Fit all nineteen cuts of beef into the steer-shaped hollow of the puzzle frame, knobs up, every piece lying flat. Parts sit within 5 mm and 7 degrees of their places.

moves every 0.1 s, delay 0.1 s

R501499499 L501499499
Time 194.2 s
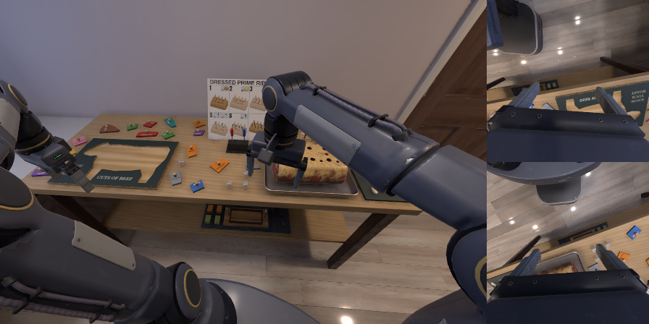C545 R520596334500600500406500535110e558538266 L387600333500600500406500534110e438537274

R501497499 L501497499
R501491499e500491500 L500491499e500491500
R500483499e500482500 L500482498e500482500
R500477498e500478500 L501476498e500478500
R501473498e500479500 L501473499e500479500
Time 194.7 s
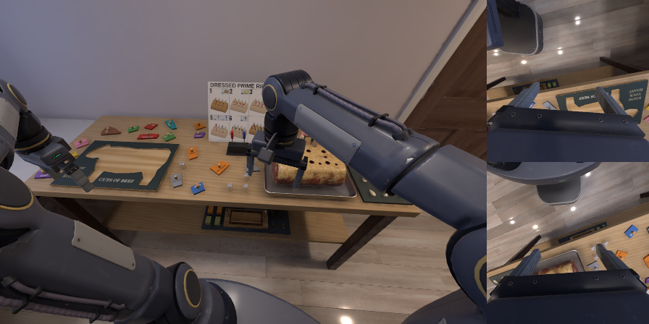C545 R520596334500600500406500534110e558540266 L387600333500600500406500534110e438539274

R501474499e500479500 L501474499e500479500
R501477499e499479500 L500477498e500479500
R501481499e499480500 L500480498e500480500
R500480498e500479500 L501479499e500479500
R500481498e500479500 L501481499e500479500
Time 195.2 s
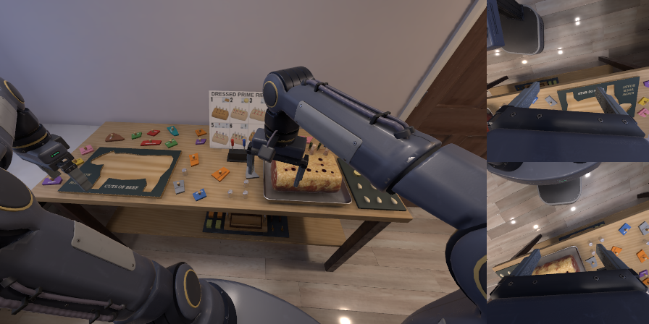C545 R521595334500600500406500535110e558539266 L387598333500600500406500534110e438539273

R501486499e500481500 L501486499e500481501
hold
hold
hold
hold
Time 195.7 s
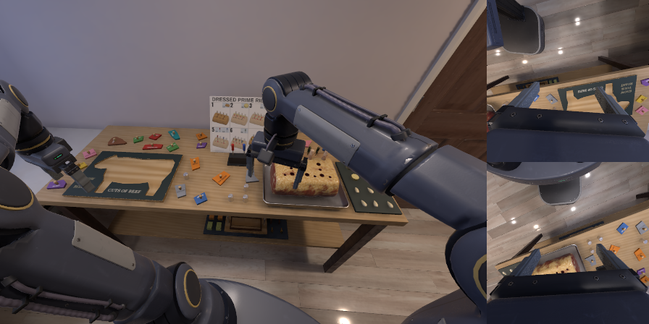C545 R520596334500600500406500535110e558538266 L387600333500600500406500534110e438537274

hold
B501499500
B506496503
B514491509
B524484515
B532478520
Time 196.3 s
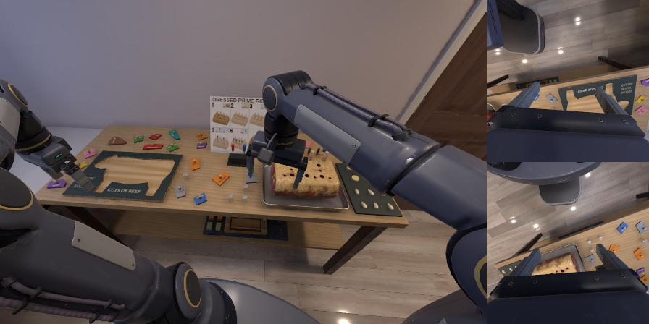C544 R521596335500600500406500534110e559538266 L387600334500600500406500534110e439537274

B540473525
B547469529
B551467531
B554465533
B555464533
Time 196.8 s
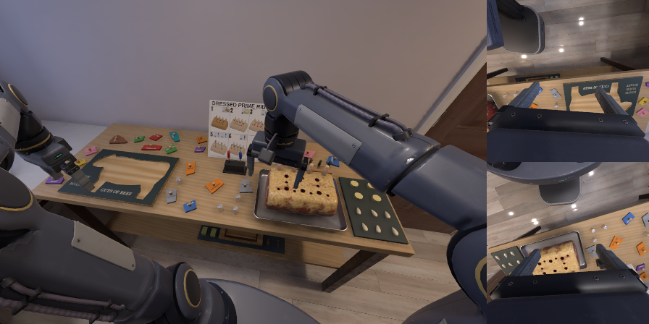C544 R521596335500600500406500535110e559538266 L387600334500600500406500534110e438537274

B555463534
B552466532
B548469529
B542472525
B534477521
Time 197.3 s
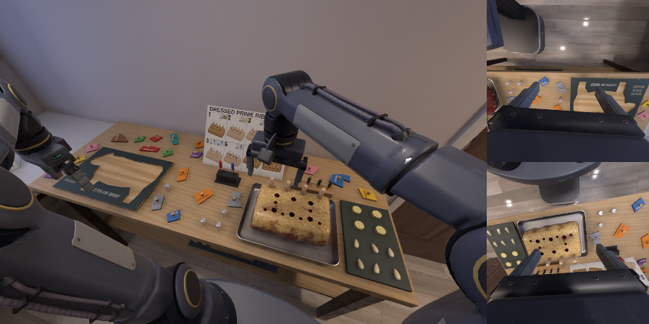C545 R520596334500600500406500535110e558538266 L387600333500600500406500534110e437537273

B525483516
B516489510
hold
hold
hold
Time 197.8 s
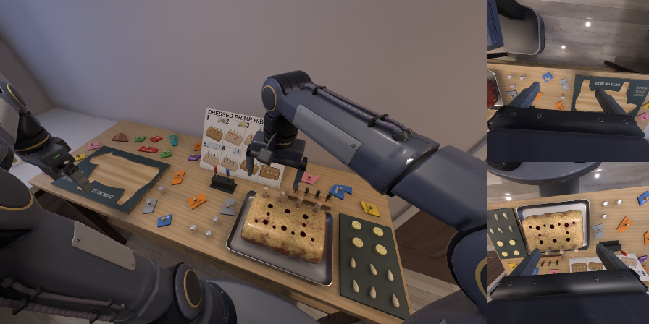C545 R520596334500600500406500534110e557538265 L387600333500600500406500534110e437537273

hold
hold
hold
hold
hold
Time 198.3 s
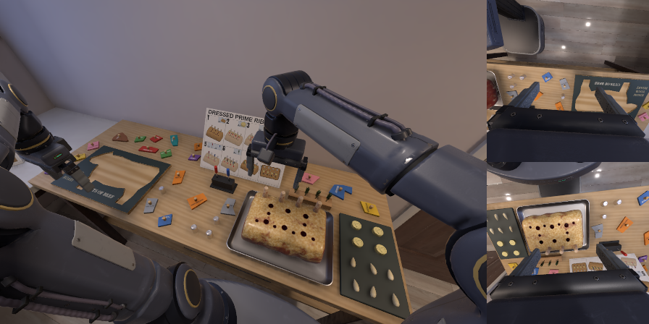C545 R520596335500600500406500535110e558538266 L387600334500600500406500534110e438537274

R509504500500500500460 L509502501500504500460
R519509503500500500460 L520505505499509501460
R533515506500500500460 L534508509498515502460
R543521507 L545512513497521502500
R550525509500500500460 L553515516497525502460
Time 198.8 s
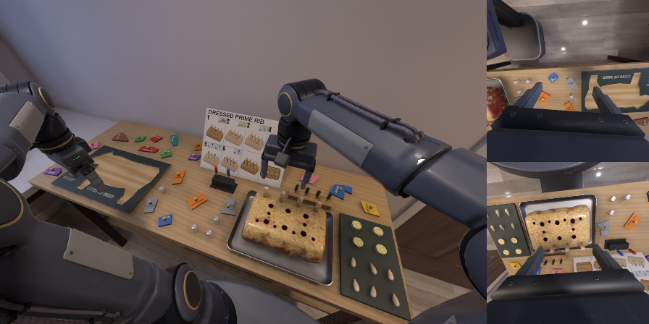C544 R531601337500600500406500534089e562538266 L398603337498600497414500550092e438537271

R553527510500500500460 L557516518497527502460
R555527510501500500460 L559517518497528503460
R555528510 L560517519497529503500
R556528510 L560517519498529503500
R554528511500500500500 L559517519498528504500
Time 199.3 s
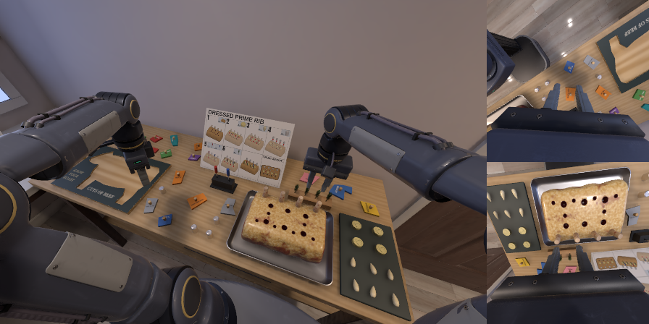C544 R559617343500600500406500534030e571540267 L429612348490599494451500587030e435538273

R554527510 L558517519499528504500
R555528510 L559517520499528504500
R554530510 L560517520500529504500
R552532510 L559517520500528503500
R550533510 L558516520501528503500
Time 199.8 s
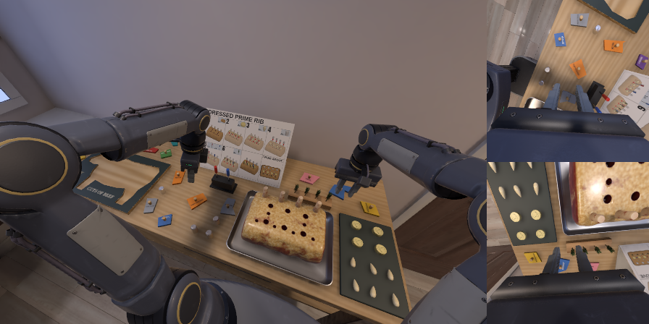C545 R589633349500600500406500534030e579546275 L461622359480598500502500600030e437540291

R549534510 L559516521502528504500
R550535510 L560517522502528504500
R550535510 L560518521502529504500
R551535510 L561517522502529503500
R548533509 L559516521503528503500
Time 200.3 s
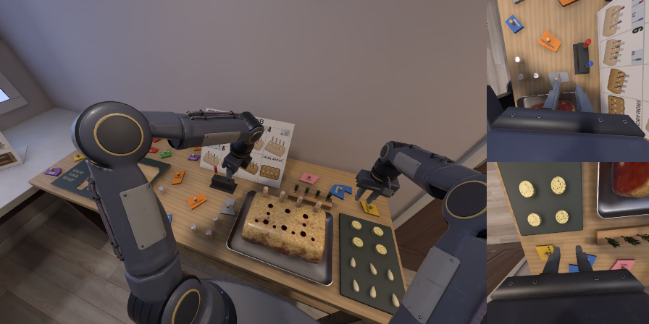C545 R616652355499600499406500534030e590559287 L493632371476596514553501585030e450545313

R542529508 L561517522504529503500
R534523506 L561517522504529502500
R523516504 L560517522504529502500
R514510502 L560517522505528501500
R507504501 L561518522505528501500
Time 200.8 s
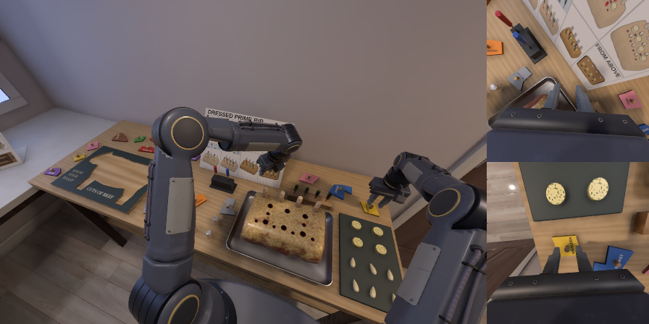C545 R634666359499600500406500534030e600575295 L526642383483593531589501545030e470556329

R502500500 L559520522505528501500
L559523521505528500500
L558525521505527499500
L557525521505526499500
L556526520505526499500
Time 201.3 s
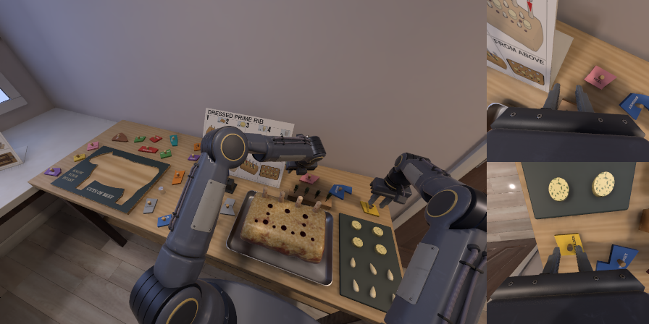C545 R636667360500600500406500534030e601577296 L559654394501590543600501495030e489572338

L548522517504523498500
L537517514503518498500
L525511510503512498500
L515506507502508499500
L506501504
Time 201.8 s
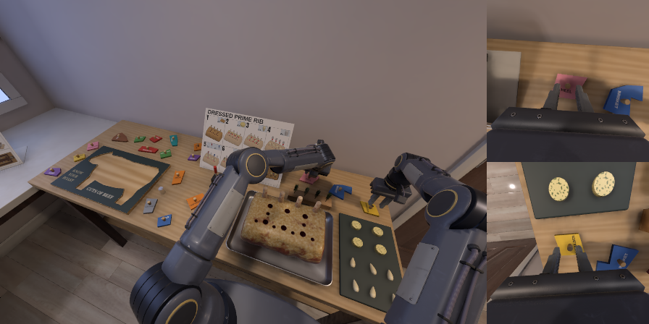C545 R636667359500600500406500534030e601576296 L581665401517588544593501462030e503591341

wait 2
L498499500
hold
R498499499 L498499500
R498498499 L497498499
hold
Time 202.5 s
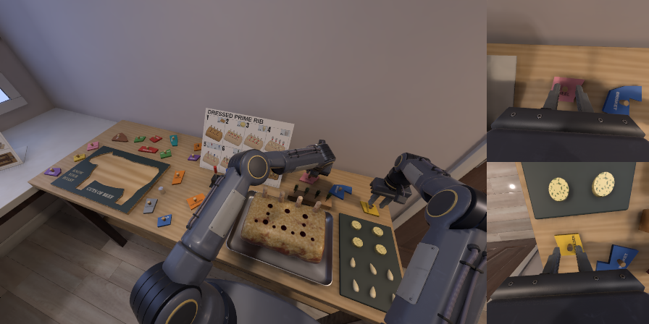C545 R636667359500600500406500534030e601576296 L582665402519588544592500460030e504593341

hold
hold
L498507501
L497513502
L497515501
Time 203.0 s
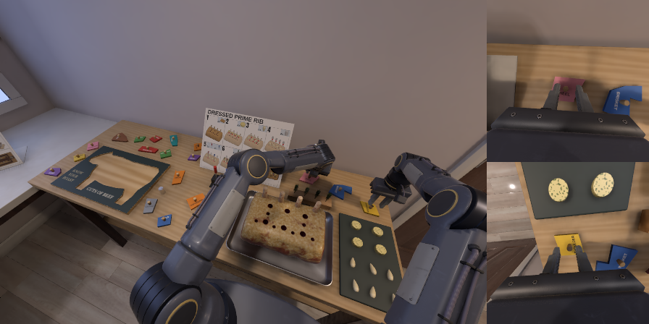C545 R636666359500600500406500534030e601576296 L582666403519588544592500460030e504593341

L498513500
L499510499e499511503
L499505499500500499470e499507503
Le500504502
hold
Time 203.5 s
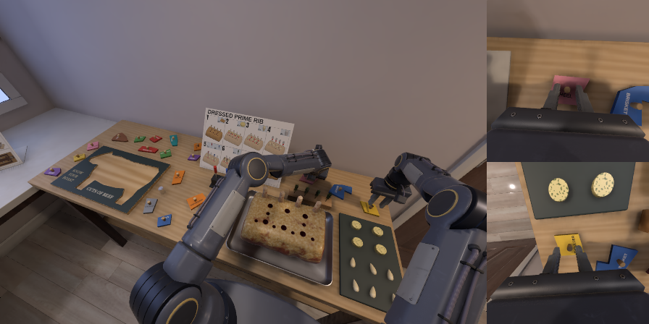C545 R636666359500600500406500534030e601576296 L581673403519588544592500460030e504597342

hold
hold
hold
L499498500
L497490499
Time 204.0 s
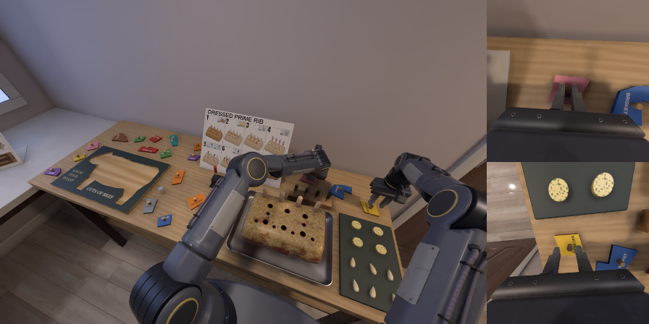C545 R636666359500600500406500534030e601576296 L581673403519588544592500460011e503597343

L495479497
L487467493
L477459489500499500500
L469454486500498500500
L465453484
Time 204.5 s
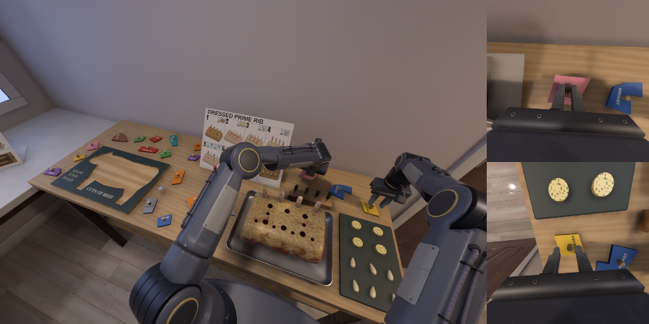C545 R635666359500600500406500534030e601576296 L576660400519587544592500461011e497585342

L464453483500498501500
L463454483
L462457482499498500500
L459460481499497500500
L454468478499497500500e458473482
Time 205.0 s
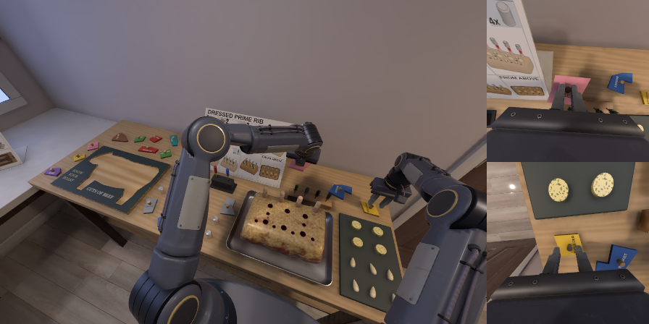C545 R636666359500600500406500534030e601576296 L558636392518587545593500464011e477563335

L451475476499497500500
L448479476500497500500
R499499499 L448480476500498501500
L447482475499497501500
R499499499 L446485474499497500500
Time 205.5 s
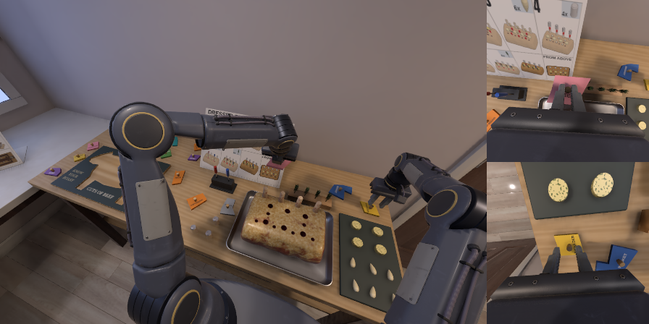C545 R636666359500600500406500534030e601576296 L532622380515587546595500468011e454549321

L446491474499497500500
L446498474499497500500
L446506475500497500500
L451515477500497501500
L467532484
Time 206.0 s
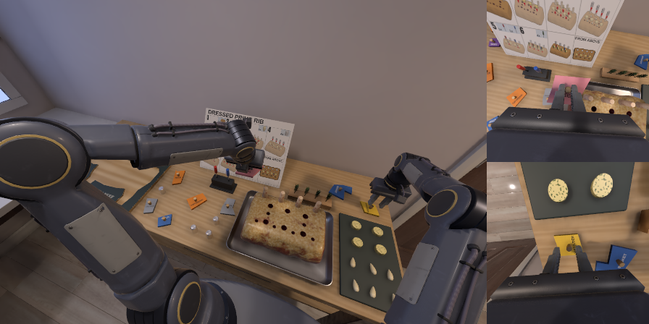C545 R636666360500600500406500534030e601576296 L503619366513587547596499474011e437540294

L483546492
L491546496
L494537496
L497524496
L499513498
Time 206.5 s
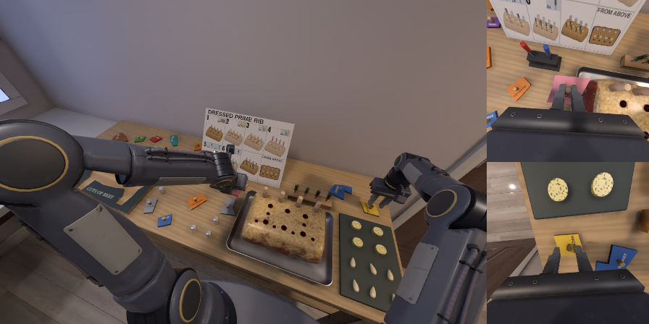C545 R636666360500600500406500534030e601577296 L493640362512588546597500475011e436541295

L500505499
hold
hold
hold
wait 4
R499502501
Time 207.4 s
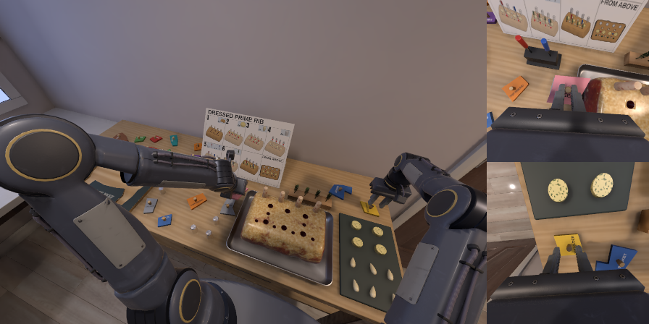C545 R636666360500600500406500534030e601576296 L493643361512588547597500475011e437542298

R499505503
R499508502
R499509500
R499510499
R499510499
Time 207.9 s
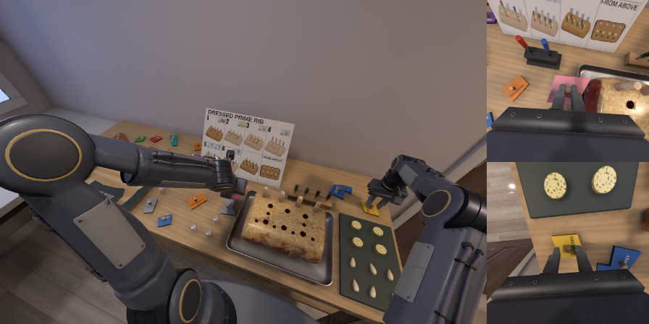C545 R635670361500600500406500534030e601579298 L493643361512588547597500475011e437542298

R499508499
R500505499500500500470
hold
hold
R499499499
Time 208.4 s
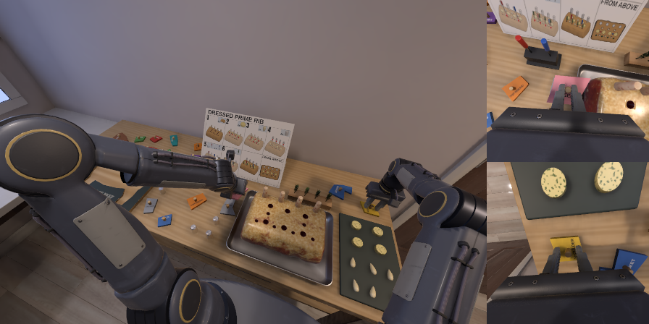C545 R635674361500600500406500534030e602581298 L493643361512588547597500475011e437542298

hold
hold
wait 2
R500498499
R499490498500499500500
R496480496500497500500
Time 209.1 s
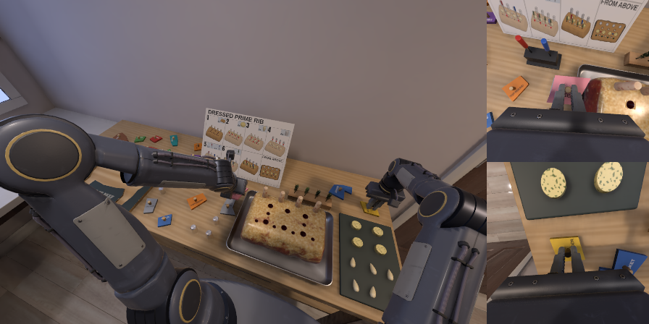C545 R635674361500600500406500534012e602581298 L493643361512588547597500475011e437542298

R489468491500491500500 L500499499
R481461485500484500500
R474464479500478500500
R468469475500472500500
R466473473500470500500
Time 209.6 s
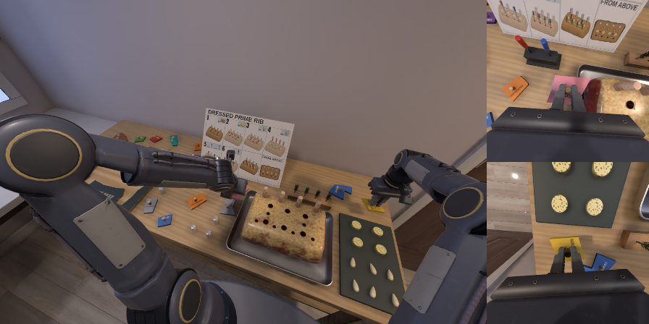C545 R628658355500600500401500512012e598566289 L493643361512588546597500475011e437542298

R465474472499470500500
R466474472499470500500
R466474472499470500500
R467474473499470501500
R465473472500469501500
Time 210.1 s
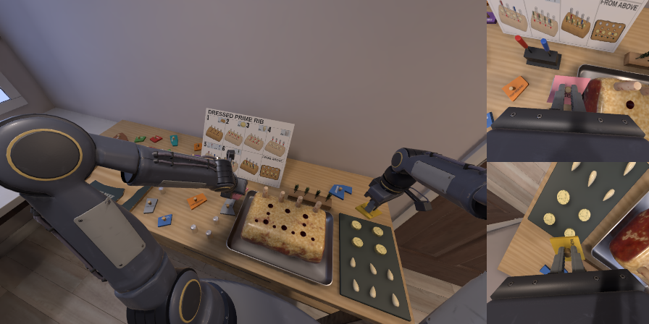C545 R610644340501600500410501457012e593550271 L493643362512588546597500475011e437542299

R466473472500470500500
R467474473499471500500
R471477477499475500500
R477482481499480500500
R485488488500487501500
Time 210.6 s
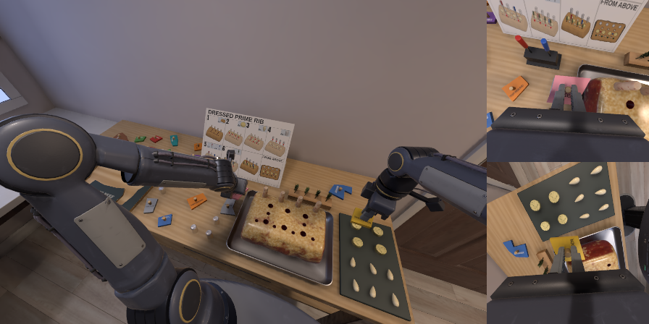C544 R592630326501600500445501416012e589542253 L493643362512588547597500475011e437542299

R492493493500493501500
R496497496
R499499498500499500500
hold
hold
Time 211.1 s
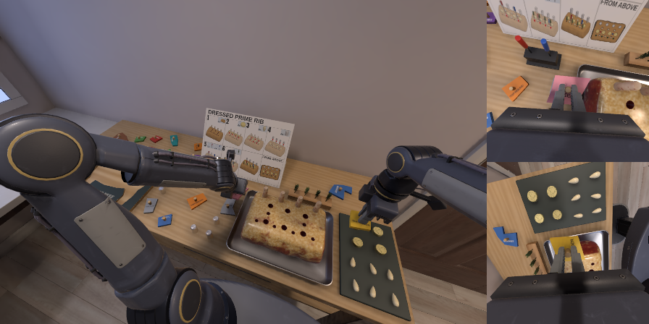C545 R588627323500600500457500410012e588541249 L493643362512588547597500475011e437542299

hold
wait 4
B500501500
B500505500
R500499499 B500511500
B500518500
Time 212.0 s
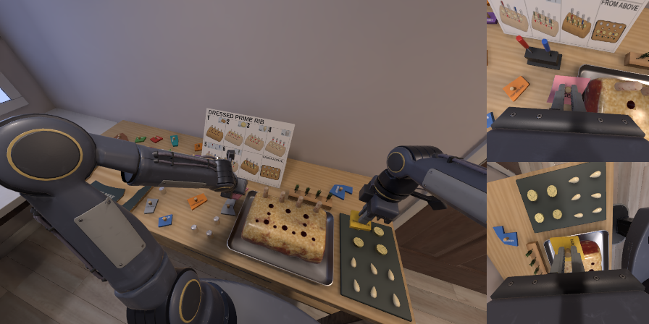C544 R588627323500600500457500410012e588541249 L493643362511588547597501475011e437542299

L498500500500499499500 B500523500
B500529500
B500535501
B500540501
B500544500
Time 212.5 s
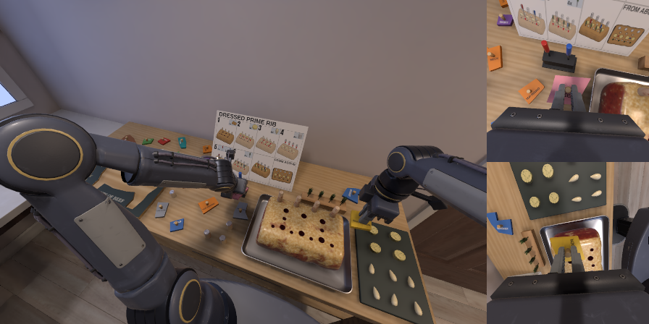C544 R588627323500600500457500410012e590541248 L493643362512588547597500476011e439542298

B500549500
B500554500
B499558501
B499561501
B500565501
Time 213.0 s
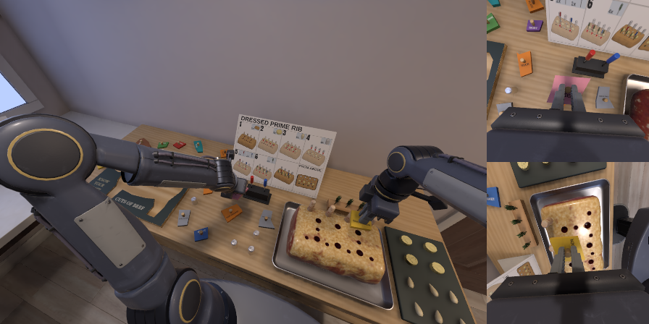C545 R588627323500600500457500410012e591541248 L493643362512588547597500476011e440542298

B500567500
B500570500
B500571501
B500574501
B499573501
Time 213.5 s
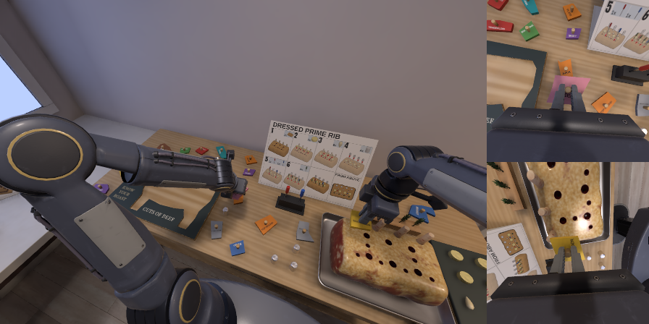C545 R588627323500600500457500410012e592541248 L493643362512588547597500476011e441542298

B499573500
L500499498 B500574500
B500573501
B500571501
B500571500
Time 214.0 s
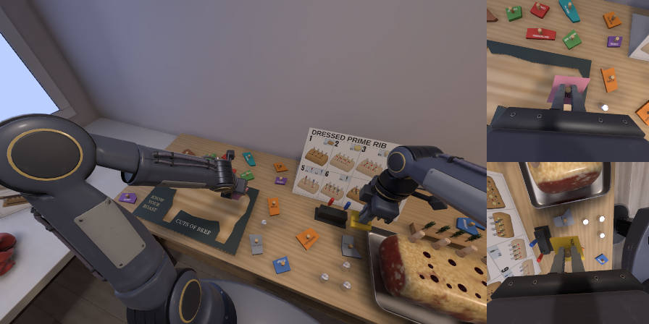C545 R588627323500600500457500410012e592541247 L493644362512588547597500476011e441542297

B500569500
B500566501
B500563501
B499559501
B499557500
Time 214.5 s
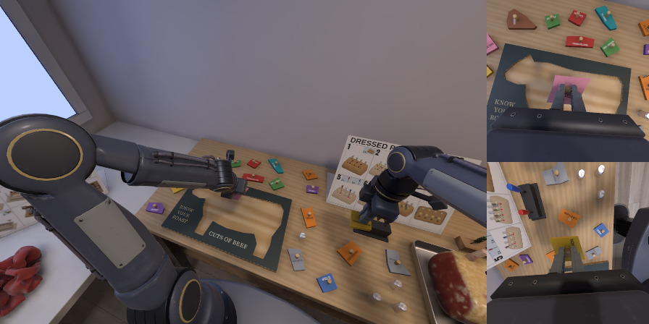C545 R588627323500600500457500410012e591541248 L493644362512588547597500476011e441542298

B500551500
B500547500
B500543501
B500537501
B500532500
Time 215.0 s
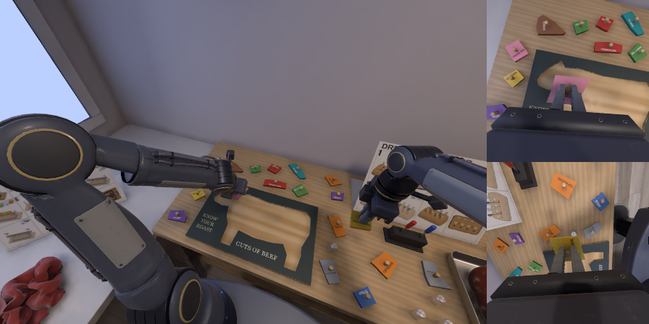C545 R588626323500600500457500410012e590541248 L493643362512588547597500476011e440542298

B500527500
B500521500
B500516500
B500510500
hold
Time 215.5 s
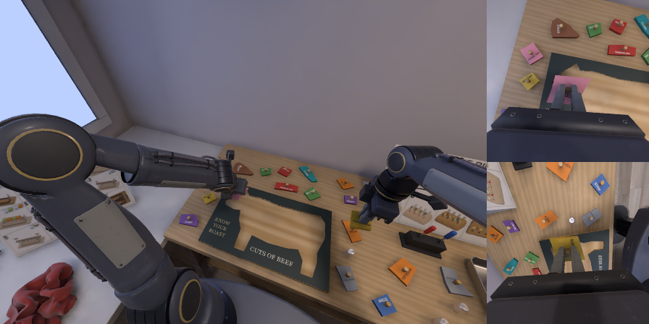C545 R588626323500600500457500410012e589541249 L493643362512588547597500476011e438542299

hold
L502499498
L508501494
L517504489
L530507483
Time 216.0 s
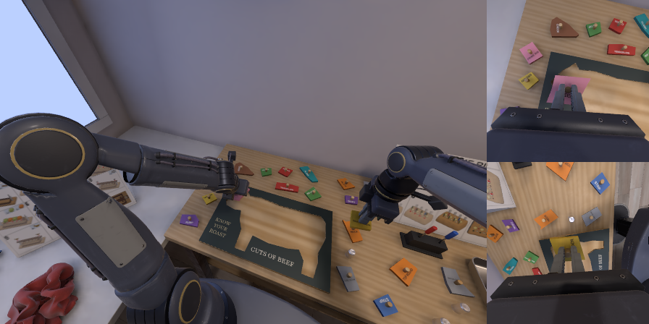C544 R588627323500600500457500410012e588541249 L495644360512588547597500476011e438542300

L541509477
L547510474
L547510473
L547510473500501500500
L547510473
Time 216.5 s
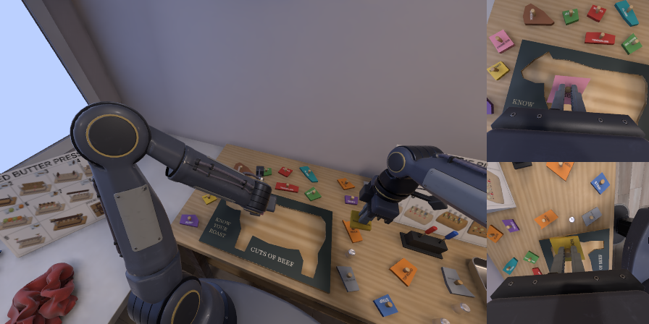C545 R588627323500600500457500410012e588541249 L518649348511588547597500476011e451545314

L548511472
L548510472
L548510473
L546510474
L547511473e550519502
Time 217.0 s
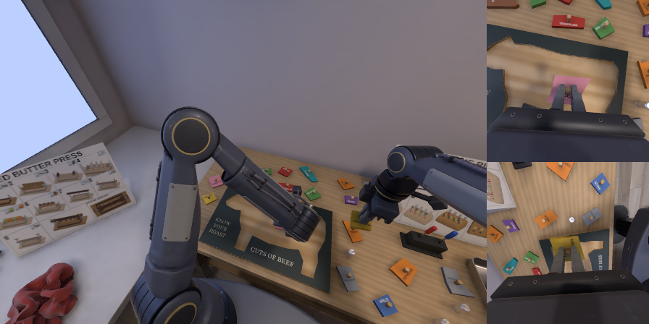C545 R588627323500600500457500410012e588541249 L544655334511588547597500476011e477552323

L544512474500501499500e547520499
L534517479e540519498
L522521486
L511518494
L503511498
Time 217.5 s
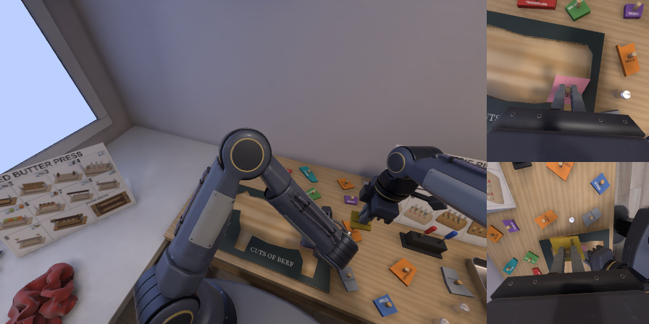C544 R588627323500600500457500410012e588541249 L562665323512588546597500475011e501562323

L499505499
hold
hold
L499499500
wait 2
L498500499500499500500
L497501499500498500500
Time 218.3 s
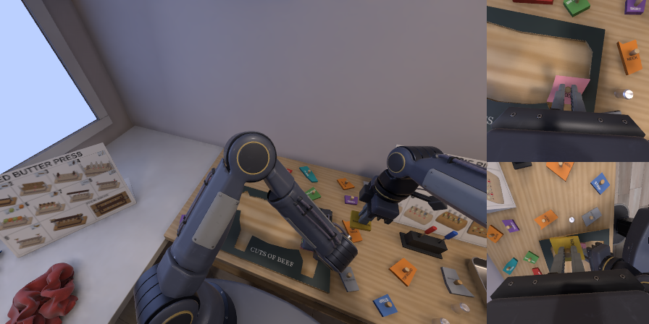C545 R588627323500600500457500410012e588541249 L563667323512588546597500475011e503564323

L498503500
L499504500
L499504499
L499504498
L500504498
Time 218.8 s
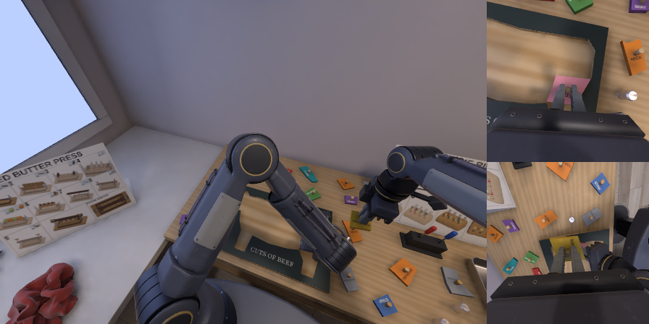C545 R588627323500600500457500410012e588541249 L563669323511588547597500477011e504565323

L500503499500500500519
L500501499
hold
L500501499500500500500
hold
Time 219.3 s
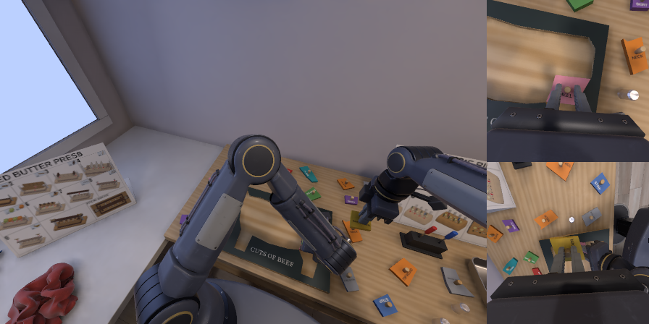C545 R588627323500600500457500410012e588541249 L563670323511588547597500477030e505566323

hold
L498498499
L498490499
L495481500
L479479501497500501500
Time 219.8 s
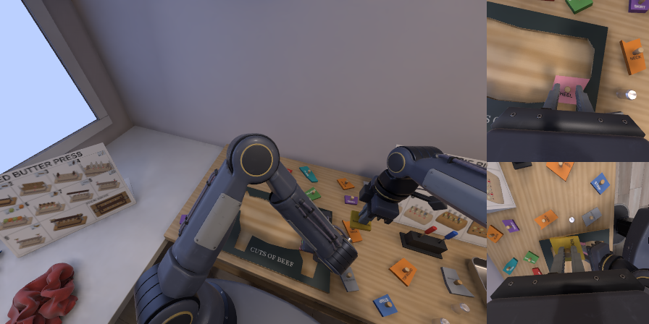C545 R588627323500600500457500410012e588541249 L563668323511588547597500477030e505565322

R497500500 L459481502494500502500
R490503503 L445484503492500502500
R481507507 L439487503491500502500e437482507
R469514512 L436489504490499502500
R458519517 L435489504489499503500
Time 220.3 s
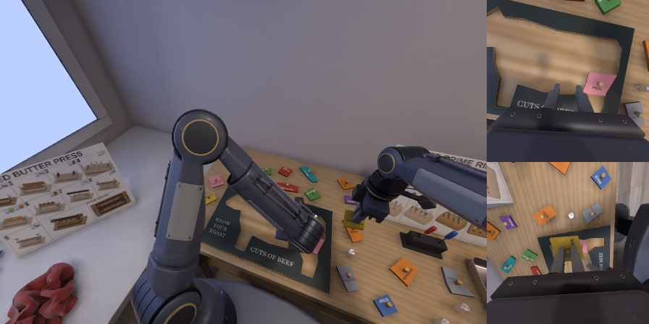C544 R583629325500600500457500410012e587541251 L538658324509593535597500477030e481554325

R453522519 L436489503490500503500
R451523519 L436489503490500503500
R450523519 L438489503490500503500
R451523520 L438489503490500503500
R451523520501501500500 L438489503490500503500
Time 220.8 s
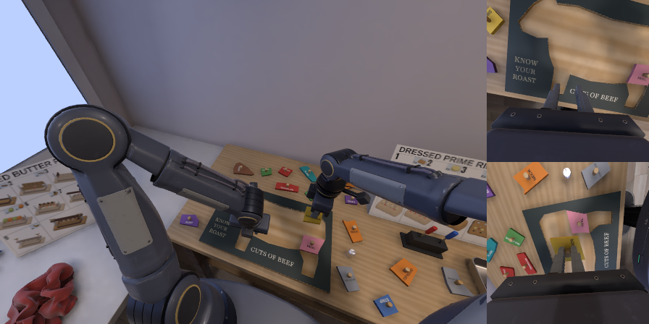C545 R557642335500600500457500410012e583544269 L504653326504598517597500477030e445545312

R451524520 L439488502490500502500
R452523520 L448489502492500502500
R451524520500500501500 L457491502493500502500
R451524520 L470494501495500502500
R453524519 L480496500497500502500
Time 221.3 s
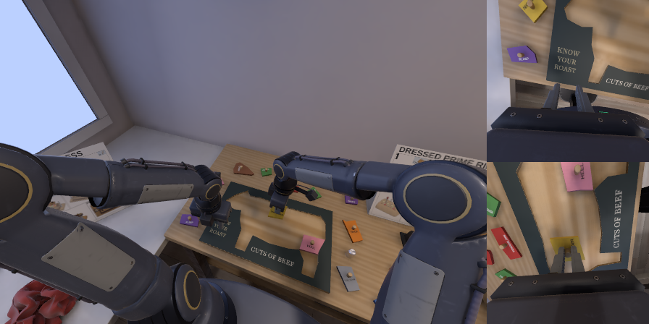C545 R531655347500600499457500410012e569553290 L476647328501600502597499477030e435539283

R463524514 L490497500
R476523509
R489518505 L500499499500500500500
R497511501
R500505499
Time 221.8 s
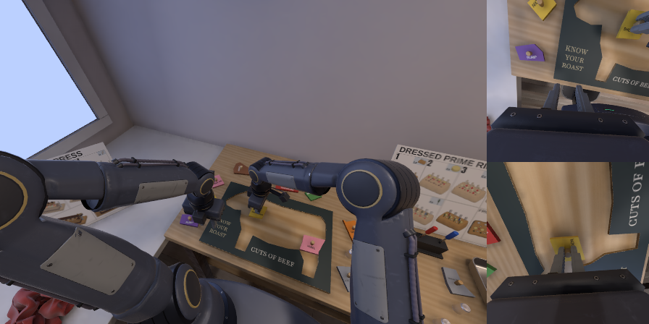C545 R516667353500600500457500410012e556563302 L473647328500600500597500477030e436538280

R501501499
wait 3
L501499498
hold
L501500498
hold
hold
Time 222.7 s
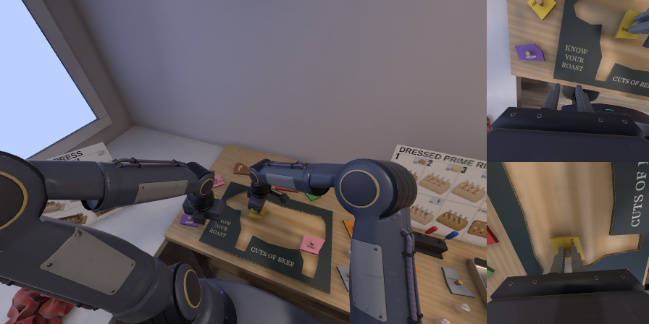C545 R516668353500600500457500410012e556564303 L473647328500600500597500477030e436538280

hold
R500502498
R499505498
R500506499
R500506499
R501505499 L501499499
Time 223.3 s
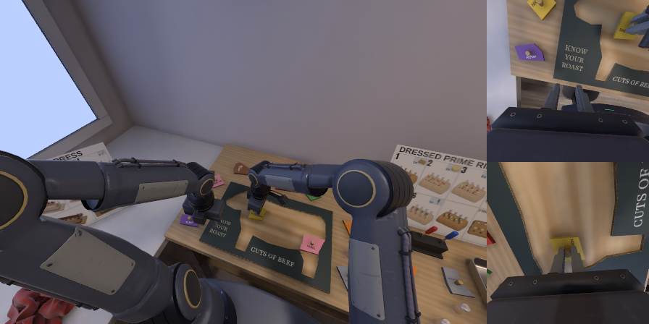C545 R516670353500600500457500410012e555564303 L473647328500600500597500477030e436538280

R501503498500500500519
hold
R500499499
hold
hold
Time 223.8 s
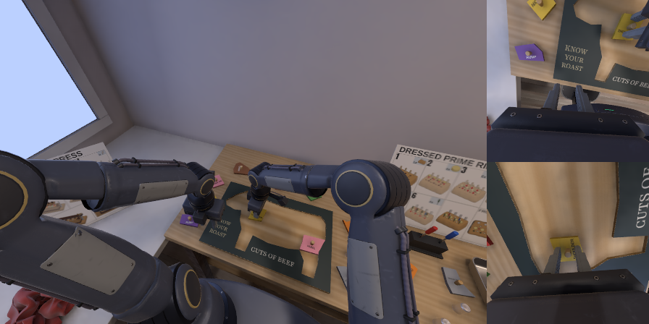C545 R516671353500600500457500410031e555565304 L473647328500600500597500477030e436538280

hold
R501498499
R501490499
R503480498
R516474494
R531471490
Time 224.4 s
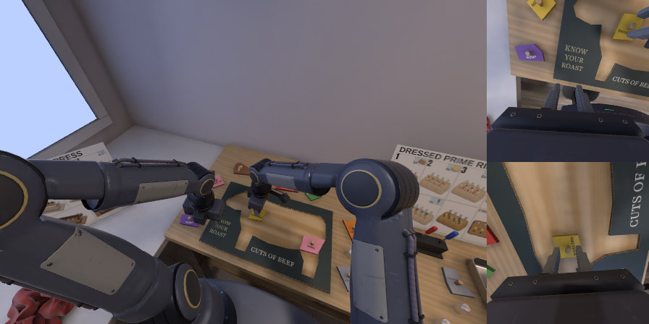C545 R517666352500600500457500410031e556563302 L473647328500600500597500477030e436538280

R540470488
R539472487
R536474488
R533476489
R524483492
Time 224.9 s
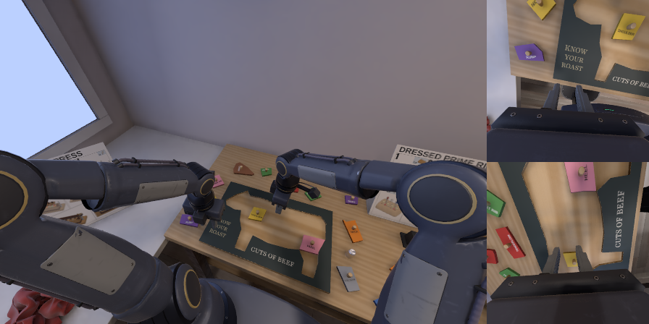C545 R537651347500600500457500410031e570553290 L473647328500600500597500477030e436538280

R515489494
R507494497
hold
hold
hold
B500496500
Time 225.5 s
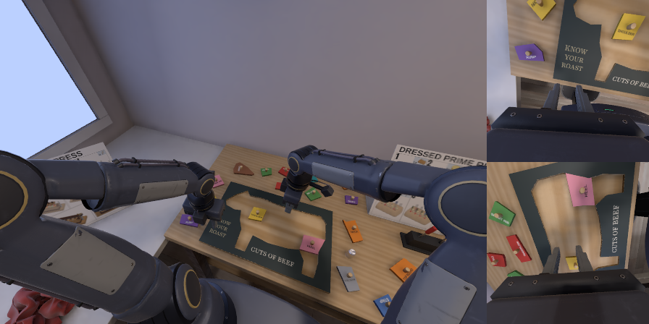C545 R542647345500600500457500410031e574550285 L473647328500600500597500477030e436538280

B500488500
B500479500
B500471500
B500463500
B500455499
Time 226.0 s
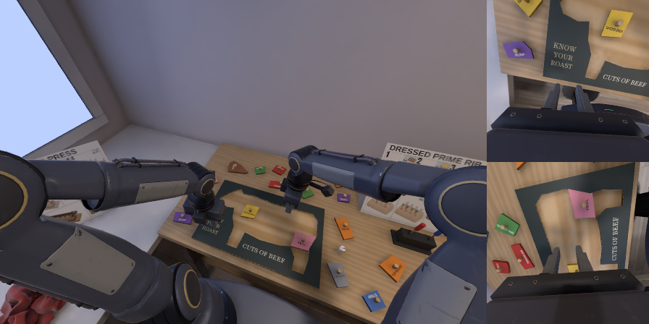C545 R543647345500600500457500410031e573550285 L473647328500600500597500477030e434538280

B500450499
B500444499
B500437500
B500435500
B500432499
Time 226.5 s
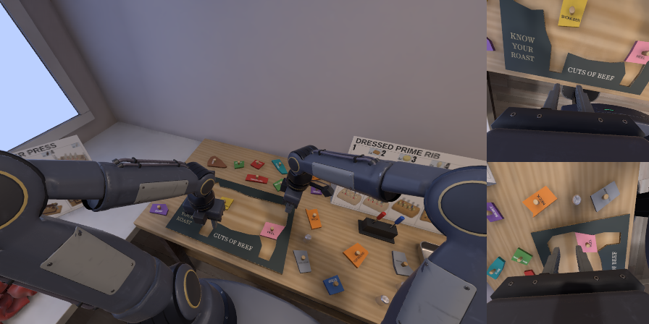C545 R542647345500600500457500410031e571550286 L473647328500600500597500477030e432538281

B500431499
B500429499
B500430499
B500433499
B500434500
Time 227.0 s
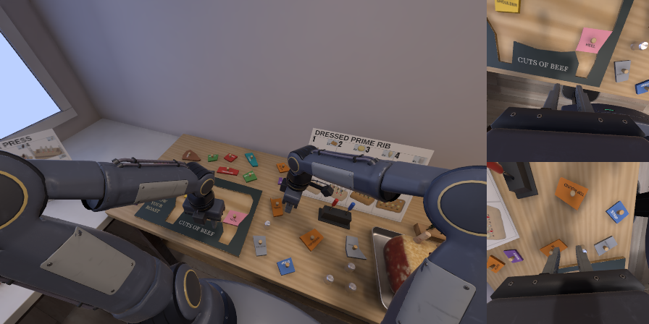C544 R542647345500600500457500410031e570550286 L473647328500600500597500477030e432538281

B500437500
B500443499
B500448499
B500457500
B500463500
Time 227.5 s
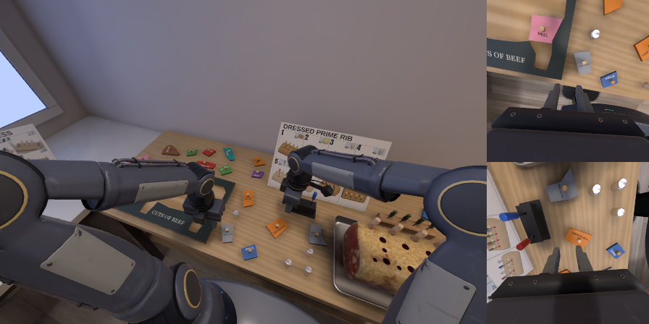C544 R542647345500600500457500410031e571550286 L473647328500600500597500477030e433538281

B500471499
B500480499
B500488500
hold
hold
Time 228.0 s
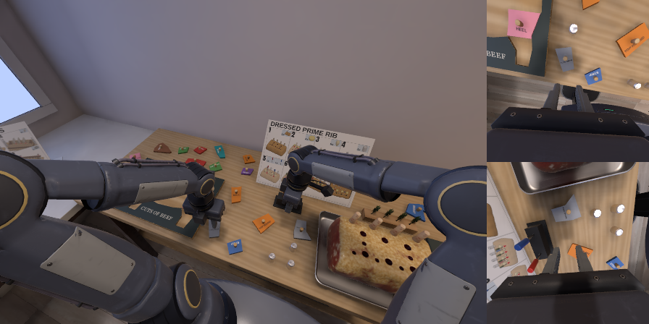C544 R542647345500600500457500410031e574550285 L473647328500600500597500477030e435538280

hold
hold
hold
R509497500500504501500
R520493501501508501500
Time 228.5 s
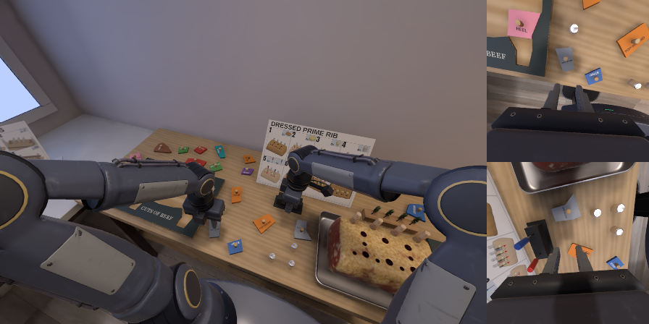C545 R542647345500600500456500410031e574550285 L473647328500600500597500477030e436538280

R535489502502514502500
R546486503502519503500
R554483504502522503500
R556482504503523503500
R559481505504524503500
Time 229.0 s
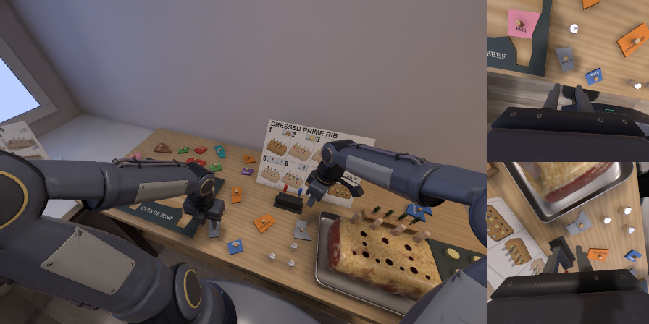C545 R565640347496600504430500429031e582548277 L473647328500600500597500477030e436538280

R559483505503524502500
R559487505503524502500
R559492505504524502500
R560502505504525501500
R560511505504525500500
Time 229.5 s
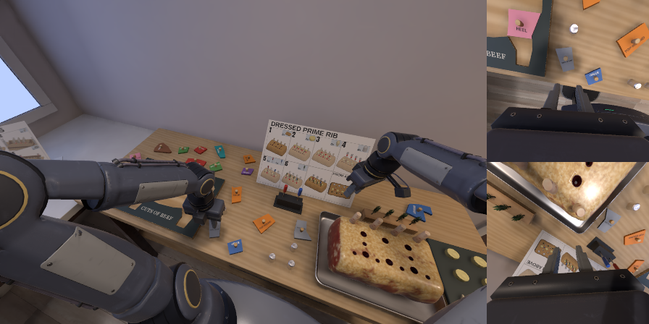C545 R597633351495599513405499468031e590548270 L473647328500600500597500477030e436538280

R559515505504524500500
R561515505505524500500
R561516505505524500500
R561516504505524499500
R560518505504524498500
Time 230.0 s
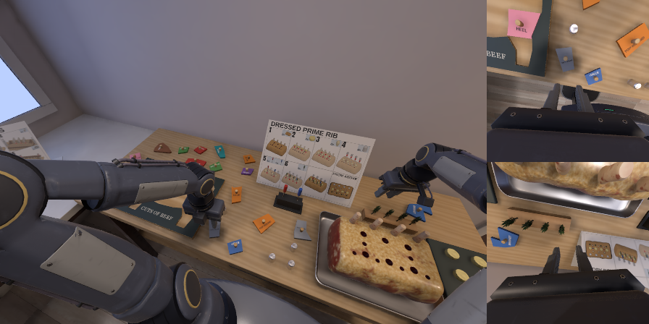C545 R630642354502598521401499512031e598554275 L473647328500600500597500477030e435538280

R559520505504524498500
R556523504504523498500
R557525504504523498500
R557527504504522497500
R554526504504521497500
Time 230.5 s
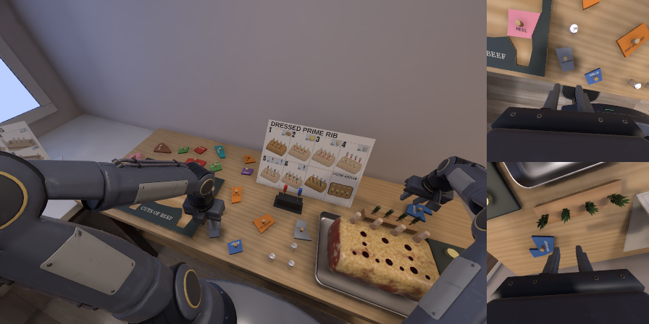C545 R662654357515596524416500554031e607568284 L473647328500600500597500477030e435538280

R546522503503519497500
R539518502502516497500
R527513502502511498500
R517508501502507498500
R507503500
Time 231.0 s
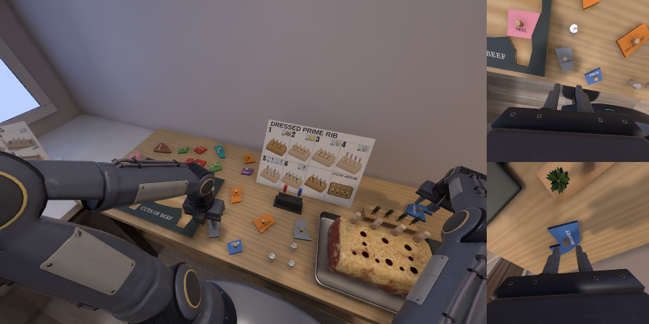C545 R683665358525594522435500576031e614588292 L473647328500600500597500477030e435538280

R501500500500501500500
hold
hold
R499499499
hold
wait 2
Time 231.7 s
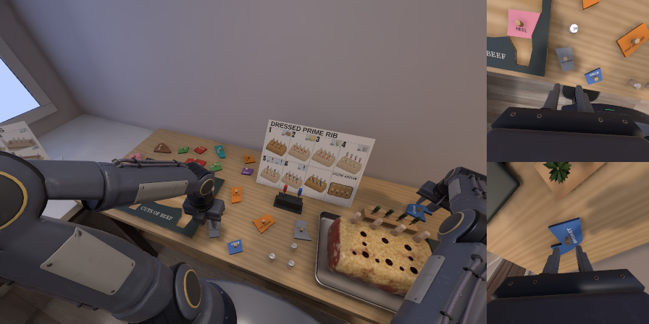C545 R685666358526594522436500577031e615591292 L473647328500600500597500477030e435538280

hold
R498505499
R498511499
R499514499
R500513500
R499509500
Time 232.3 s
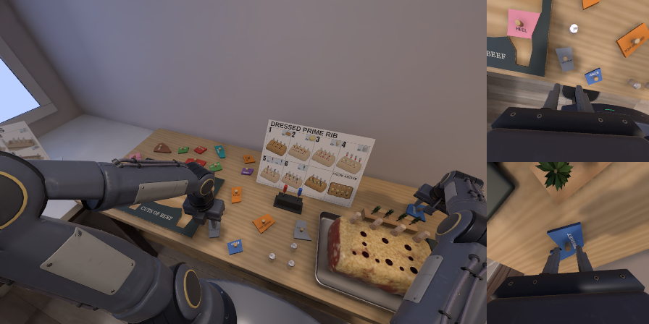C545 R684671358526594522436500577031e615593293 L473647328500600500597500477030e435538280

R499504499500500499470
R499501499
hold
hold
hold
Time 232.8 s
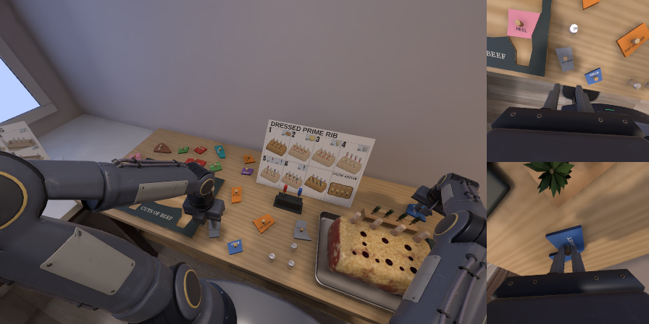C545 R685673359527594522436500577012e615594293 L473647328500600500597500477030e435538280

hold
R499498499
R497490499500499500500
R494479498501497500500
R486466495501493500500
R477458491500488500500
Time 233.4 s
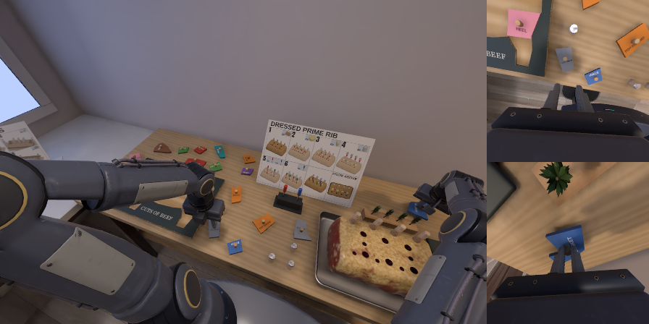C545 R683667358526594523434500575011e615590292 L473647328500600500597500477030e435538280

R467452489499483500500
R460453487499480501500
R455457485500477501500
R450461483500474500500
R447465483499473500500
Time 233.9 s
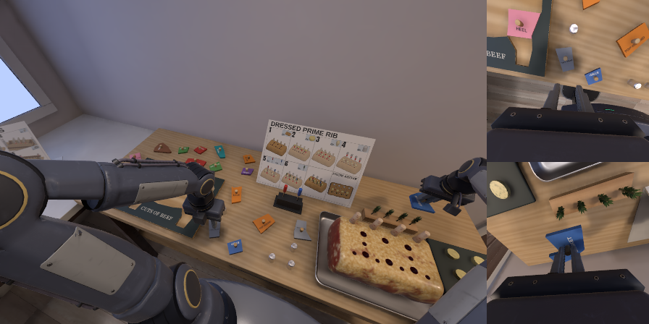C545 R663643351516594531411500546011e608564278 L473647328500600500597500477030e435538280

R445468482499472501500
R445469481499471501500
R444470481500471501500
R441477480500469501500
R440486478499469501500
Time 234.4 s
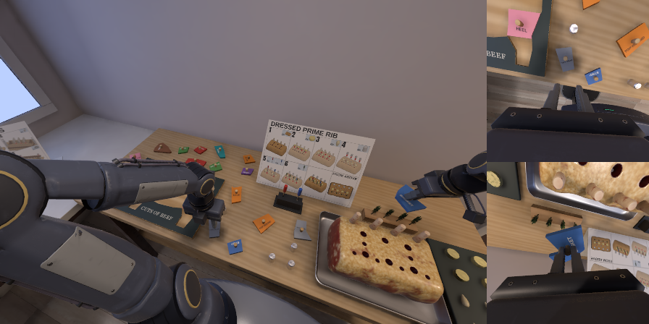C544 R633627342499594535400501495011e599548258 L473647328500600500597500477030e435538280

R439491478499468500500
R437494477500467500500
R439495477500468501500
R442495478499470501500
R452496482499475501500
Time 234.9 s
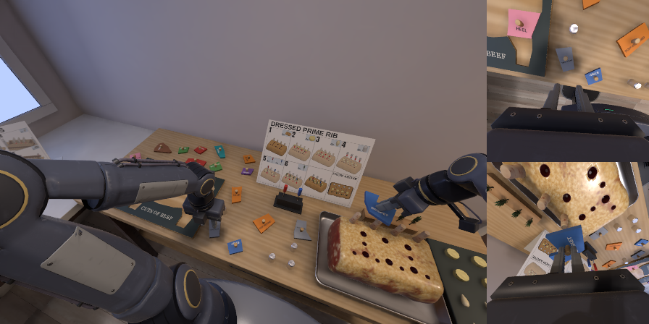C544 R601623330480594528420501440011e592542244 L473647328500600500597500477030e435538280

R464497486500481501500
R475498490500486501500
R486498494500492500500
R493499497
hold
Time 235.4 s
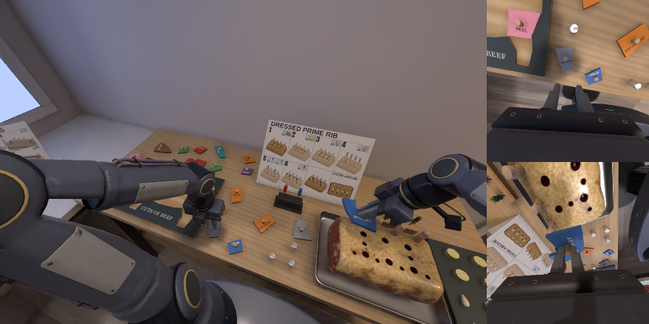C544 R586622324473594521440500420011e590540240 L473647328500600500597500477030e435538280

R500499499
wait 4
R500500499
hold
hold
hold
B500502500
B500509500
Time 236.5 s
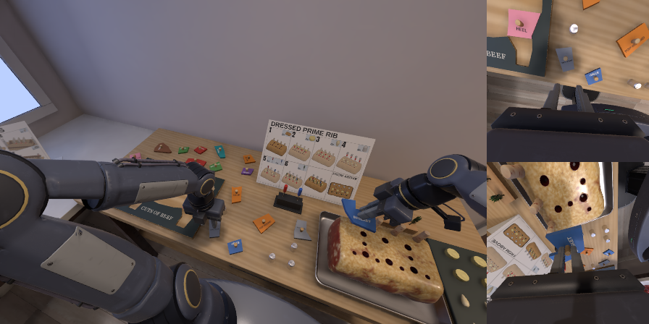C544 R586622324473594521439500420011e590540239 L473647328500600500597500477030e435538280

B500518500
B500528500
B500537501
B500545501
B500553501
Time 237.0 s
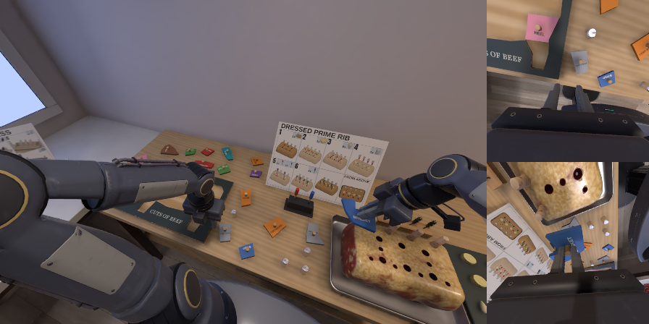C544 R586622324473594521439500420011e591540239 L472647328500600500597500477030e437538280

B500559501
B500564501
B500566501
B500569501
B500568501
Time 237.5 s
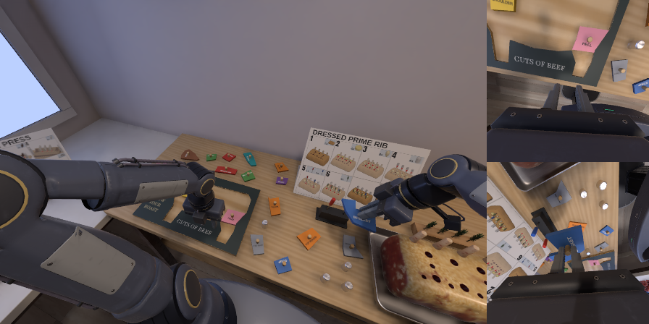C544 R586622324473594521439500420011e593540238 L473647328500600500597500477030e439538279

B500568501
B500565501
B500561501
B500556501
B500550501
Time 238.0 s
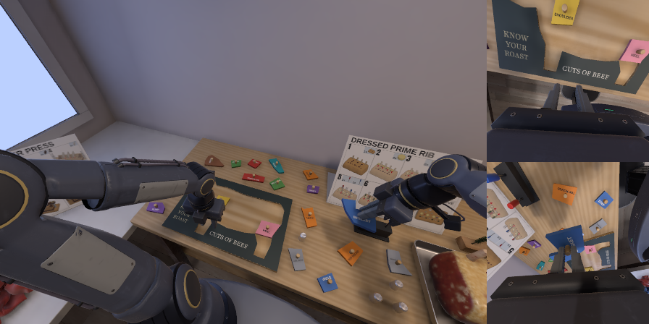C544 R586622324473594521439500420011e593540238 L473647328500600500597500477030e439538279

B500541500
B500534500
B500524500
B500514500
hold
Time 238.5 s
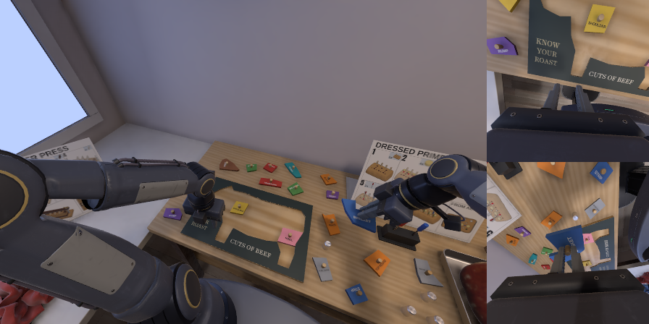C545 R587622324473594521439500420011e591540239 L473647328500600500597500477030e437538280

hold
R492503501 L494502503500494500500 B500500500
R480507504 L484506508500488500500
R466512508 L474511514500481500500
R456516510 L468514518500475500500
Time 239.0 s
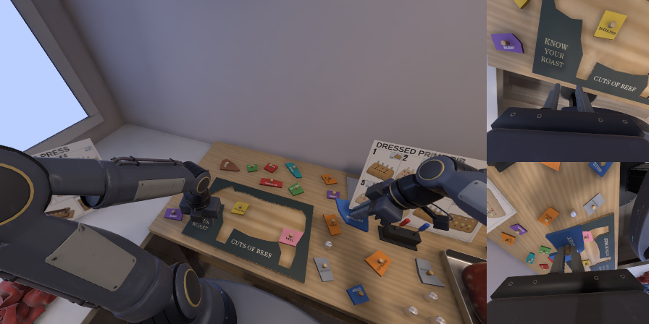C544 R581624326473594521439500421011e590540240 L468649331500600500599500489030e435538281

R450519512 L465515520500472500500
R450519512 L465515520501472500500
R449519512 L465515520501471501500
R448519512 L464515520500471501500
R448519512 L464515520500472500500
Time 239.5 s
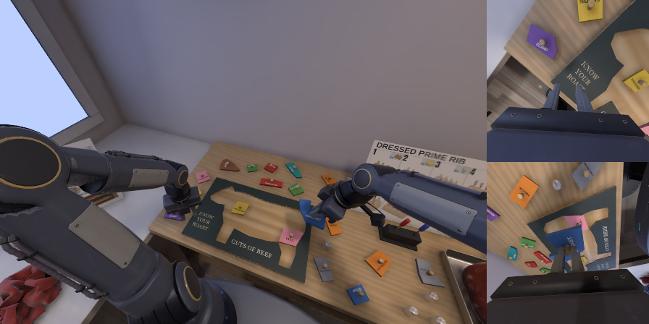C544 R554635333473594521439500420011e590542253 L450657342500600500591500541030e432541290

R449519511 L465514519501473500500
R449519511 L468513518501474501500
R450519512 L471512516500477501500
R451519513 L479509512500483500500
R451519512 L487505507501489500500
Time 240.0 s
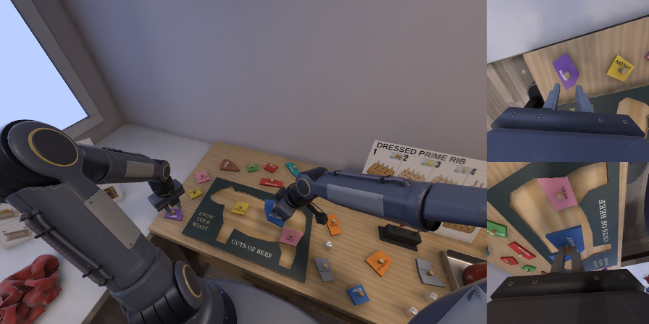C545 R526646339473594521439500420011e580545273 L432665352500600500562500578030e427546300

R450519511 L494502503
R450519512 L498500500500498500500
R449519513
R452520512
R462522508
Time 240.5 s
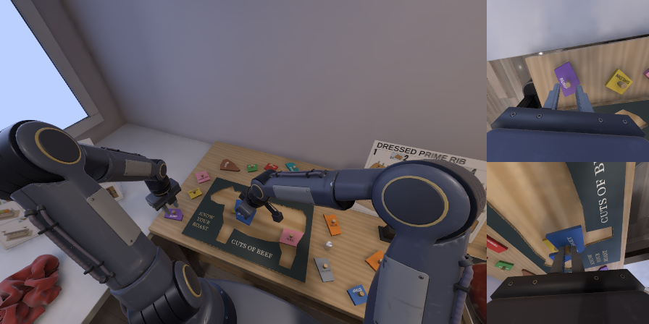C545 R499657346473594520439500420011e560552290 L430666353500600500556500583030e426548302

R477522505
R488518502
R496511500
R500505499 L501499499
R501501499
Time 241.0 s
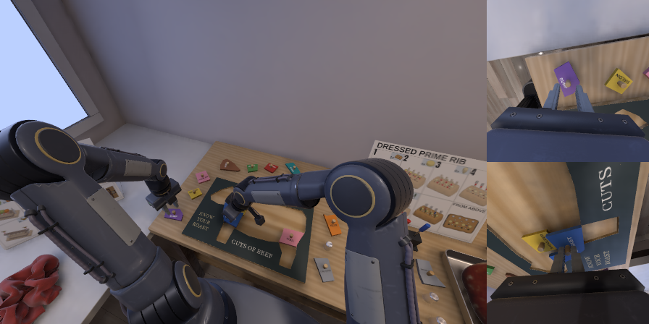C545 R489667349473594521439500420011e548559297 L430666353500600500556500583030e426548302

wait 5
R501499499
hold
hold
R501500498500501500500
R501502498
R501503499
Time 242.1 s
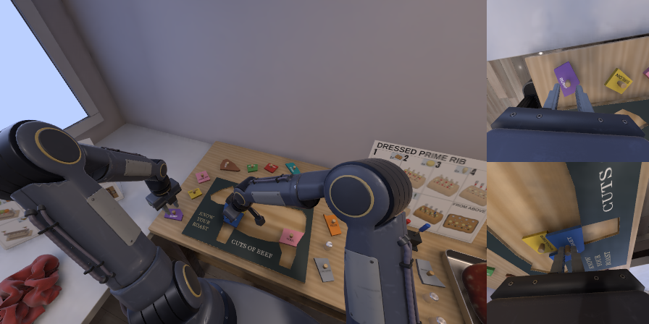C545 R489667349473594521439500421011e548559297 L430666353500600500556500583030e426548302

R501504499
R501504499
R500505499
R500504499
R500502499
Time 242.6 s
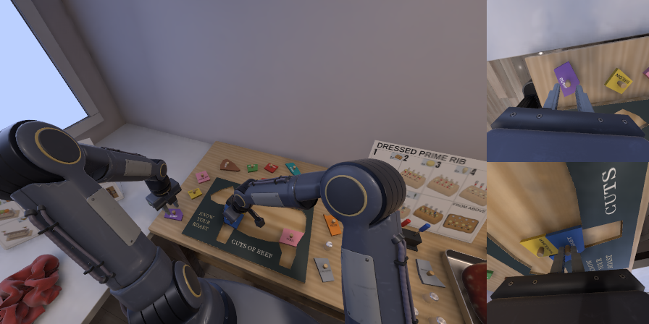C545 R489670349473594521439500421011e547560298 L430666353500600500556500583030e426548302

R500500498
hold
hold
hold
R500499499501500500519
hold
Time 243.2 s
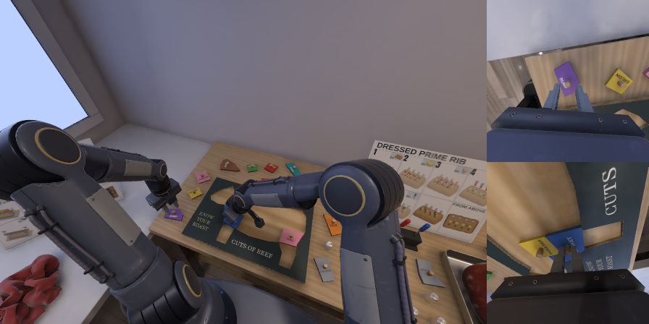C545 R489670349473594521439500421011e547560299 L430666353500600500556500583030e426548302

R500500499500500500500
R501500499
hold
hold
R500494499
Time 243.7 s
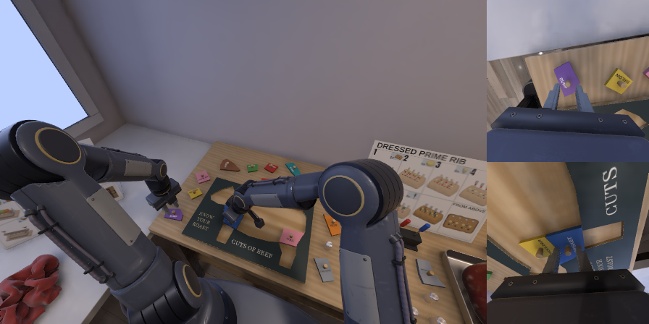C545 R489670349473594521439500421030e546560299 L430666353500600500556500583030e426548302

R501484499
R511480503499496499500
R529483510497490496500
R545489517496485494500
R553495520496482493500
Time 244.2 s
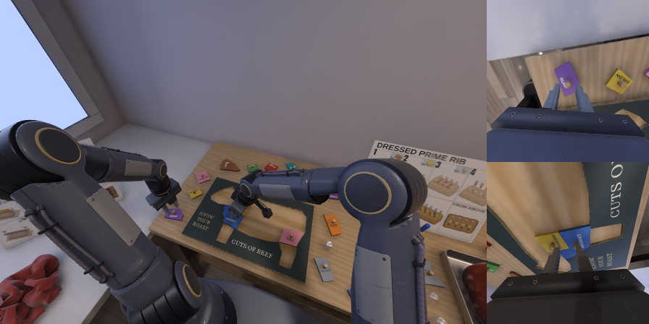C545 R497663352475595516447501415030e554559298 L430666353500600500556500583030e426548302

R555499521496481492500
R555500521496481491500
R555500521497481490500
R555500522498481490500
R557500523499481490500
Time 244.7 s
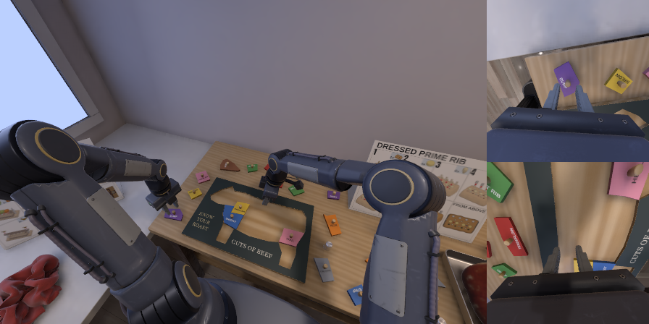C545 R527663364488599503480500402030e570567303 L430666353500600500556500583030e426548302

R556500522499482491500
R556500522500482491500
R557500524501481490500
R555499524502481490500
R555499524502481490500
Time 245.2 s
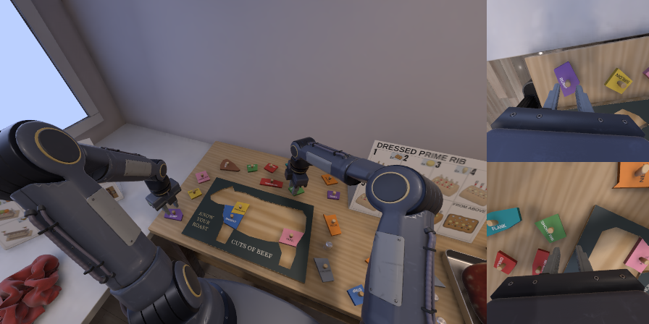C545 R557663377505600501515500401030e577575307 L430666353500600500556500583030e426548302

R556499524503481490500
R555500524504481491500
R556499526505481491500
R555499525505481491500
R552501524505482492500
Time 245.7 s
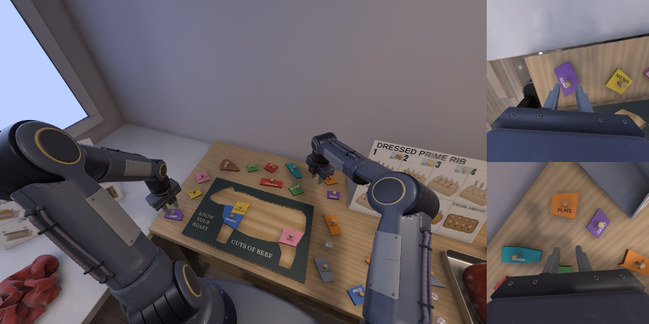C545 R587663392520597511549500413030e583582310 L430666353500600500556500583030e426548302

R542504520505485494500
R532505516504489495500
R522505510503492497500
R512503505502496498500
R506501502502498499500
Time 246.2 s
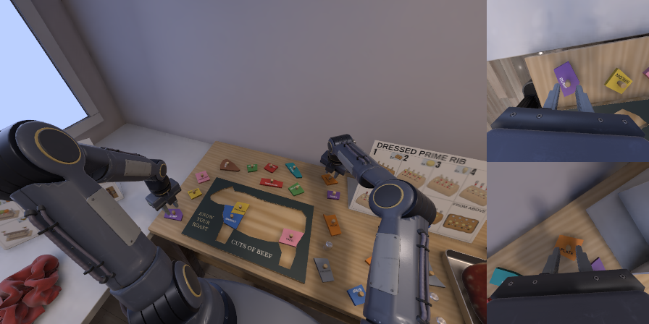C545 R606665400525594522567500426030e588591311 L430666353500600500556500583030e426548302

hold
hold
hold
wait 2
R499499498
hold
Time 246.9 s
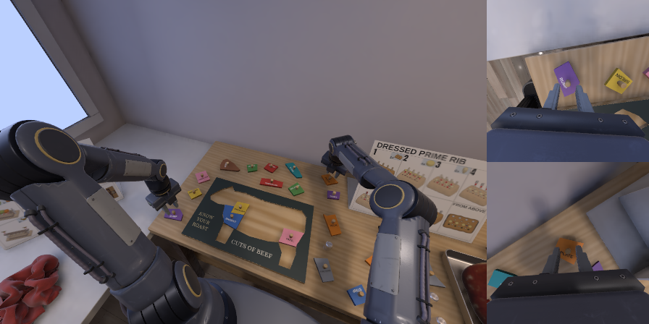C545 R606666401525594523568500426030e589591311 L430666353500600500556500583030e425548302

hold
hold
R500506499
R499512500
R500514500
R501512499
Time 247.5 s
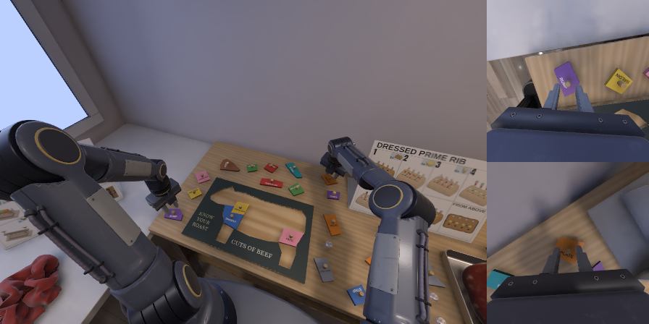C545 R606668401525594523568500426030e589592312 L430666353500600500556500583030e426548302

R500509498
R500506498500500500470
hold
hold
hold
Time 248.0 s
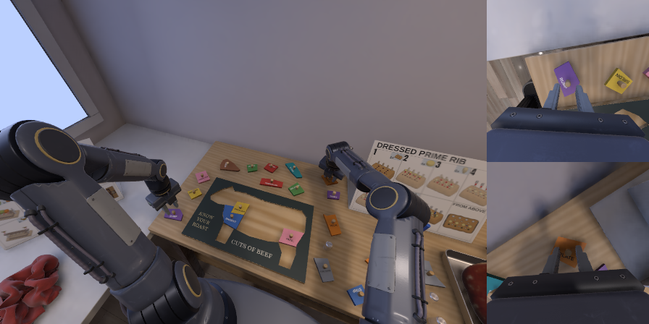C545 R606673401525594523568500426028e589595312 L430666353500600500556500583030e426548302

hold
R500499499
R500498499
R499490498
R496480496500499500500
R487469491500497500500
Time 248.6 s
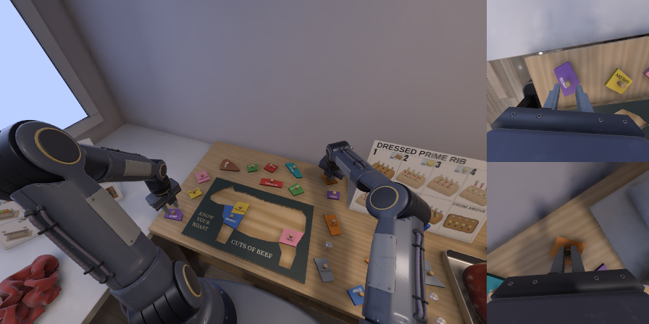C545 R606671401525594523568500426012e589594312 L430666353500600500556500583030e425548302

R476464485500494501500
R463474477500490501500
R453490470500488500500
R447498467499487500500
R448499467499487500500
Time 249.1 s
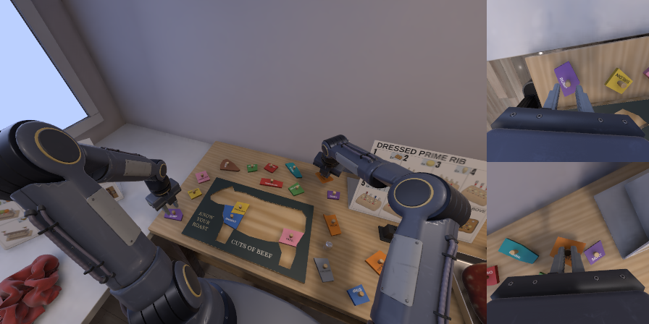C545 R590659392522594527577500436012e588575303 L430666353500600500556500583030e425548302

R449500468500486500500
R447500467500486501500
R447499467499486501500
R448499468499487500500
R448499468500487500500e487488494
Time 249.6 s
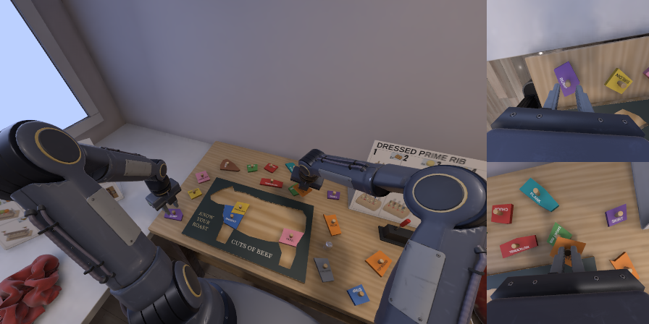C545 R562659375514594531591500458012e583562296 L430666353500600500556500583030e426548302

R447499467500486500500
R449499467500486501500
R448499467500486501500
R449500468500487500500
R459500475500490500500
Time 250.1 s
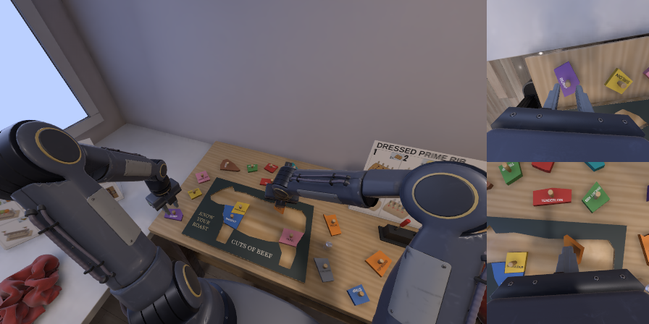C545 R533659357506594534598500483000e574556293 L430666353500600500556500583030e426548302

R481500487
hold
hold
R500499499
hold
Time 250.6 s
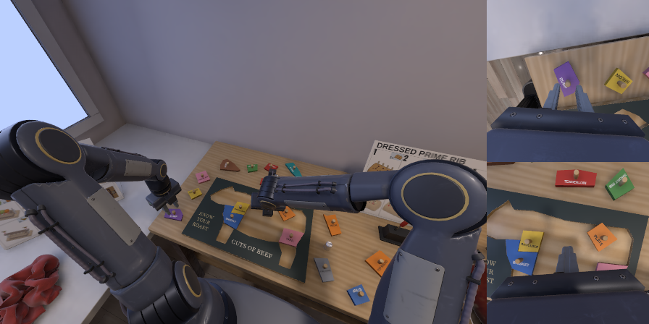C545 R522659351503594534600500491000e569555293 L430666353500600500556500583030e426548302

R503500499499502500530
R510501500497506500500
R516502501494511501500
R522503502491516502500
R525504503489519503500
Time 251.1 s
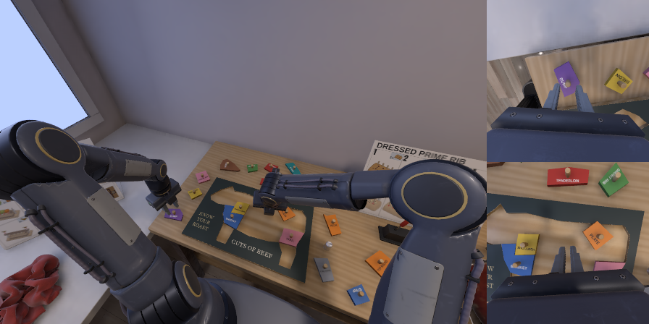C545 R526660351505595529598500482016e570556294 L430666353500600500556500583030e426548302

R526504503489520504500
R525504502489520505500
R525503502490519506500
R523503503491517505500
R517502502493513504500
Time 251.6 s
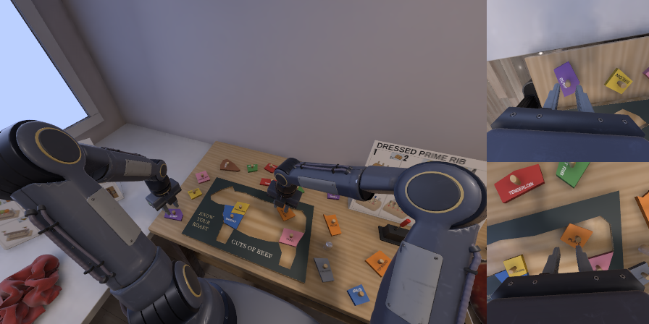C545 R539662353504600507586501448030e579562297 L430666353500600500556500583030e426548302

R510501500496509503500
hold
hold
hold
R502503499506500502500
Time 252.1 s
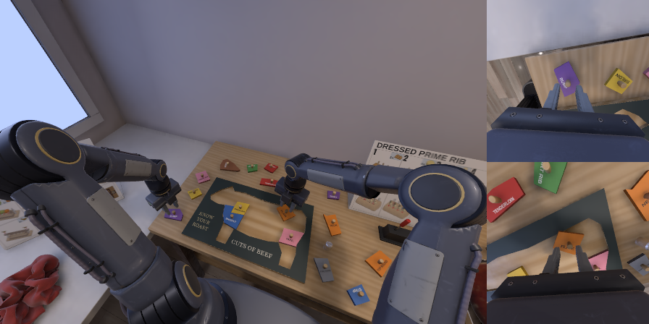C545 R544663354500600500577500437030e582564298 L430666353500600500556500583030e426548302

R503507499511500504500
R502509498508500503500
R501510498
R500511499
R501510499
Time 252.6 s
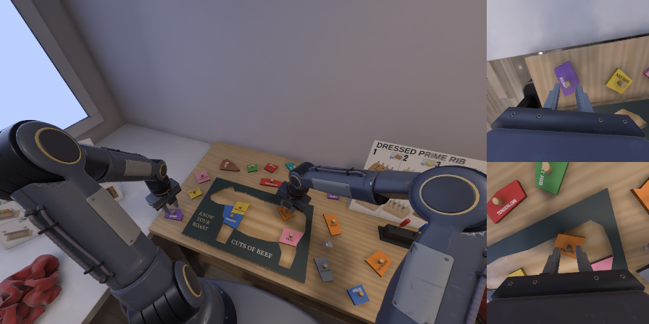C545 R544667354496599510577510437030e584563296 L430666353500600500556500583030e426548302

R500508499
R500505499501500500470
hold
hold
hold
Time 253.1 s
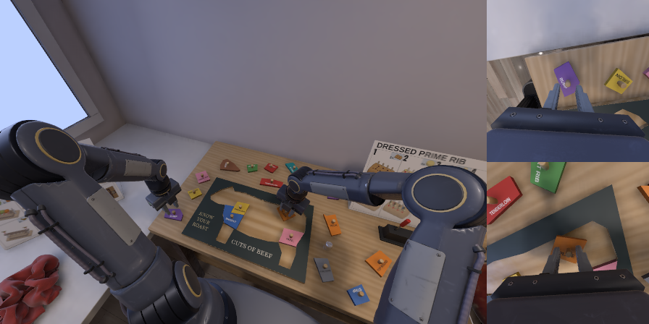C545 R545671354496599511577510437025e583564297 L430666353500600500556500583030e426548302

hold
R501500499
R500498499
R499490498500499500500
R496481497500498500500
R487474493499493500500
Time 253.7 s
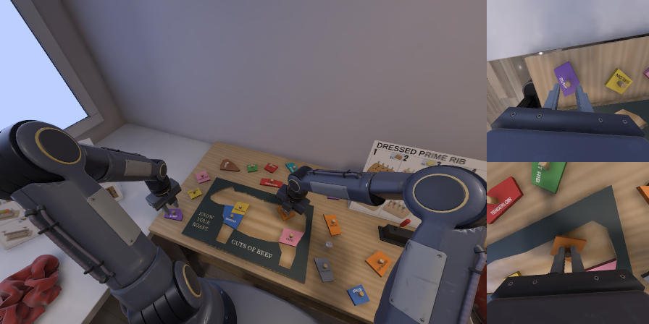C545 R544669354496599511578510438011e583564297 L430666353500600500556500583030e426548302

R476473490498488499500
R465482486497483499500
R458493484497479498500
R457500483497478498500
R456501482497478498500
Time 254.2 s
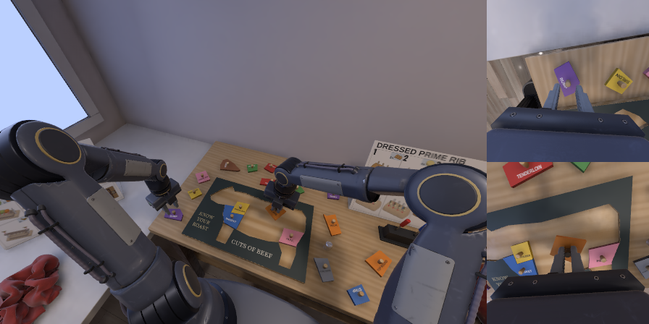C545 R530659349496600506591506458011e579561296 L430666353500600500556500583030e426548302

R457501482497479498500
R457502482498479498500
R466511486499483498500
R478521491499488499500
R490519495500494500500
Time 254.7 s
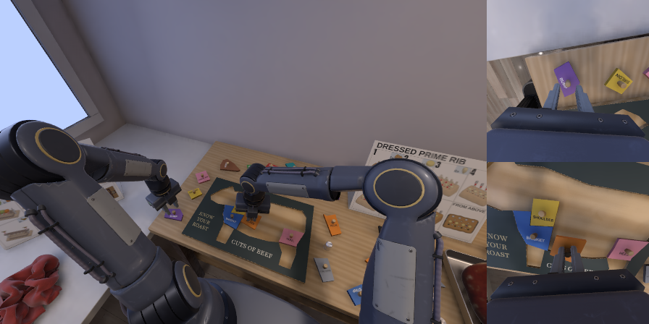C545 R508662340500600501600500496011e566565303 L430666353500600500556500583030e426548302

R497512497500498500500
R500505498
hold
hold
hold
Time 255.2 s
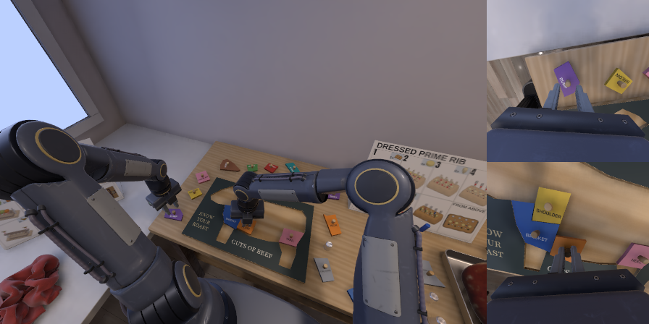C545 R505668339500600500600500501011e563568306 L430666353500600500556500583030e426548302

hold
R501499499
R502499499
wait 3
R500502499 L500506499
R501505499500499500500 L500512498
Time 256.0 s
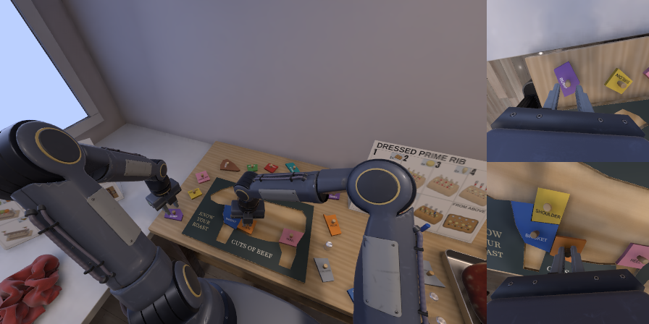C545 R505668339500600500600500501011e563568306 L430667353500600500556500583030e426548302

R500507499 L501515498
R500506498 L501513499
R499504498 L500509499
R499502498 L500504499
L501501499
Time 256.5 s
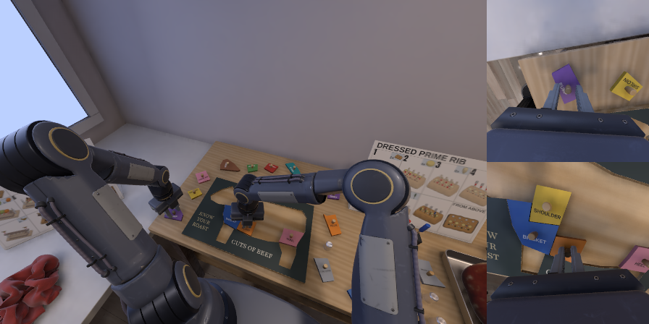C545 R505671339500600500600500502011e562569307 L430673353500600500556500583030e424551307

L501500499
hold
R500500499
R500500499500500500519 L500499499500500500470
hold
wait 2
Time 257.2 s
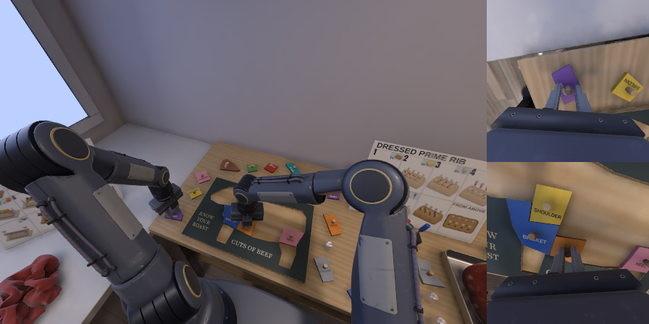C545 R504671339500600499600500502011e562570307 L430674353500600500556500583019e424551307

L501499498
hold
R501497499 L501497499
R501489499 L502490499
R504482497500501500500 L506480499
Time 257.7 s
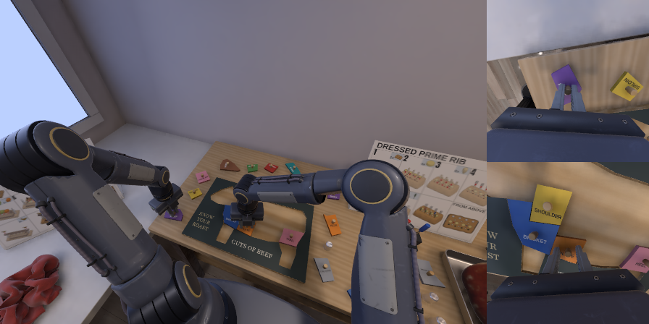C545 R504671339500600499600500502030e562569307 L430673353500600500556500583011e424551307

R519481488500506500500 L516469498500501500500
R535485480500512500500 L528464498500502500500
R547491475500516500500 L546474498500503500500
R552497472500518500500 L560490498500504500500
R553499471500519500500 L566499499500505500500
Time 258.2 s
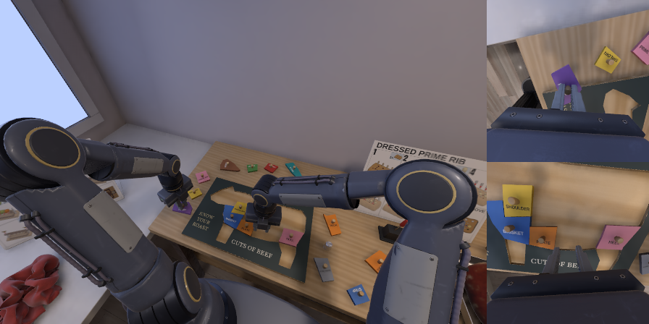C545 R520663330500600500598500483030e572560298 L446660353500600500559500581011e429545299

R552499471500518500500 L566500498500504500500
R552500470500518500500 L567500497500504500500
R552500471500518500500 L567499498500504499500
R553499471500519499500 L567499498500504499500
R552500472499518499500 L567499498501505500500
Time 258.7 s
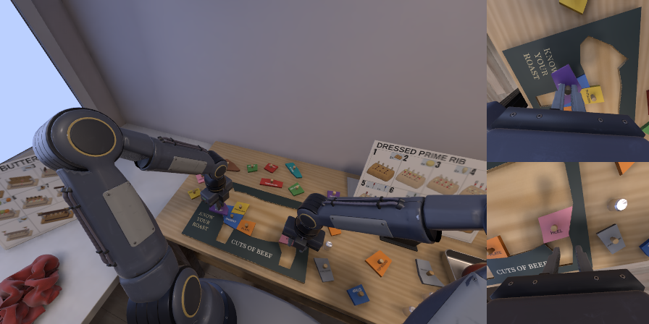C545 R549663315499600501586501450030e587550278 L482660353500600500566500575011e437548312

R544503475499515500500 L566500498501505500500
R537506479500513500500 L568500498500504499500
R526507485500509499500 L567499498500504499500
R517505490500506499500 L566499498500504500500
R507501495 L564500498500504500500
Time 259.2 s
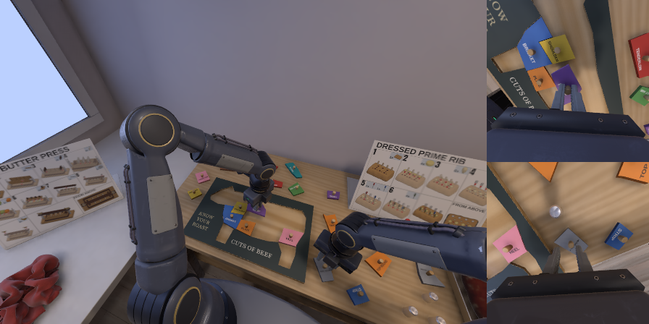C545 R568666305500600500572500431030e594547263 L518660352499600500572500570011e456555328

R502500498500501500500 L566500498500505499500
L563499498501504499500
L557501498501504499500e543522509
R499499499 L542511499
L526520500500502500500
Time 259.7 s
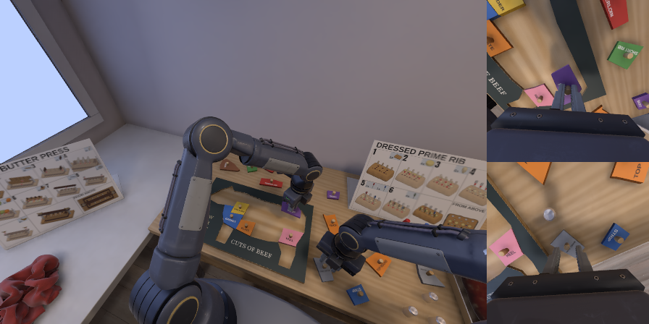C545 R569666304500600500571500429030e594546262 L551661351500600500577500564011e481565336

L512518500
L503511499
L499505499
hold
hold
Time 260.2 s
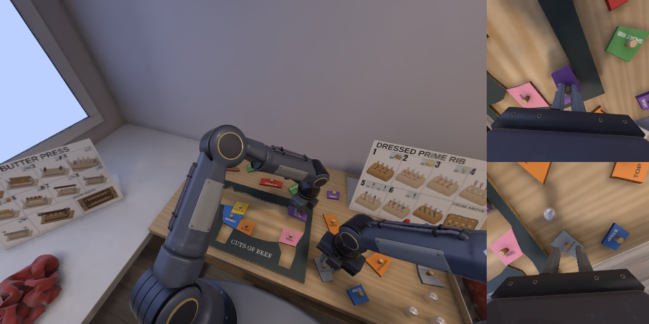C545 R569666304500600500571500429030e594546262 L556668351499600500578500563011e489571338

hold
hold
hold
R498500500
L498499500
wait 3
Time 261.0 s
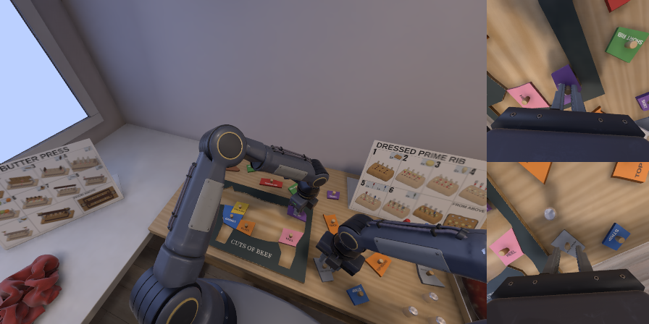C545 R569667304500600500571500430030e594547262 L556668352499600500577500563011e488571338

L499502499
L499505500
L500507500
L500506501
L500504500
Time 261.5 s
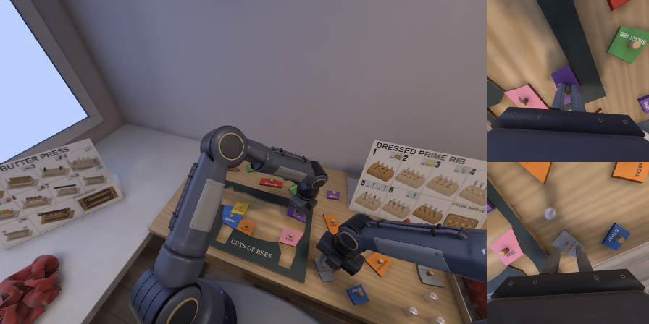C545 R569667304500600500571500429030e594547262 L556670352499600500577501563011e489572338

L500503500500500500519
hold
hold
hold
hold
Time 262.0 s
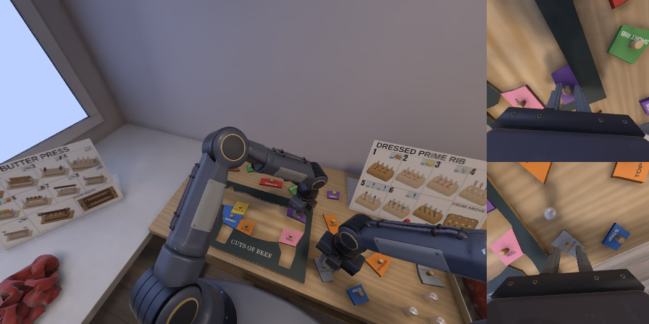C545 R569667304500600500571500429030e594546262 L556672352499600500577501563030e490573339

hold
L500497500
L500489499
L500481502
L502481519
L506485538500500499500
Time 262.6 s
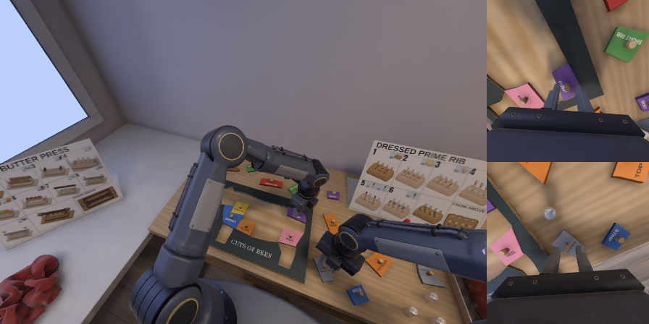C545 R569667304500600500571500429030e594546262 L556667353499600500577501563030e489572338

L508492549
L508497551
L507503546
R499499499 L506507539
L504506527
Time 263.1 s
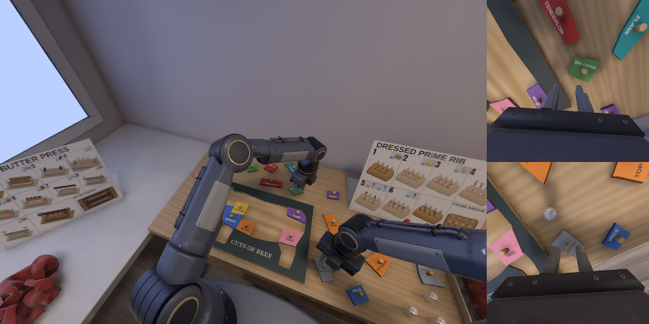C545 R569667304500600500571500429030e594546262 L560664377500600499577501563030e493582342

L502504518
L501502508
hold
L499499500
hold
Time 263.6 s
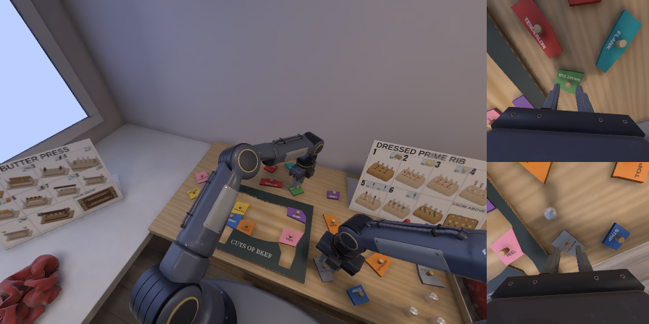C545 R569666304500600500571500429030e594546262 L562666386500600500577500563030e498590344

L499500500
L499506499
L499512499
L499515499
L499514500
L499509499
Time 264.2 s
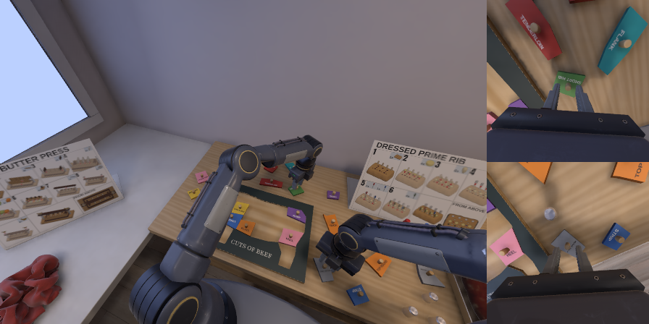C545 R569666304500600500571500429030e594546262 L562671386500600500577500563030e498592344

L500505499500500500470
hold
hold
hold
hold
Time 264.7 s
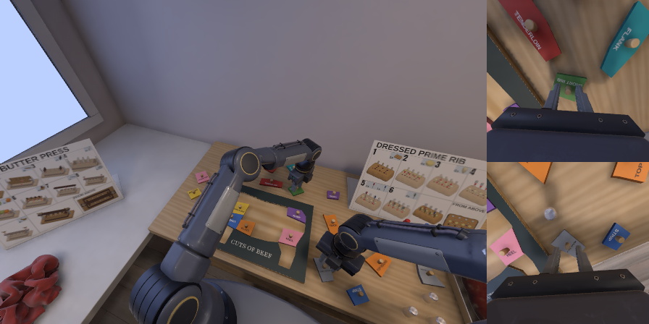C545 R569666304500600500571500429030e594546262 L562674386500600500577500563022e499593345

hold
L499498499
L498490499501499500500
L496481498501496500500
L490470494500489500500
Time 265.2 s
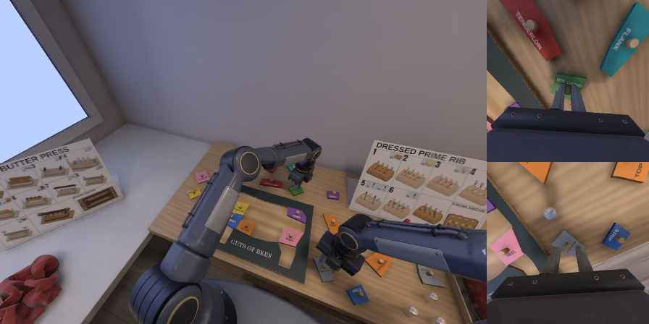C545 R569666304500600500571500429030e594546262 L562672386500600500577500564011e498592344

L484465489499482500500
L477474484500473500500e474469496
L472490481500466500500
L469497480500462500500
L468499479499461500500
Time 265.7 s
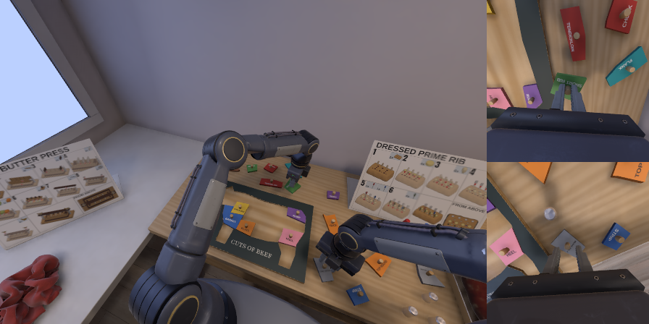C545 R569667304500600500571500429030e594547262 L553660380500600501546499589011e488577342

L469499478499462500500
L468499479500462500500
L468499479500462500500
L470499479499462500500
L469499479500461500500
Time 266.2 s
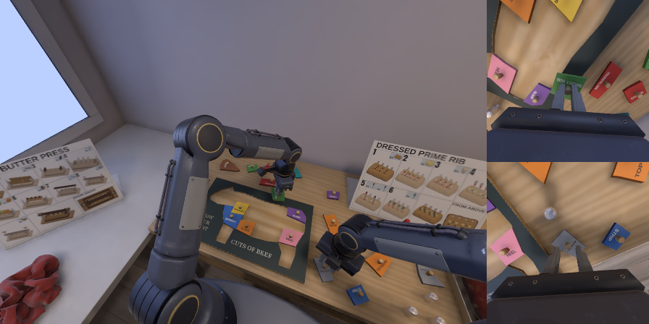C545 R569667304500600500571500429030e594547262 L536660369500600501476499597011e476562334

L469499479500461500500
L469499479500462500500
L469499479499462500500
L469500479499462500500
L471503480500464500500
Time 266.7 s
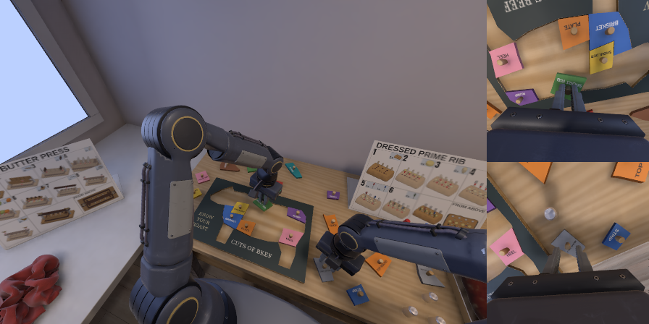C545 R569667304500600500571500429030e594547262 L519660358500600500418500557011e469551324

L478511485500473500500
L486518490500482500500
L493518495500491500500
L497512498500497500500
L498505499
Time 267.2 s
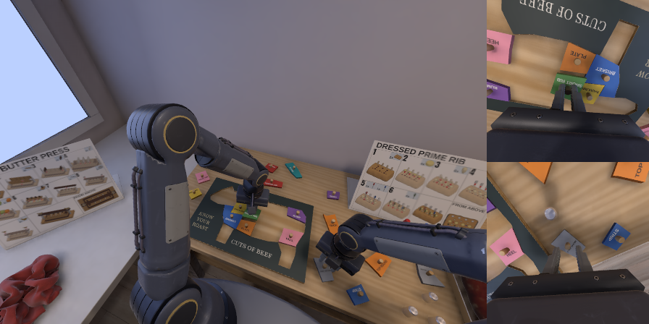C545 R569667304500600500571500429030e594547262 L509666351500600500401500516011e468548320

L499501499
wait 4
L500500499
hold
hold
hold
R499506499 L500502500
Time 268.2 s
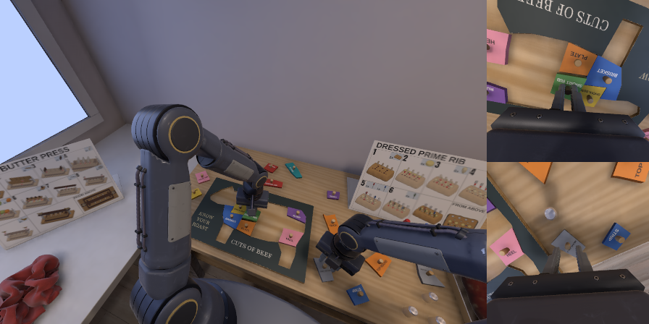C545 R569667304500600500571500429030e594547262 L509668351500600500401500516011e469549321

R499512499 L500505500500499500500
R500514500 L499506500
R500513499 L498505499
R499509499 L498504498
R499506499500500500470 L498503498500500500519
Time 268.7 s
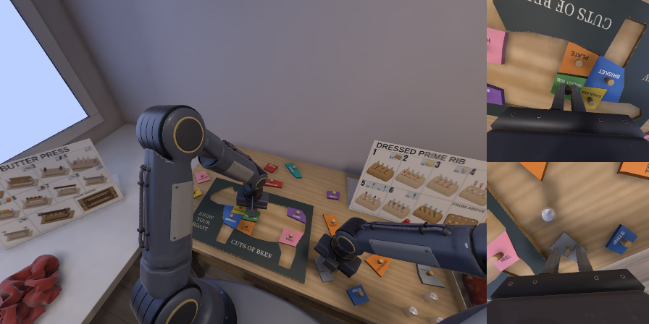C545 R569672304500600500571500429030e595549268 L509671351500600500401500515011e470550322

L498501498
hold
hold
hold
hold
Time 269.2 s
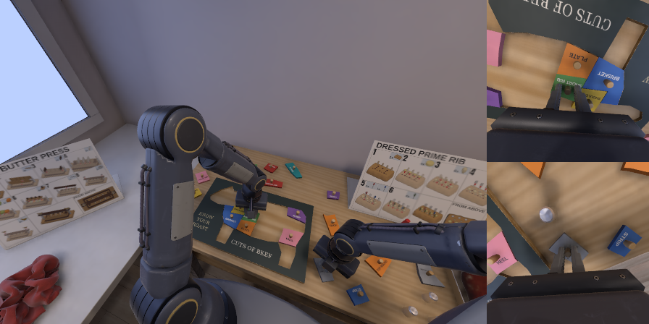C545 R569674304500600500571500429012e595550270 L508671350500600500401500515030e470550322

R500498499 L500498500
R498490500 L500490499
R495480501500501500500 L497482500500502500500
R486469504500503500500 L481480507500512500500
R474464508500504500500 L463485516500522500500
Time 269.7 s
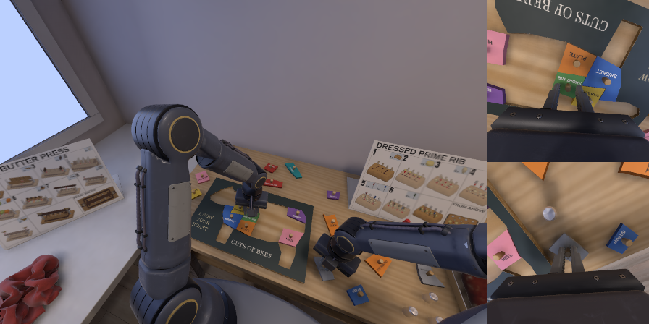C545 R568670304500600500570500429011e594548266 L508668351500600500401500516030e468549320

R458476514500506500500 L453492521500528500500
R447491518500508500500 L450497523500531500500
R443499519500509500500 L450499523500532500500
R442500519500509500500 L450499523501532500500
R443500518500509500500 L451499522501532500500
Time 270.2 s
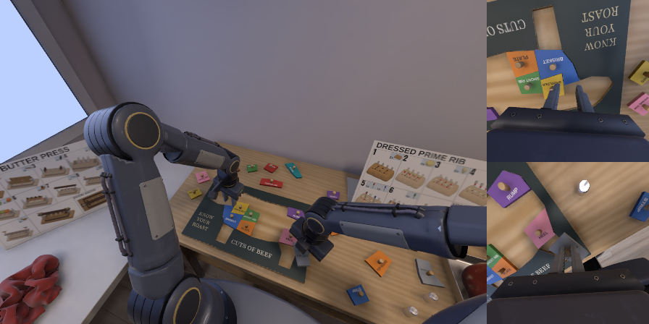C545 R546660312500600500561500421011e585546272 L485663362500600500422501562030e450549319

R444500519500509501500 L450499522500532501500
R443499519501509501500 L450500522500532501500
R444499519501509500500 L453500521501531500500
R445500518500509500500 L458503519501528500500
R445500518500509501500 L464506516500524501500
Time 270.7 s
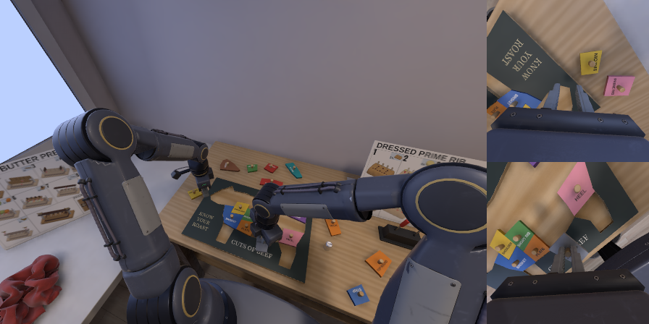C545 R515660323501600500547500412011e565551289 L458664374501600500470500595030e436552319

R445500519501508501500 L474506511500517501500
R448501517501508500500 L484504507501511500500
R462510512500506500500 L493501502
R475520508500504501500 L498499500
R489519504501502501500 L501498499500500501500
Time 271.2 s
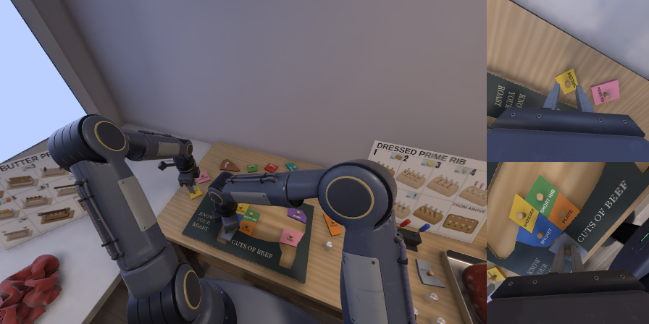C545 R487662332501600499533499406011e544561298 L446667380501600500497500600030e431557321

R497511500 L501499499
R500505499
hold
hold
hold
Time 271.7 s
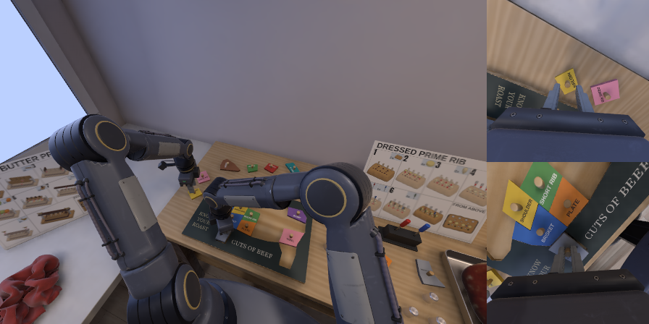C545 R484668333500600500531500405011e540565301 L445667380500600500498500600030e431557321

hold
hold
R502499498 L502498499
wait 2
R501499499
hold
L500500498
R500501499 L500506498
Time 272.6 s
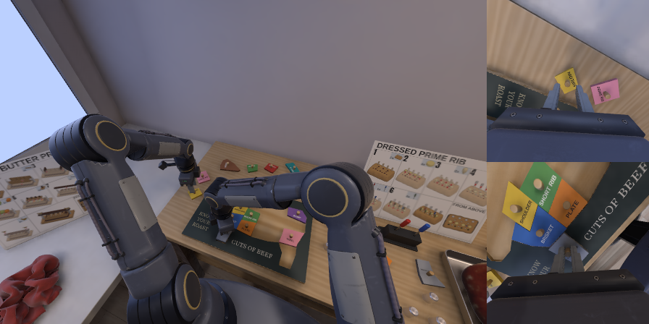C545 R485668333500600500531500405011e540564301 L446666380500600500497500600030e431557321

R500502499 L500512498
R500502499 L500515499500501500500
R500502499 L501513499
R500503499 L501508499
R501503499 L501505499
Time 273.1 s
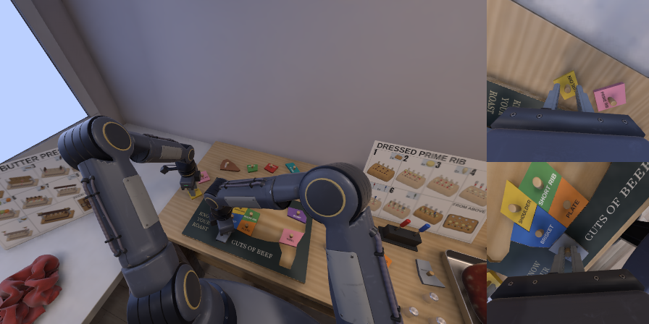C545 R484669333500600500531500405011e540565301 L446673379500600500498500600030e431559324

R501504499
R501504499
R500503498
R500501498
R500500499
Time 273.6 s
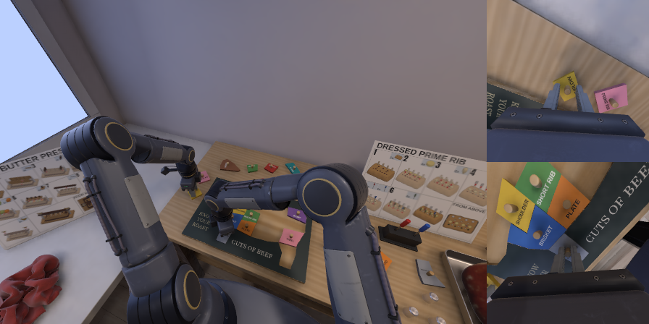C545 R484672333500600500531500405011e539566302 L446674380500600500498500600030e431560325

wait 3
R501499498500500500519 L500499498500500500470
hold
hold
L501499499
hold
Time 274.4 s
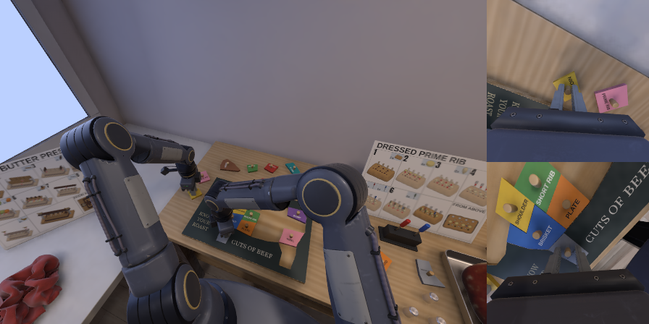C545 R484672333500600500531500405030e539566302 L446674379500600500498500600012e431560325

hold
R500495499 L501494499500499500500
R500485499 L503485498500498500500
R510480495500507500500 L509474497501494500500
R528482486500518500500 L519465494500488500500
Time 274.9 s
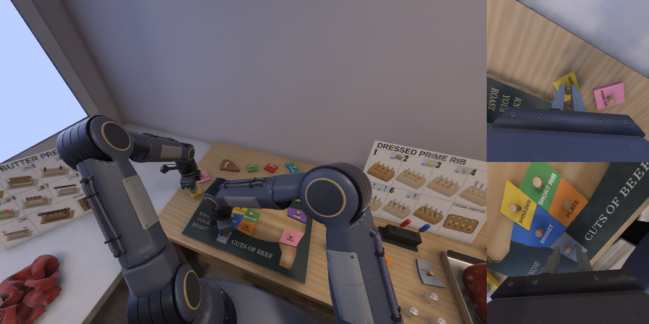C545 R485667333500600500530500405030e540565301 L447670379500600500496500600011e432558324

R544488479500527500500 L532469491500479500500
R554494475500533500500 L546482488500469500500
R556499474500536500500 L553496486500464500500e521495503
R557499473500537500500 L557500485500462500500
R557499472500537500500 L556500485500462499500
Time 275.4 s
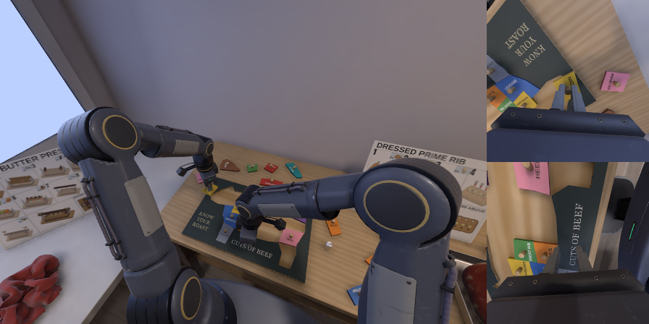C545 R510664322500600500474500403030e553551289 L468660374500600500448499585011e440551319

R558499472500537500500 L557499485500461499500
R557500472500537500500 L556499485500461499500
R558500473499537500500 L557499485500461500500
R557499473499536500500 L556499486500462500500
R558499473500536499500 L557499486500461499500
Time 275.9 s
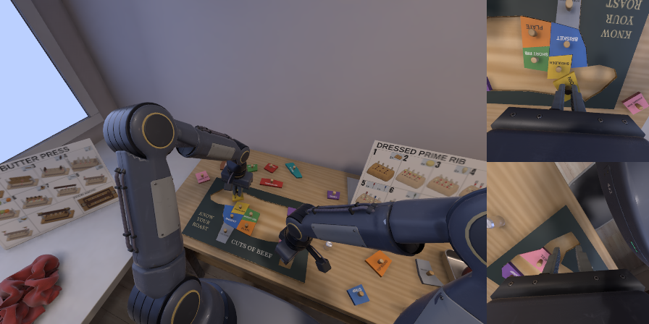C545 R541664308499600500418499443030e566542272 L499660367500600500404500529011e457550322

R556500473500536499500 L555499486500462499500
R556500473499536499500 L555499485500462499500
R557500473499537499500 L555499485500462500500
R556499473500536499500 L553500486500463500500
R552501475500533499500 L545506488500468499500
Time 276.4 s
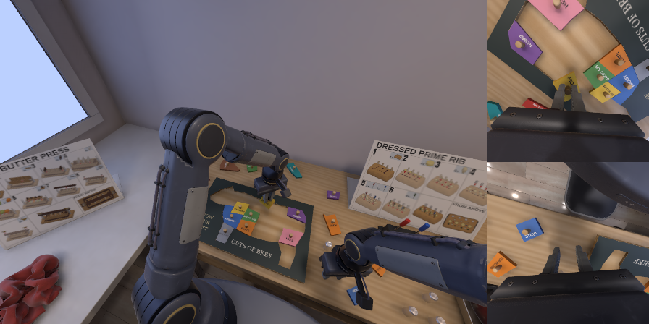C545 R572664293499600500400499509030e578538255 L528660360500600500408499460011e479551321

R543505480500527499500 L530516492501478499500
R532507486500520499500 L516519496500488499500
R522505490499514499500 L506516498500495500500
R512503494499508499500 L501508499500498500500
R505501497500503499500 L499502499
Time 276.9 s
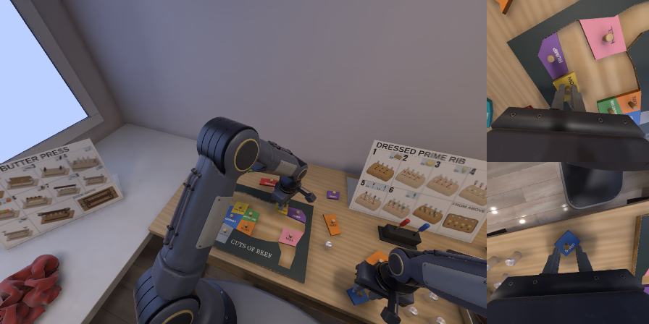C545 R590666285499600500412500548030e583539248 L540667357500600500424500435011e494556320

hold
R499499500
hold
hold
hold
R498499501 L498500500
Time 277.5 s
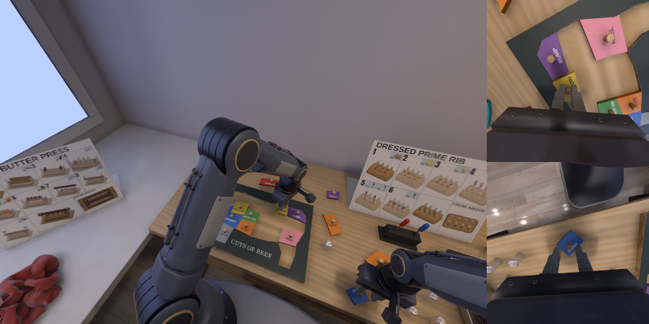C545 R591667285500600500413500549030e583539248 L540668357500600500424500435011e495556321

hold
R498499500 L498499500
hold
hold
R499506499 L499503499
R499513499 L500506499
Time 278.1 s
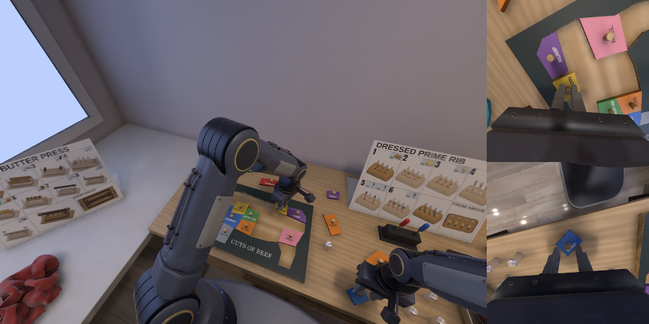C545 R590666285500600500413500549030e583539248 L540668357500600500424500435011e494556321

R499515499 L500508500
R499513499 L500507500
R499509499 L500504500
R499505499500500500470 L501502500500501500519
hold
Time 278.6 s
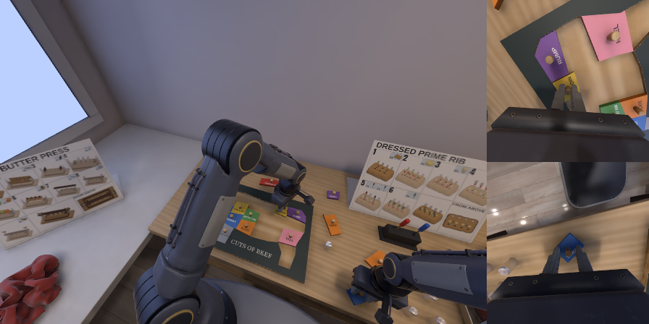C545 R590673285500600500413500549030e584541258 L540671357500600500424500435011e496558322

hold
hold
hold
hold
R499498500 L499498499
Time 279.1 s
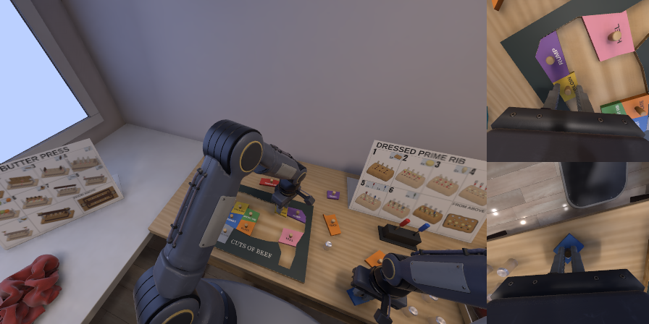C545 R590674285500600500413500549011e584541259 L541672357500600500424500436030e496559322

R498490501500499500500 L499490499
R496481503500497500500 L496481501
R491470509500491500500 L481480508
R485465517500483500500 L464484517e471490505
R477475528500473500500 L451491525e465493509
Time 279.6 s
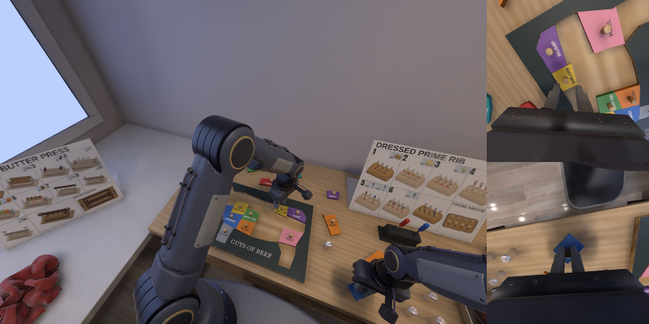C544 R588664288500600500408500540011e583539250 L535665360500600500424500436030e492555321

R470490536500465500500e491500523 L447497527e467496510
R466498540500461500500 L445500529e468498510
R466500540500461500500 L445500528
R466500539501461501500 L444499528
R467499538501462501500 L446499527501500500500
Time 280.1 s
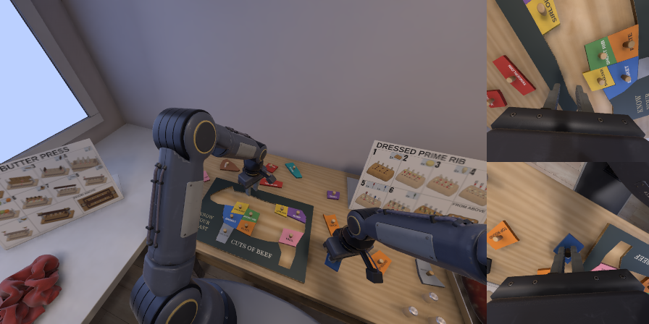C545 R572660308501600499403500474011e578539258 L507664375500600500424500436030e474553326

R468499539501461500500 L446499527
R467500540500461500500 L445499527
R468500538500462500500 L447499527
R468499539501461501500 L446500527
R467499539501461501500 L446500527
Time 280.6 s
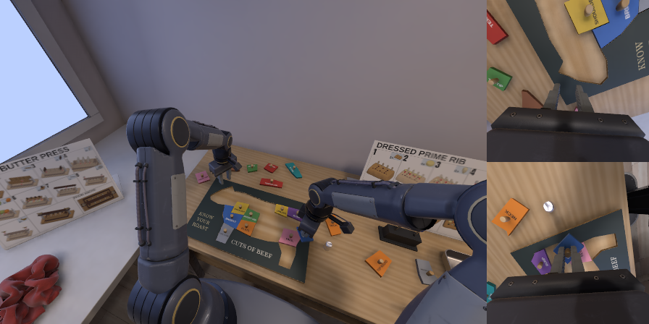C545 R554660329500600500446500416011e575545276 L477663390500600500424500436030e460556330

R467500539500461500500 L447500526
R467500539500461500500 L454503523
R469499538501462500500 L464506518
R470500537501463501500 L475506512
R471502535501466501500 L484503508
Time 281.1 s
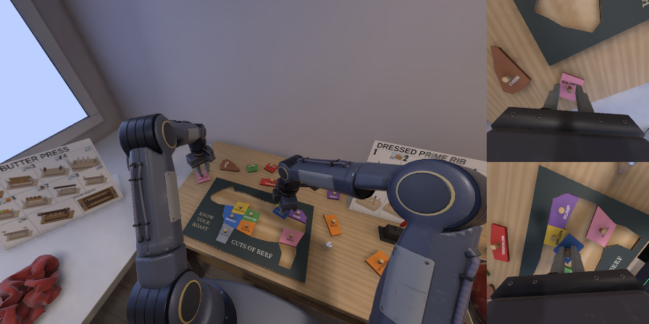C545 R536660351500600499515499401011e571556293 L453666402500600500424500435030e450563335

R478511527501473500500 L492501503
R486519516501482500500
R494518507501491500500
R499511502
R500505499
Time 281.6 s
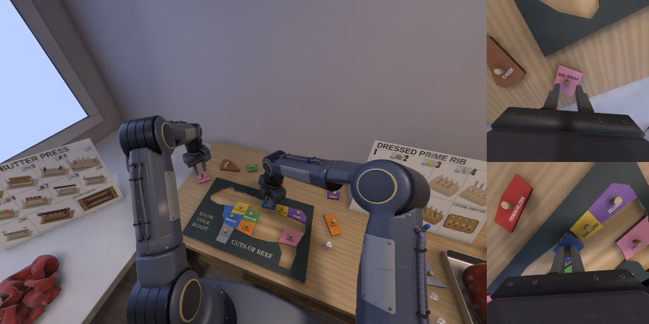C545 R528667361500600500550500413011e566568305 L450667404500600500424500436030e448565337

hold
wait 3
L501499499
R502499498 L502498499
hold
hold
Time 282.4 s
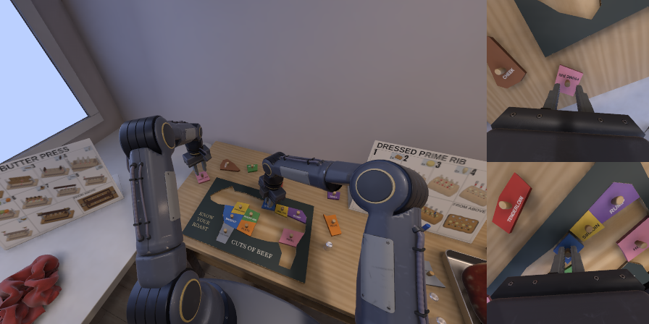C545 R528668361500600500549500413011e566568305 L450666404500600500424500435030e449565337

hold
R501503499 L501506498
R501506499500499500500 L501513498
R501507499 L501515499
R502505500 L501512499
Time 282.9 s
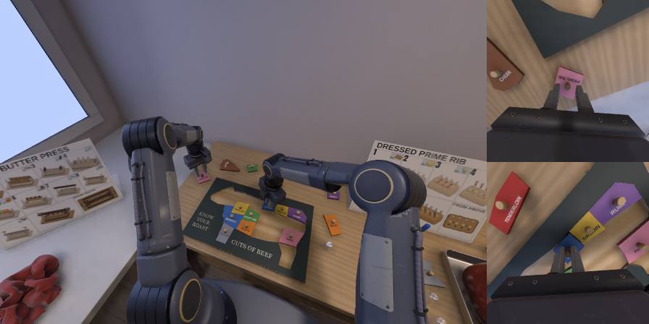C545 R528670361500600500550500413011e566569306 L450670404500600500424500435030e449566338

R502504499 L501509498
R502502499500500501519 L500505498500500500470
hold
R501500499
hold
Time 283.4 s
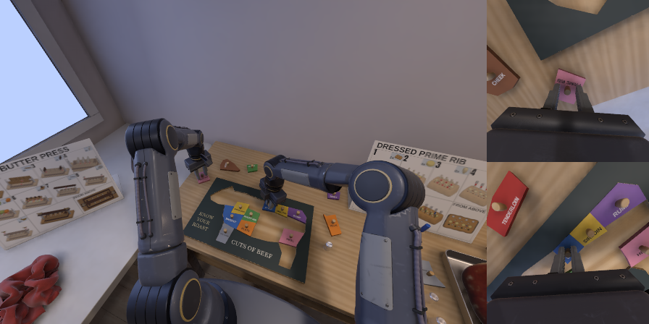C545 R529671361500600500550500413015e566570307 L450674403500600500424500436028e449568340

hold
L501499499
R501498499 L501497499
R501489499 L502490498
R503481497500502500500 L504480496500501500500
R518480489500511500500 L513468491500505500500
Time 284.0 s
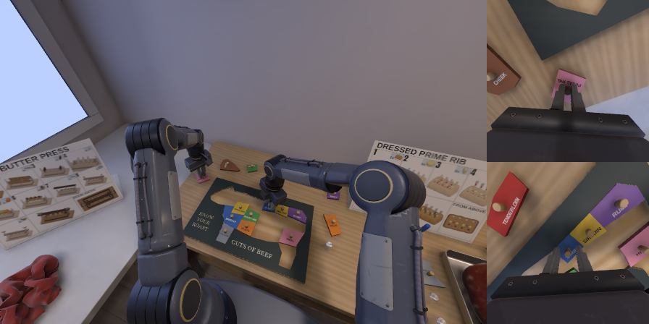C545 R529670361500600500550500413030e567570306 L451672403500600500424500436011e449568339

R536485480500521500500 L523463485500509500500
R548491475500528500500 L536475477500514500500
R552496473500531500500 L546490470500518500500
R553499473500532500500 L549499468500519500500
R553500472499532500500 L549499468500519500500e510491491
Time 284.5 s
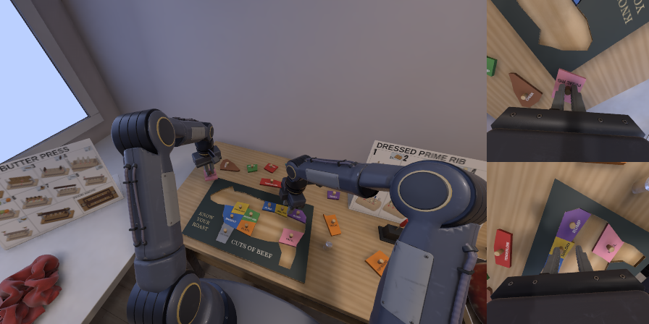C545 R548663352500600500513500401030e576559295 L466660394500600500412500453011e452557330

R554499471499532500500 L550499467500520500500
R553499472500531500500 L550499467500520500500
R553499472500531499500e512489477 L551499467500520500500
R554499471499532499500e511491478 L551499467500520500500
R553499472500532500500e512493479 L550500468499519500500
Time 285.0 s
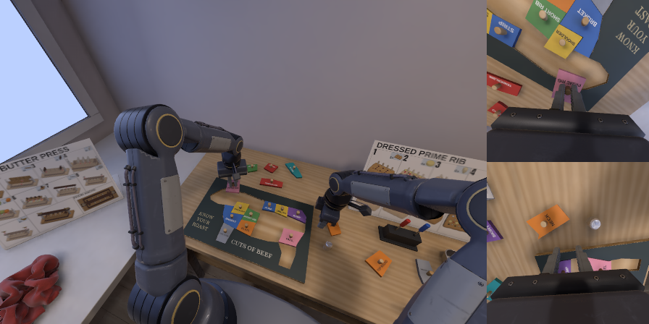C545 R577663337500600500454500411030e586551280 L493660377500600501401500488011e459552325

R554500472500533500500 L547502469499519500500
R552499473500531500500 L535510477500514500500
R552499472500531500500 L522519485500509499500
R553499472499532499500 L511519492500504499500
R552499473499531499500 L503512497
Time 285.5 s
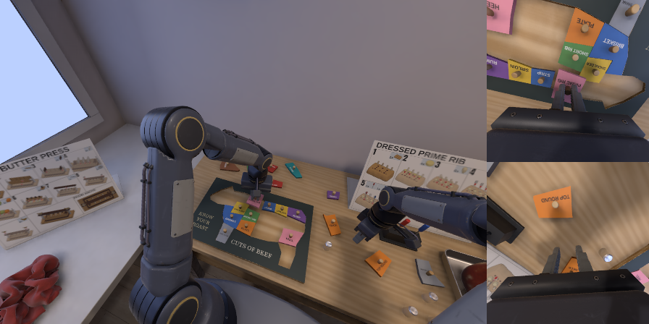C545 R606663323499600500411499454030e592548269 L514664364500600500401500517011e470553326

R552499473500531500500 L499505499
R553499472500532500500
R553500471500532499500
R551502473500531499500
R545505476500528500500
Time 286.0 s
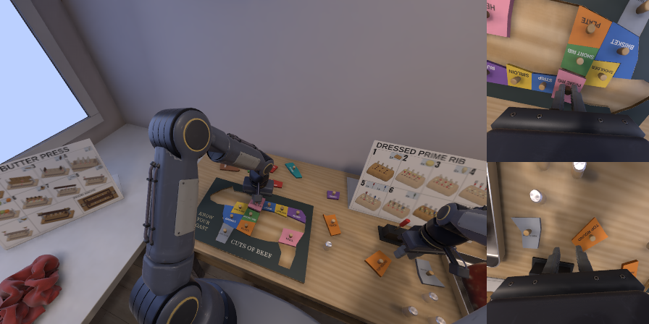C545 R634663308499600500401499512030e599550264 L515668363500600500402500518011e471554327

R536507481500522500500
R526506486500516499500
R516504491500510499500
R507501495
R501500498500501500500
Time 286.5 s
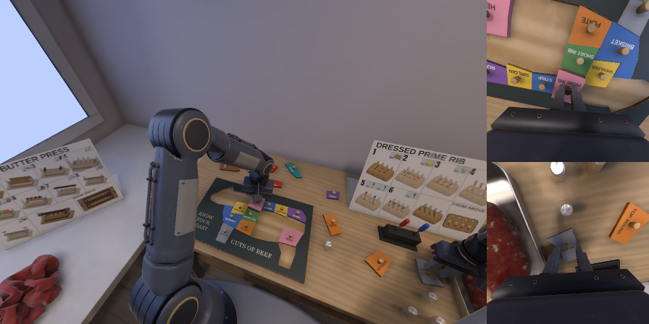C545 R652667299500600500412500548030e605555265 L515668363500600500402500518011e471554327

hold
R499499500
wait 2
R498499500 L498500500
R497499500
hold
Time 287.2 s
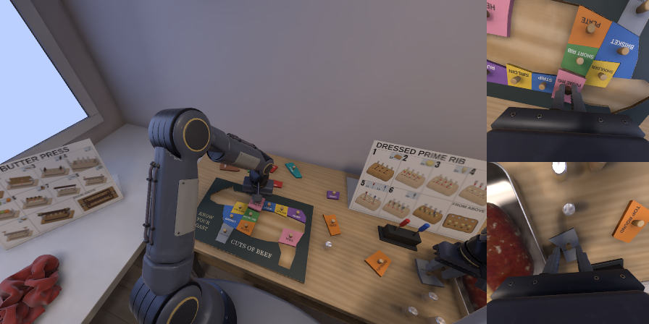C545 R653667299499600500413499549030e606555265 L515668363500600500402500518011e471554327

hold
hold
R499505500 L499500499
R499511500 L499502498
R499514499
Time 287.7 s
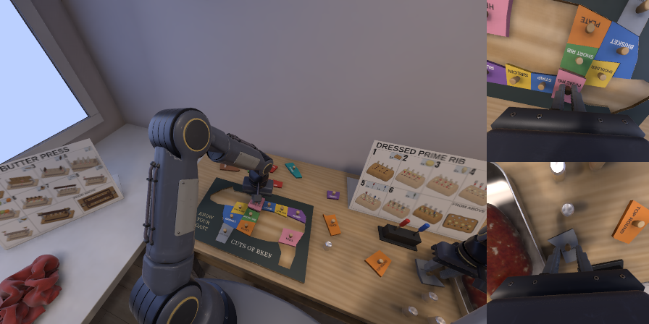C545 R653669299499600500413499548030e606556265 L515668363500600500402500518011e471554327

R498513499 L499502499
R498508499 L499503500
R499505499 L499504500
L499504499
L499504499
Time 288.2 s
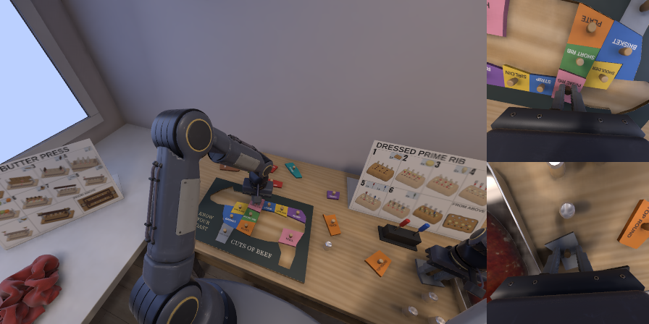C545 R652674299499600500413499549030e608558268 L515670363500600500402500518011e472555328

L499503499
L499502500
hold
L499500499500501500500
hold
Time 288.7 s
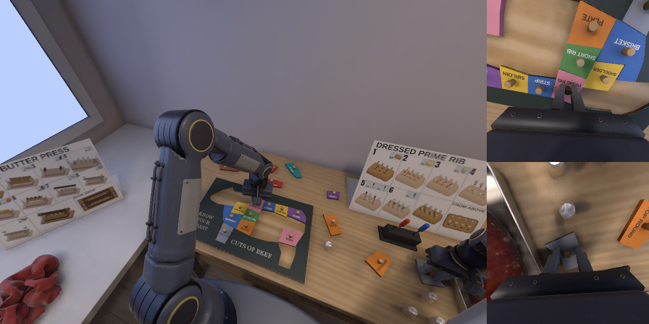C545 R653674299499600500413499548030e608559268 L514672363500600500402500518011e472556329

hold
R499499500500500500470 L499499499500500500519
hold
hold
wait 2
L499500500
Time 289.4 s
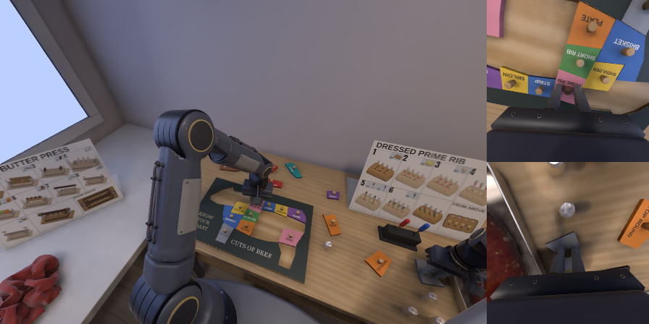C545 R653674299499600500413499548012e608559268 L515672363500600500402500519030e472556329

hold
hold
R498494499 L499494499
R497485499500498499500 L499485499
R491474500500494499500 L504480506
R483464502500488500500 L511482519
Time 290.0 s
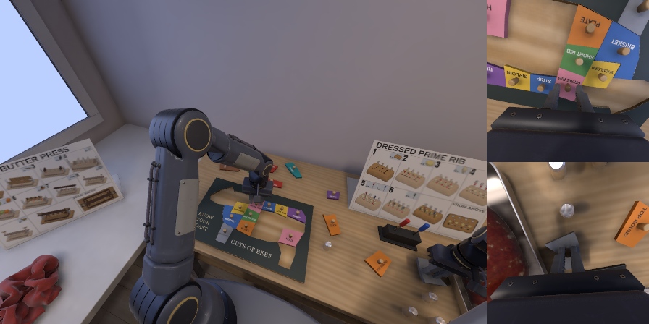C545 R652670299500600500411500547011e607557266 L515668363500600500402500519030e471555328

R472468504500479500500 L517488529
R460484506499470500500 L519495533
R453495506499465500500 L521498535
R451499507500463501500 L522499535
R451499506500463501500 L521501533
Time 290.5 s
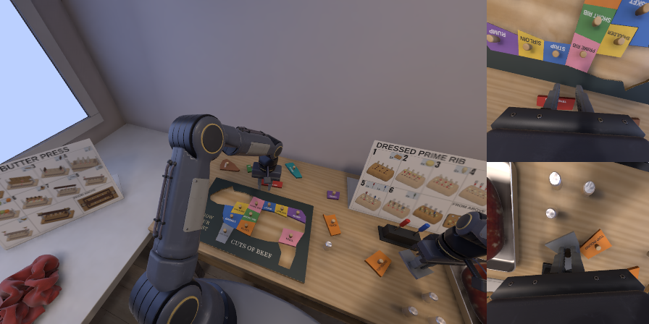C545 R633660302500600500400500498011e598547258 L525663380500600500402500519030e477561333

R453499506500464500500 L520505532
R453499506500464500500 L517507528
R452499506500464501500 L512506520
R451499506500464501500 L506503511
R452499506500464500500 L501500504
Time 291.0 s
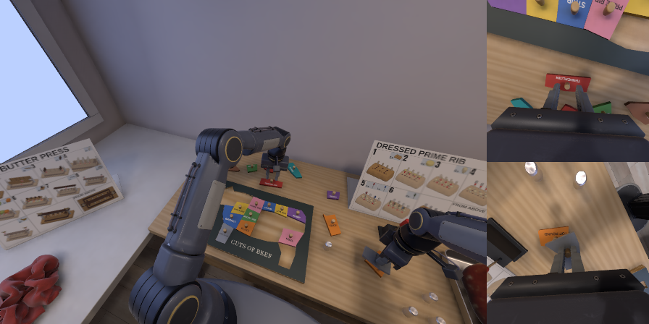C545 R607660305500600500424500435011e593544254 L534666395500600500402500519030e486574341

R452500506500463500500
R453500506500464501500
R453499506500465501500
R452499506500464500500
R452499506500464500500
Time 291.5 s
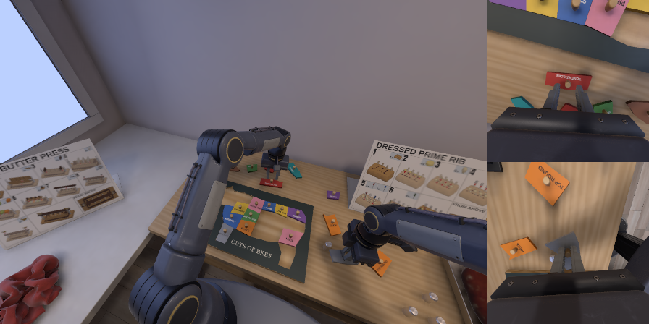C545 R582660309500600499483500402011e590543256 L534666395500600500402500519030e487575341

R452500506500464501500
R452500506500464501500
R453499506500464500500
R452499506500464501500e487504522
R453500506500464501500
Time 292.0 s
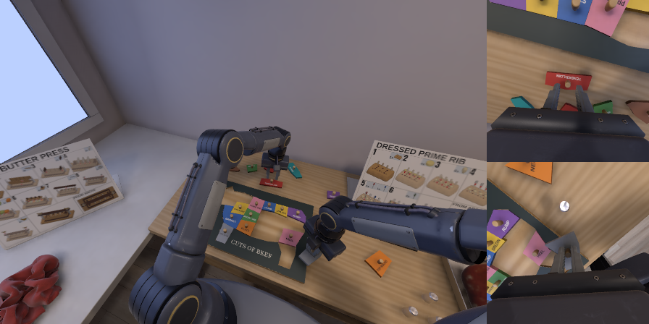C545 R556660312501600499550499413011e586544266 L534666395500600500402500519030e487575341

R460505505501470501500
R472516504501478500500
R485520501500488500500
R493515500
R498508500501499501500
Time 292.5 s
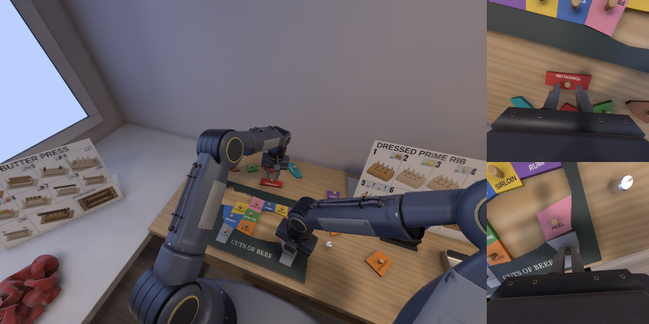C545 R540666314500600499581499442011e579548279 L534666395500600500402500519030e487575341

R500503499
hold
R500500499 L500500499
hold
hold
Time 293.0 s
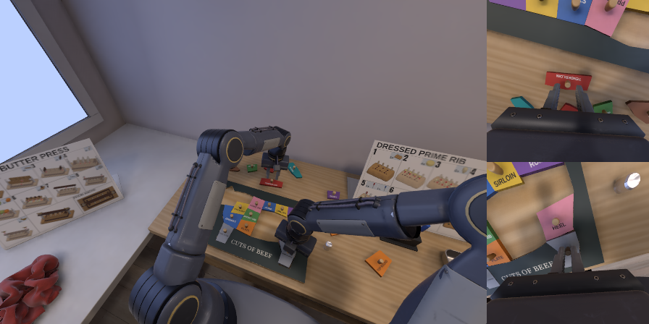C545 R540667315500600500581501442011e578549281 L534666395500600500402500519030e487575341

hold
L500499499
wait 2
R500501499499496499500 L501506499
R500503499499493499500 L501512499
R500503499500494500500 L500515499
R499504499 L499513499
R499505499 L499509499
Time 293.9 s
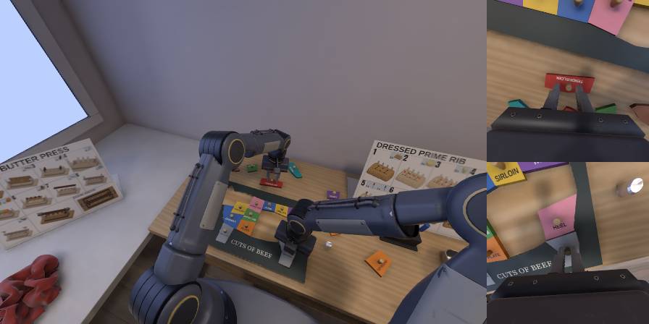C545 R540668315500600500585500447011e579550282 L535671395500600500402500519030e488577342

R499507499 L500505500
R499507500
R499504499 L499500499
R500505499
R500506499
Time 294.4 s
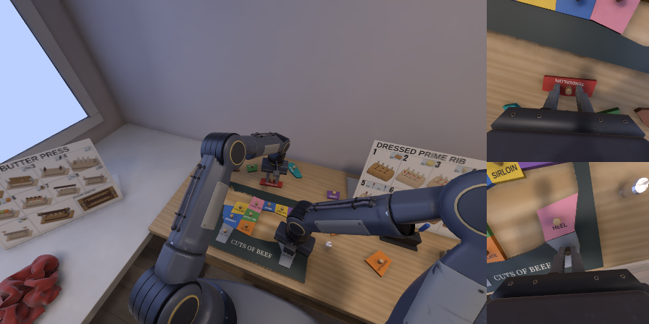C545 R540670315500600500585500448011e578550284 L535674395500600500402500519030e488579343

L500499499
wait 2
R500502499
R500498499
R500494499
R499491499
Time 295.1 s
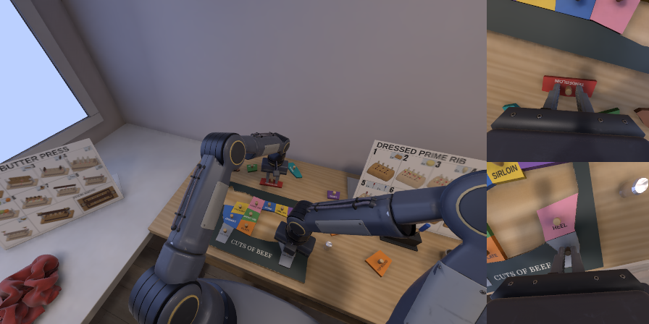C545 R540669315500600500585500448011e578550283 L535674395500600500402500519030e488579343

R499493499
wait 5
R500500499
hold
hold
hold
R500498498 L500492499
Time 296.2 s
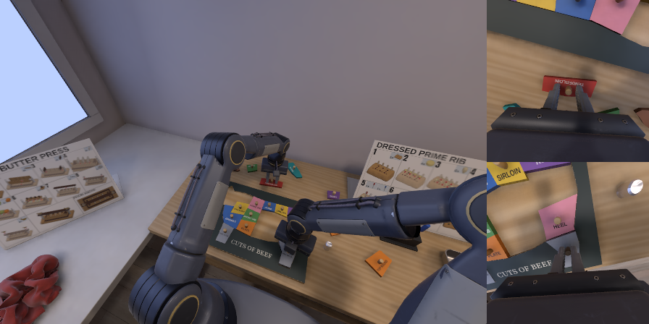C545 R540667315500600500585500448011e579549281 L535674395500600500402500519030e488579343

R500498498500499500500 L499486499
L499494499
R500501499 L500506499
R500503499 L500509500
R500504499 L500505500
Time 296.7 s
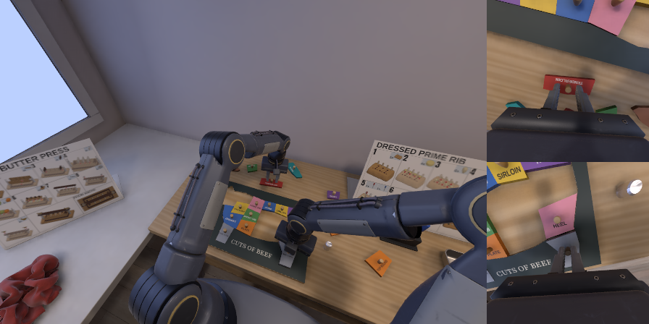C545 R540667314500600500586500449011e579549281 L535672395500600500402500519030e488578342

R499504499500499500500 L499502499
R499505499
R500504499
R500502499
hold
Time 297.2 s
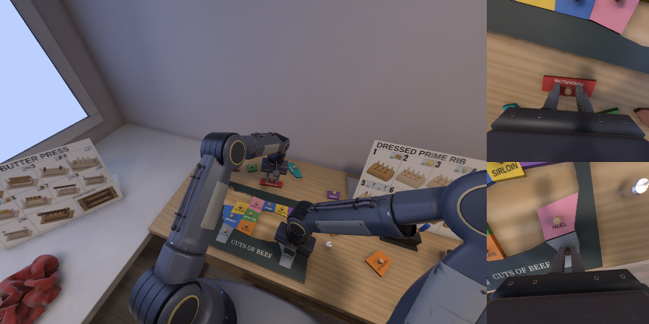C545 R540670314500600499586500449011e579550283 L535674395500600500402500519030e488579343

hold
R500500499500501500519 L500500499500500500470
hold
hold
hold
hold
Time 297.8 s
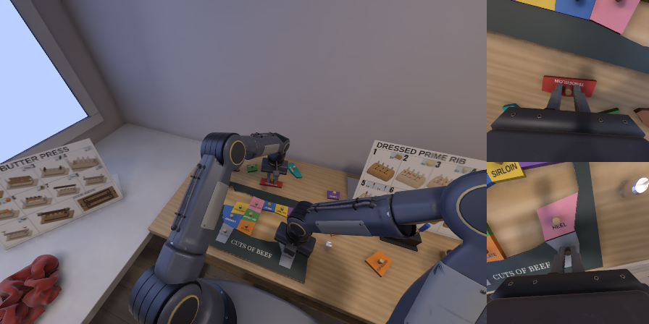C545 R540670314500600500586500449017e578550283 L535674395500600500402500519015e488579343

hold
R501495499 L500494498
R503487499 L500485496
R514483497500501500500 L499474489
R532486496500502500500 L498464479500501500500
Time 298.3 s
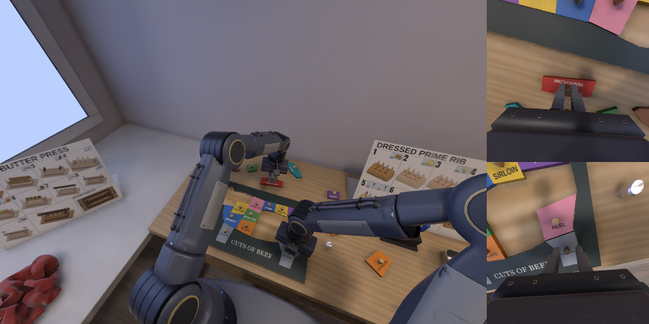C545 R541667314500600500586500449030e580549281 L535671394500600500402500519011e488577342

R548491495500503500500 L497468467500502500500e486468483
R558496494500504500500 L497483455500502500500e486470481
R561499493500505500500 L496496449500503500500e489474481
R562500493500505500500 L496499447500503500500
R562499494500505499500 L496499447499503500500
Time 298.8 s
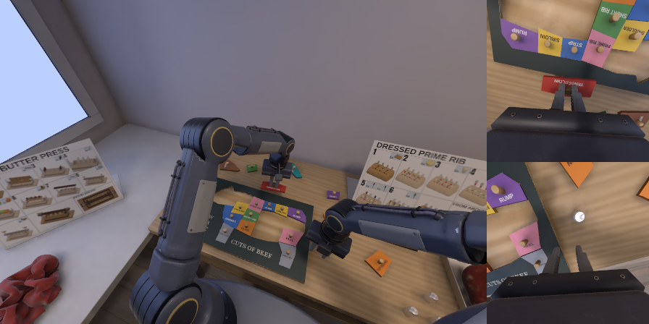C545 R566663312500600499582500443030e592547266 L533660376500600501402500522011e481561332

R562500494500504499500 L495500447499503500500
R562499494500504499500 L496506455
R562499493500505499500 L497516467500501500500
R556502494500505499500 L498520480
R546506495500503500500 L499515492500501500500
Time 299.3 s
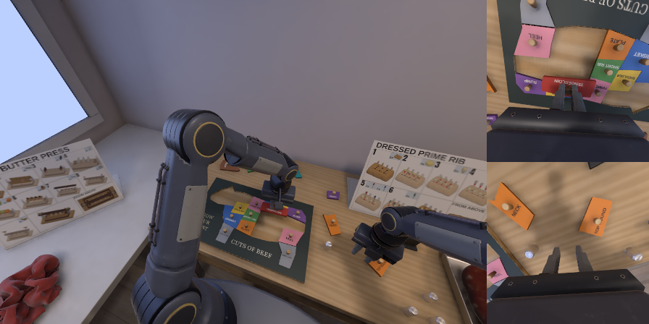C544 R601663309500600499577500436030e600548255 L532663352500600501403500526011e480552323

R535506496500502500500 L499508498
R523504497501502499500 L499503499
R511503498
R504501499
hold
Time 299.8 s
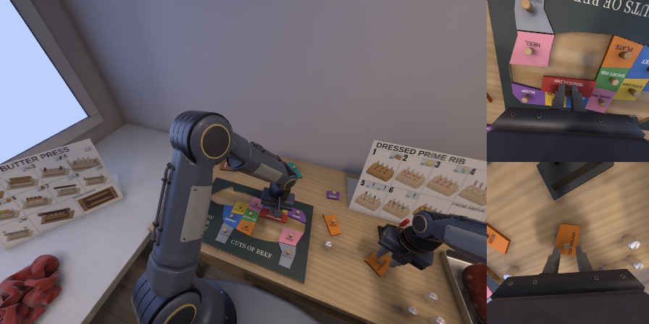C545 R618666307500600500574500433030e605551254 L531668349500600501404500527011e482554324

hold
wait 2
L498500500
R498498500
hold
hold
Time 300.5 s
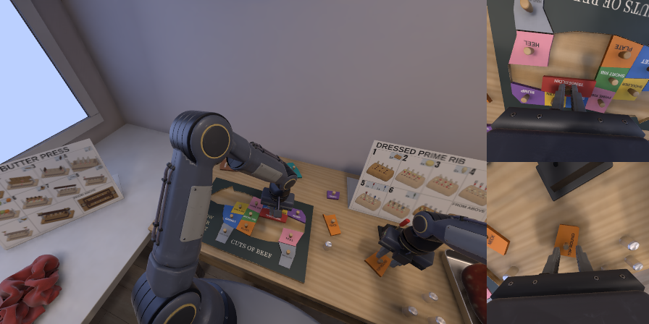C545 R618666307500600500574500433030e605551254 L531668350500600500404500527011e481554324

hold
R499507500 L499502499
R499513501 L499505499
R499515500 L499507500
R499513499 L498506501500500500500
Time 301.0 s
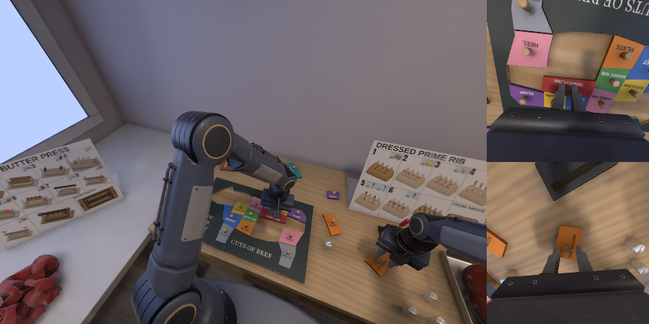C545 R618670308500600500574500433030e606553256 L531670349500600500404500527011e482554324

R498509499 L498504501
R499505500500500500470 L498502501500500500519
hold
L499500500
R499499499
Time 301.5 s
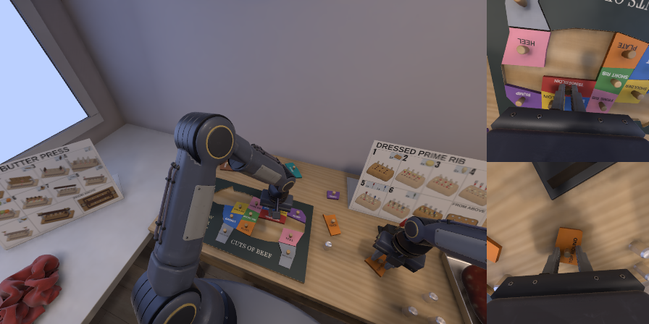C545 R618674308500600500574500433030e608555259 L531672350500600500404500527011e483555325

hold
hold
hold
hold
R499497500 L499498499
R497490500500501500500 L499490499
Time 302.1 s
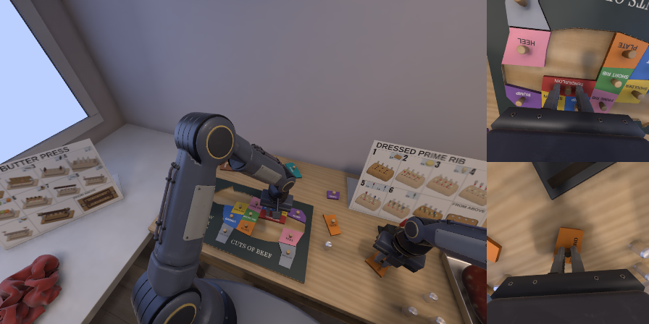C545 R618674308500600500574500433011e608555259 L531672350500600500404500527030e483555325

R494480502500502500500 L499482503
R486469506500505500500 L501480520501499500500
R476463511500509500500 L502484539503497499500
R463475518500514500500 L502491550504496499500
R452490524500519500500 L503496555504495499500
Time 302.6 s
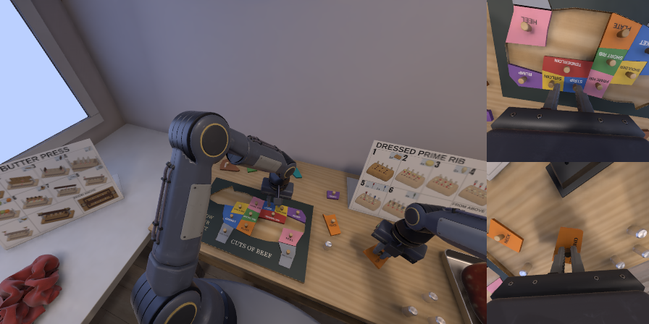C544 R610661312500600500567500425011e602549255 L532664362501600503403500524030e480555326

R448499525499521500500 L504499555504495499500
R447500526500521500500 L504499555505496499500
R448500525500521500500 L503499553506496499500
R448499525500521500500 L503499554506495499500
R447499525501521500500 L504499555505495499500
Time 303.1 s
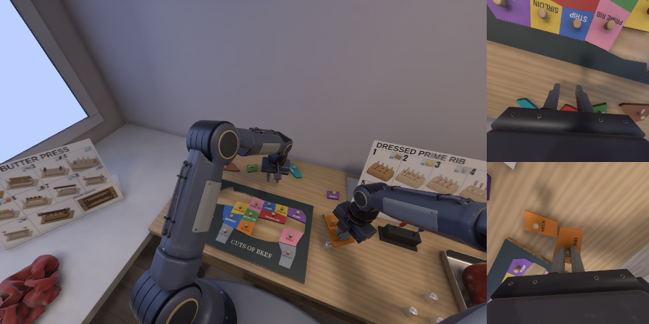C545 R582660326501600499533499406011e595549267 L534663392501599511401500516030e484565335

R447500526501521501500e472503531 L504500554505496499500
R447500526500522501500e469505531 L503503549505496499500
R449501524500521500500e470507530 L502506541504497499500
R461510518501516500500 L502506529503498499500
R475519511501510500500 L502503519503498500500
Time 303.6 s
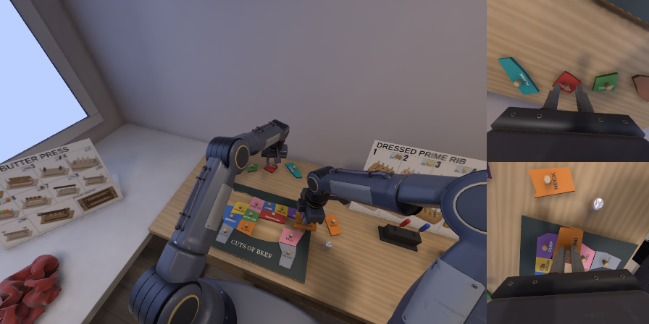C545 R555661339500600500496500400011e580551283 L536665417502598518400500509030e491583344

R489518505 L502501508502499500500
R496512501500502500500
R500506499
hold
hold
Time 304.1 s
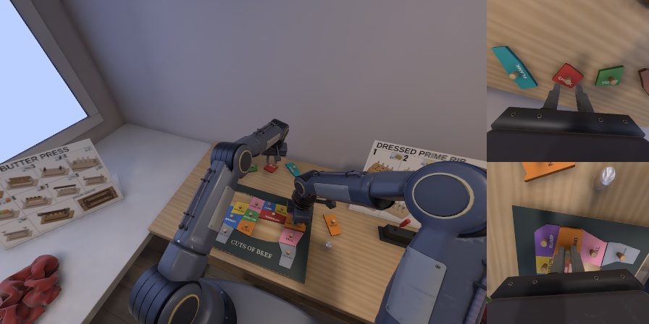C545 R550668341500600500489500401011e575555290 L536666421502598520400500508030e493589346

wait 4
R501499499
hold
hold
hold
R499500499 L500506498
R499501499 L500512498
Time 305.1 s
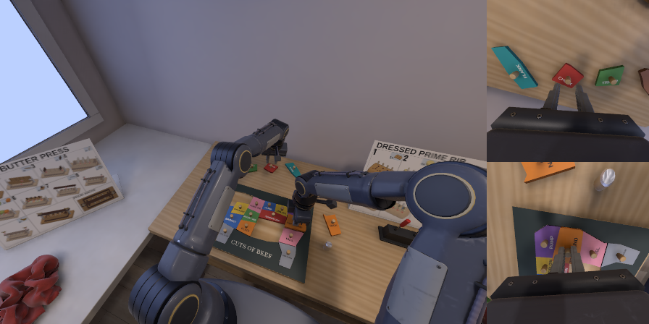C545 R551668341500600500489500401011e575555290 L536666421502598520400500508030e493589346

R499502499 L500515499
R500503499 L500513499
R500503499 L499510499
R500504499 L499505499
R499504499
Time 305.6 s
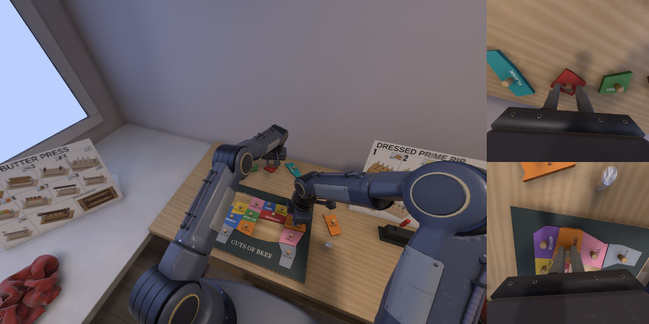C545 R551669341500600500489500401011e575555291 L536673421502598520400500508030e493592346

R500504499
R500503499
R500502499
hold
hold
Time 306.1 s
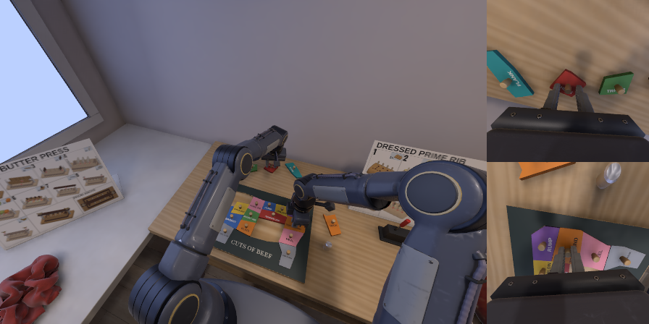C545 R550672341500600500489500401011e574556292 L536673421502598520400500508030e493592346

R500499499500500500519 L500499499500500500470
hold
hold
hold
hold
hold
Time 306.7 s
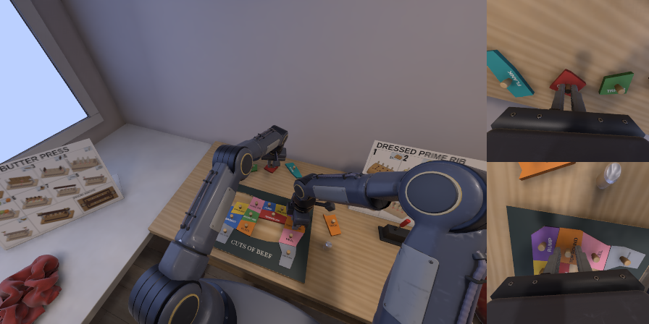C545 R551672341500600500489500401030e574556292 L536673421502598520400500508011e494592346

R500498500 L499498498
R500490499 L499491498500502500500
R502482501 L498481497500504500500
R516480510500503499500 L496471492500512500500
R532484522500507497500 L493467487500520500500
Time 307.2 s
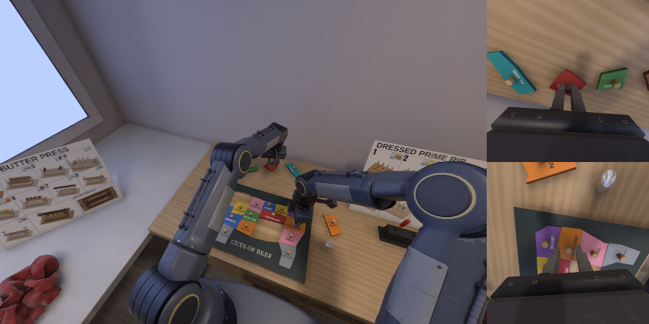C545 R552667342501600500489500401030e575555290 L536668420502598519401500513011e493590346

R544491530499510495500 L489475482500528500500
R550497534499511494500 L487486479500534500500e467477498
R551499535499511494500 L487495478500537500500
R552499536498511494500 L486498477500538500500
R551499534498511495500 L486499476499538500500
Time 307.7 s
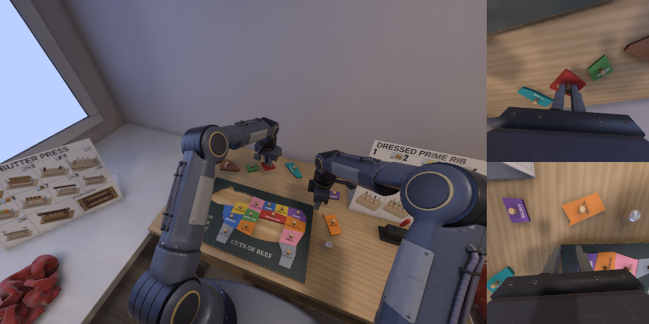C545 R577663360509600496470499405030e580561295 L530659410513598515425500566011e477575343

R550500534499512495500 L485499475499539500500
R543503529499510495500 L485499475500539500500
R534507523499507496500 L485499475500539500500
R524507516499505497500 L485499475500539501500
R516504510500504498500 L484499475500539501500
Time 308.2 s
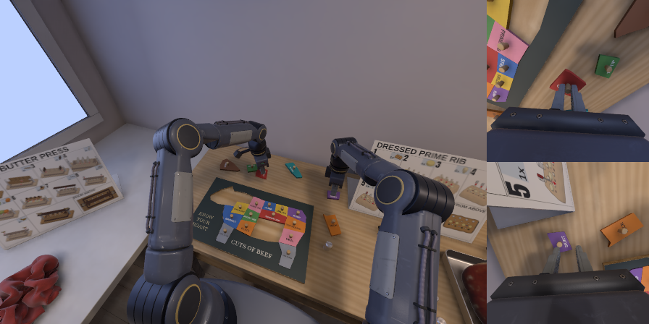C545 R600665376516598491453499412030e583578307 L522659397520598502488500599011e462571342

R507501504 L484499476500538500500
R502500500 L484499475499539500500
L483500476499539500500
L483500477500538500500
L483499476500539500500e485503500
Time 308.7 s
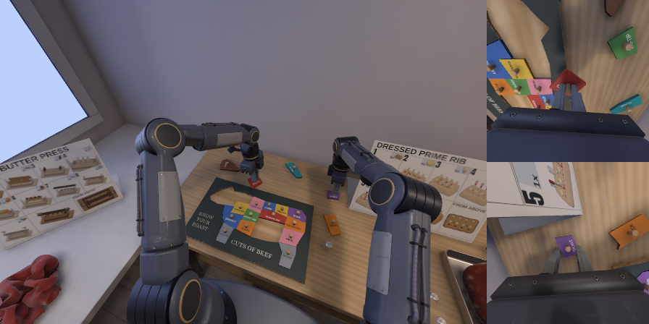C545 R603666378517598490451500413030e583583309 L513659384516598489557500582011e451571342

L484499476500539500500e487503500
L484502477500538500500e489503500
L485505479500534500500
L487511483500527500500
L492517488500519500500
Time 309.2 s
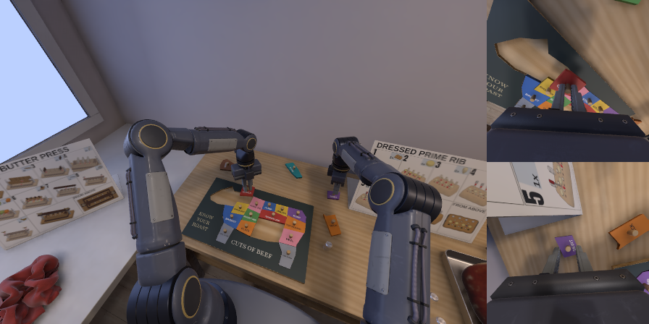C545 R603666378517598490451500413030e583583310 L505661373506598481596500528011e444571341

L495516493500511501500
L498511497
R500499499
hold
hold
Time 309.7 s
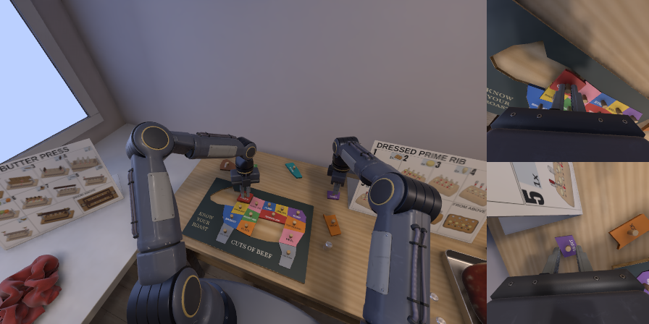C545 R603666378517598490451500413030e583583310 L503667370502598481599500514011e444574342

hold
R500506499500500499500 L501500499
R500512499 L501501499500500499500
R500515499 L501502499
R500513499 L500502499
R500509499 L500503499
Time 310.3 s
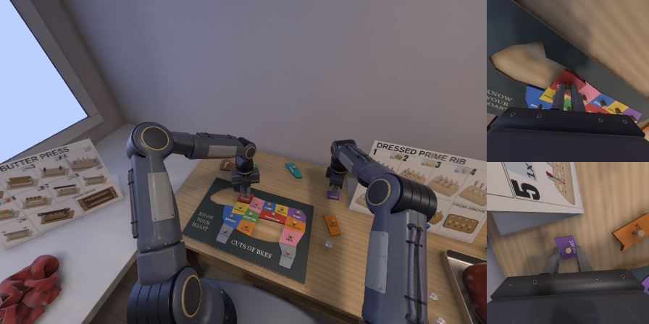C545 R603670378518598490451500413030e583585311 L503668370503598480599499514011e444574342

R500505499 L500504499
R501502499 L500504498
L500504499
R500500498 L500503499
L500502499
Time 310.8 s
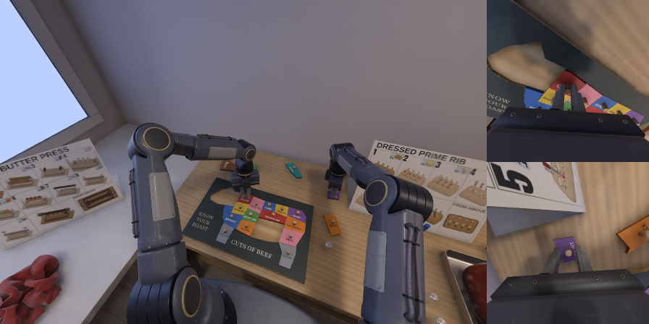C545 R603673378518598490451500413030e583586311 L503670370503598480599500514011e444575343

R500499499
hold
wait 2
R500499499500500500470 L500499499500500500519
hold
hold
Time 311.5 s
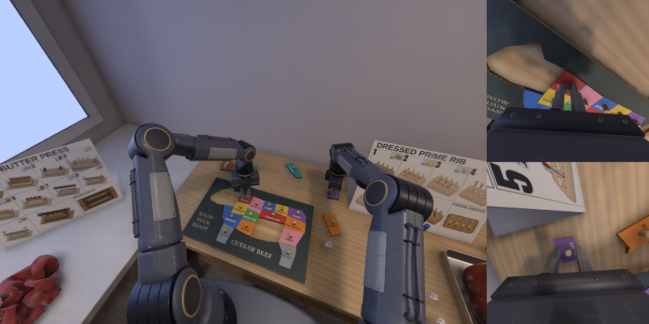C545 R603673378518598490451500413030e583586311 L503671370503598480599500514011e444576343

hold
hold
hold
hold
hold
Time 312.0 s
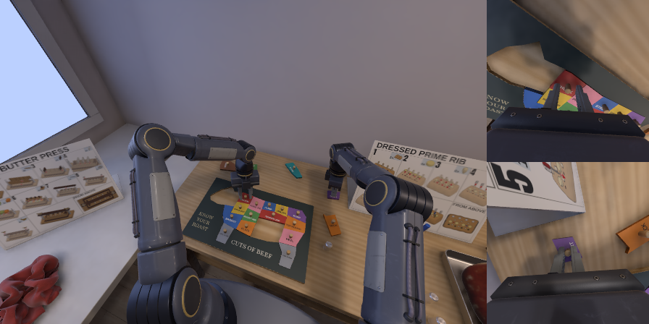C545 R603673378518598490451500413011e583586311 L503671370503598480599500514030e444576343

R499495498 L500494499
R497486497 L500485499
R491474495 L496480509501500500500
R481463491500501500500 L488482527503500501500
R467467485 L481488542505500501500
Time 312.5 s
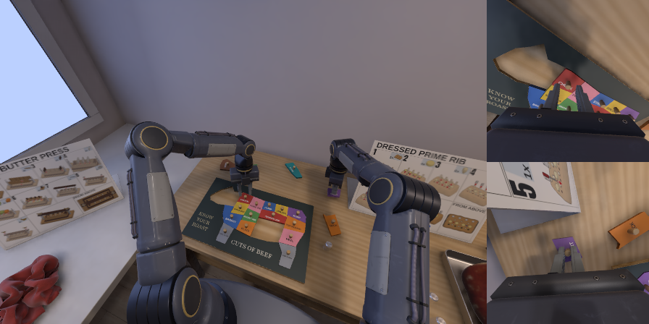C545 R600666377518598490451500413011e582582310 L502665374503598481599500514030e443574342

R455483480500502500500 L478495548505500501500
R448496476 L478499549505500501500
R445500475499502501500 L479500549506500501500
R446499475499503501500 L479500548506500501500
R445499475 L478500549506500501500
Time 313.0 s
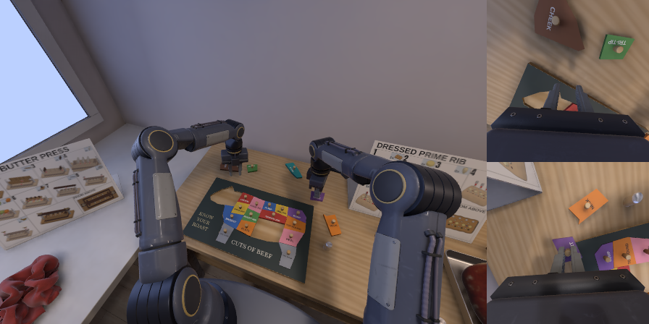C545 R574659366517598490448500415011e573567302 L491663400502600491599500514030e444579345

R445499475500502500500 L479502547506500501500
R445499475500503500500 L482506541505500501500
R446499475 L487507532504500501500
R447500476500502501500 L491505521503500501500
R447499475500502501500 L495503512503500500500
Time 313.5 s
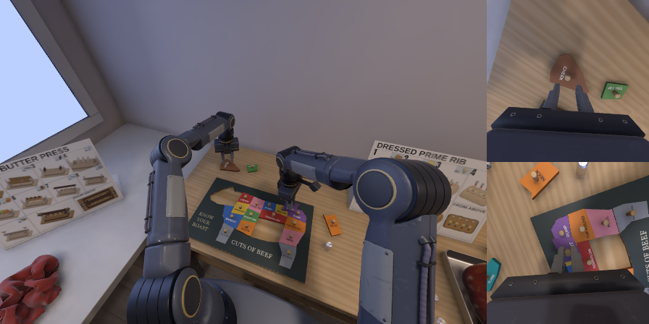C545 R545659352517598489445500417011e560559298 L481666422500600498599500514030e449591351

R446499475500502500500
R454505478500502500500 L500499500
R469517485
R483521491
R493515496
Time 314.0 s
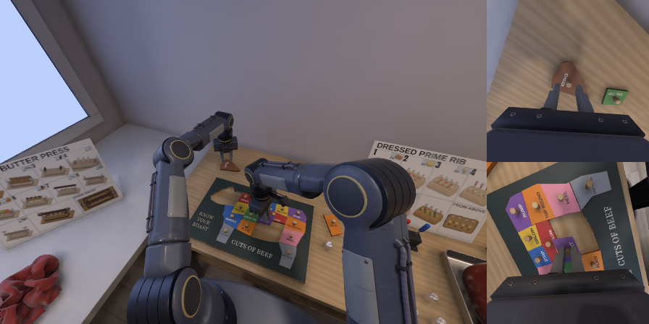C545 R522664342517598488442500419011e547558297 L480666424500600500599500514030e451593352

R498508498
hold
hold
R501499499500501500500
hold
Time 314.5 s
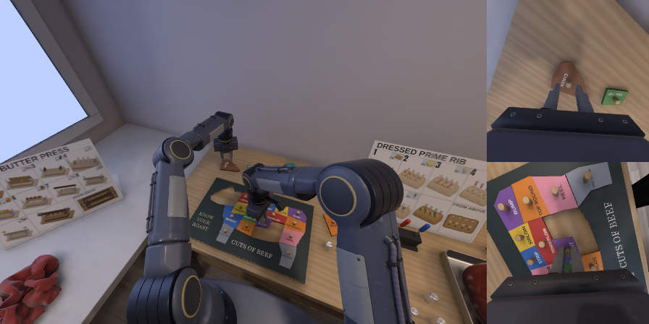C545 R521667342516598488442500419011e545560298 L480666424500600500599500514030e451593352

hold
hold
L501499499
L502499499
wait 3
R501502499500499500500 L500506498
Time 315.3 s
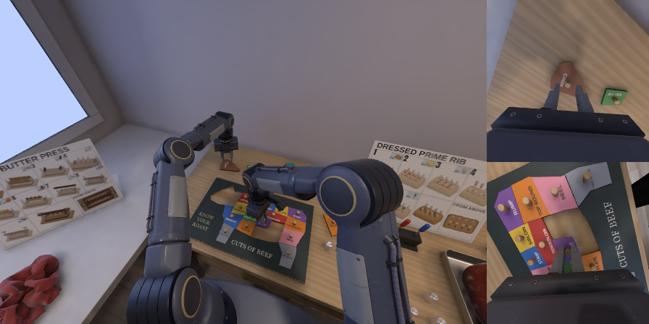C545 R521667342516598488441500419011e545560298 L480666424500600500599500514030e451593352

R501505499 L500512498
R501507500 L500514498
R500506500 L500513498
R500504500 L500509498
R500503500500500500519 L501505498500500501470
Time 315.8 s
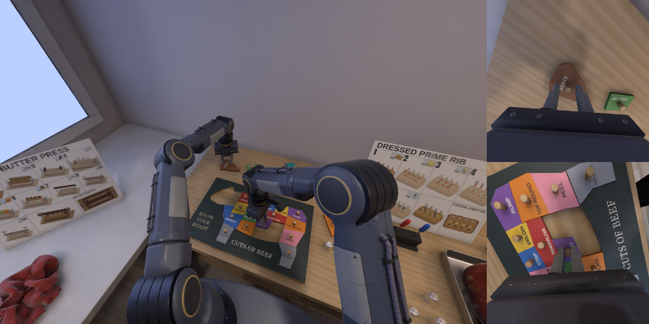C545 R521670342516598488442500419011e545562299 L480672424500600500599500515030e450596353

L501501499
hold
hold
hold
hold
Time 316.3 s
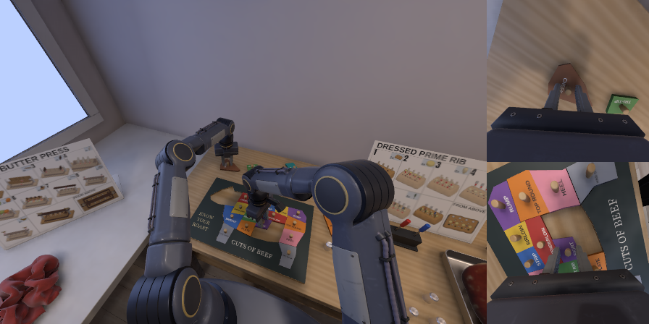C545 R521671342517598488442500419030e545562300 L480674424500600500599501515021e451597353

hold
hold
R500498499 L500497498
R500489499 L500490497500499500500
R502481501500498500500 L500480494500497500500
R512480516499489499500 L500468486500491500500e490480492
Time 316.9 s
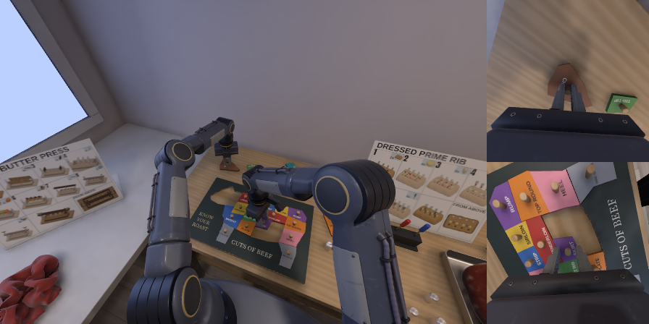C545 R521669342517598488442500419030e545562299 L480672424500600500599501515011e451595353

R523484533498479497500 L499462478500484500500
R530492542498473495500 L498475467500475500500
R532497546499470494500 L497491457500468500500
R533499549499469494500 L496498452500465500500
R532499548500469495500 L497499453499466499500
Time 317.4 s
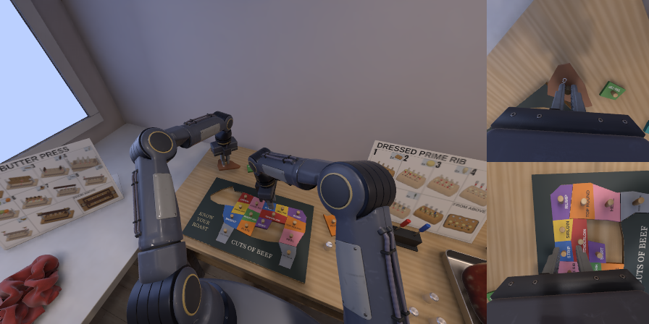C545 R532663360526596494477500403030e549567304 L479660410499600501587500550011e442578344

R533500550501468494500 L497499452499464499500
R532499551502468494500 L497499452499464500500
R530499550502469494500 L497499453500465500500
R530499550503469495500 L497501455500467500500
R530499550504469495500 L498510466499475500500
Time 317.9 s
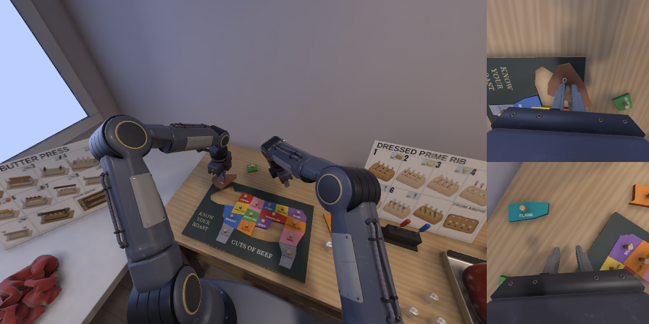C545 R549662388535593512535499406030e554579312 L477660385500600501537499593011e437561329

R530500551505469495500 L498519477499483500500
R524504545505473497500 L499518489500491500500
R521506538504477498500 L500512495
R515505526503483498500 L501505498
R509504516503489499500
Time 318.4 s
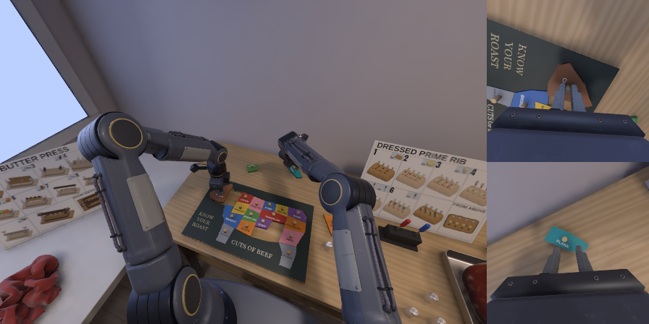C545 R563664413529589534577499436030e561592318 L476667374500600500510500600011e437558327

R503501508502494500500
hold
R500499499501500500500
hold
hold
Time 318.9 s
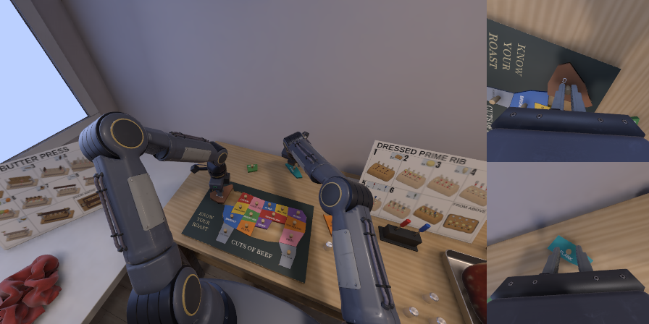C545 R566665418527588539583500444030e563596319 L476668374500600500510500599011e438559327

R500506499 L501500499
R500512499 L501501499500499500500
R501515498 L501502499
R501513498 L501502499
R500509498 L501502499
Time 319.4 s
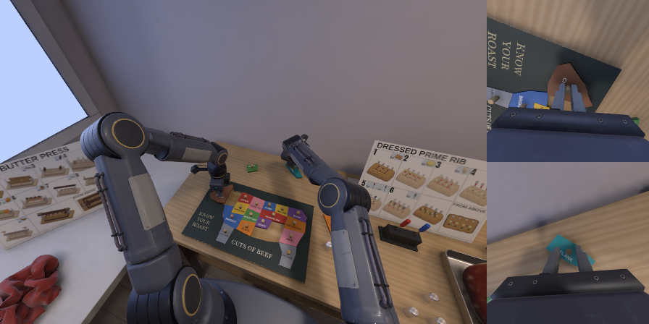C545 R566670418527588539583500444030e562598320 L477668374500600500509500600011e438559328

R500505498 L500503499
L500503499
L500503499
L500503499
L500502499
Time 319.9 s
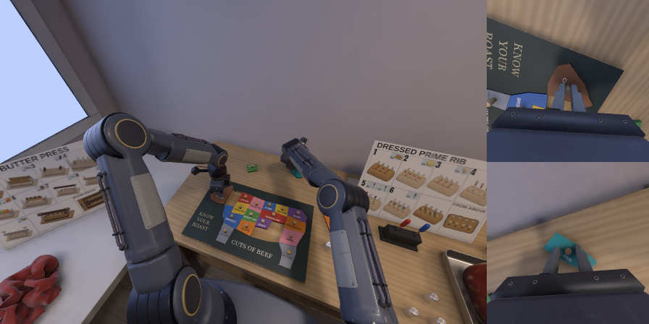C545 R566673418527588540583500444030e562599320 L477670374500600500509500600011e438560329

hold
R501499499
hold
hold
hold
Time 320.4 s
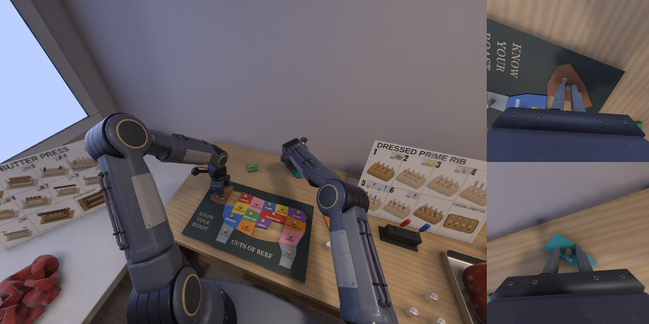C545 R566673418527588540583500444030e562600320 L476671374500600500509500600011e438560329

hold
hold
R501499497
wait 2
R500499499
hold
R500499499500500500470 L501499499500500500519
hold
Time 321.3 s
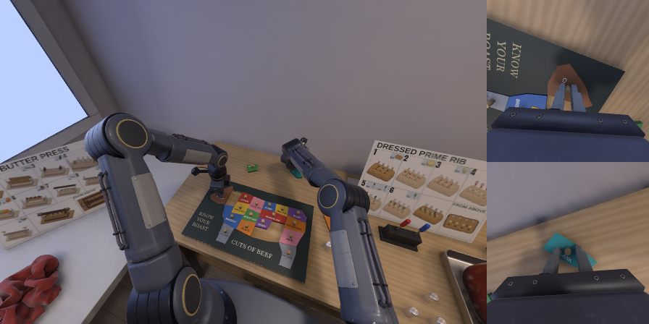C545 R566673418527588540583500444030e563599320 L476671374500600500509500600011e438560329

hold
hold
hold
hold
R500494497500499500500 L500494499
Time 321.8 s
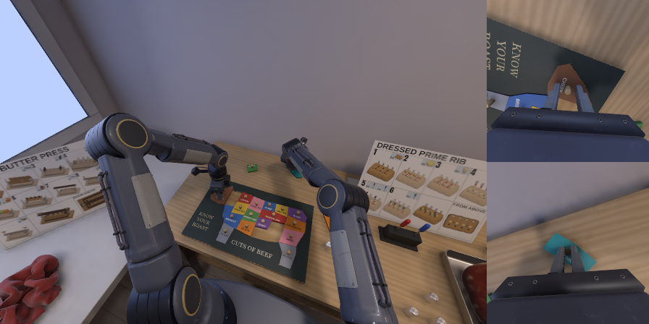C545 R566673418527588540583500444011e562600320 L477671374500600500509500600030e438560329

R499485496 L500485499
R496473490501497500500 L507480507500507500500
R492464481500495500500 L519482522500518500500
R486467471500491500500 L528488533500526500500e509521524
R479483459500487500500 L530495536500528500500
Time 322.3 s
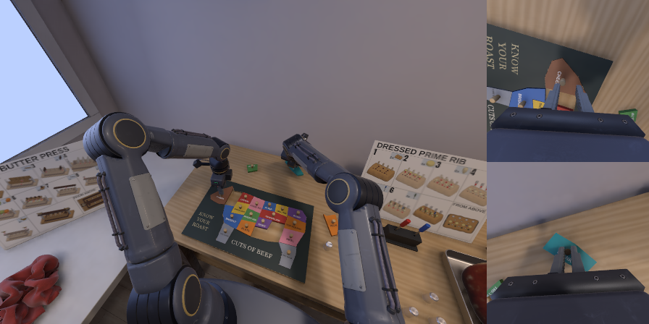C545 R564663414525587541585500448011e565588316 L480665379500600500521500598030e439560330

R475496450500485500500 L529499535500528500500
R473499444499483501500 L531499537501529500500
R471499441499482501500 L533499540501531500500
R470500441499482500500 L533499542501532500500
R469500440499482500500 L533500541501531500500
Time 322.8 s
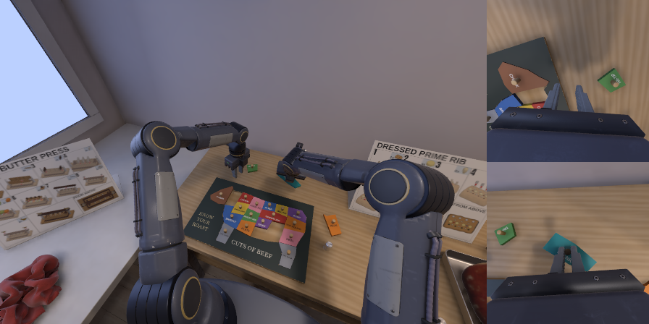C545 R550658388512587547597500475011e569563300 L496663400500600499570500572030e449576344

R470500440499481500500 L529504536501528500500
R469500439500481500500 L526506530501524500500
R468500439500481500500 L518506521501517500500
R469500441499482500500 L511504513501511500500
R471500443499482500500
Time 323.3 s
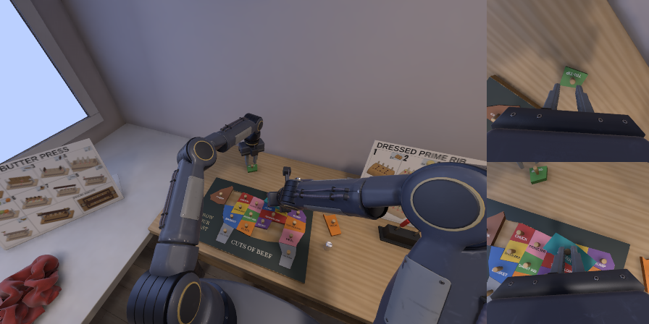C545 R533658355496587549600500509011e567549284 L510666418500600499595500532030e468595353

R474503448500484500500 L501500501
R480513462500488500500
R487522475499492500500
R494520487
R499511495e501507513
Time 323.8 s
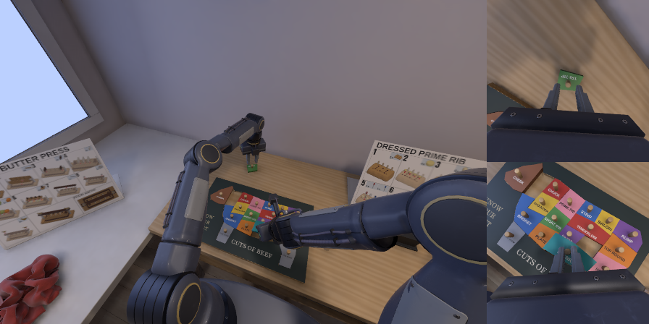C545 R522663332484588545594499534011e560544279 L512666420500600500596500527030e471597354

R500505498e501504506
Re500502503
hold
hold
hold
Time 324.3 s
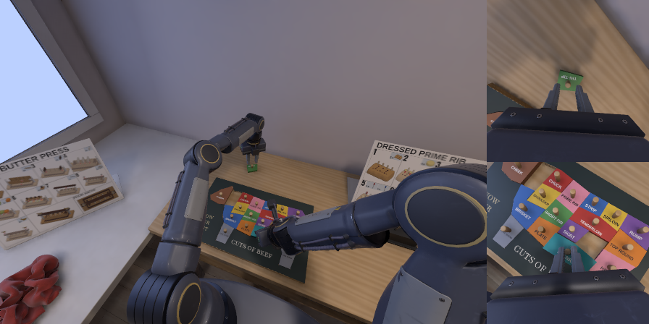C545 R521667331484588545594500535012e560546282 L512666420500600500596500528030e471597354

hold
R500499500
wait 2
L500500499
R501501500 L500506499
R501502501 L500512499
R501502501 L500514499
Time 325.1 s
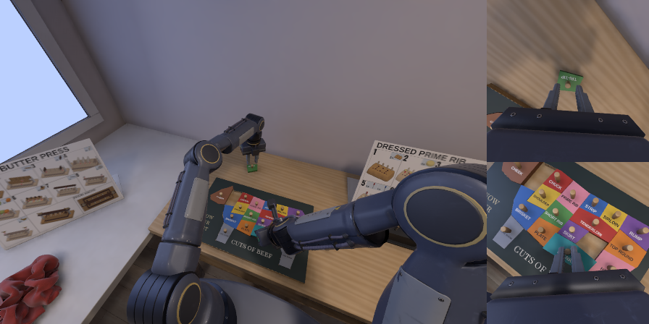C545 R521667332484588545594500535012e560546282 L512668420500600500596500528030e471597354

R500502500 L500512499
R500503499 L500509498
R500504499 L500505499
R500504499
R500503498
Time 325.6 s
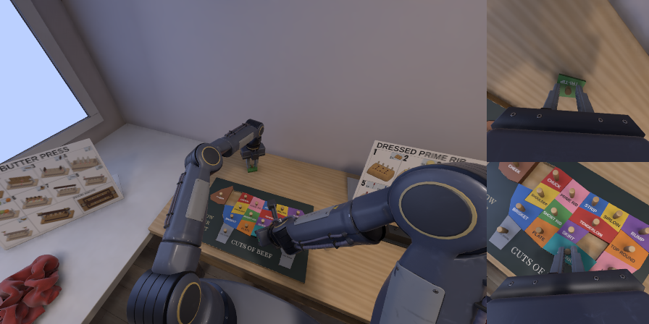C545 R521669332484588545594500535012e561548285 L512674420500600500596500528030e471600355

R500503498 L501499498
R500502497
R499501498 L500499499
hold
hold
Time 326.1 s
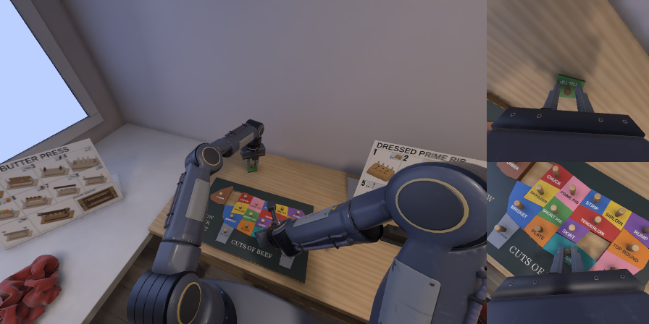C545 R521670332484588545594500534012e562549287 L512674420500600500596500528030e471600355

hold
R500499498500500501519 L500499499500500500470
hold
R501500499
hold
hold
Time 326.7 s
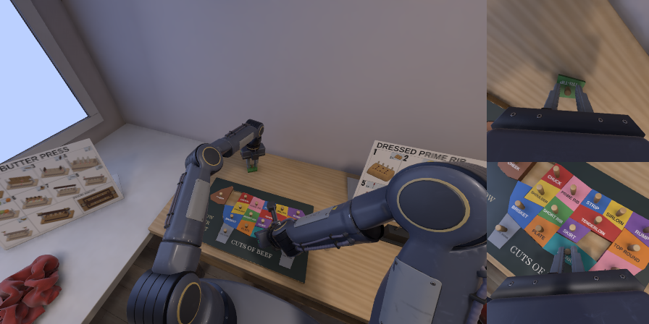C545 R521670331483588545594501535012e563550287 L512674420500600500596500528022e471601355

hold
hold
hold
R500494499 L500494498
R500485499500500499500 L501485496501499500500
R507482499499503499500 L501478493501496500500
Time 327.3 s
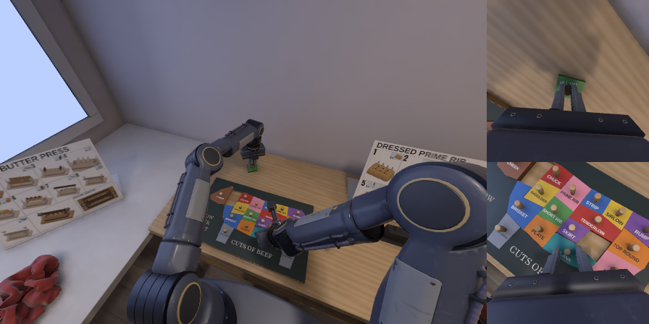C545 R521670331483588545594501534031e562549286 L512673420500600499596500528011e471600354

R518486502497510499500 L502476489500492500500
R526490505496515499500e506494489 L503476487499489500500
R529492506495517499500 L504477484499487500500
R541497506492522499500 L507485474500478500500e488478493
R551500507490528500500 L510494463500467500500
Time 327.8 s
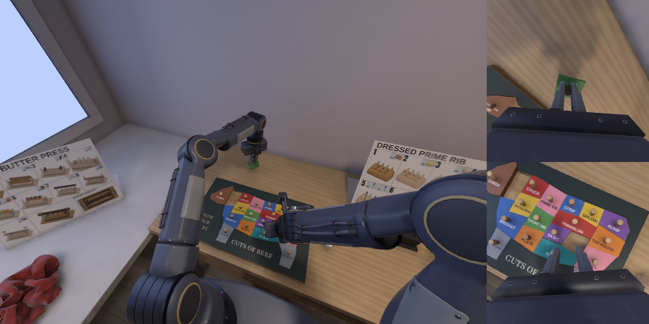C545 R531663334493591542599500515031e563544277 L513661415500600500590500543011e468590352

R555501506488531501500 L511498457500462500500
R555500507488531502500 L511499456500461500500
R555500508489532503500 L511499455499460500500
R553501507490531504500 L511499456499461500500
R553501508491531506500 L511499456500461500500
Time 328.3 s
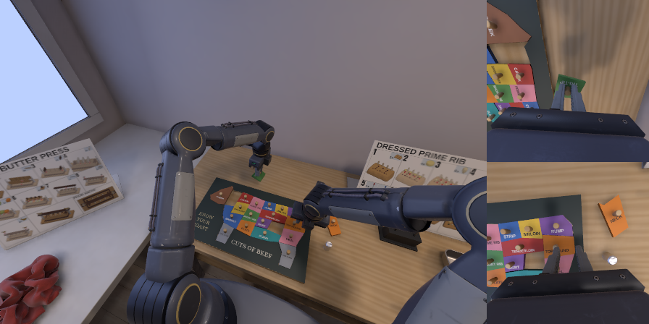C545 R560663339508597521592500460031e579548279 L519660393500600500543500590011e463574345

R551501508492531507500 L511499456500461500500
R546504507493529506500 L511499456499460500500
R538507506494523506500 L510499457499461500500
R526507505496516504500 L510499457500461500500e509483484
R517505503498511502500 L511499457500461500500
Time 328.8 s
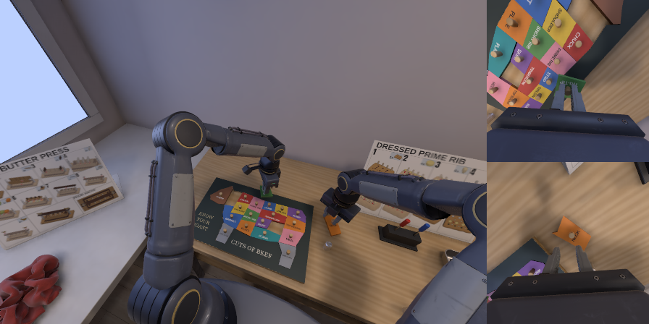C545 R585665343502600502558500419031e591555282 L525660370500600500471500596011e467561335

R508502501500506501500 L511499456500461500500
L510499457500461500500
L510500458500462500500
L509502462500465499500
L507511470500473499500
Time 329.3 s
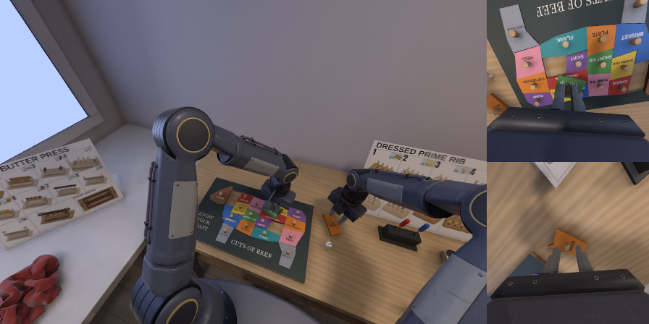C545 R590667344500600500550500413031e593558284 L531660347499600500415499553011e474552324

L504519480499482500500
L502518490499491500500
L500511496500497500500
L499505498
hold
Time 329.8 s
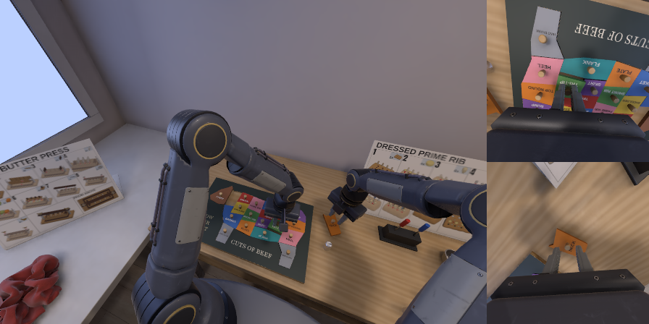C545 R590667344500600500550500413031e593558284 L533667338500600500403500525011e481552322

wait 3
L499499500
R498499500 L498500500
L498500500
R499499499
hold
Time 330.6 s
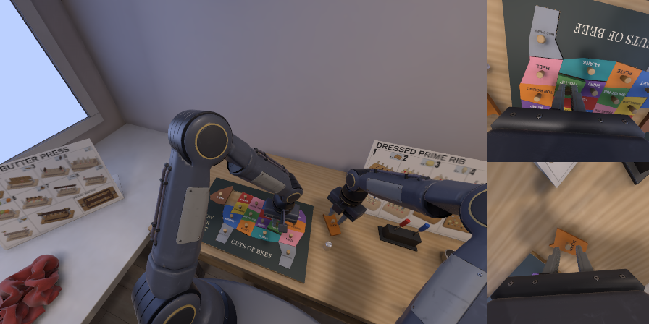C545 R590667344500600500550500413031e593557284 L533668338500600500403500525011e481552322

hold
R499506499 L500500499
R499512500 L500501499500499500500
R500514500 L500502499
R500513499 L499502499
R499509499500500500500 L499503499
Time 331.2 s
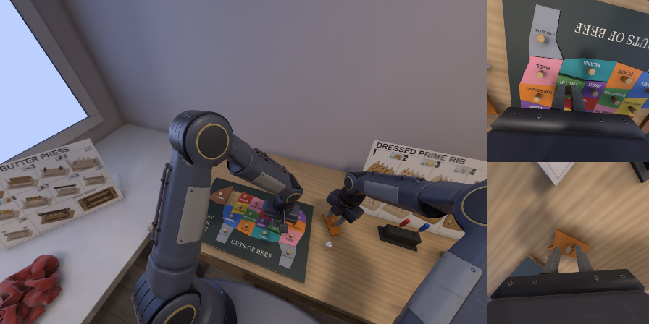C545 R590671344500600500550500413031e593559286 L533669338500600500403500524011e482552322

R499506499 L499504499
L499504499
L499504499
R499499499 L500503499
L500502500
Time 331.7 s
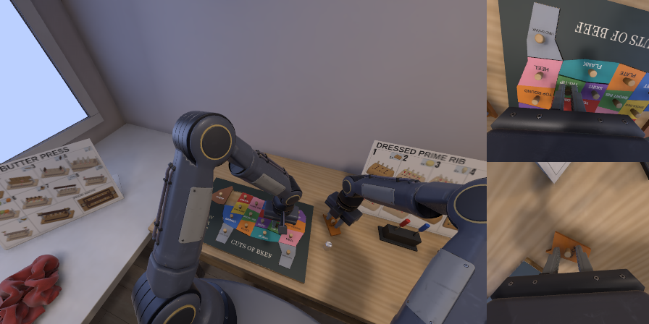C545 R590674344500600500550500413031e594561288 L533671338500600500403500524011e483553323

hold
hold
hold
R499499499500500500470 L499499499500501499519
hold
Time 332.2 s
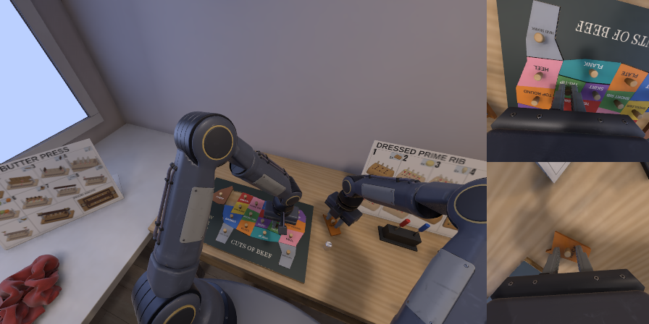C545 R590674344500600500550500413031e594561288 L533672338500600500403500525011e484554323

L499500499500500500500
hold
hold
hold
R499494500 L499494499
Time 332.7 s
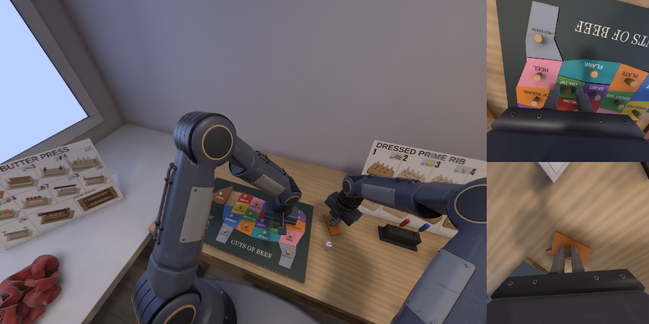C545 R589674344500600500550500413012e594561287 L533672338500600500403500525030e483554323

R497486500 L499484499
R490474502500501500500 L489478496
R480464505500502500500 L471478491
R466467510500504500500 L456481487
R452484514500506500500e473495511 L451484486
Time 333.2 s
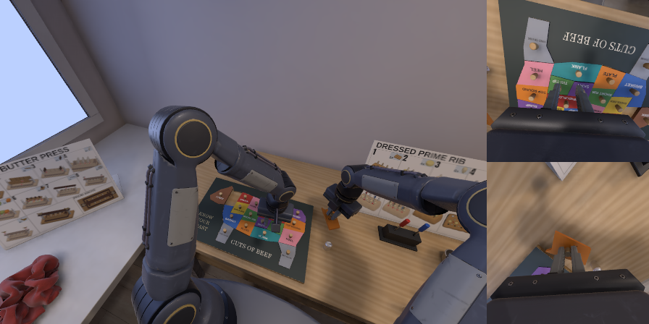C545 R584662346500600500548500412012e591556284 L525663335500600500403500525030e475549319

R443496516500507500500 L449485485
R441500516500507500500 L449486485
R441499516500507500500 L449486485
R442499516500507500500 L450487485
R442500517500507500500 L449486484
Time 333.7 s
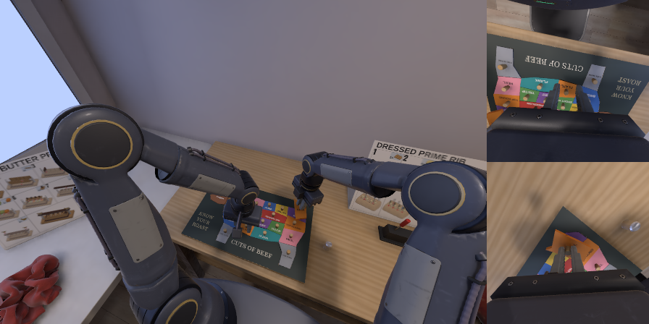C545 R554660355500600500536500407011e576556292 L498655328501600500403501525030e452540304

R442500517500507500500 L449486485
R444499516501507500500 L454487486
R443499516501507500500 L459489487
R443499516500507501500 L467491489
R443500516500507501500 L477493493
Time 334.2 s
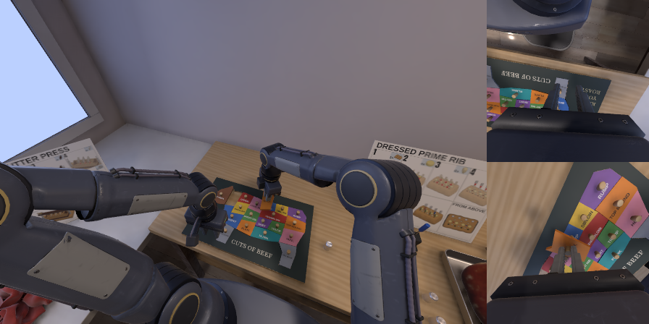C545 R522660364501600500523499403011e556563302 L474649320501600500403501525030e433539279

R443500516501507500500 L487495496
R444500516501507500500 L495498498
R454505513501505500500
R467516508500504501500
R482520504
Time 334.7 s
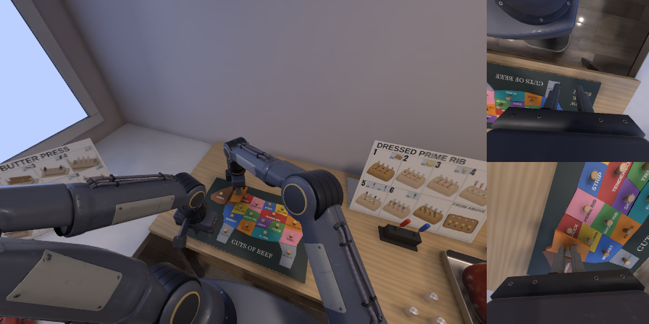C545 R494662372501600500512500401011e535578309 L469647319500600500403500525030e430540271

R493515502
R498507500501500500500
hold
hold
R501499499
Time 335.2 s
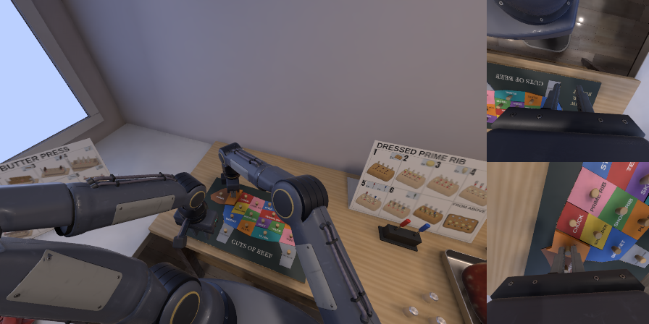C545 R490668373500600500510500401011e531584311 L469647319500600500403500525030e430540271

hold
hold
hold
R502499498 L501499498
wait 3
R500498499499500508500
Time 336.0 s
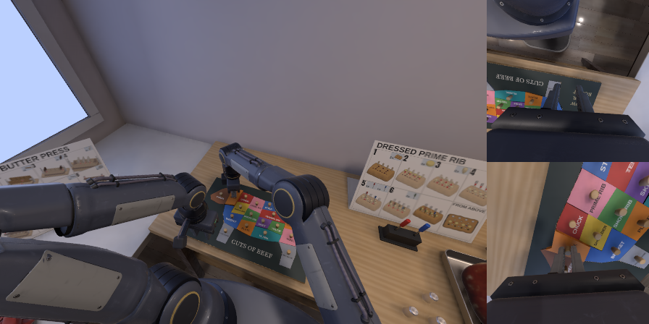C545 R491668373500600500510500401011e531584311 L469647319500600500403500525030e430540271

R500497499497499514500
R502498500498499511500
R501501499
R500503498
R500503499
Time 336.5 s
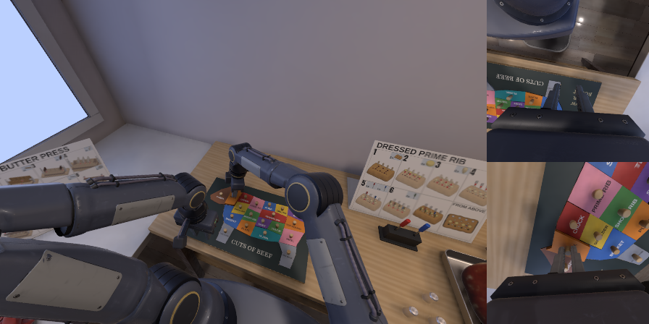C545 R491668373486599497511499401011e538583313 L469647319500600500403500525030e430540271

R501504499
R501504499
R500503499
R500502499
hold
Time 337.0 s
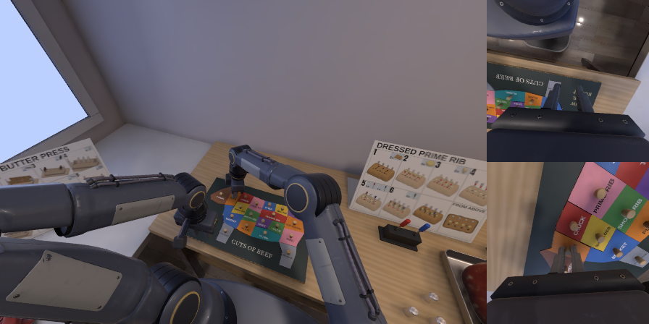C545 R491670373486599497511499401011e538584313 L469647319500600500403500525030e430540271

hold
R501500498500500500519
hold
hold
hold
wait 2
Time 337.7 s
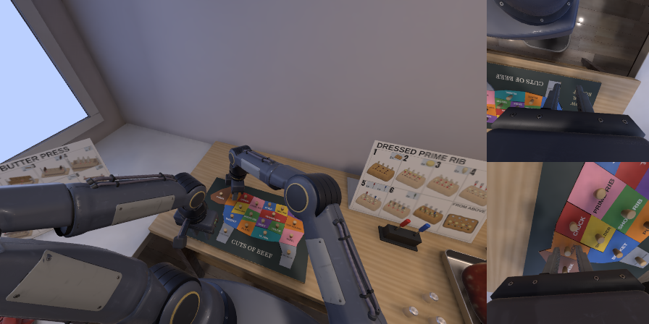C545 R491671373486599497511499401030e538584313 L469647319500600500403500525030e430540271

R500497499
R500489499
R500478499500500500525
R500466499
R501458499
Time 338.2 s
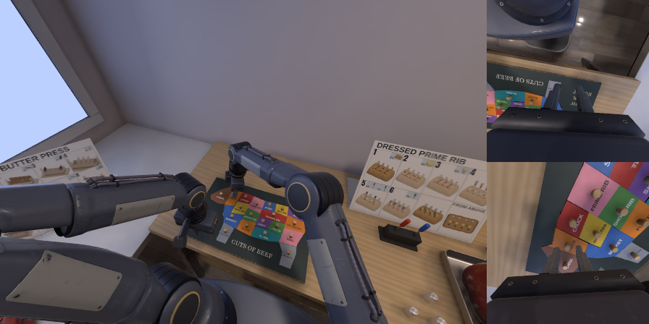C545 R491664373486599497511498401030e538582312 L469647319500600500403500525030e430540271

R501457499
R501459499
R501469499
R501480499
R500490499
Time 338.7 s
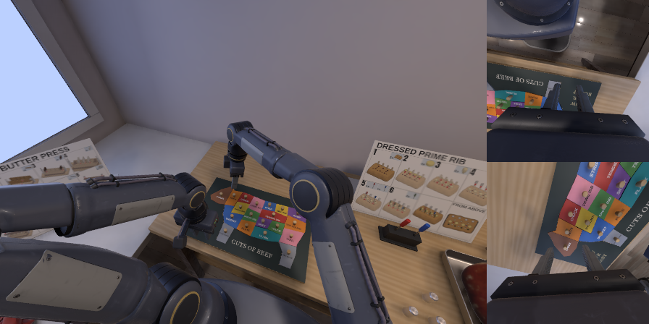C545 R491645373486599497511499401055e539575309 L469647319500600500403500525030e430540271

R500496498
hold
R501499499
hold
hold
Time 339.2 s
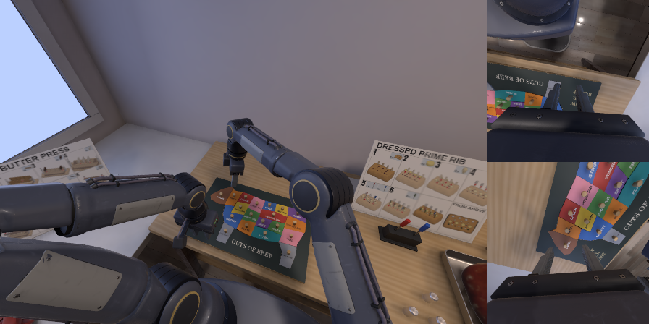C545 R491643373486599497511498401055e539575308 L469647319500600500403500525030e430540271

hold
hold
hold
hold
hold
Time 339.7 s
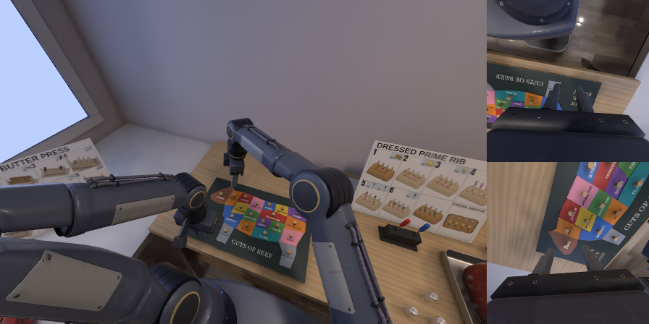C545 R491643373486599497511498401055e539575308 L469647319500600500403500525030e430540271

done
